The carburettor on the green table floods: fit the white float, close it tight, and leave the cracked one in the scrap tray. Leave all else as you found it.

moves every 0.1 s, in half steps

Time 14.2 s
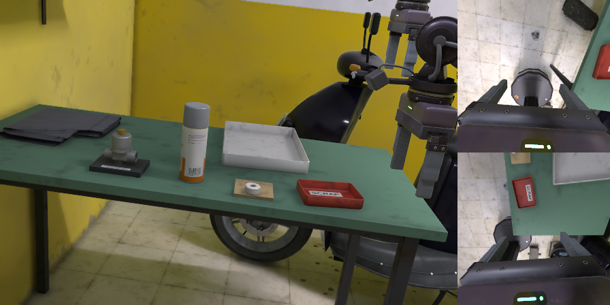C517 R596523508500600500502500600110e650420545 L578556423500600500502500600110e653525378

R501498499 L501498499
B501501498
B503504493
R503498497 B506507485
L501500496 B510511478
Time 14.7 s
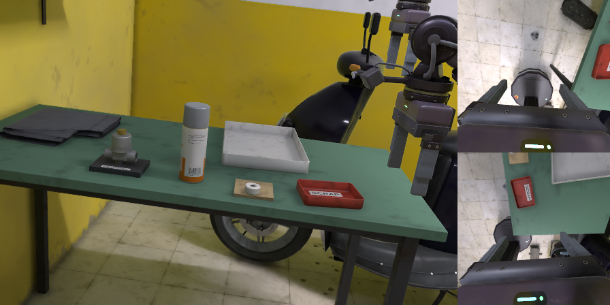C517 R596523509500600500505500600110e651420545 L576556425500600500505500600110e651525377

B513515471
B516518464
B518521457
B521524451
B524527445
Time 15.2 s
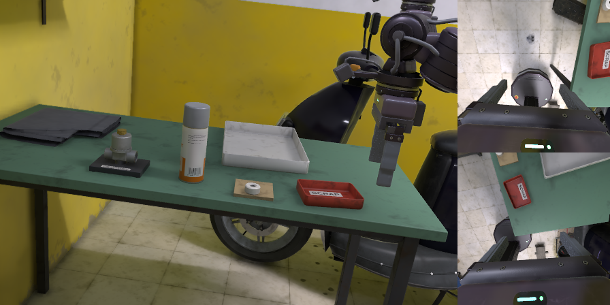C517 R600523511500600500521500598110e660420539 L567556432500600500521500598110e635525374

B527529440
B529531436
B531533431
B533535427
B535537424
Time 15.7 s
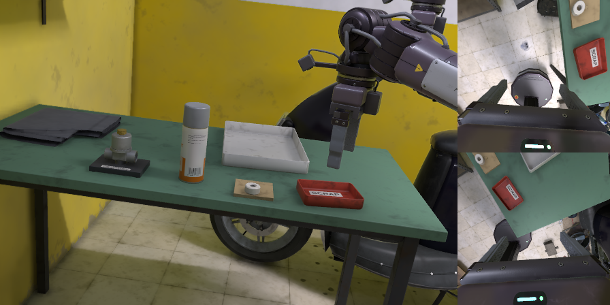C517 R607523515500600500546500589110e672420526 L554556446500600500546500589110e606525373

B536538422
B537538419
B537539418
B537539417
B538539417
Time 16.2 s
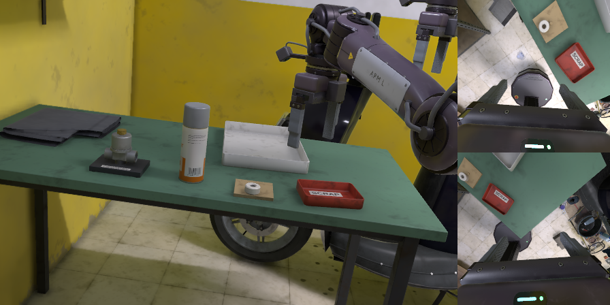C517 R617523516500600500571500571110e681420508 L545556468500600500571500571110e572525382

B538539417
B537539419
B535538421
B534536424
B533535427
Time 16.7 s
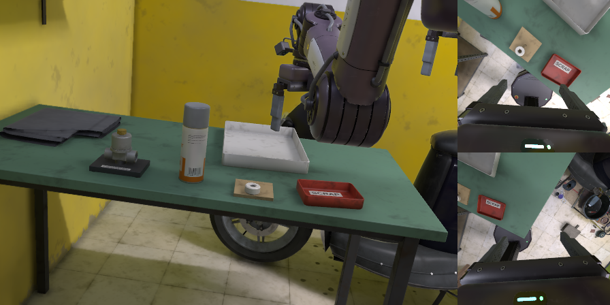C517 R626523515500600500589500546110e685420487 L543556490500600500589500546110e542525400

B532533430
B529531435
B526529440
L500498497 B524527445
B522524451
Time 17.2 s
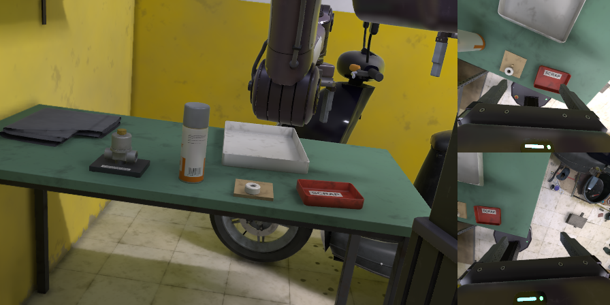C517 R632523513500600500597500526110e684420471 L546556506500600500597500526110e524525421

B519521457
B515518464
B512515470
B510511477
B507508485
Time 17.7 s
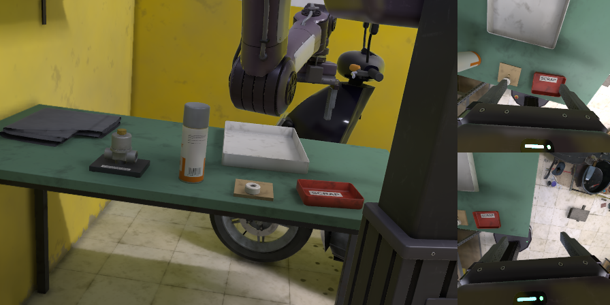C517 R635523510500600500599500513110e681420462 L549556515500600500599500513110e516525434

B503504492
hold
hold
hold
hold
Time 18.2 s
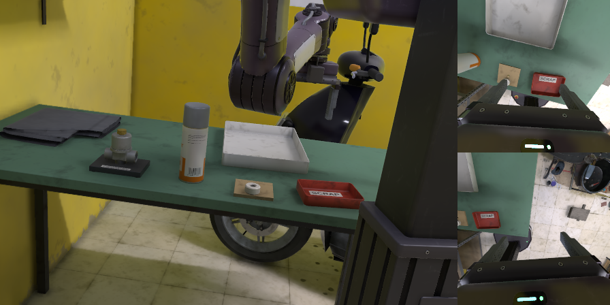C517 R636523510500600500599500512110e681420461 L550556516500600500599500512110e516525435

hold
hold
R499488496e499490501 L499488499e501490504
R499474496e499476501 L500474497e501474504
R499466496e499466504 L499466496e501464501
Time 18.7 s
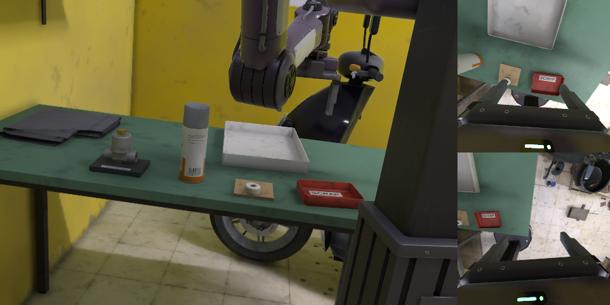C517 R636520510500600500599500512110e681418461 L550552516500600500599500512110e516522435

R499470496e497470506 L499470496e501468501
R499482499e497482506 L497484497e501482504
hold
hold
hold
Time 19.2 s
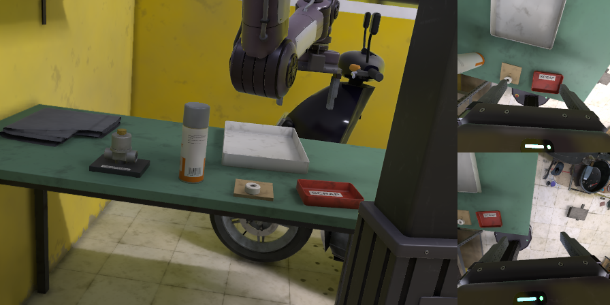C517 R636517510500600500599500512110e681414461 L549549516500600500599500512110e515518435

R499498496
L497498497500500500460
L486504503500496500460
L469512512501492499460
L444522521501488499500
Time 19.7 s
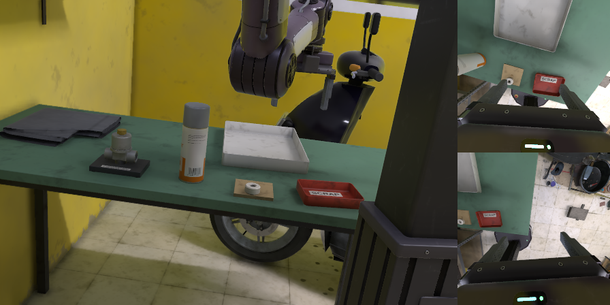C517 R636517510500600500599500512110e681414461 L545551518500600500599500516107e515518435

L420532528500482500500
L409538534500478500460
L406538537501476501460
L404536536501478501467
L404536536501478501500
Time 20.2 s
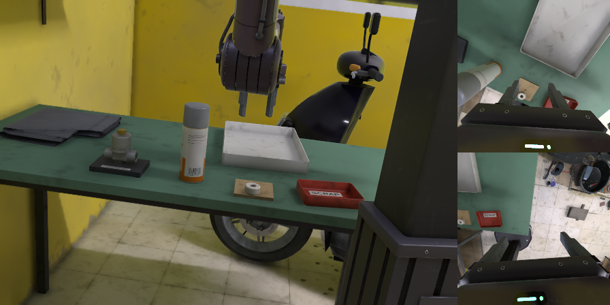C517 R636517510500600500599500512110e681414461 L520562528500600500593500536053e511518437

L404538533500482500500
L402534530
L399528524503512500500
L394520517503534500500
L395510507501558501500
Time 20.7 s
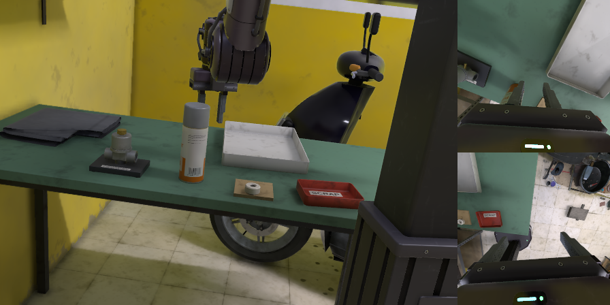C517 R636517510500600500599500512110e681414461 L492570535500600500597500524038e506516444

L401502499501576501500
L408498489500586500500
L412496482500588500500
L419494475501588501500
L420494467501590501500
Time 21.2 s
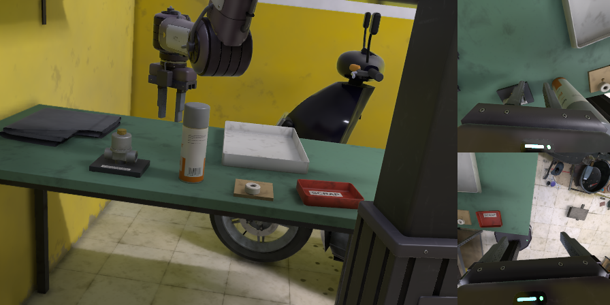C517 R636517510500600500599500512110e681414461 L469569531500600501584500446038e498514446

L421494458500590500500
L423494450500590500500
L427494446500588500500
L430494443499584501500
L445496453499568501500
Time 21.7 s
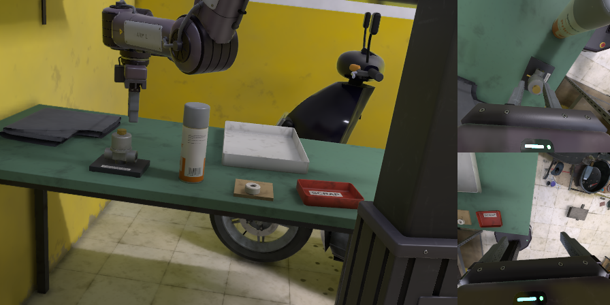C517 R636517510500600500599500512110e681414461 L448568517500600500518500402038e491513445

L463496467500546500500
L480496483500526500500
hold
hold
hold
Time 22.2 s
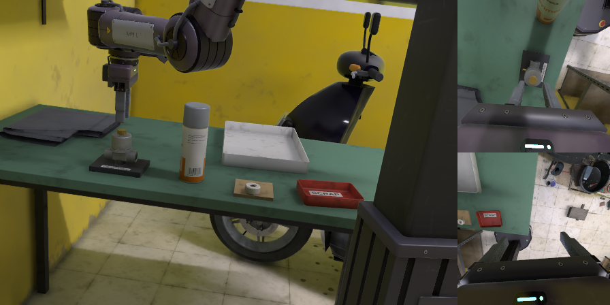C517 R636517510500600500599500512110e681414461 L445568514500600500502500400038e489512445

L500498497
hold
hold
L500498494
hold
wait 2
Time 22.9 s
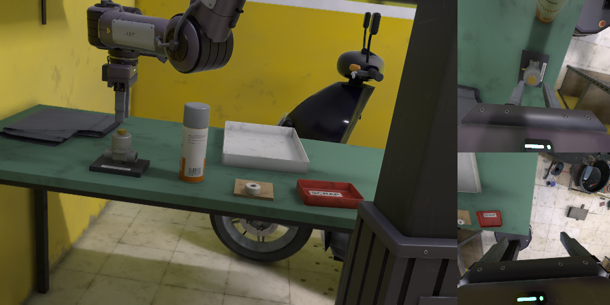C517 R636517510500600500599500512110e681414461 L445568514500600500502500400038e489513445

L501498499500514500500
L501498499500534500500
L500500500500558500500e486494506
L500502500500578500500e489496503
L500502500500590500500e490496502
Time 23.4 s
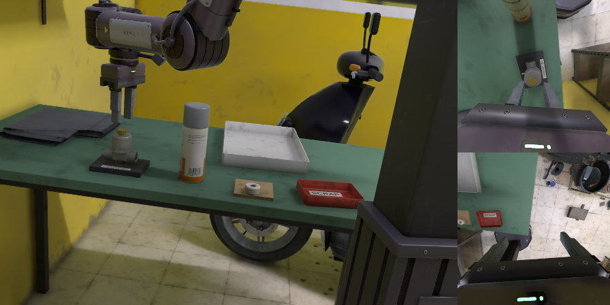C517 R636517510500600500599500512110e681414461 L445568514500600500454500411038e487512446

L500502500501594499500e487496502
L500502500501592499500e489496500
L500502500500586500500e493498499
L501502499500566500500
L501500499500542500500
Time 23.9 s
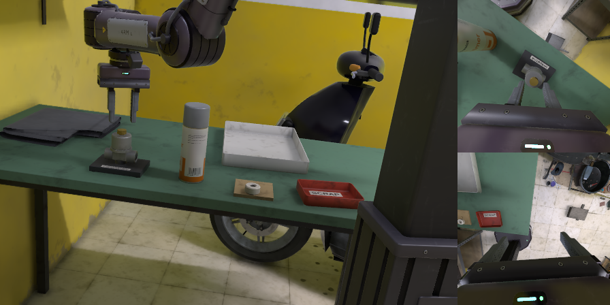C517 R636517510500600500599500512110e681414461 L445569515500600500407500463038e486511445

L501498499500520500500
L501498499500506500500
hold
L500498497
L500500497
L497512497e491502489
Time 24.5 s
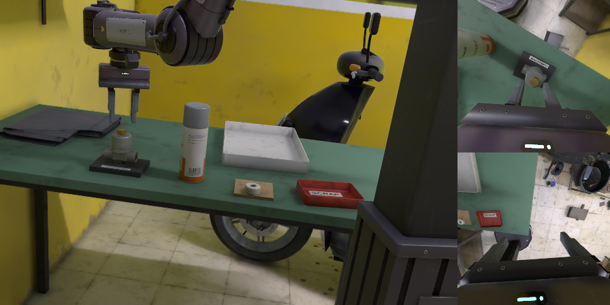C517 R636517510500600500599500512110e681414461 L445570515500600500404500471038e485511446

L497522497e484502485
L499526496
L500524497501500501474
L500514497
L501504499
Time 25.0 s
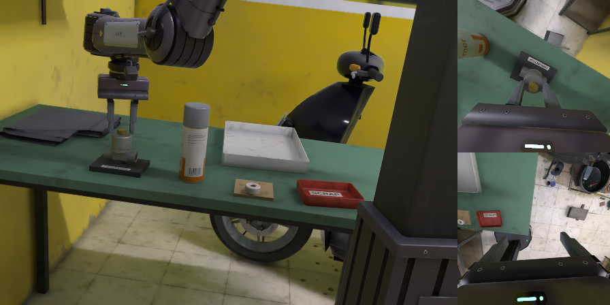C517 R636517510500600500599500512110e681414461 L444576515500600500404500471030e481511442

hold
hold
hold
L500498497500492500500
L499498499501454499492
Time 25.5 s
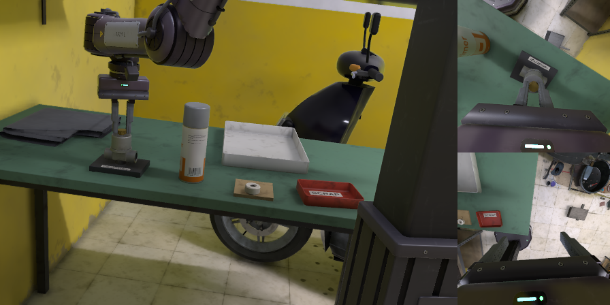C517 R636517510500600500599500512110e681414461 L445576515500600500406500465019e481511442

L501498499501422499500
L501498499500442500500
L500498497500478500500
hold
hold
hold
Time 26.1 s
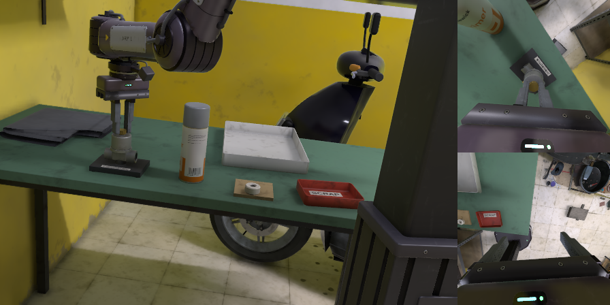C517 R636517510500600500599500512110e681414461 L445576515500600500424500435019e485513441

hold
L501498499500454500500
L500498500500406500500
L500498500500388500500
L499498499501388499500
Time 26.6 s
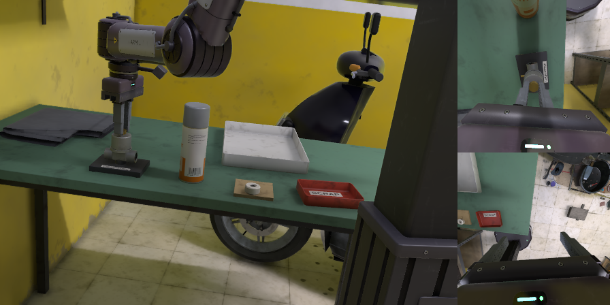C517 R636517510500600500599500512110e681414461 L445576515500600500480500402019e488514440

L499498499501388499500
L500498497500388500500
L500498497500388500500
L500498497500388500500
L500498497500390500500
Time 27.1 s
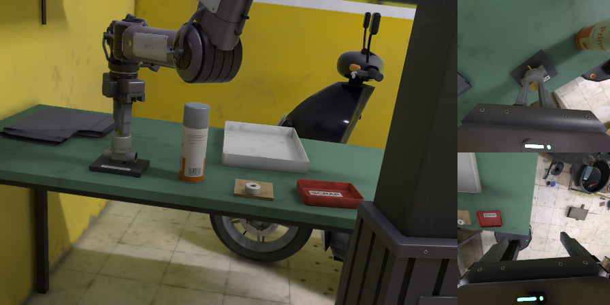C517 R636517510500600500599500512110e681414461 L444576515500600500569500428019e493516439

L500498497500390500500
L500498497500388500500
L500498497500388500500
L500498497500388500500
L500498497500388500500
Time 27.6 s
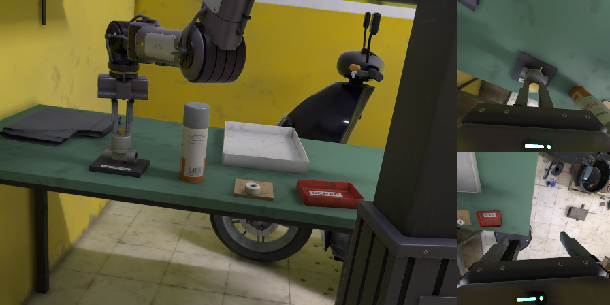C517 R636517510500600500599500512110e681414461 L444576515500600500594500535019e495516440

L500498497500388500500
L501498499500388500500e502490527
L501498499500390500500
L501498499500390500500
L501498499500388500500
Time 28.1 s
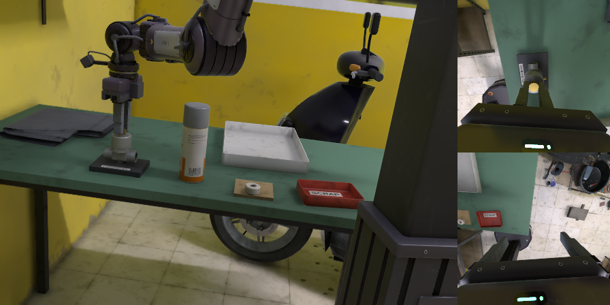C517 R636517510500600500599500512110e681414461 L444576515500600500515500599019e495514445

L501498499500388500500
L501498499501388499500e509478548
L501498499501388499500
L501498499500390500500e511482538
L501498499500390500500e506490520
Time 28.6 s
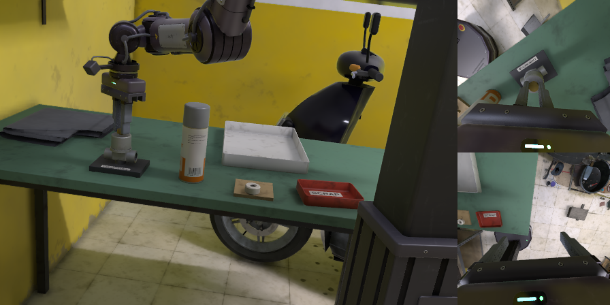C517 R636517510500600500599500512110e681414461 L444576515500600500428500569019e497509455

L501498499501388499500e503494508
L501498499501388499500e501498504
L501498499500388500500e501498504
L501498499500388500500e500498503
L501498499500388500500e500498503
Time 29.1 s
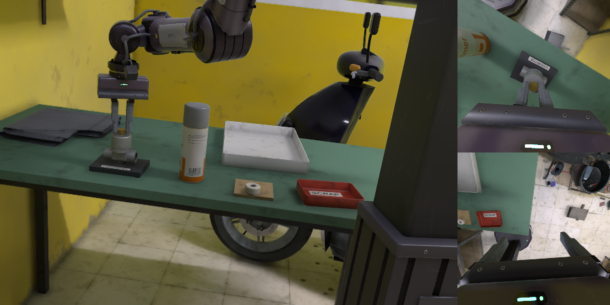C517 R636517510500600500599500512110e681414461 L444576515500600500408500460019e497509456

L501498499500396500500e500498506
L501498499500434500500
hold
hold
hold
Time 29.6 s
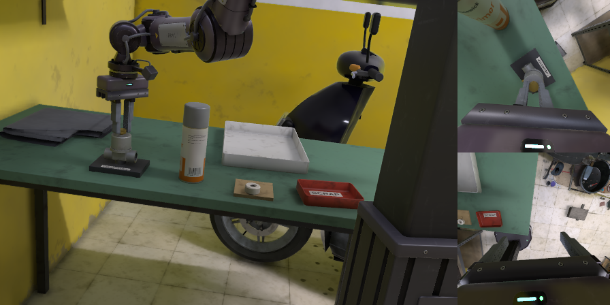C517 R636517510500600500599500512110e681414461 L444576515500600500431500428019e498509457

L501498499500496500511e499500499
L499498499500500500500e496504490
L499498499500542500500e491512475
L499498499500588500500
L500498497500610500500
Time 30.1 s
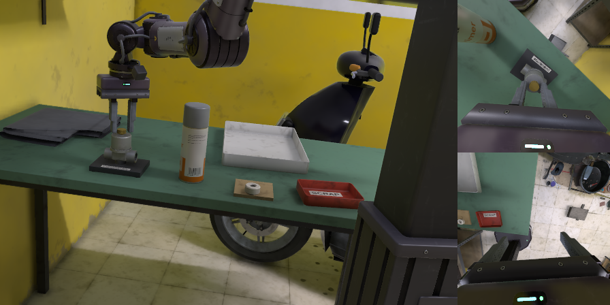C517 R636517510500600500599500512110e681414461 L445576515500600500412500452029e496511451

L500498497500612500500
L500500497500612500500
L500500497501612501500
L500498497503610500500
L499498499501610499500
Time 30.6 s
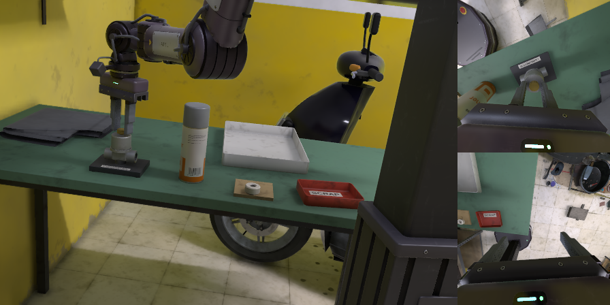C517 R636517510500600500599500512110e681414461 L445575515500600500422500562030e495515443

L499498499500610500500
L499498499500612500500
L500500497500612500500
L500500497500610500500
L500500497500612500500
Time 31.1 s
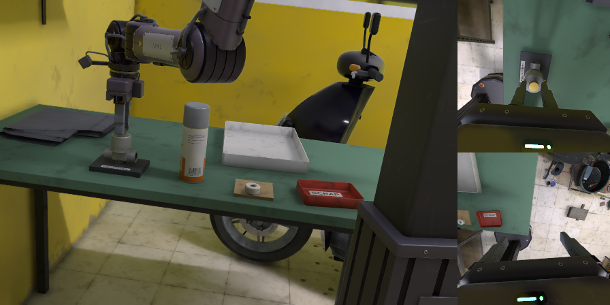C517 R636517510500600500599500512110e681414461 L445576515500600500516500599030e495516439

L499498499501612499500
L500498500501612499500
L501498499500610500500
L500500497500610500500
L499500499500610500500
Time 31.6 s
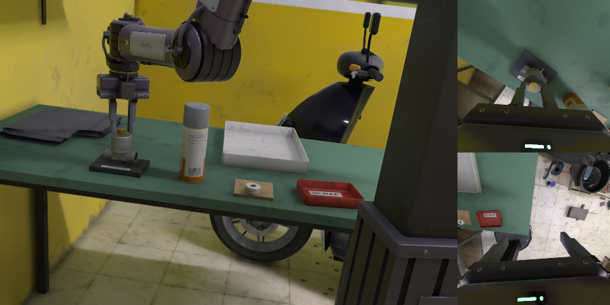C517 R636517510500600500599500512110e681414461 L444576515500600500594500534030e492516439

L499498499500612500500
L500498497500612500500
L501498499500612500500
L501498499500610500500
L500500497500610500500
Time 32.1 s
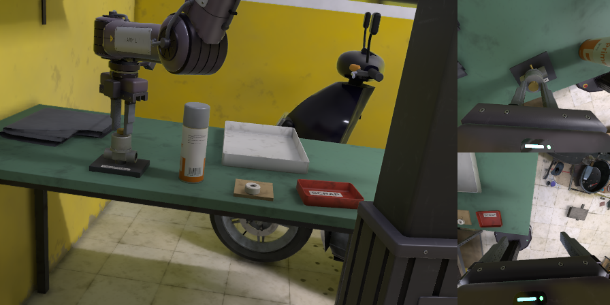C517 R636517510500600500599500512110e681414461 L445576515499600500575500434030e487513440

L499498499501612499500
L499498499500612500500
L501498499500610500500
L501498496500610500500e466482509
L500498497500612500500e486492506
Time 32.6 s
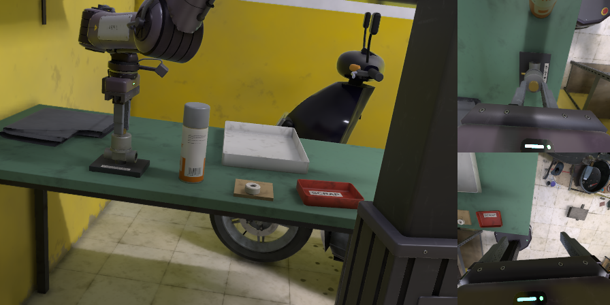C517 R636517510500600500599500512110e681414461 L444576515500600500479500402030e477509442

L501498499500610500500e497498506
L501496499500610500500e497496506
L500498497500612500500e497496503
L500498497500606500486e494496503
L500500497500570500500
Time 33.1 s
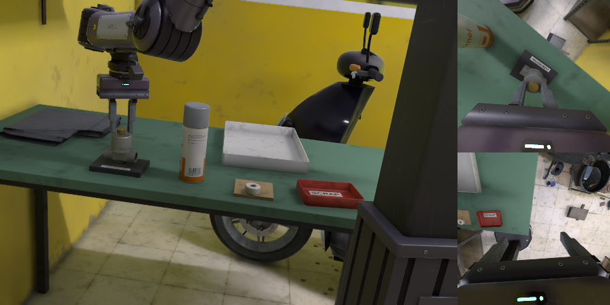C517 R636517510500600500599500512110e681414461 L444576515500600500406500465030e476508443

L500498500500522500500e506502503
L501498499500462500500
L503498497500412500500e542520496
L503498497500390500500
L503498497500386500495
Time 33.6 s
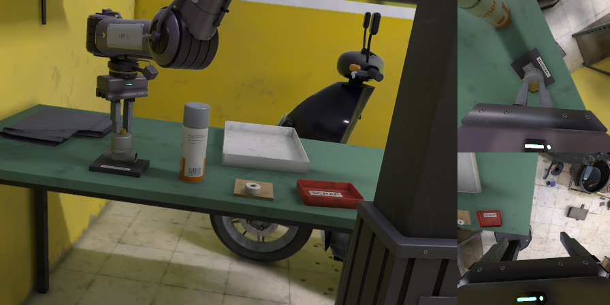C517 R636517510500600500599500512110e681414461 L444576515500600500441500419020e483512442

L503498497501386499500
L503498497501384499500
L503498497501384499500
L503498497501386499500
L503498497501386499500
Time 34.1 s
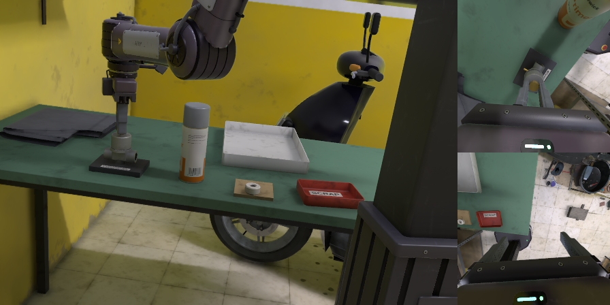C517 R636517510500600500599500512110e681414461 L444576515500600500532500405020e490515439

L501498499501386499500
L501498499501386499500
L501498499500386500500
L501498499500384500500
L501498499501384499500
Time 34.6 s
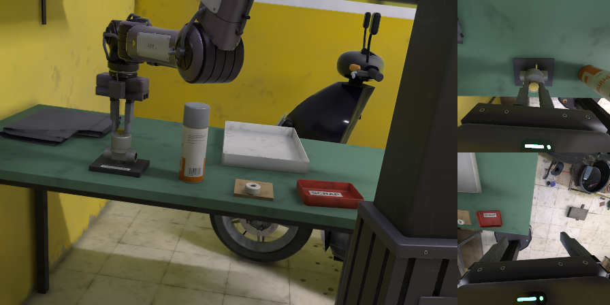C517 R636517510500600500599500512110e681414461 L444576515500600500600500494020e494516439

L501498499500386500500
L501498499500388500500
L500498500501388501500
L500498500501386501500
L500498500500386500500
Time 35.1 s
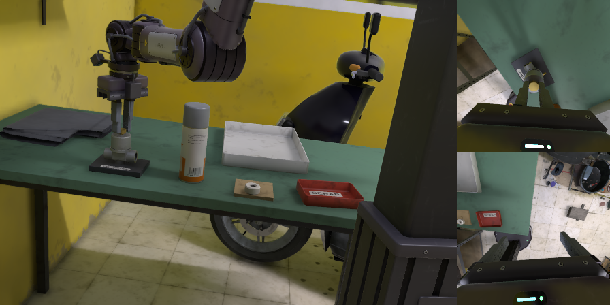C517 R636517510500600500599500512110e681414461 L445575515500600500554500584020e495516441

L500498500500388500500
L499498499500388500500
L499498499500386500500
L499498499500386500500
L500498497500388500500
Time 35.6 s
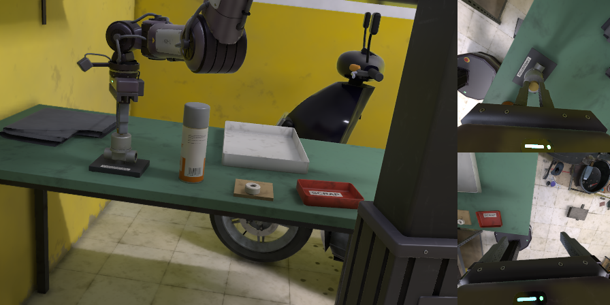C517 R636517510500600500599500512110e681414461 L445575515500600500453500588020e495513447

L500498497500388500500
L500498497500388500500
L500498497500388500500e511482538
L500498497501388499500e506490520
L500498497501388499500e503496508
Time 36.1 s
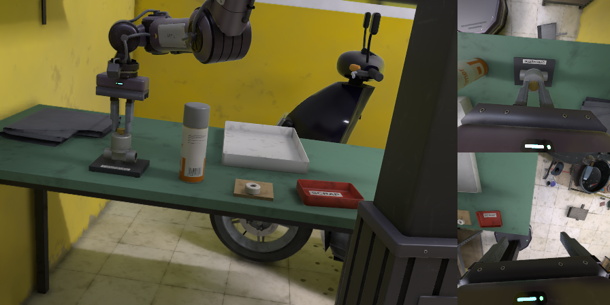C517 R636517510500600500599500512110e681414461 L444575515500600500400500501020e497509455

L501498496500388500500e501498504
L501498496500390500500e500498503
L503498497500398500500e499496504
L503498497500436500500
L503498497500476500500
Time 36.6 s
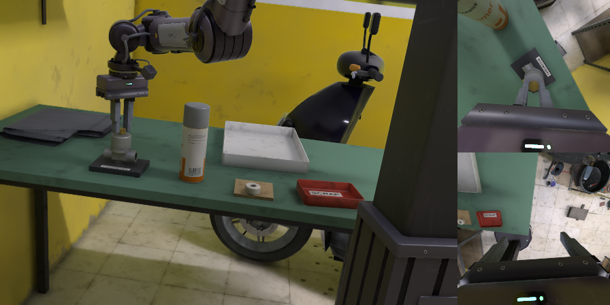C517 R636517510500600500599500512110e681414461 L444575515500600500431500428020e497509456

hold
hold
L503498497500498500510e497502497
L503498497500502500500e493506490
L501498499500544500500e490512476
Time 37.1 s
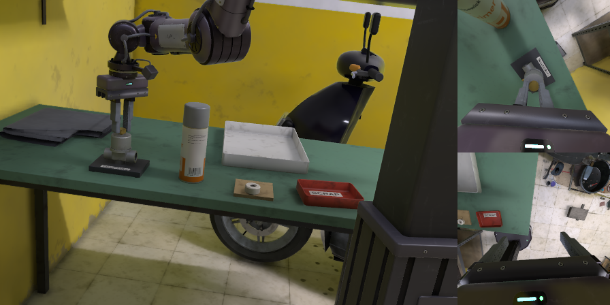C517 R636517510500600500599500512110e681414461 L444575515500600500429500429024e497510455

L503498497500590500500
L501498496500610500500
L500498497500612500500
L499500499500612500500
L499500499500612500500
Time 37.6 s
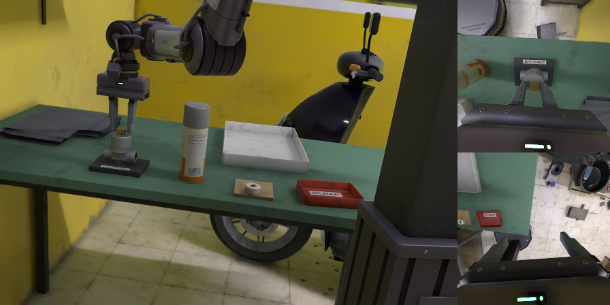C517 R636517510500600500599500512110e681414461 L445575515500600500403500525030e495514445

L499498499501612499500
L499498499501610499500
L500500497500610500500
L500498497501612501500
L500498497501612499500
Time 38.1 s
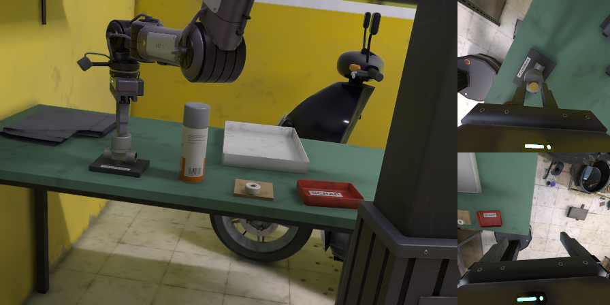C517 R636517510500600500599500512110e681414461 L444575515500600500475500597030e495516440

L500500497501610499500
L499500499500610500500
L499498499500612500500
L500498497500612500500
L501498499500610500500
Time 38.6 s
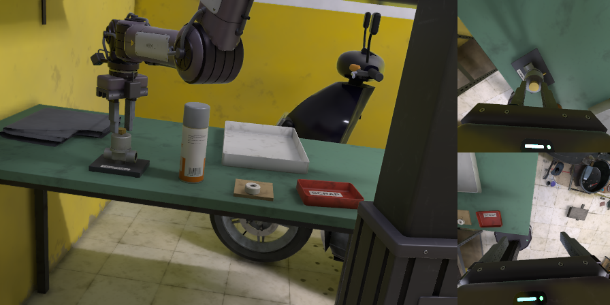C517 R636517510500600500599500512110e681414461 L444575515500600500572500569030e494516438

L501500499500610500500
L499498499501612499500
L499498499500612500500
L499498499500610500500
L501500499500612500500
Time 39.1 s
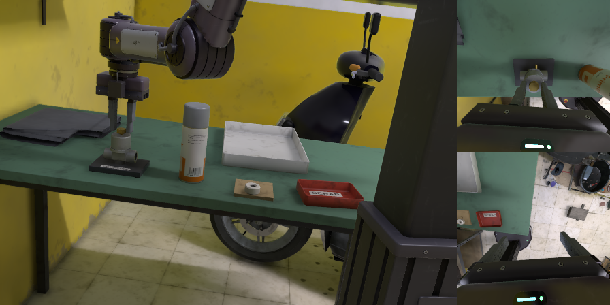C517 R636517510500600500599500512110e681414461 L444575515500600500596500471030e490515440

L501498499500612500500
L500498497500612500500e462482513
L499498499501610499500
L500500497500610500500
L500498497500610500500
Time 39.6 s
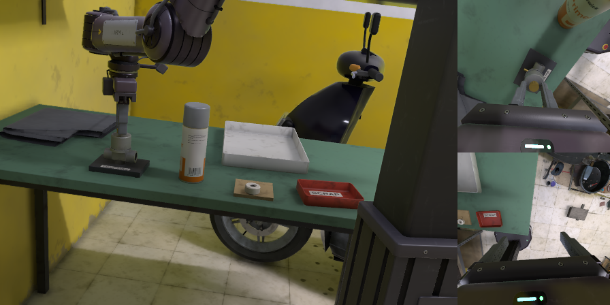C517 R636517510500600500599500512110e681414461 L444575515499600500521501402030e480511442

L500498497500612500500e473486508
L501498496500612500500e496496504
L503498497500610500500e501498504
L501496499500610500500e499496504
L501498499500612500500e499498504
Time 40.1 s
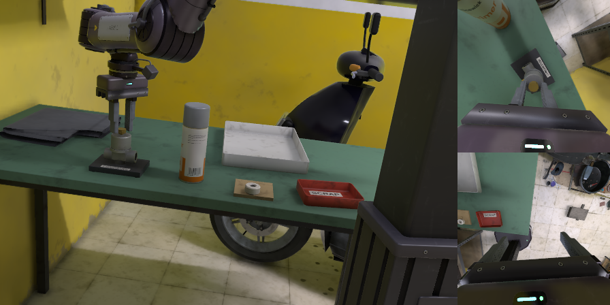C517 R636517510500600500599500512110e681414461 L444575515500600500425500433030e477509442

L501498499500606500486e500500503
L500498497500570500500
L499498499500522500500
L500498500500462500500e517508500
L501498499500412500500
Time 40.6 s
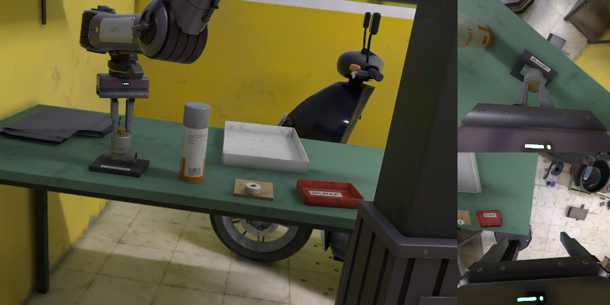C517 R636517510500600500599500512110e681414461 L444575515500600500414500450020e479509443

L501498499500390500500
L501498499500386500495
L501498499500386500500
L501498499500386500500
L501498499500386500500
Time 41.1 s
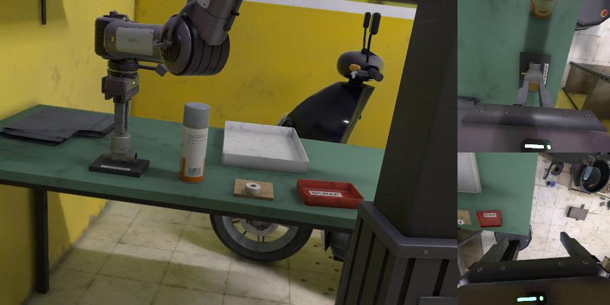C517 R636517510500600500599500512110e681414461 L444575515500600500491500400020e488514441

L501498499500386500500
L501498499501386499500
L501498499501386499500
L501498499500386500500
L501498499500386500500
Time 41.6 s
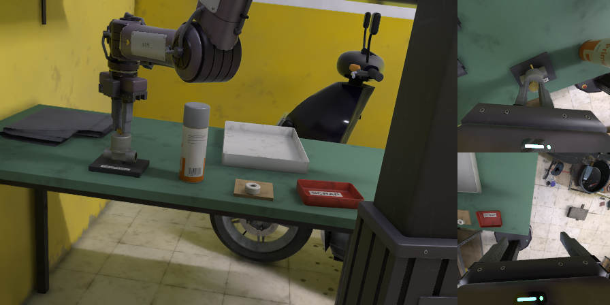C517 R636517510500600500599500512110e681414461 L444575515500600500588500453020e493516439

L501498499500388500500
L501498499500386500500
L501498499501386499500
L501498499501388499500
L501498499500388500500
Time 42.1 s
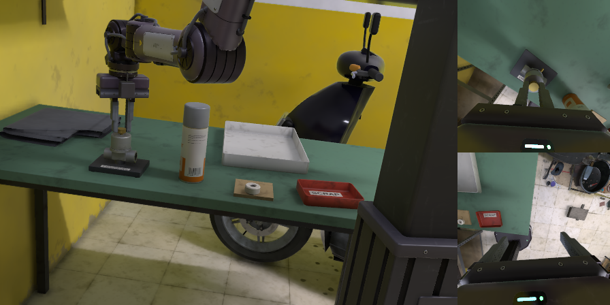C517 R636517510500600500599500512110e681414461 L444575515500600500584500554020e495516439

L501498499500386500500
L501498499501386499500
L501498499501386499500
L501498499500388500500
L501498499500388500500e501486537
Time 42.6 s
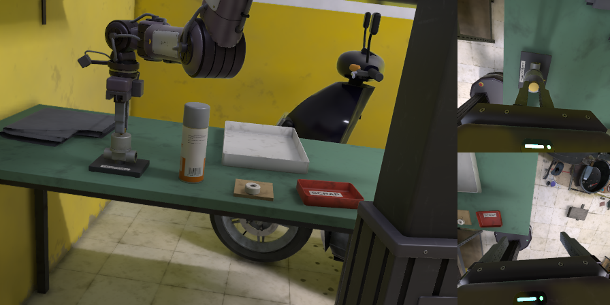C517 R636517510500600500599500512110e681414461 L444575515500600500493500600020e495515443

L501498499501388499500
L501498499501388499500
L501498499501388499500
L501498499501388499500
L501498499500388500500e509484531
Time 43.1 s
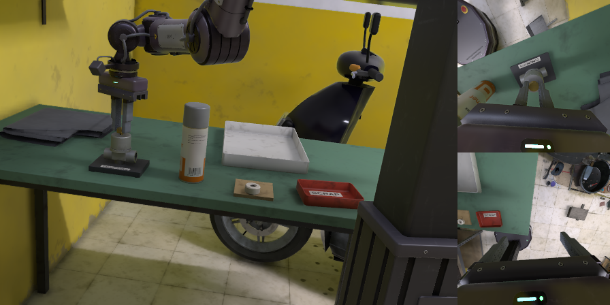C517 R636517510500600500599500512110e681414461 L444575515500600500410500543020e496510454

L501498499500388500500e504492513
L501496499501386499500e501498504
L501496499500388500500e497500500
L501494499500388500500e497500500
L501492499500396500500e497500500
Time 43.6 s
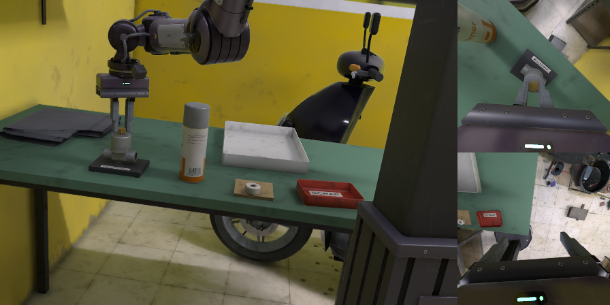C517 R635517510500600500599500512110e681414461 L444575515500600500418500442020e497510454

L501492499500434500500e496498501
hold
hold
hold
L501496499500496500510
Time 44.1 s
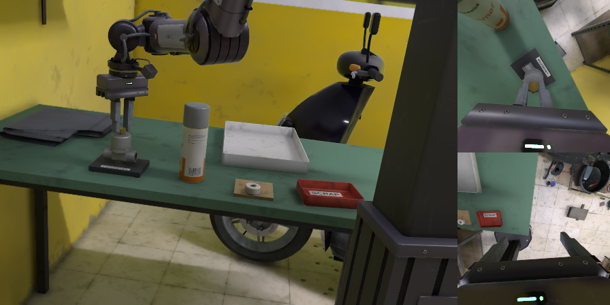C517 R635517510500600500599500512110e681414461 L444575515500600500431500428020e496510454

L501498499500500500500
L501498499500540500500
L501498499500586500500
L500498497500610500500
L499500496500612500500
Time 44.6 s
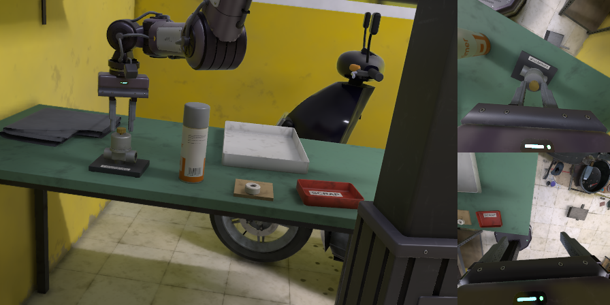C517 R636517510500600500599500512110e681414461 L444575515500600500402500482030e495512449

L500500497501612499500
L500500497500612500500
L499500496501612501500
L500500497501610499500
L500498497500610500500
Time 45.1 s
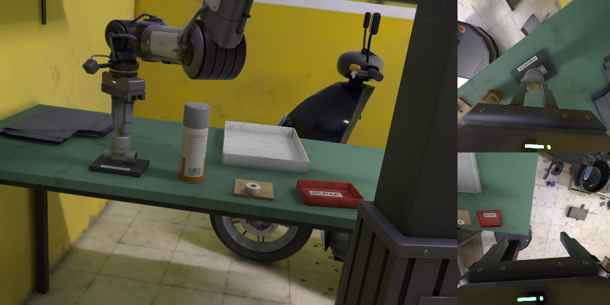C517 R636517510500600500599500512110e681414461 L445575515500600500437500577030e495515442

L499498499501610501500
L499500499500612500500
L501500499500612500500
L500498497501610499500
L500498497501612499500
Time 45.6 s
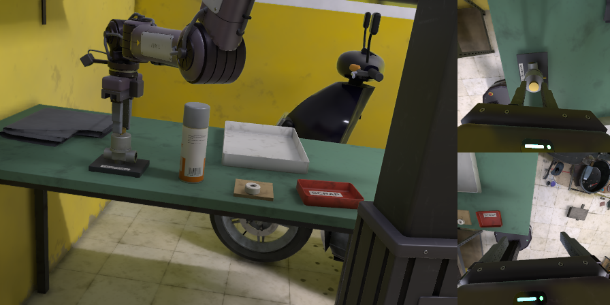C517 R636517510500600500599500512110e681414461 L444575515500600501537499593030e495516439

L500498500500612500500
L499500499500610500500
L500500497500612500500
L500498497500612500500
L500498500500610500500
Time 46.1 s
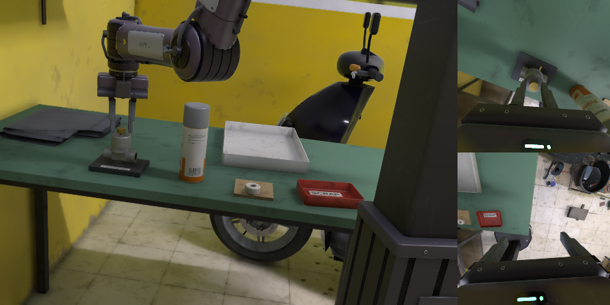C517 R636517510500600500599500512110e681414461 L444575515500600500599500513030e492515439

L500498500500610500500e471488513
L501498499500612500500
L500498497500612500500
L500500497500612500500
L500498497501612499500
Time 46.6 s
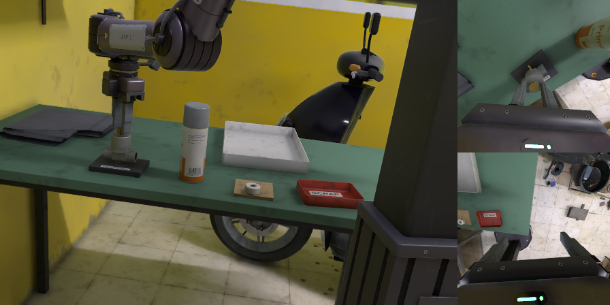C517 R636517510500600500599500512110e681414461 L444575515499600500559500419030e484512441

L500498497500610500500
L500498497500610500500e463482509
L500498497500612500500e479488507
L501498499500610500500e496496504
L501498499500610500500e499496504
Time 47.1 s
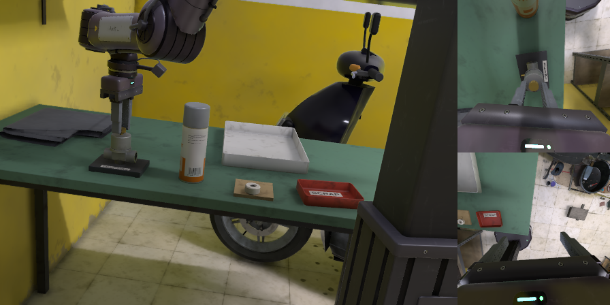C517 R635517510500600500599500512110e681414461 L444575515500600500469500405030e478509443

L503498497500612500500e497498503
L501498499500612500500e496498504
L501498499500606500486e500498503
L499498499500570500500
L500498497500522500500
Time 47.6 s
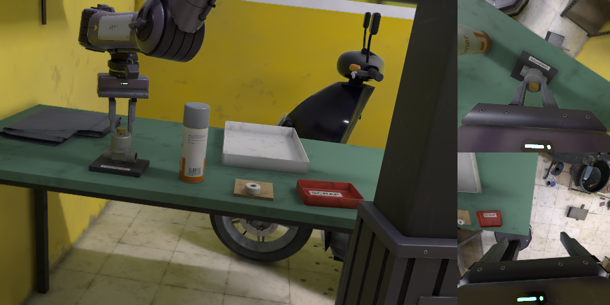C517 R636517510500600500599500512110e681414461 L444575515500600500405500469030e477509443

L500498497500462500500e520510500
L501498499501412499500
L500498497500390500500
L503498497500388500500
L503498497500388500496
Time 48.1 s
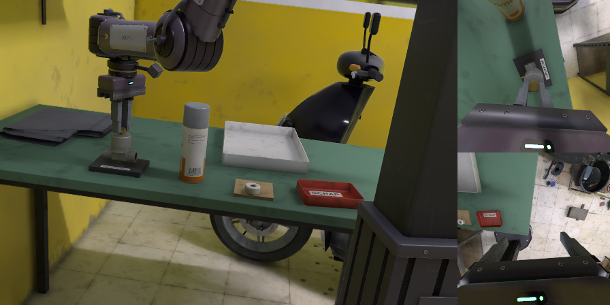C517 R636517510500600500599500512110e681414461 L444575515500600500460500408019e485513441

L503498497500386500500
L501498499500386500500
L501498499500386500500
L501498499501386499500
L501498499501386499500
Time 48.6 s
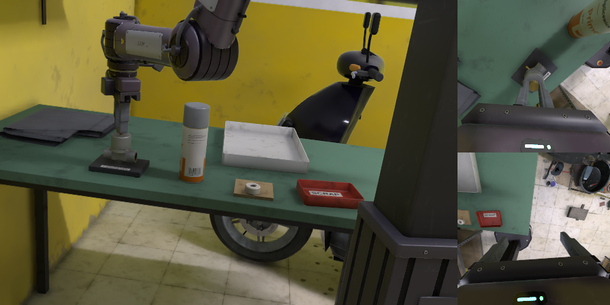C517 R636517510500600500599500512110e681414461 L444575515500600500552500415019e491515439

L503498500500386500500
L503498500501386499500
L501496501501388499500
L500496500500386500500
L500494500500386500500
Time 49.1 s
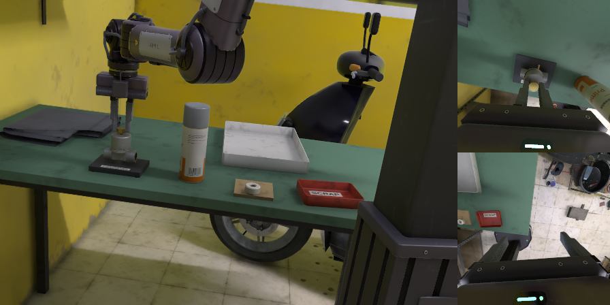C517 R636517510500600500599500512110e681414461 L444575514500600500599500515019e494516439

L500492500501394499500
L500492500501434499500
hold
L500492500501496501500
hold
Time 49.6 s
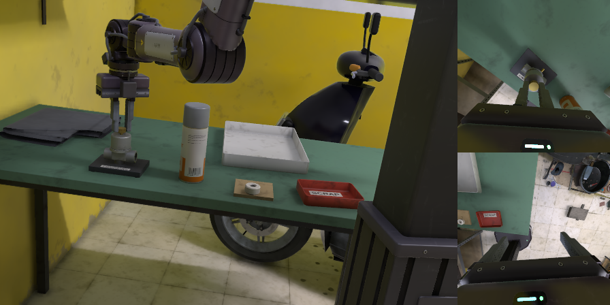C517 R635517510500600500599500512110e681414461 L444575514500600500585500552019e495516439

hold
L499496501500454500500
L499498501501406499500
L500498500501388501500
L499498499501386501500
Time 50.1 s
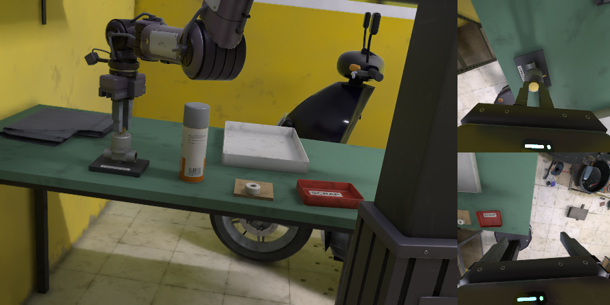C517 R636517510500600500599500512110e681414461 L444575515500600500535500594019e495515442

L499500499501386499500
L499500499500388500500
L499500499500388500500e501484540
L500500497500388500500
L500500497500388500500
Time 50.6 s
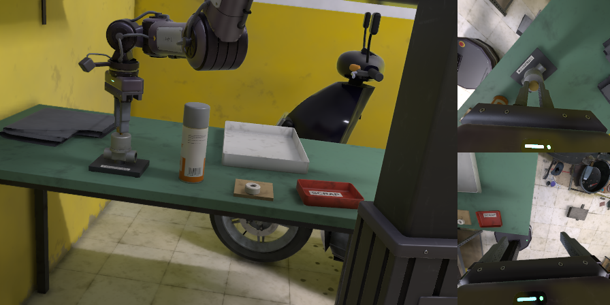C517 R636517510500600500599500512110e681414461 L444575515500600501435499576019e496512450

L500500497499388499500
L500498497499388499500e502486527
L500498497499388499500e499496507
L499498496500390500500e497500500
L499496496500390500500e499498501
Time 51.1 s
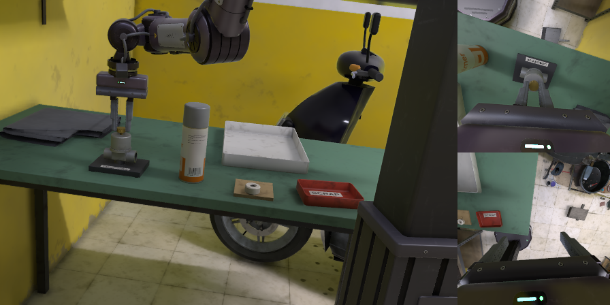C517 R636517510500600500599500512110e681414461 L444575515500600500402500481019e496510454

L500494497500388500500e497498500
L501494496500394500500e497500497
L500496497500434500500
hold
L501498499e497500500
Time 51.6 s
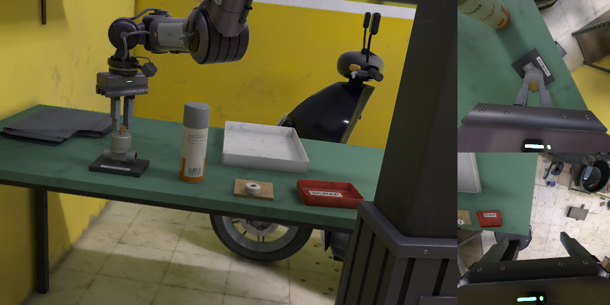C517 R636517510500600500599500512110e681414461 L444574515500600500431500428019e496510454

L500500497500500500500
hold
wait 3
L501496499
hold
hold
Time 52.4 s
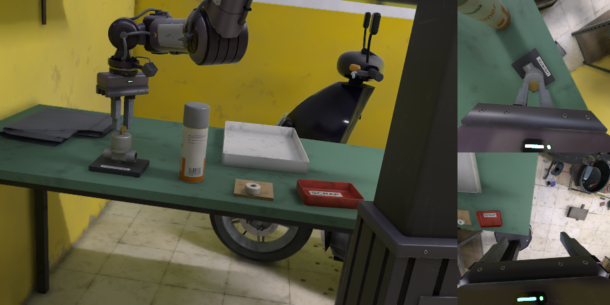C517 R636517510500600500599500512110e681414461 L444574515500600500431500428019e496510453

hold
L500482500500504500500e487500493
L506468506500512500500e477502483
L519478518500536500500e489502492
L532496533500562500500
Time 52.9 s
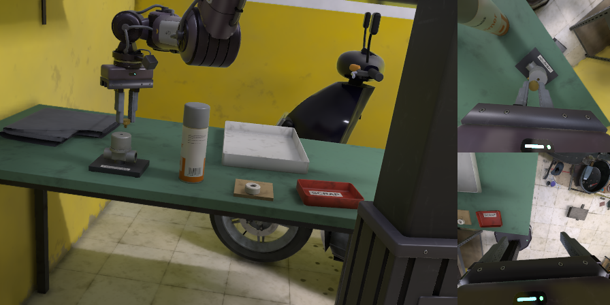C517 R636517510500600500599500512110e681414461 L447570518500600500418500443019e493511451

L539512546500578500500
L542526549501582499500
L542542549501584499500
L540552547501582501500
L536564540501572501500
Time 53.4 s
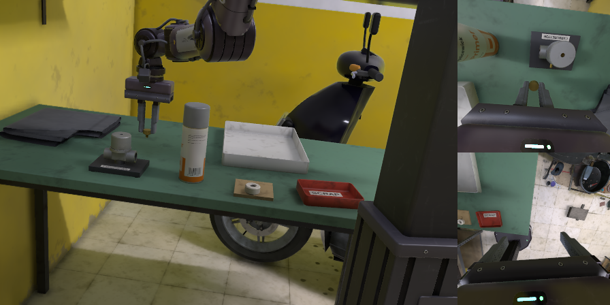C517 R636517510500600500599500512110e681414461 L458581532499600499401500516019e499509456

L527570532503556500500
L519560521501536499500
L509542508501516499500
L501520499503504500500
hold
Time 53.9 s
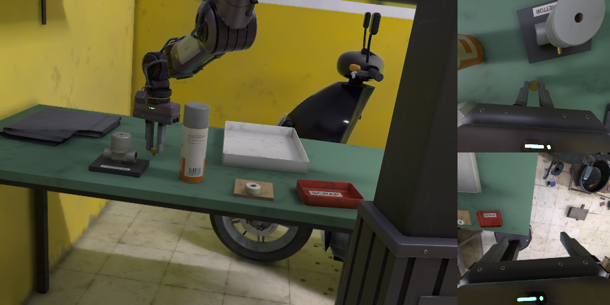C517 R636517510500600500599500512110e681414461 L462593536500600500408500538019e499505462

L500498497
hold
hold
hold
hold
hold
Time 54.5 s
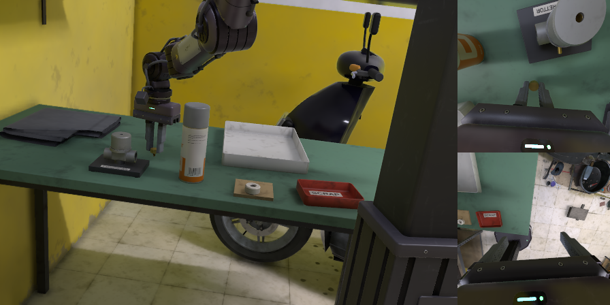C517 R636517510500600500599500512110e681414461 L462593536500600501408500538019e500505462

L496498496
hold
hold
hold
L501500499
L503504497
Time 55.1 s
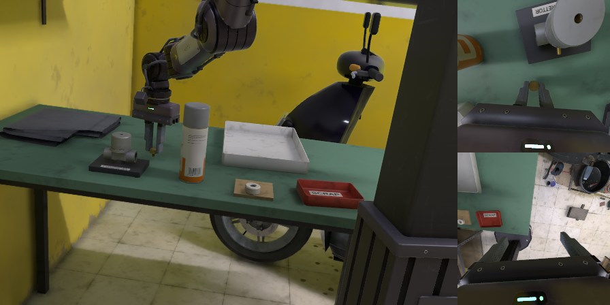C517 R636517510500600500599500512110e681414461 L461593536500600501408500538019e499505462

L501506496
L500508497
L500508497
L500508497
L499508496
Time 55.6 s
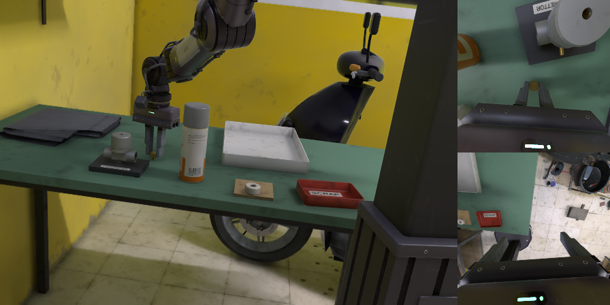C517 R636517510500600500599500512110e681414461 L461595536500600501408500538019e499504463

L499504496
L500498497
hold
L500498497
hold
hold
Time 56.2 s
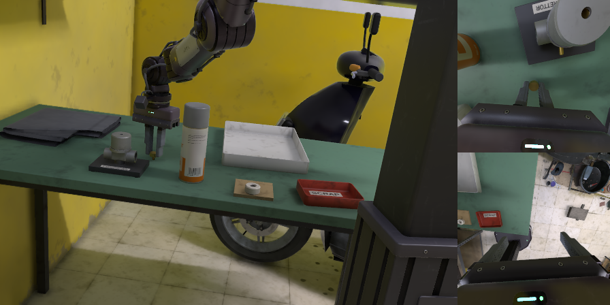C517 R636517510500600500599500512110e681414461 L461595536500600501408500538019e499504463

hold
L499498496500500500513
hold
hold
L500498497
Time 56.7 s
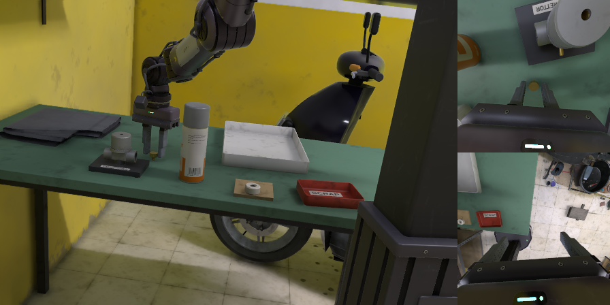C517 R636517510500600500599500512110e681414461 L461595536500600500408500538032e499504463

hold
hold
L500492497
L499476496500502500500
L496458490500504500531
L481440476500510500500
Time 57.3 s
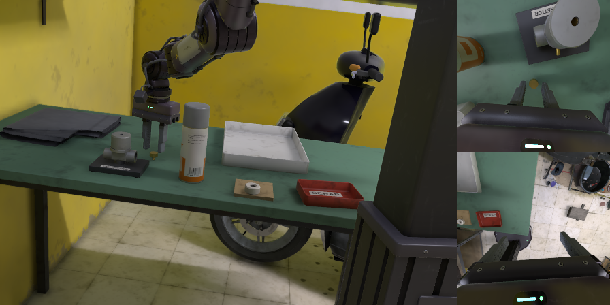C517 R636517510500600500599500512110e681414461 L461591535500600501408499540032e500506460

L467430460499520499500
L454428444499528499500
L448434436500532500500
L447440434500534500500
L451452441500532500500
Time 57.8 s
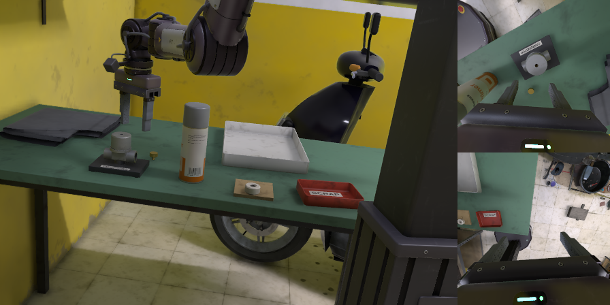C517 R636517510500600500599500512110e681414461 L450572521500600501421499562063e495514445

L464478457499522499500
L478500474499512499500
L490506487500506500500
hold
hold
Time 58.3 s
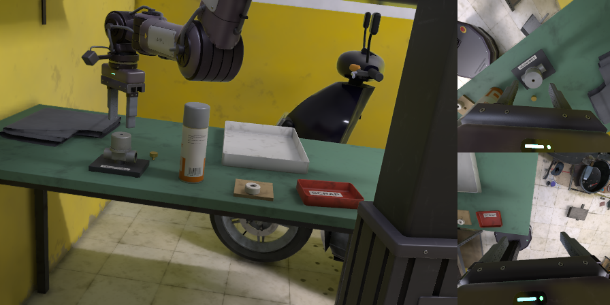C517 R636517510500600500599500512110e681414461 L444570515500600501429500571063e494515441

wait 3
L501500499
hold
hold
L500510497
L500524497
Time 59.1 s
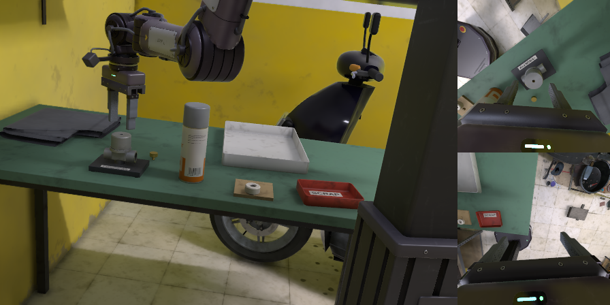C517 R636517510500600500599500512110e681414461 L444572515500600500429500571063e494516441

L501532499
L500534500
L499532499
L500524497
L501512499
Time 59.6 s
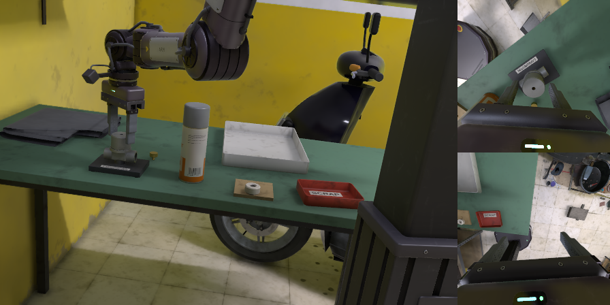C517 R636517510500600500599500512110e681414461 L445581515500600500429500571063e496515442

hold
hold
L500498497500500500477
hold
hold
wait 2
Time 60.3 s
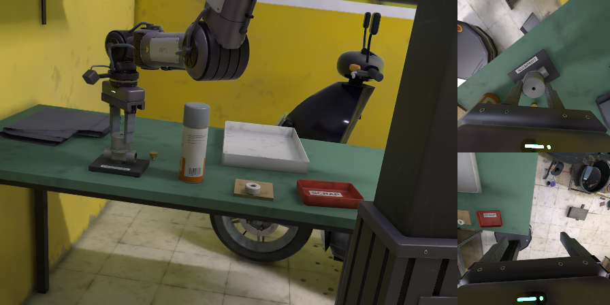C517 R636517510500600500599500512110e681414461 L445581515500600500429500571046e496515443

hold
L499496499
L499482499500500500494
L497462497
L487444493500504500500
L472438489500512500500
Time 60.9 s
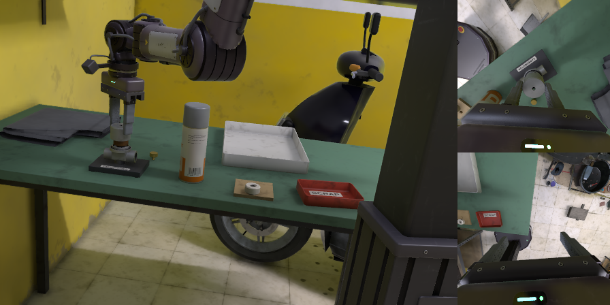C517 R636517510500600500599500512110e681414461 L444575515500600500429500571045e494515441

L447474483500522500500
L425522474500530500500
L420554473500532500500
L425566477500530500500
L439570480500524500500
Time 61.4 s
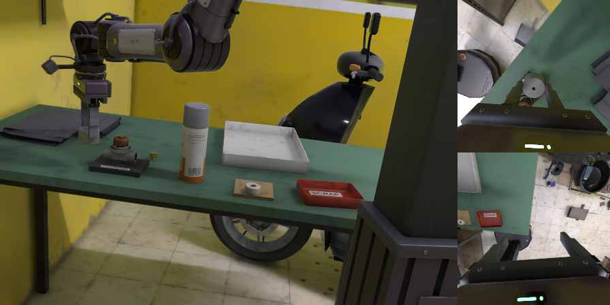C517 R636517510500600500599500512110e681414461 L427577509500600500448500586045e487512445

L453566485501518501500
L472554489501512501500
L487538493501506501500
L496520496
hold
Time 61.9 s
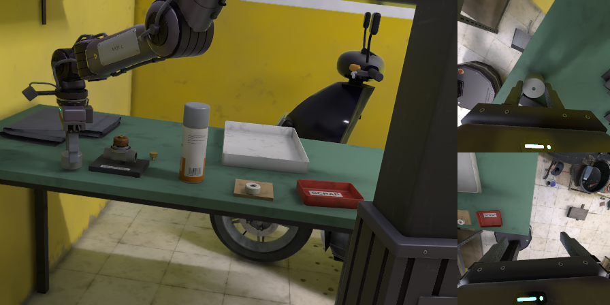C517 R635517510500600500599500512110e681414461 L418592507500600500460500592045e481508448

hold
L503498497
hold
L501502499
L501506499
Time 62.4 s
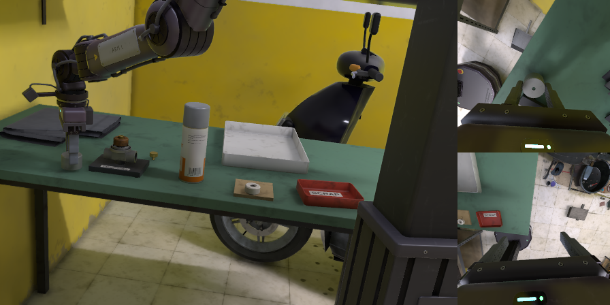C517 R636517510500600500599500512110e681414461 L418593507500600500460500591045e481508448

L500506497
L500506497
L501506499
L501508499
L501498499
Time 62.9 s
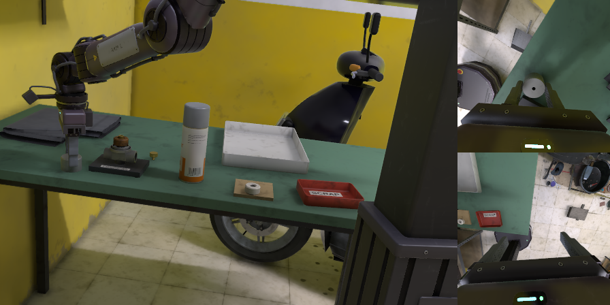C517 R636517510500600500599500512110e681414461 L418594507500600500460500591045e479507449

hold
hold
hold
hold
hold
L500498497500500500515
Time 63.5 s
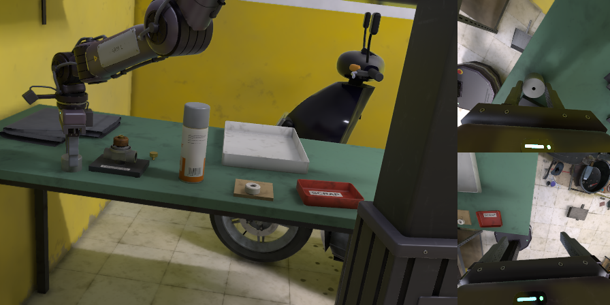C517 R636517510500600500599500512110e681414461 L418594507500600500460500591045e480508449

hold
hold
L501498499
hold
L501486499
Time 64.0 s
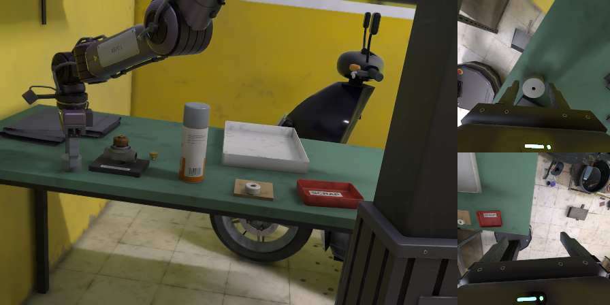C517 R636517510500600500599500512110e681414461 L418594507500600500459500591060e480507449

L501468499500502500491
L516450501500504500500
L535436506500508500500
L555432515500512500500
L575436520500516500500
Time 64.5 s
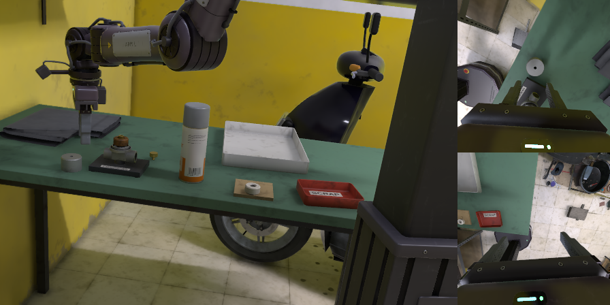C517 R636517510500600500599500512110e681414461 L427579509500600501466499594051e487512444

L585444524499518499500
L585452524499520499500
L567472517500516500500
L544498509500510500500
L521506504
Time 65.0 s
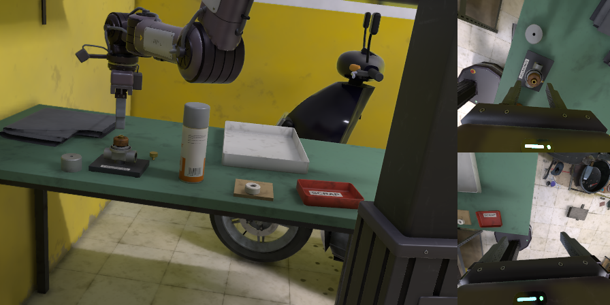C517 R636517510500600500599500512110e681414461 L444572514499600500479500598051e494516439

hold
hold
hold
L501512499
L500526500
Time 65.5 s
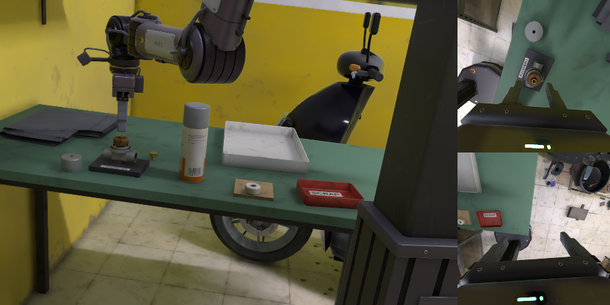C517 R636517510500600500599500512110e681414461 L445574515500600500479500598051e495516439

L500532500500502500500
L499532499
L499530499
L500526497
L500514497
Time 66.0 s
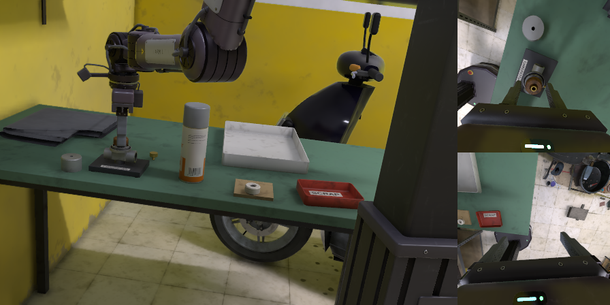C517 R636517510500600500599500512110e681414461 L445582515500600500480500598051e495516441

hold
hold
L499498499500500500497
L500498497500500500496
hold
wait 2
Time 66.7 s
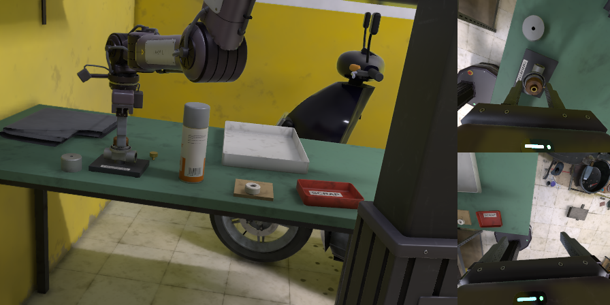C517 R636517510500600500599500512110e681414461 L445582515500600500480500598047e495516441

L500500500501500499497
hold
L500498497500500500497
L500498497
L500498497500500500497
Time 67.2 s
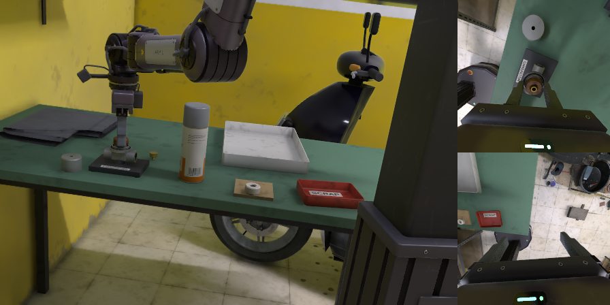C517 R636517510500600500599500512110e681414461 L445582515500600500480500598041e495516441

hold
L499500499500500500497
hold
L499498499500500500497
hold
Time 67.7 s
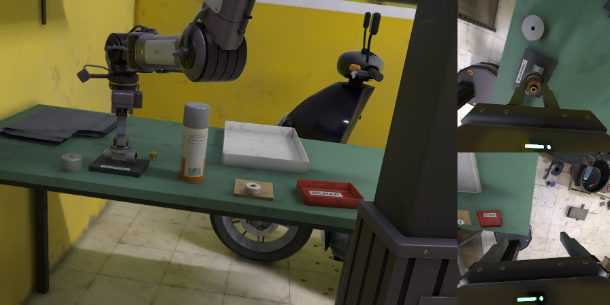C517 R636517510500600500599500512110e681414461 L444582515500600500480500598033e495516441

hold
L500496497
L500480497
L503462500
L519446507500504500500
L540440516500510500500
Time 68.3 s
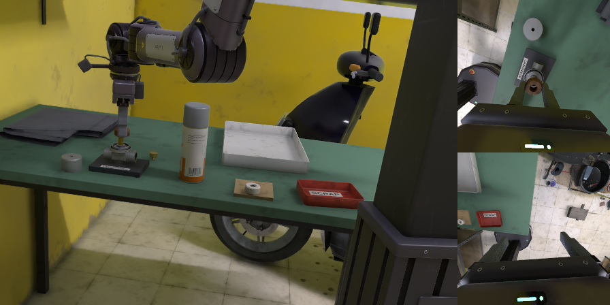C517 R636517510500600500599500512110e681414461 L446575515500600500481500598034e495516440

L567452531500518500500
L588472541500524500500
L598482545500526500500
L600484544500526500500
L598486542501526499500
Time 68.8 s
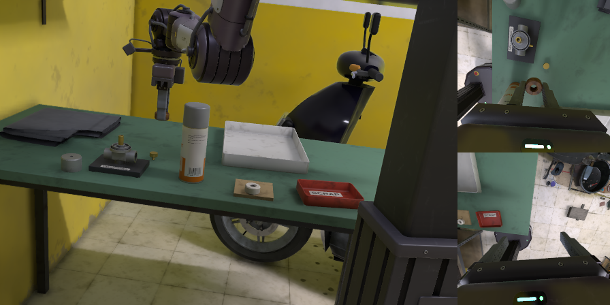C517 R636517510500600500599500512110e681414461 L466567525499600500500500600034e499516441

L600488538501528499500
L604492528500528500500
L606498517500528500500
L608504501501530499500
L606512483501530499500
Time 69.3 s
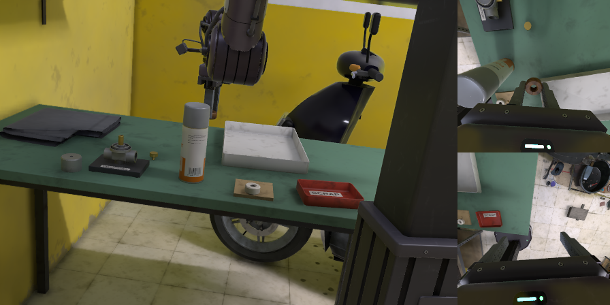C517 R636517510500600500599500512110e681414461 L498566533499600500529500596034e505516443

L600518466499528499500
L595522456499526499500
L592526450501526499500
L592526447501526499500
L594526446500526500500
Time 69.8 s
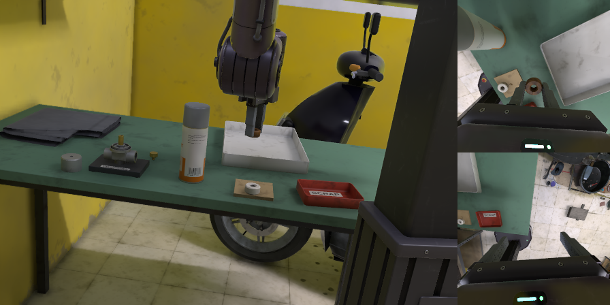C517 R636517510500600500599500512110e681414461 L525572522500600500553500585034e510519433

L592528445500526500500
L591528446499526499500
L591526446499526499500
L592526447501526499500
L590526448501526499500
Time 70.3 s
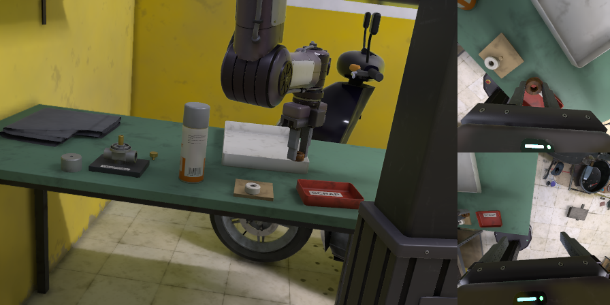C517 R636517510500600500599500512110e681414461 L551580508500600500572500569034e513520426

L584528450499524499500
L573532456499520499500
L550534471501514499500
L528530483501508499500
L511518491
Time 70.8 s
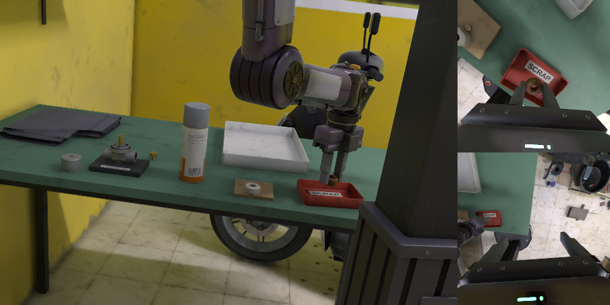C517 R636517510500600500599500512110e681414461 L568589499500600500583500556034e516520425

hold
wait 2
L497498497
hold
L499504499
L499514499
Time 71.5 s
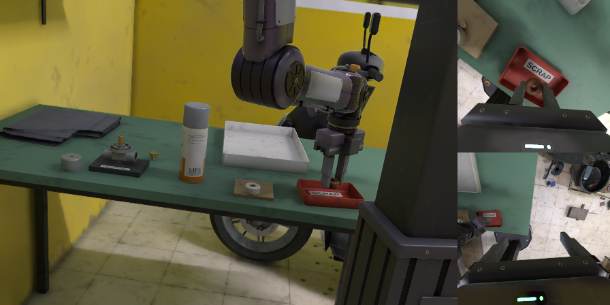C517 R636517510500600500599500512110e681414461 L569590498500600500583500556034e517520425

L499522499
L499524499500500500500e502498510
L499522499
L499518499
L500510497
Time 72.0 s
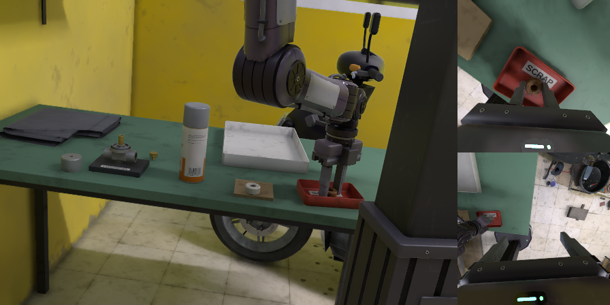C517 R636517510500600500599500512110e681414461 L569596498500600500583500556033e517520427

L499502499
hold
hold
L500500497500500500512
hold
L499498499
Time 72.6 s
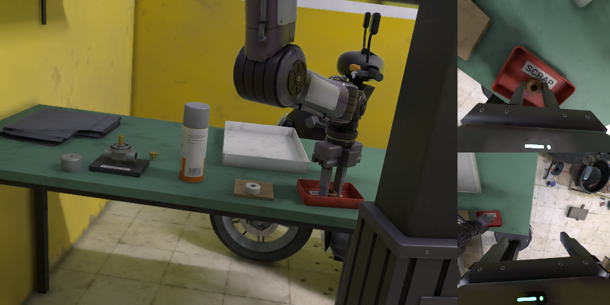C517 R636517510500600500599500512110e681414461 L569597498500600500583500556034e518520427

hold
hold
hold
L499496499
L499482499
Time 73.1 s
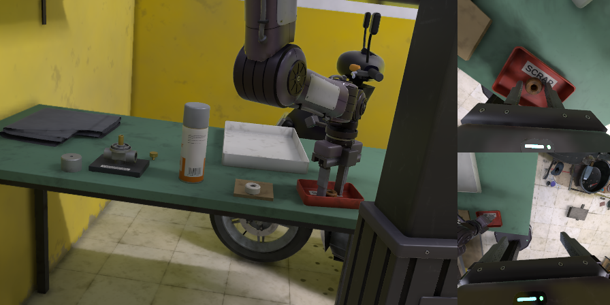C517 R636517510500600500599500512110e681414461 L569596498500600500583500556046e517520427

L496466496500502500506
L480450495500506500500
L463444495500514500500
L438458493500524500500
L415478490500530500500
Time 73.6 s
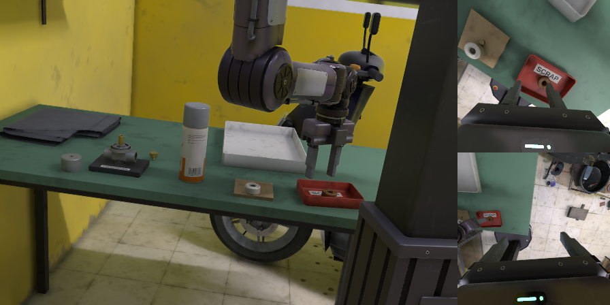C517 R636517510500600500599500512110e681414461 L561585498500600500588500547052e512520422

L406488490500534500500
L408492489500534500500
L408494489500534500500
L408494489500534500500
L415498490500532500500
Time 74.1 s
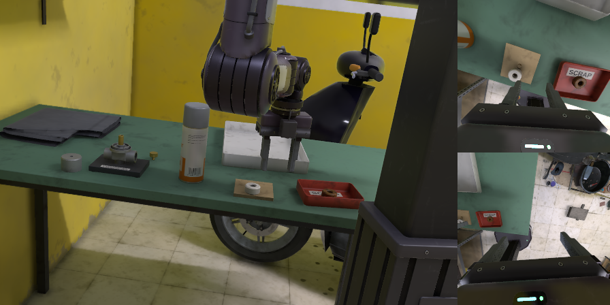C517 R636517510500600500599500512110e681414461 L534582495501600500599499513052e506520409

L423504490499528501500
L445514494500520503500
L467520496501512501500
L483514497500506500500
hold
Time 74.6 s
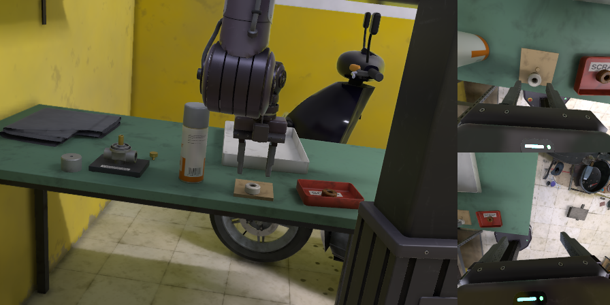C517 R636517510500600500599500512110e681414461 L523586494500600500600500499052e505520406

hold
L500500497
L500502497
L500510497
L500520497
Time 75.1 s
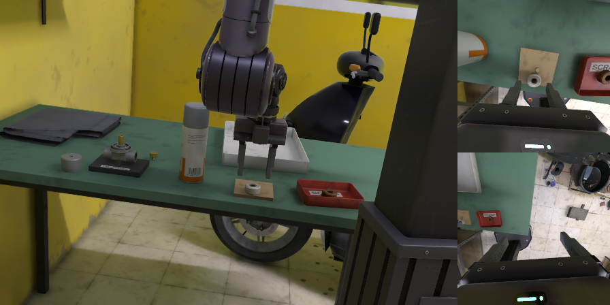C517 R636517510500600500599500512110e681414461 L523588493500600500600500499052e505520406

L500528497
L500532497
L500530497
L500522497
L499512499
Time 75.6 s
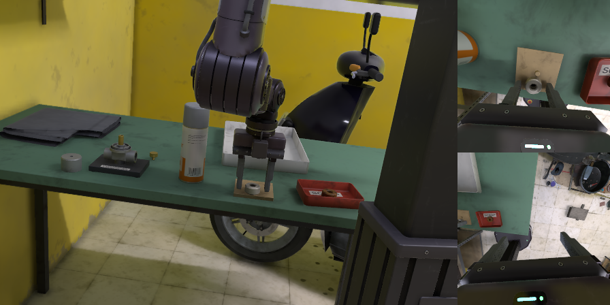C517 R636517510500600500599500512110e681414461 L524595493500600500600500499052e503520408

hold
hold
L500498497500500500497
L500500497500500500496
hold
hold
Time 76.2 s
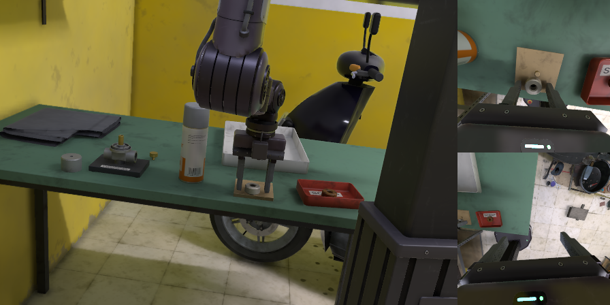C517 R636517510500600500599500512110e681414461 L524595493500600500600500499052e503520408

hold
L499498499500500500497
hold
L499498499500500500497
hold
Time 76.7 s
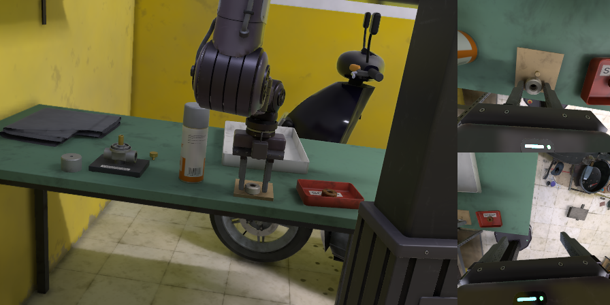C517 R636517510500600500599500512110e681414461 L524595493500600500600500499041e503520408

L499500499501500499497
hold
L500500497500500500497
L500498497
L497498497500500500497
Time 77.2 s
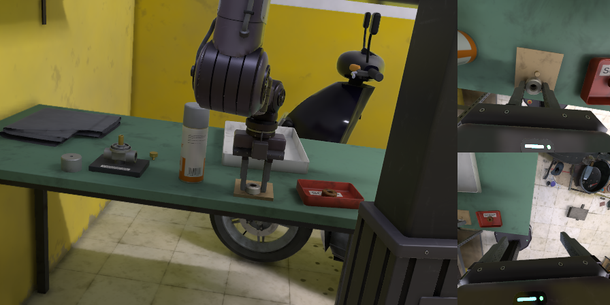C517 R636517510500600500599500512110e681414461 L524595493500600500600500499035e503520408

hold
L499500499
L500496500
L500482500500498500500
L499462504500496500500
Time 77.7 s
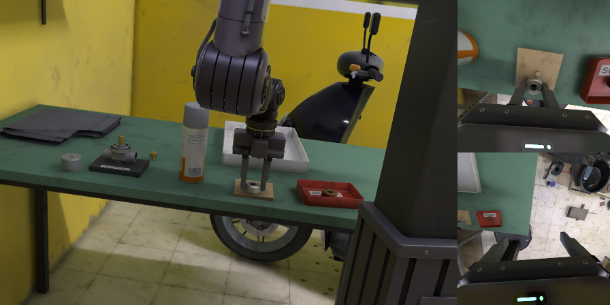C517 R636517510500600500599500512110e681414461 L524594493500600500600500500034e503520408

L500446523500486500500
L501436540500476500500
L499436552500468500500
L500444558500464500500
L491452561500464500500
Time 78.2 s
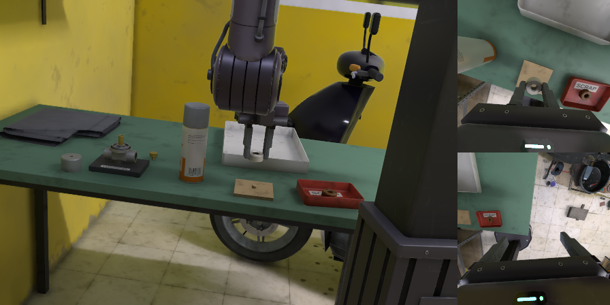C517 R636517510500600500599500512110e681414461 L524578505500600500597500523034e509521416

L481456560500464500500
L469462561500464500500
L456468563501464501500
L440474565503464500500
L428480563501464499500
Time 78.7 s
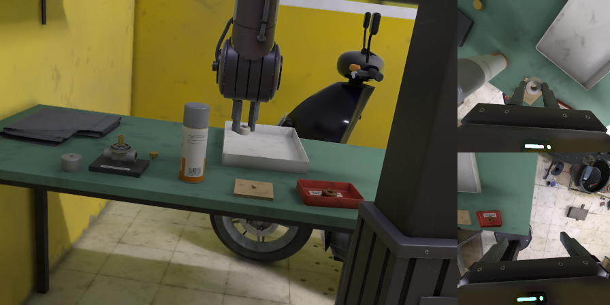C517 R636517510500600500599500512110e681414461 L514569523500600500584500555034e510519432

L419486564500464500500
L412488560500464500500
L403490543501464501500
L399492522501466501500
L395498496501470501500
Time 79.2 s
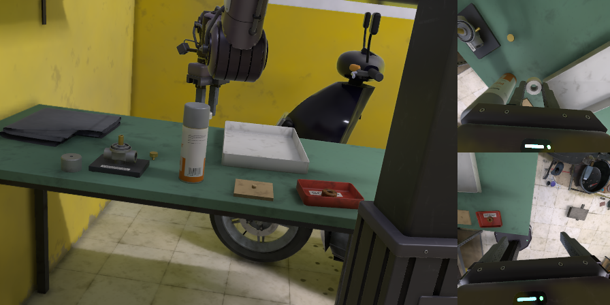C517 R636517510500600500599500512110e681414461 L489566536500600500560500580034e504515446

L398502473500476500500
L400506456500480500500
L403508448501482501500
L403510445501482501500
L406510448500482500500
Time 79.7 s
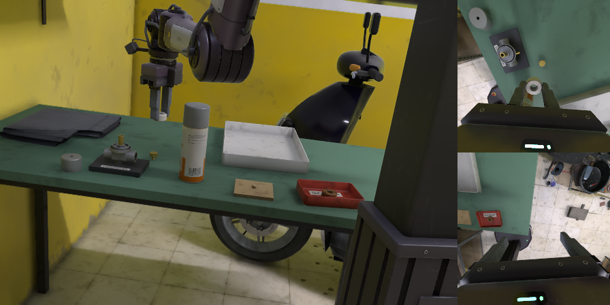C517 R636517510500600500599500512110e681414461 L462568525500600500543500590034e498516441

L413512449500484500500
L421518455500486500500
L446524467500490500500
L469526481499494501500
L487516490
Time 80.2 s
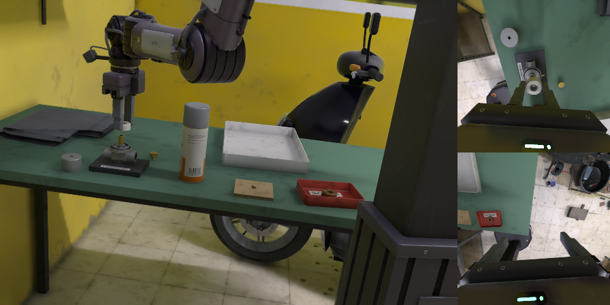C517 R636517510500600500599500512110e681414461 L445574515500600500533500595034e494516439

hold
hold
hold
hold
L503508497
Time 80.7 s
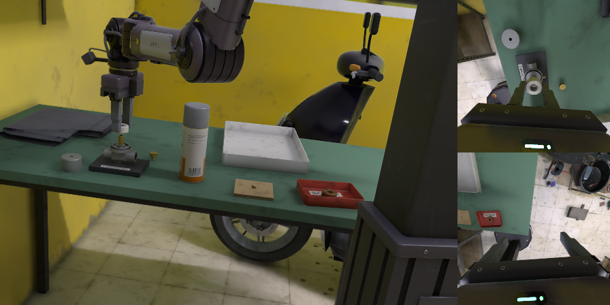C517 R636517510500600500599500512110e681414461 L444574515500600500532500595034e494516439

L501518496
L501524496
L501524499
L501520499
L500516497
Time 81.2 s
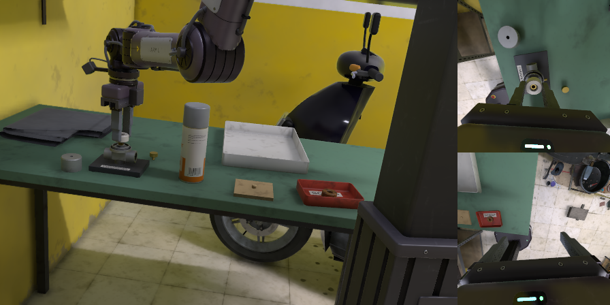C517 R636517510500600500599500512110e681414461 L445580515500600499532500595034e494516439

L500512497
L501510499
L500506500
hold
hold
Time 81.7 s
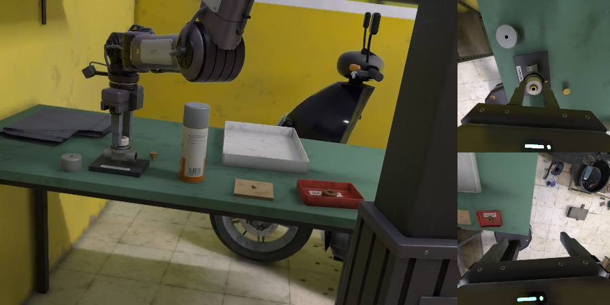C517 R636517510500600500599500512110e681414461 L445582515500600500532500595034e494516440

hold
L499500499
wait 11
L499500499500500500513
hold
hold
hold
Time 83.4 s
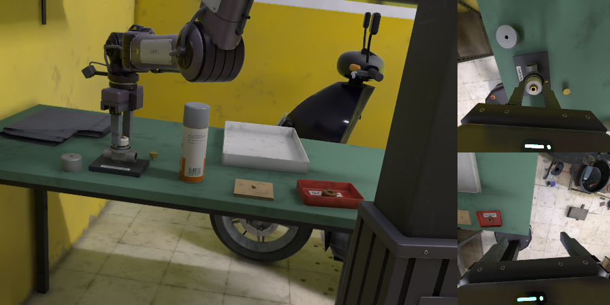C517 R636517510500600500599500512110e681414461 L444582515500600499532501595044e494516440

hold
hold
L500496497
L501484496
L499468496501498499516
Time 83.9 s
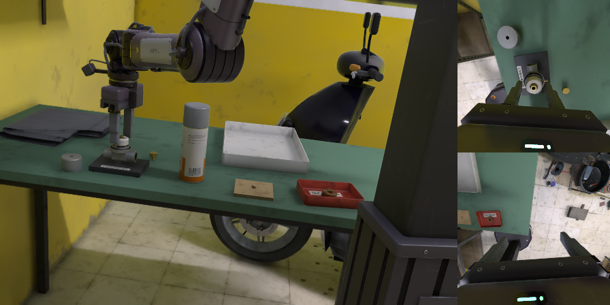C517 R636517510500600500599500512110e681414461 L444581515500600500532500595047e494516439

L480454492501494499500
L454446484500490500500
L427468477500484500500
L408500472500478500500
L409532473500480500500
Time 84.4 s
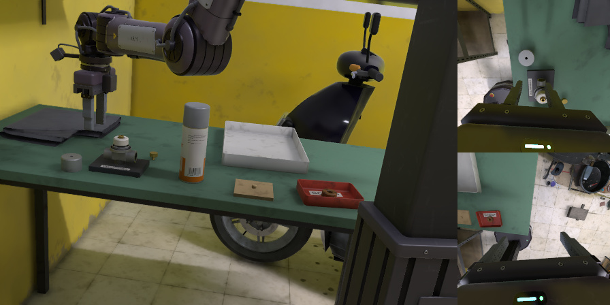C517 R636517510500600500599500512110e681414461 L427573510500600500519500598047e488514441

L423550476500484500500
L452552484500488500500
L476540491
L493522496500498503500
L500506497
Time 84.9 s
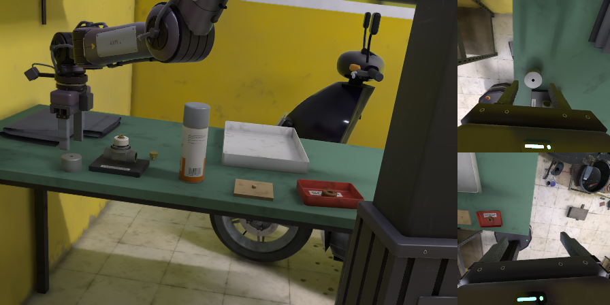C517 R635517510500600500599500512110e681414461 L418584507500600500511500599063e481510445

hold
hold
hold
hold
L500512497
L500524497
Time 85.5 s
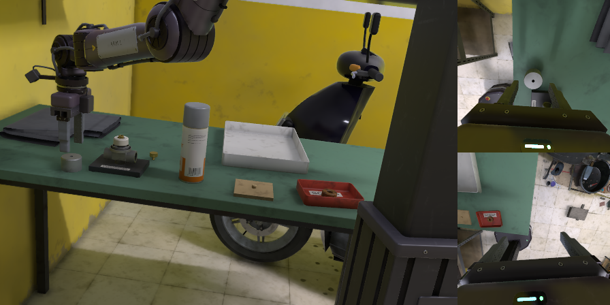C517 R636517510500600500599500512110e681414461 L418586507500600500511500599063e481510445

L500532497
L500532497
L501530496
L500524497
L500512497
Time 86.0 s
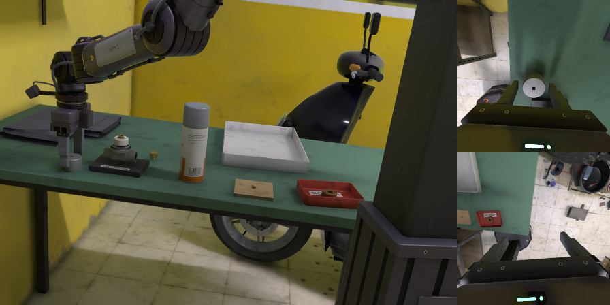C517 R636517510500600500599500512110e681414461 L418594507500600500511500599063e479508447

hold
hold
L501498499501500499478
hold
L501498499
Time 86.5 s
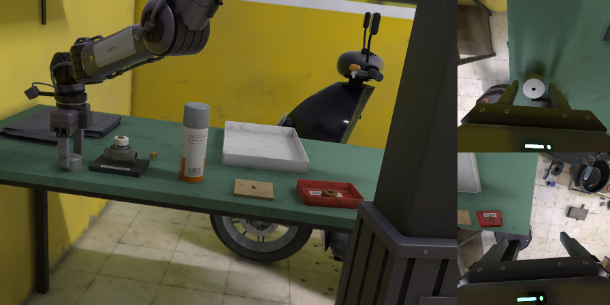C517 R636517510500600500599500512110e681414461 L418594507500600500511500599063e479507448

hold
hold
hold
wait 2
L501496499500500500494
L501480499
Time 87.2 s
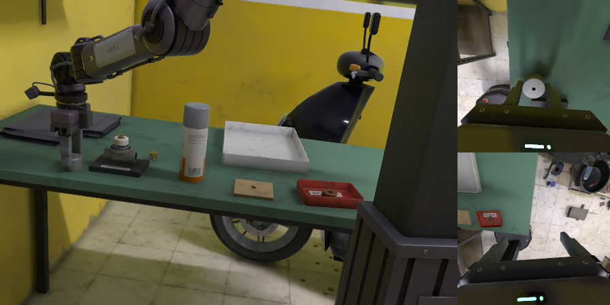C517 R636517510500600500599500512110e681414461 L418594507500600500511500599045e479508447

L504460499
L517438503500504500500
L534422508500508500500
L557420516500512500500
L575430520500516500500
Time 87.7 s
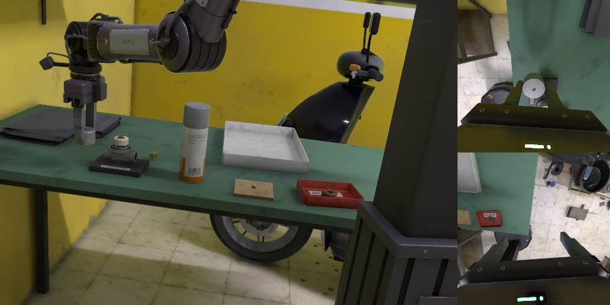C517 R636517510500600500599500512110e681414461 L427576509500600501518499598045e486513442

L587448523500520500500
L588464524499520499500
L568488519499516499500
L540506511500510500500
L517508503
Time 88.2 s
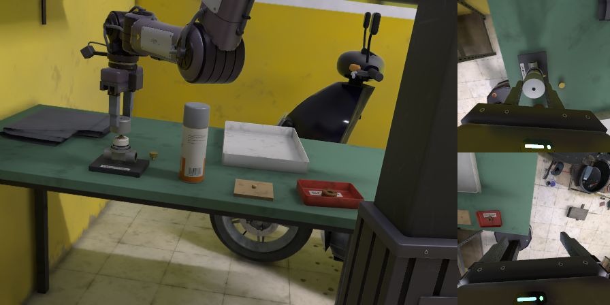C517 R636517510500600500599500512110e681414461 L444571514500600500532500595045e494516439

L506502500
hold
hold
L499510499
L499520499
L499528499
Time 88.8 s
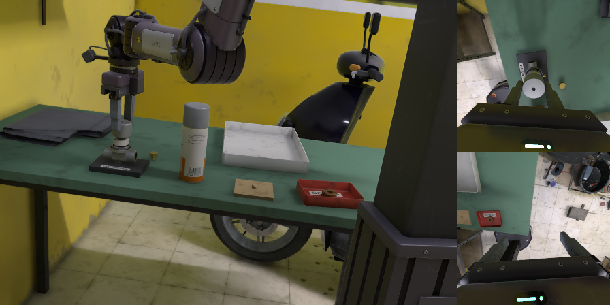C517 R636517510500600500599500512110e681414461 L445574515500600500532500595045e494516439

L499530499
L499526499
L499518499
L500514497
L500514497
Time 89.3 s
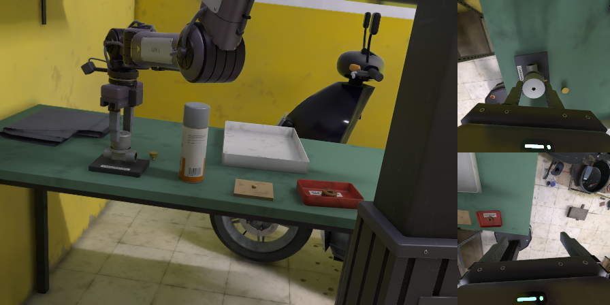C517 R636517510500600500599500512110e681414461 L444580515500600500532500595045e494516439

hold
hold
hold
L499500499
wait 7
L499500499500500500515
hold
hold
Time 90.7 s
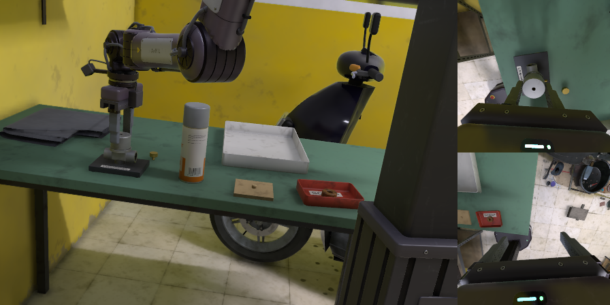C517 R636517510500600500599500512110e681414461 L444581515500600500532500595045e494516440

hold
hold
L500498497
L501494499
L503482497
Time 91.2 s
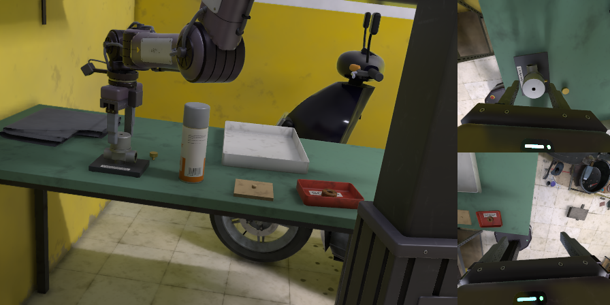C517 R636517510500600500599500512110e681414461 L444580515500600500532500595060e494516440

L506466503500494500474
L522458524500472500500
L539462546500448500500
L553494563500430500500
L558528570500424500500
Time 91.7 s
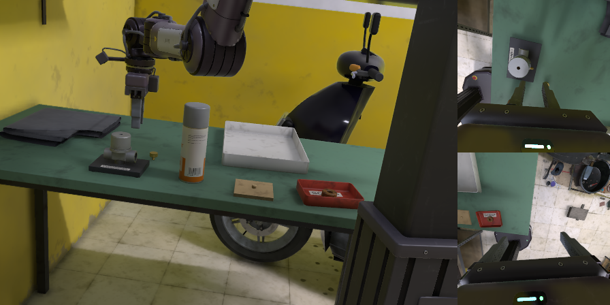C517 R636517510500600500599500512110e681414461 L454575526500600500490500599034e495514445

L552552561500430500500
L540558547501444499500
L526552528501466499500
L513538513501484501500
L503520500501494501500
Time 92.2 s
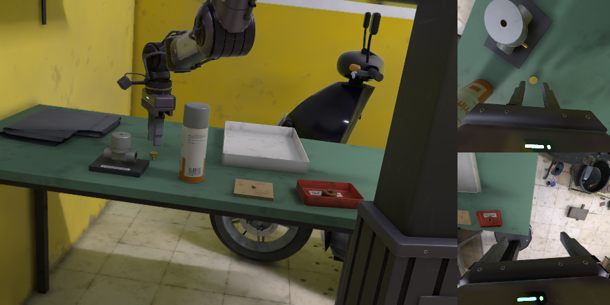C517 R636517510500600500599500512110e681414461 L462588536500600500454500589034e499507459

L500504497
hold
hold
L500514497
L500530497
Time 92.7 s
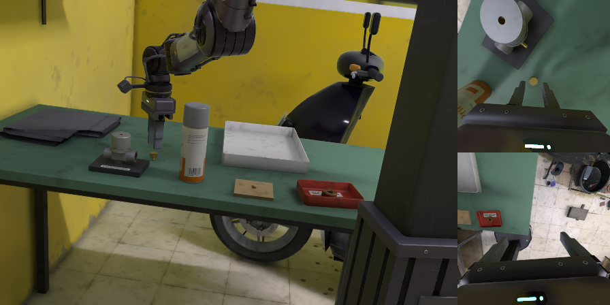C517 R636517510500600500599500512110e681414461 L461589536500600500454500589034e499507459

L499534496
L499528499500500500481
L499516496
hold
L500498497
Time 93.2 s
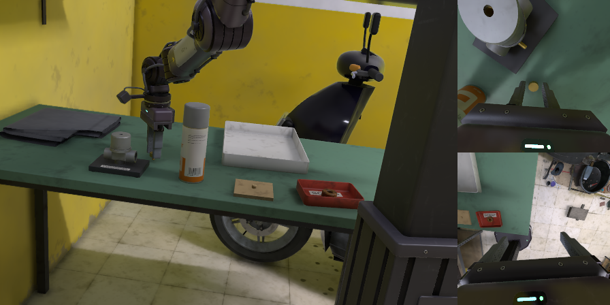C517 R636517510500600500599500512110e681414461 L461596536500600500454500589029e498505462

hold
hold
L500496497
L499482496500498500500
L497464494500492500500
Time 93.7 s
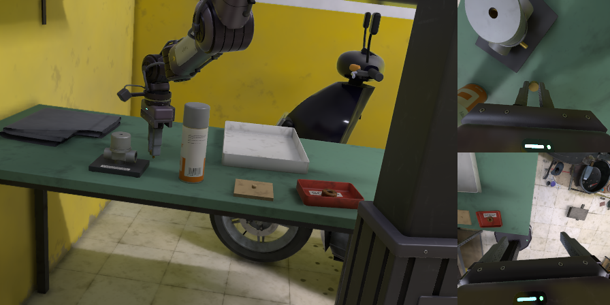C517 R636517510500600500599500512110e681414461 L461593536500600500453500588020e498505461

L490442487500472500500
L484430476500450500500
L478432471500432500500
L475444468500420500500
L473454465499416499500e487502493
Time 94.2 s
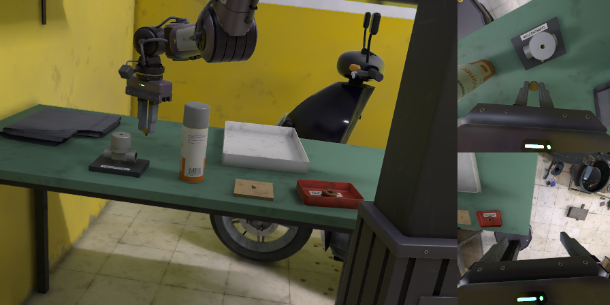C517 R636517510500600500599500512110e681414461 L457578530500600501417499555020e500509456

L473462465499416499500
L473470465500418500500
L474474467500418500500
L474476467499416499500e477494503
L473476468499418499500e472500489
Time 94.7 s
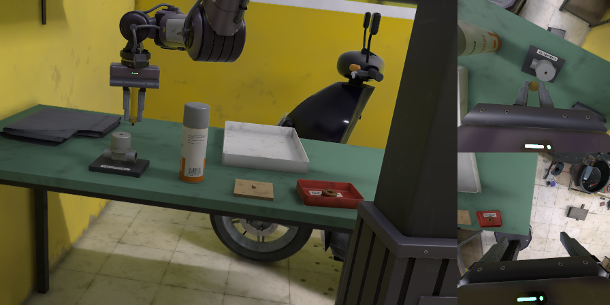C517 R636517510500600500599500512110e681414461 L449569521500600501404501471020e495509454

L475482468500424500500e473506479
L477488469500430500500e478506479
L484496476499446499500e488504486
L490502485500464500500e499500496
L494504492500482500500e503500503
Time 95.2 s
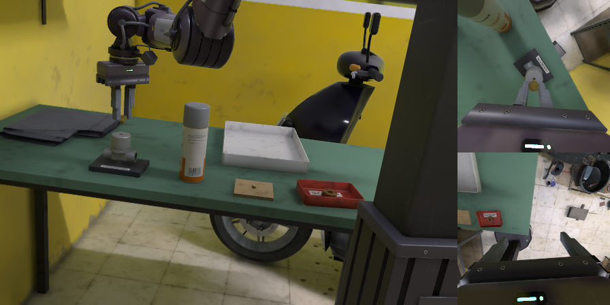C517 R636517510500600500599500512110e681414461 L444568515500600500430501428020e490511449

hold
hold
hold
L500508497
L499518499
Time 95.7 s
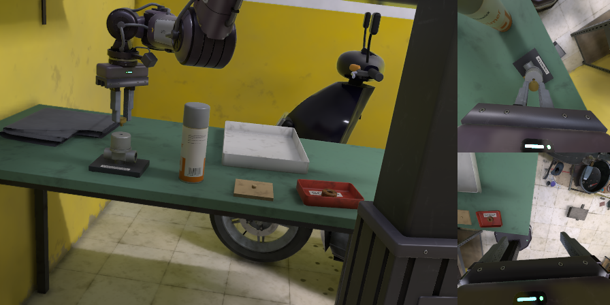C517 R636517510500600500599500512110e681414461 L444570515501600500431500428020e491511449

L499522499
L501520499
L501514499
L501510499
L500508497
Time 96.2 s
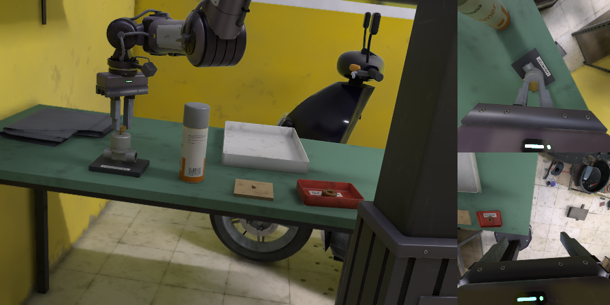C517 R636517510500600500599500512110e681414461 L444574515501600500431500428020e495511452

L500508497
hold
hold
L499500499500546500500
L499500499500594500500
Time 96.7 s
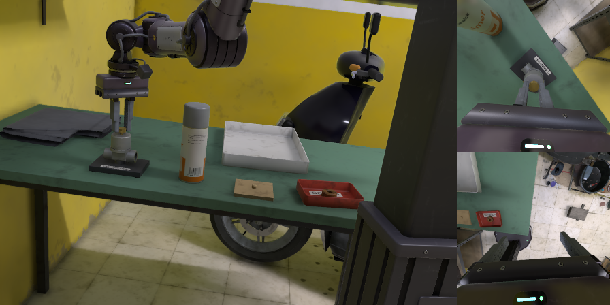C517 R636517510500600500599500512110e681414461 L444575515500600500416500446020e495511451

L499500499501612501500
L499500499501614501500
L499500499500612500500
L499500499500612500500
L499500499501612501500
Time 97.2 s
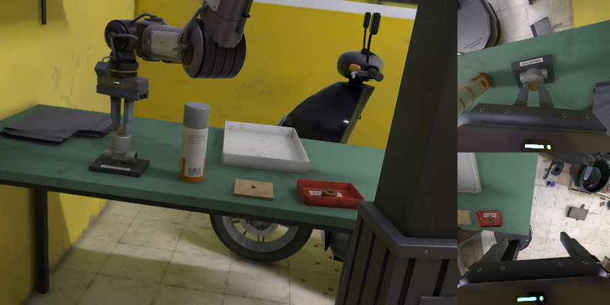C517 R636517510500600500599500512110e681414461 L444575515500600500412500548020e495515443

L499500499501612501500
L499500499500610500500
L499500499500610500500
L499500499501612501500
L499500499501612501500
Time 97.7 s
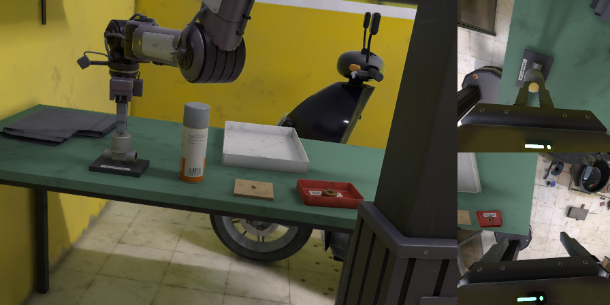C517 R636517510500600500599500512110e681414461 L444575515500600500489500599020e494516439

L499500499500612500500
L499500499500612500500
L499500499501610501500
L499500499500610500500
L497500500500612500500e476490510
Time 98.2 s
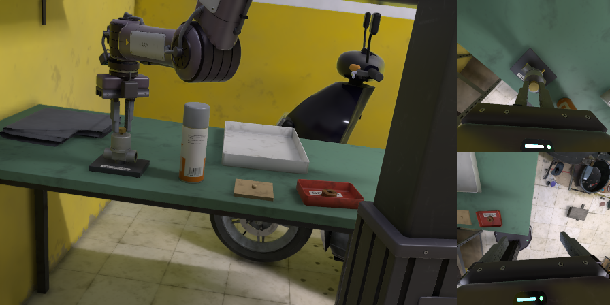C517 R636517510500600500599500512110e681414461 L444575515500600500581500558020e492516439

L497500500500612500500
L497500500500610500500
L499500499500610500500
L500500500500610500500
L500500500500612500500
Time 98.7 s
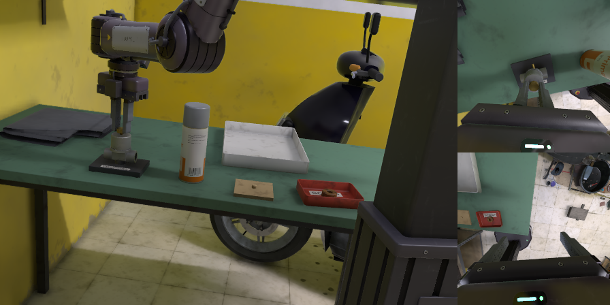C517 R636517510500600500599500512110e681414461 L444575515500600500590500457020e486513441

L500500500500612500500
L500500500500612500500
L499500499500612500500
L499500499500610500500e476486505
L499500499500610500500e497498503
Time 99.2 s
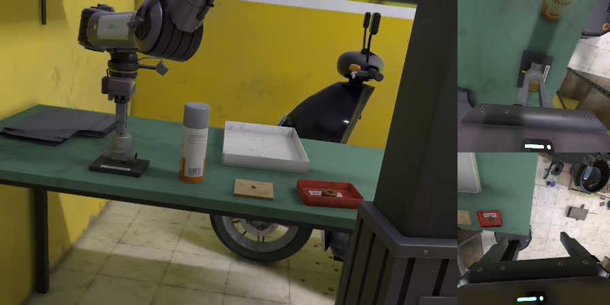C517 R636517510500600500599500512110e681414461 L444575515500600500496500400020e477508443

L500500500500612500500e497498503
L500500497500612500500e496496504
L500500497500612500500e494496503
L500500497500612500500e497498503
L500500497500604500500e500498503
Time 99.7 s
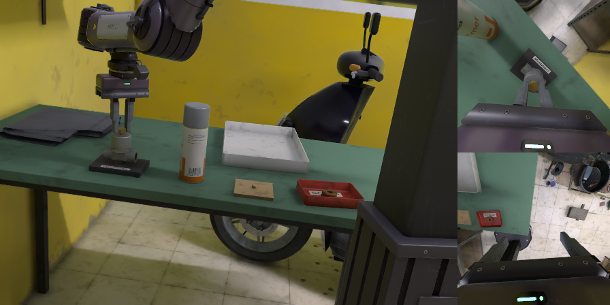C517 R636517510500600500599500512110e681414461 L444575515500600500411500454020e476508443

L500498497500564500500
L500498497500522500500
hold
hold
L500498497500504500510
L499498499500500500500
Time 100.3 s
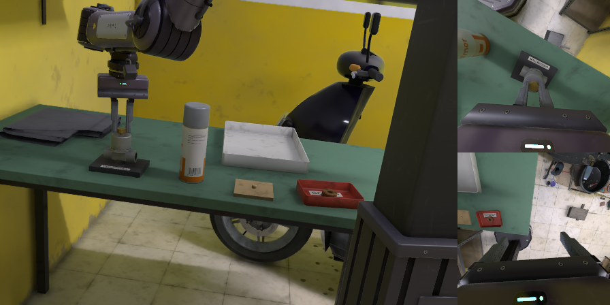C517 R636517510500600500599500512110e681414461 L444575515500600500404500473020e476508443

L499498499500458500500e518508501
L499498499500412500500
L500498497500392500500
L503500497500388500500
L503500497500388500500
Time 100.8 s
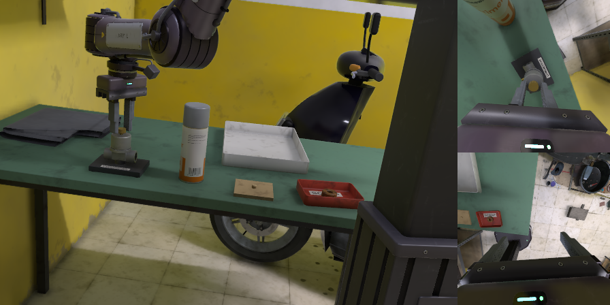C517 R636517510500600500599500512110e681414461 L444575515500600500448500415030e484512442

L501498499500388500500
L500498497499388501500
L500498497499390501500
L500498497500390500500
L501500499501388501500
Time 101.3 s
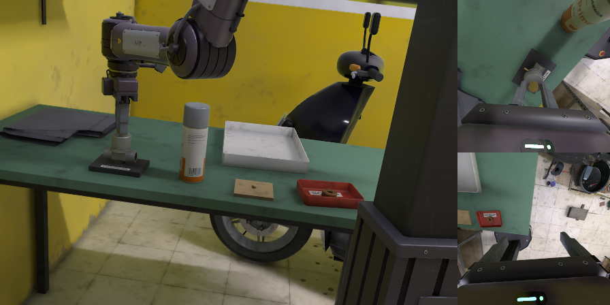C517 R636517510500600500599500512110e681414461 L444575515500600500540499408030e491515440

L500498500501388501500
L501498499500390500500
L500498497500390500500
L500500497500388500500
L499500499500388500500
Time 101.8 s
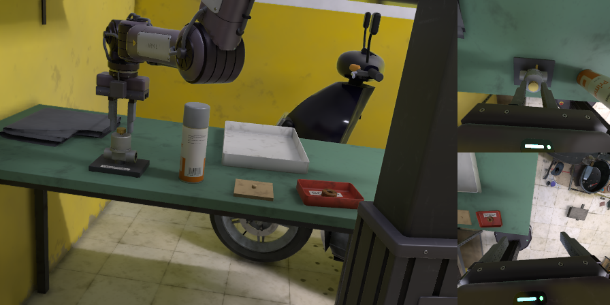C517 R636517510500600500599500512110e681414461 L444575515500600500600500501030e494516439

L499498499500390500500
L499498499500388500500
L500500497500388500500
L500498497500388500500
L500498500500390500500
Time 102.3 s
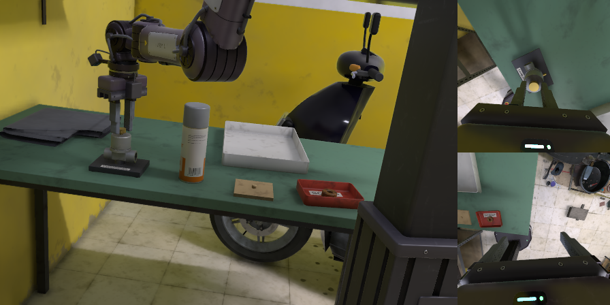C517 R636517510500600500599500512110e681414461 L444575515500600500548500588030e495515441

L499498499500390500500
L500500497500388500500e499486535
L500498497500388500500
L500498497499390499500
L500498497499390499500
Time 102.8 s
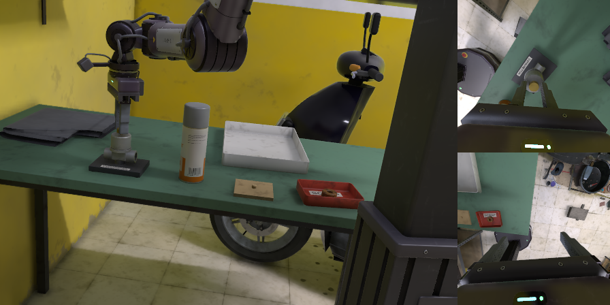C517 R636517510500600500599500512110e681414461 L444575515500600500447500585030e495512449

L500500497500388500500
L500500497500388500500e509482534
L501498499500390500500e502492516
L500498497500390500500e499496507
L500498497500388500500e500496506
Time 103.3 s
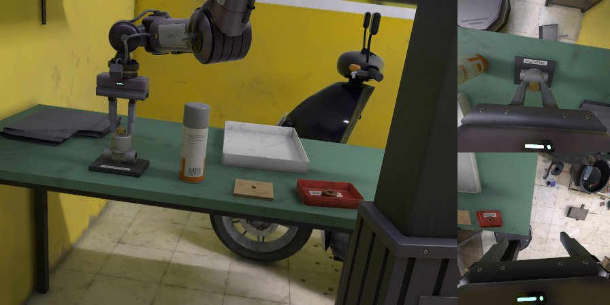C517 R636517510500600500599500512110e681414461 L444575515500600500400500495030e497509455

L500498497500388500500e499496504
L500498497500396500486e499498504
L499498499500430500500
L499498499500476500500
L500500500500538500500e494508483
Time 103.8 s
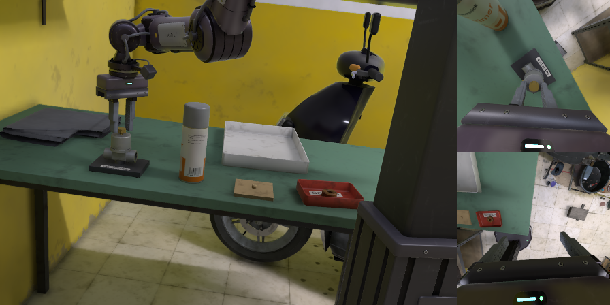C517 R636517510500600500599500512110e681414461 L444575515500600500429500430023e497509456

L500500497500588500500
L500500497500610500500
L500500497500614500500
L500500497500616500495
L500500497500614500500
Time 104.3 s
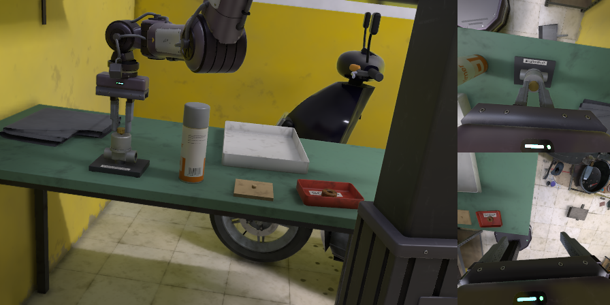C517 R636517510500600500599500512110e681414461 L444575515500600500402500517020e495513447

L500500497500614500500
L500500497500614500500
L500500497500612500500
L500500497500612500500
L500500497500612500500
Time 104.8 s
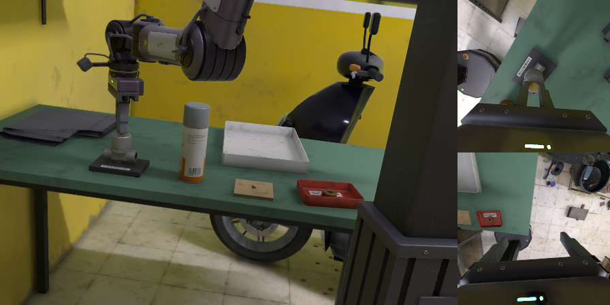C517 R636517510500600500599500512110e681414461 L444575515500600500468500595020e495516441

L500500497500610500500
L500500497500610500500
L500500497500612500500
L500500497500612500500
L500500497500612500500
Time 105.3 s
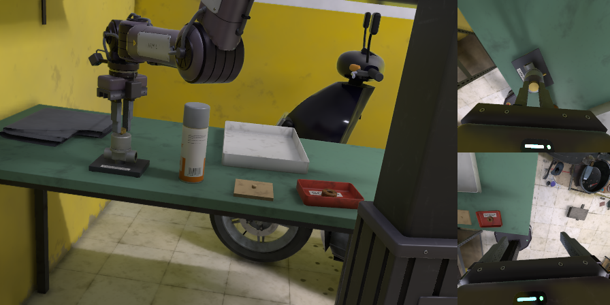C517 R636517510500600500599500512110e681414461 L444575515500600500567500574020e494516439

L500500497500612500500
L500500497500612500500
L500500497500612500500
L500500497500610500500
L501500499500610500500
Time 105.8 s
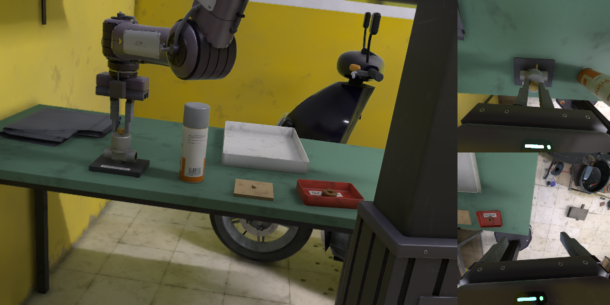C517 R636517510500600500599500512110e681414461 L444575515500600500599500488020e490515440

L501500499500612500500e465484513
L501500499500612500500
L500500497500612500500
L500500497500612500500
L500500497500612500500
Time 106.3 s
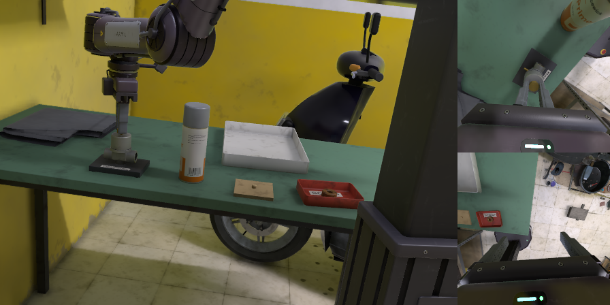C517 R636517510500600500599500512110e681414461 L444575515500600500527500404020e481510442

L500500497500610500500e466484506
L500500497500610500500e483492503
L500500497500612500500e496496501
L500500497500612500500e497496500
L500500497500610500500e499500501
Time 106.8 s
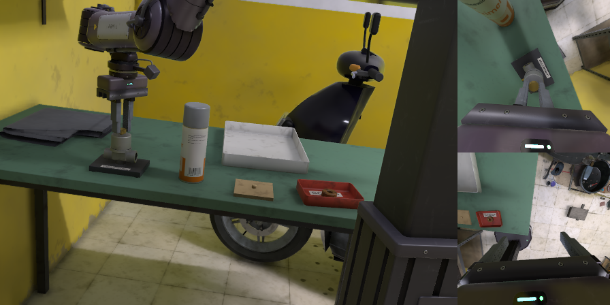C517 R636517510500600500599500512110e681414461 L444575515500600500430500429020e476508443

L500500497500604500500e499500501
L500500497500566500500
hold
hold
hold
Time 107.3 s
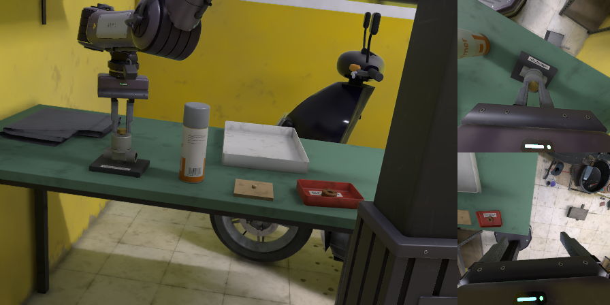C517 R636517510500600500599500512110e681414461 L444575515500600500404500472020e476508443

L500500497500504500510
L500500497500500500500e511506500
L500500497500458500500e532516498
L500500497500410500500
L501500499500390500500
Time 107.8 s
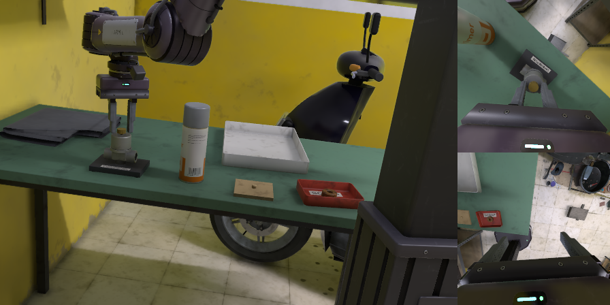C517 R636517510500600500599500512110e681414461 L444576515500600500417500444030e481511442

L501498499500386500500
L500496497501388501500
L500498497501388501500
L501498499500388500500
L500498500500388500500
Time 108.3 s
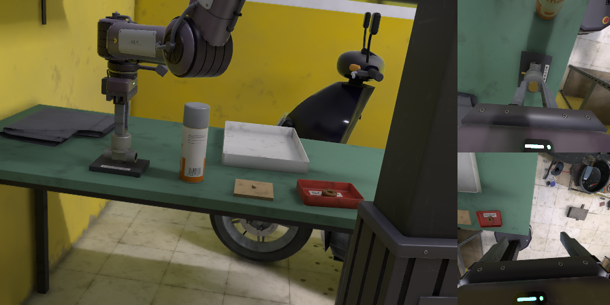C517 R636517510500600500599500512110e681414461 L444575515500600500509500400030e490514440

L499500499499390501500
L499498499499390501500
L501498499500390500500
L501498499500388500500
L500498497500388500500
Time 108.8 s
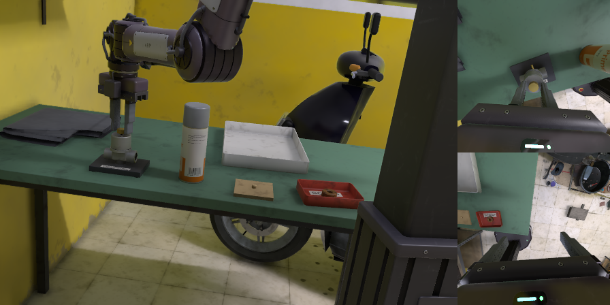C517 R636517510500600500599500512110e681414461 L445575515500600500591500459030e493516439

L500500497500390500500
L500500497500390500500
L499498499500388500500
L499498499500388500500
L499500499500388500500
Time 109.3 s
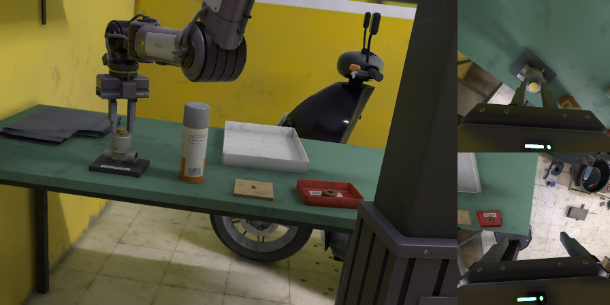C517 R636517510500600500599500512110e681414461 L444575515501600500580499560030e495515440

L499500499500390500500
L500498497499390501500
L500498497500388500500
L499498499500388500500
L500500497500388500500
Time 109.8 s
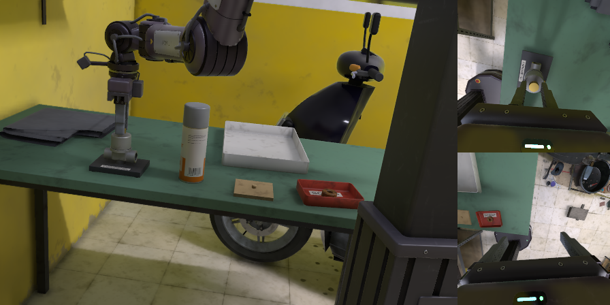C517 R636517510500600500599500512110e681414461 L444576515500600500487500599030e495513446

L501498499500388500500
L501498499500390500500
L499498499500390500500
L500498497499388499500e506480539
L500498497499388499500e500490520
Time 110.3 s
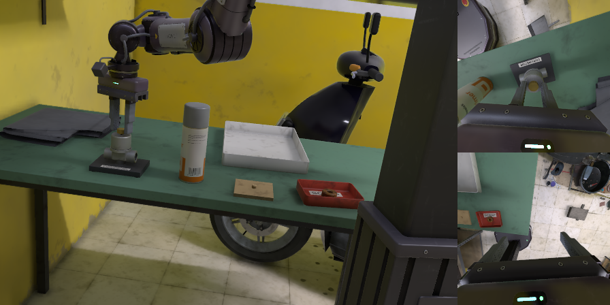C517 R636517510500600500599500512110e681414461 L444575515500600501411500546030e497509456

L500500497500390500500e500496508
L500498497500390500500e502496507
L500498497500388500500e500496506
L500498497500394500486e499498501
L500500497500430500500
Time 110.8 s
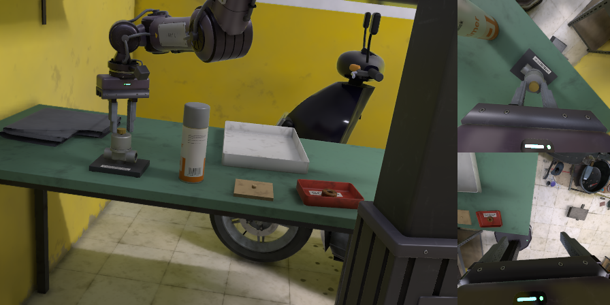C517 R636517510500600500599500512110e681414461 L445576515500600500422500438030e497509456

L499500499500478500500
L499498499500538500500e493508485
L497498497500588500500
L500498497500610500500
L500498497500614500500
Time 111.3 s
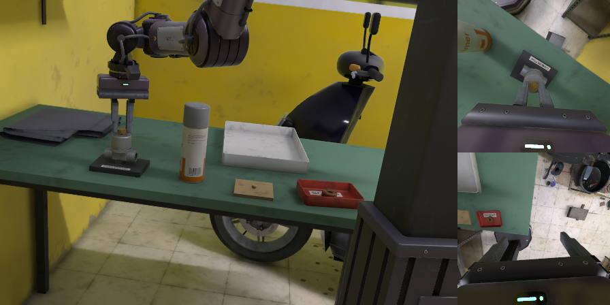C517 R636517510500600500599500512110e681414461 L444576515500600500403500475020e496511451

L500498497500614500495
L500498497500614500500
L500498497500614500500
L500498497500614500500
L500498497500614500500
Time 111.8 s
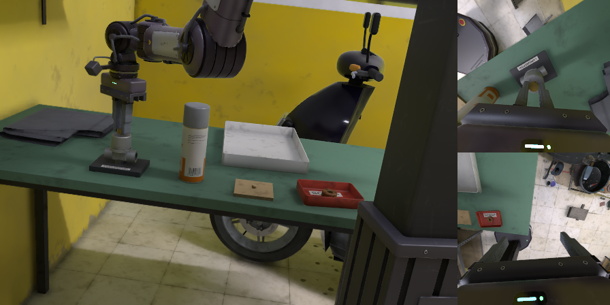C517 R636517510500600500599500512110e681414461 L445576515500600500431500572020e495515443

L500498497500614500500
L500498497500614500500
L500498497500614500500
L500498497500612500500
L500498497500612500500
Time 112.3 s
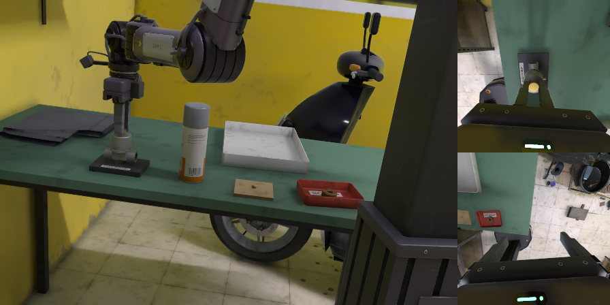C517 R636517510500600500599500512110e681414461 L445576515500600500520500598020e494516439

L500498497500612500500
L500498497500610500500
L500498497500610500500
L500498497500612500500
L500498497500612500500
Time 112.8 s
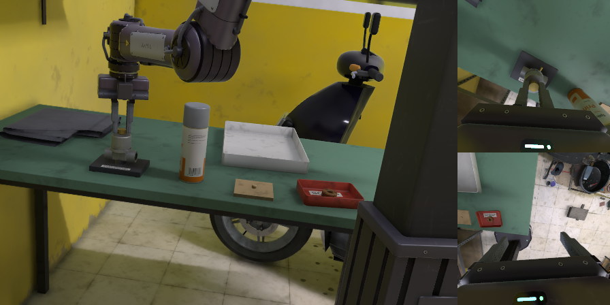C517 R636517510500600500599500512110e681414461 L444576515500600500595500530020e492516439

L500498497500610500500
L500498497500610500500
L500498497500612500500e465484516
L500498497500612500500
L500498497500612500500
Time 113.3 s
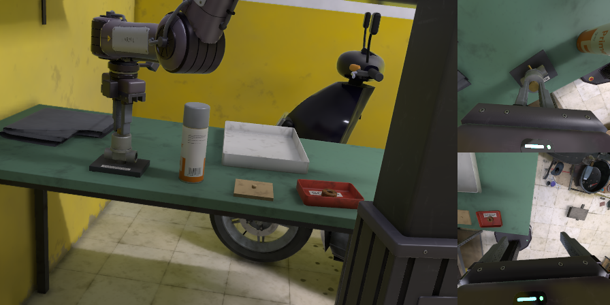C517 R636517510500600500599500512110e681414461 L444576515500600500565500424020e485513441

L500498497500612500500
L500498497500610500500
L500498497500610500500
L500498497500612500500e468480505
L500498497500612500500
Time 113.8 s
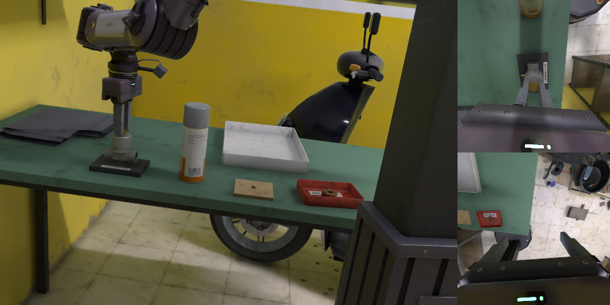C517 R636517510500600500599500512110e681414461 L444576515500600500465500406020e474507443

L500498497501612501500
L500498497501610501500e465478502
L500498497500604500500
L500498497500566500500
hold
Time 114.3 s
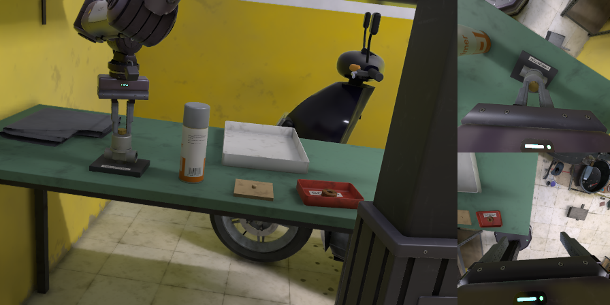C517 R636517510500600500599500512110e681414461 L445576515500600500404500471020e466502442

hold
hold
L500498497500504500510
L500498497500500500500
L500498497500458500500
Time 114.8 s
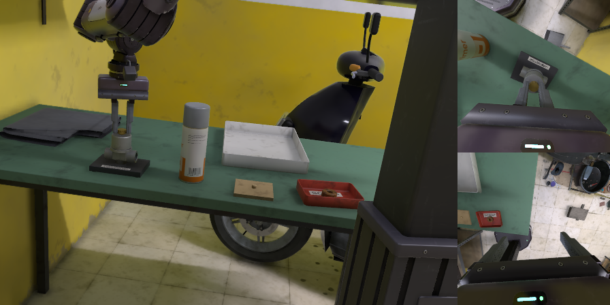C517 R636517510500600500599500512110e681414461 L445576515500600500404500473020e466502442

L500498497500410500500e528518505
L501498499500390500500
L503498500500388500500e554530505
L501498499500388500500
L503500494500388500500
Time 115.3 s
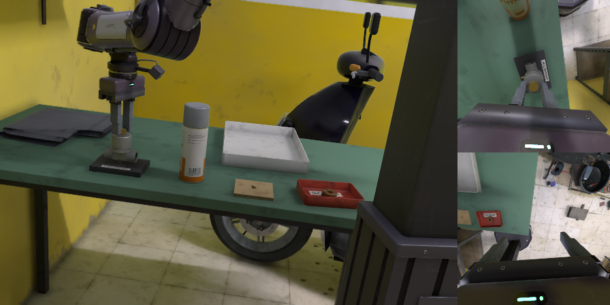C517 R636517510500600500599500512110e681414461 L444576515501600500467500406030e477509443

L501496499499388501500
L501498499499390501500
L500498497500390500500
L500498497501388501500
L501498499500388500500
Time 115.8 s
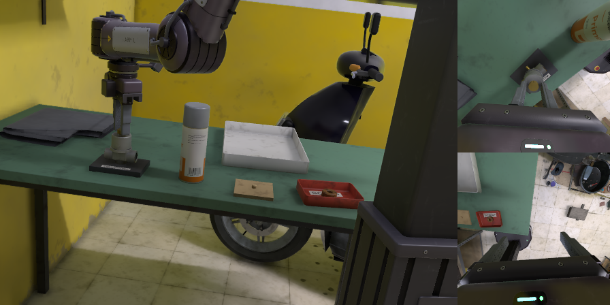C517 R636517510500600500599500512110e681414461 L444576515500600500567500426030e487514441

L501498499500390500500
L500498497499390501500
L500500497499388501500
L500500500501388501500
L500500500501390501500
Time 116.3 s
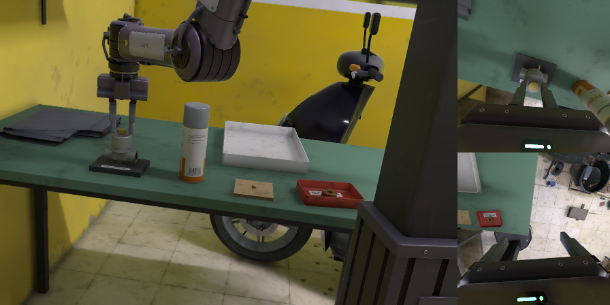C517 R636517510500600500599500512110e681414461 L445576515500600500597500522030e493516439

L499498499500390500500
L500498497500388500500
L500498497500388500500
L500500497500388500500
L499500499500390500500
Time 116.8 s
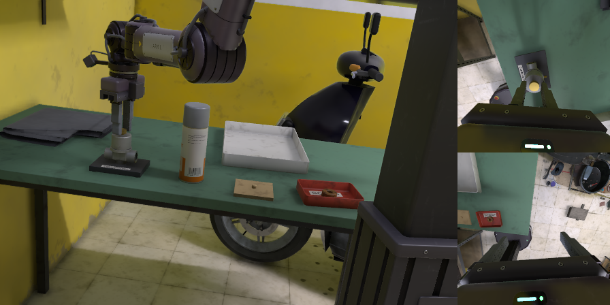C517 R636517510500600500599500512110e681414461 L445576515500600500538500592030e495516439

L499498499500390500500
L499498499500390500500
L500498497500388500500
L500500497500388500500
L500498500500388500500
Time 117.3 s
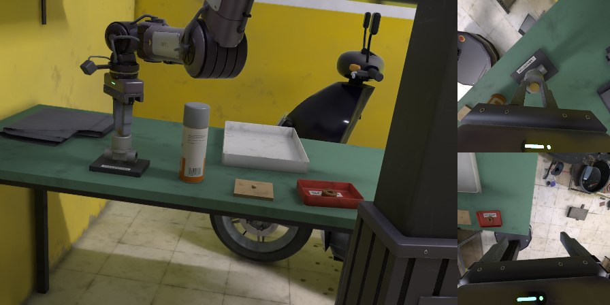C517 R636517510500600500599500512110e681414461 L445576515500600500430500571030e495514444

L500498497500390500500
L500498497500390500500
L500500497500390500500e503484537
L500498497499388501500
L500498497499388499500
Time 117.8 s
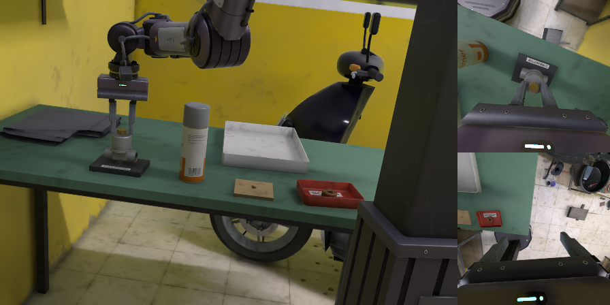C517 R636517510500600500599500512110e681414461 L445576515500600500404500474030e497511453

L501498499499396499484e506482528
L501500499500432500500
L499500496500470500500
L500498497500492500500
hold
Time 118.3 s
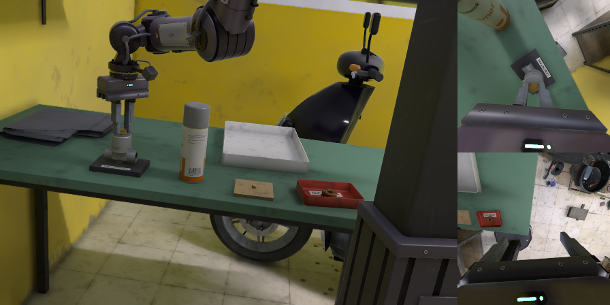C517 R636517510500600500599500512110e681414461 L445576515500600500431500428020e498508457

hold
hold
L499498499500500500493
L499498499500500500504
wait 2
L499500499500544500500e491510483
L499500499500590500500
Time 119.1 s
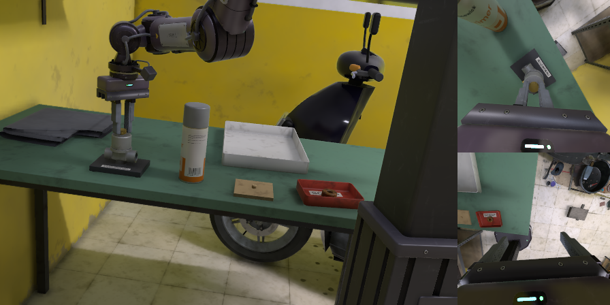C517 R636517510500600500599500512110e681414461 L445576515500600500422500437019e497509455

L499502499500606500500
L499504499501606501500
L499504499501606501500
L499504499500606500500
L500504497500606500500
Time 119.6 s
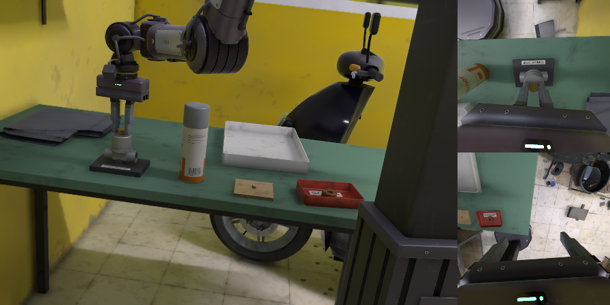C517 R636517510500600500599500512110e681414461 L444576515500600500405500531019e496513446

L501504499500606500500
L501504499500608500500
L501504499500606500500
L501504499500606500500
L503504497500606500500
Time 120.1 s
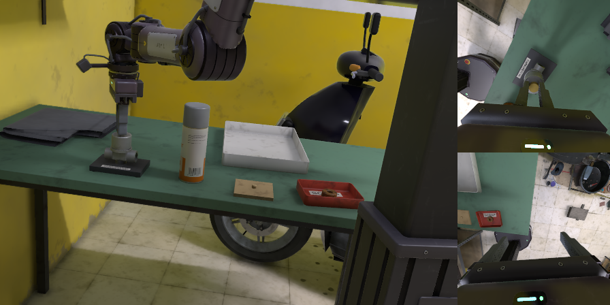C517 R636517510500600500599500512110e681414461 L444576515500600500465500594019e495515441

L503504497500606500500
L503504497500606500500
L503504497500608500500
L501504496500606500500
L501504496500606500500
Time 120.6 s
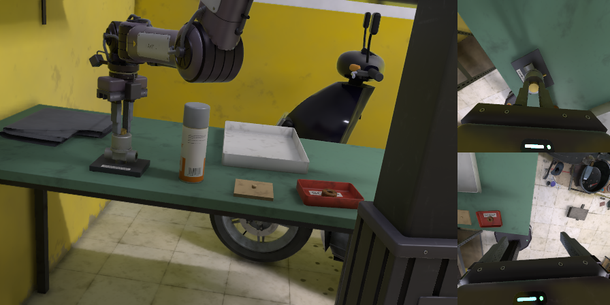C517 R636517510500600500599500512110e681414461 L444576515500600500568500573019e493516439

L503504494500606500500
L503504494500606500500
L503504494500606500500
L501504496500608500500
L501504496500604500500
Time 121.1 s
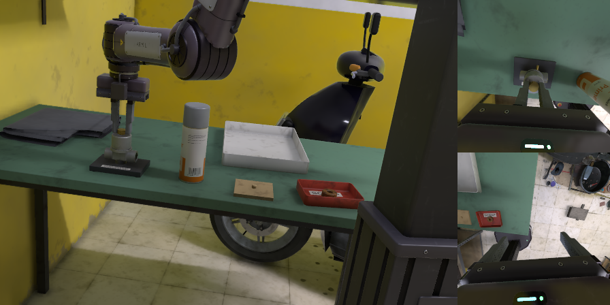C517 R636517510500600500599500512110e681414461 L445576515500600501599500484020e490515439

L499498499500464500500
L499498499
hold
hold
hold
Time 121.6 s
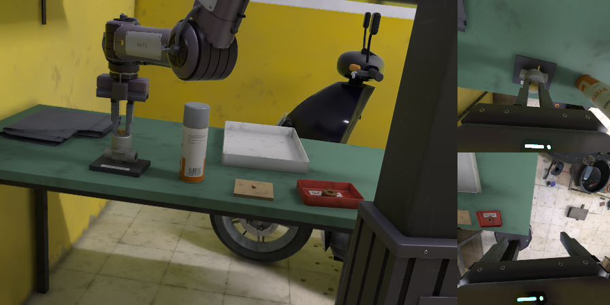C517 R636517510500600500599500512110e681414461 L445576515500600500600500499019e491515439

L500502497500518500500
L500504497500534500500
L500504497500526500500
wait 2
L500502497
L500498497500502500513
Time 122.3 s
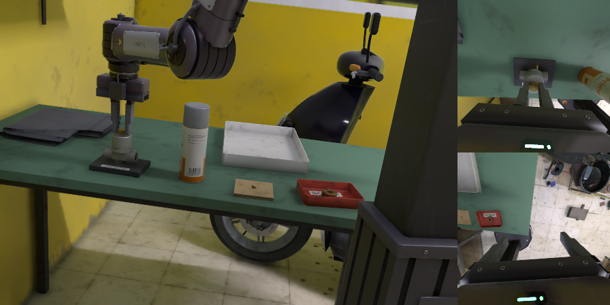C517 R636517510500600500599500512110e681414461 L445576515500600501599500484019e490515439

hold
hold
hold
L500498500500502500500
hold
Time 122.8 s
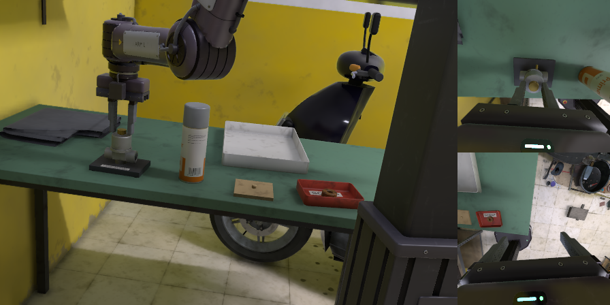C517 R636517510500600500599500512110e681414461 L445576515500600500599500483032e490515439

L500496497
L500486497
L500478497
L501482499
hold
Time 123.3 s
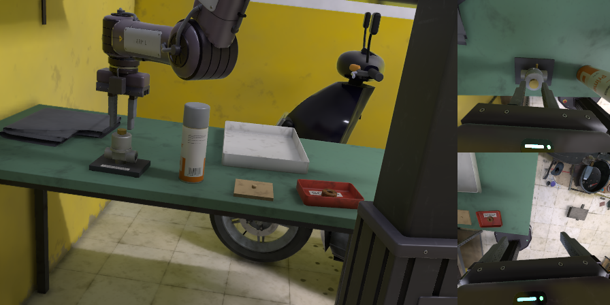C517 R636517510500600500599500512110e681414461 L444573515500600501598500483032e491515440

L500496497500500500540e506502500
L503476491500500500540
L511450483500500500540
L519436469500500500540
L527436454500500500540e542512474
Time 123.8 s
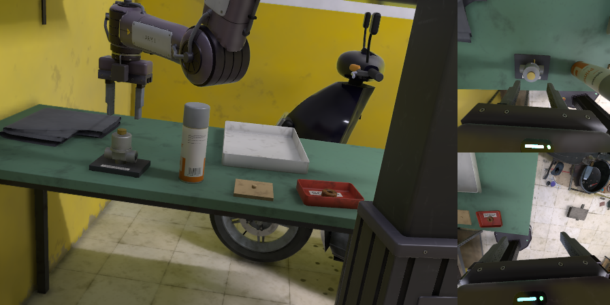C517 R636517510500600500599500512110e681414461 L447564512500600501598500483062e498517439

L530438449500500500538e536514463
L532444450e526512464
L525458460e514508474
L515472476
L507486487
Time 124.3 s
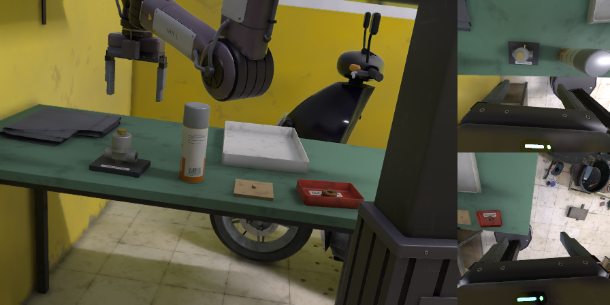C517 R636517510500600500599500512110e681414461 L454551501500600501598500483100e505520430

hold
hold
hold
hold
hold
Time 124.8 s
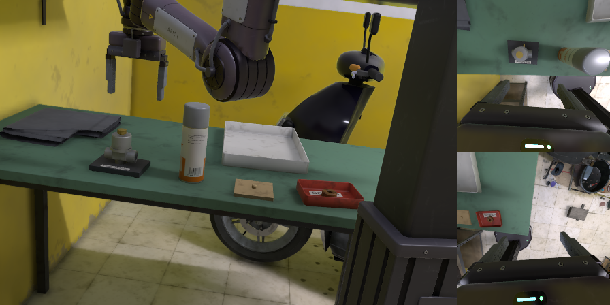C517 R636517510500600500599500512110e681414461 L454550500500600501598500483100e506520430

hold
hold
hold
hold
hold
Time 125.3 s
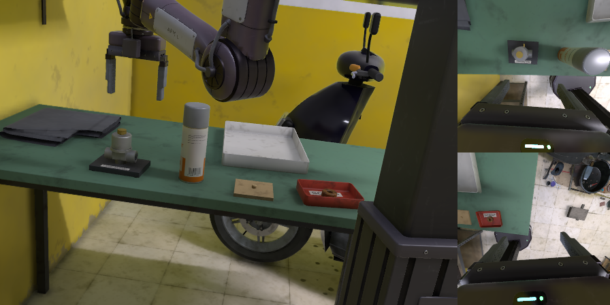C517 R636517510500600500599500512110e681414461 L454550500500600501598500483100e505520430

done
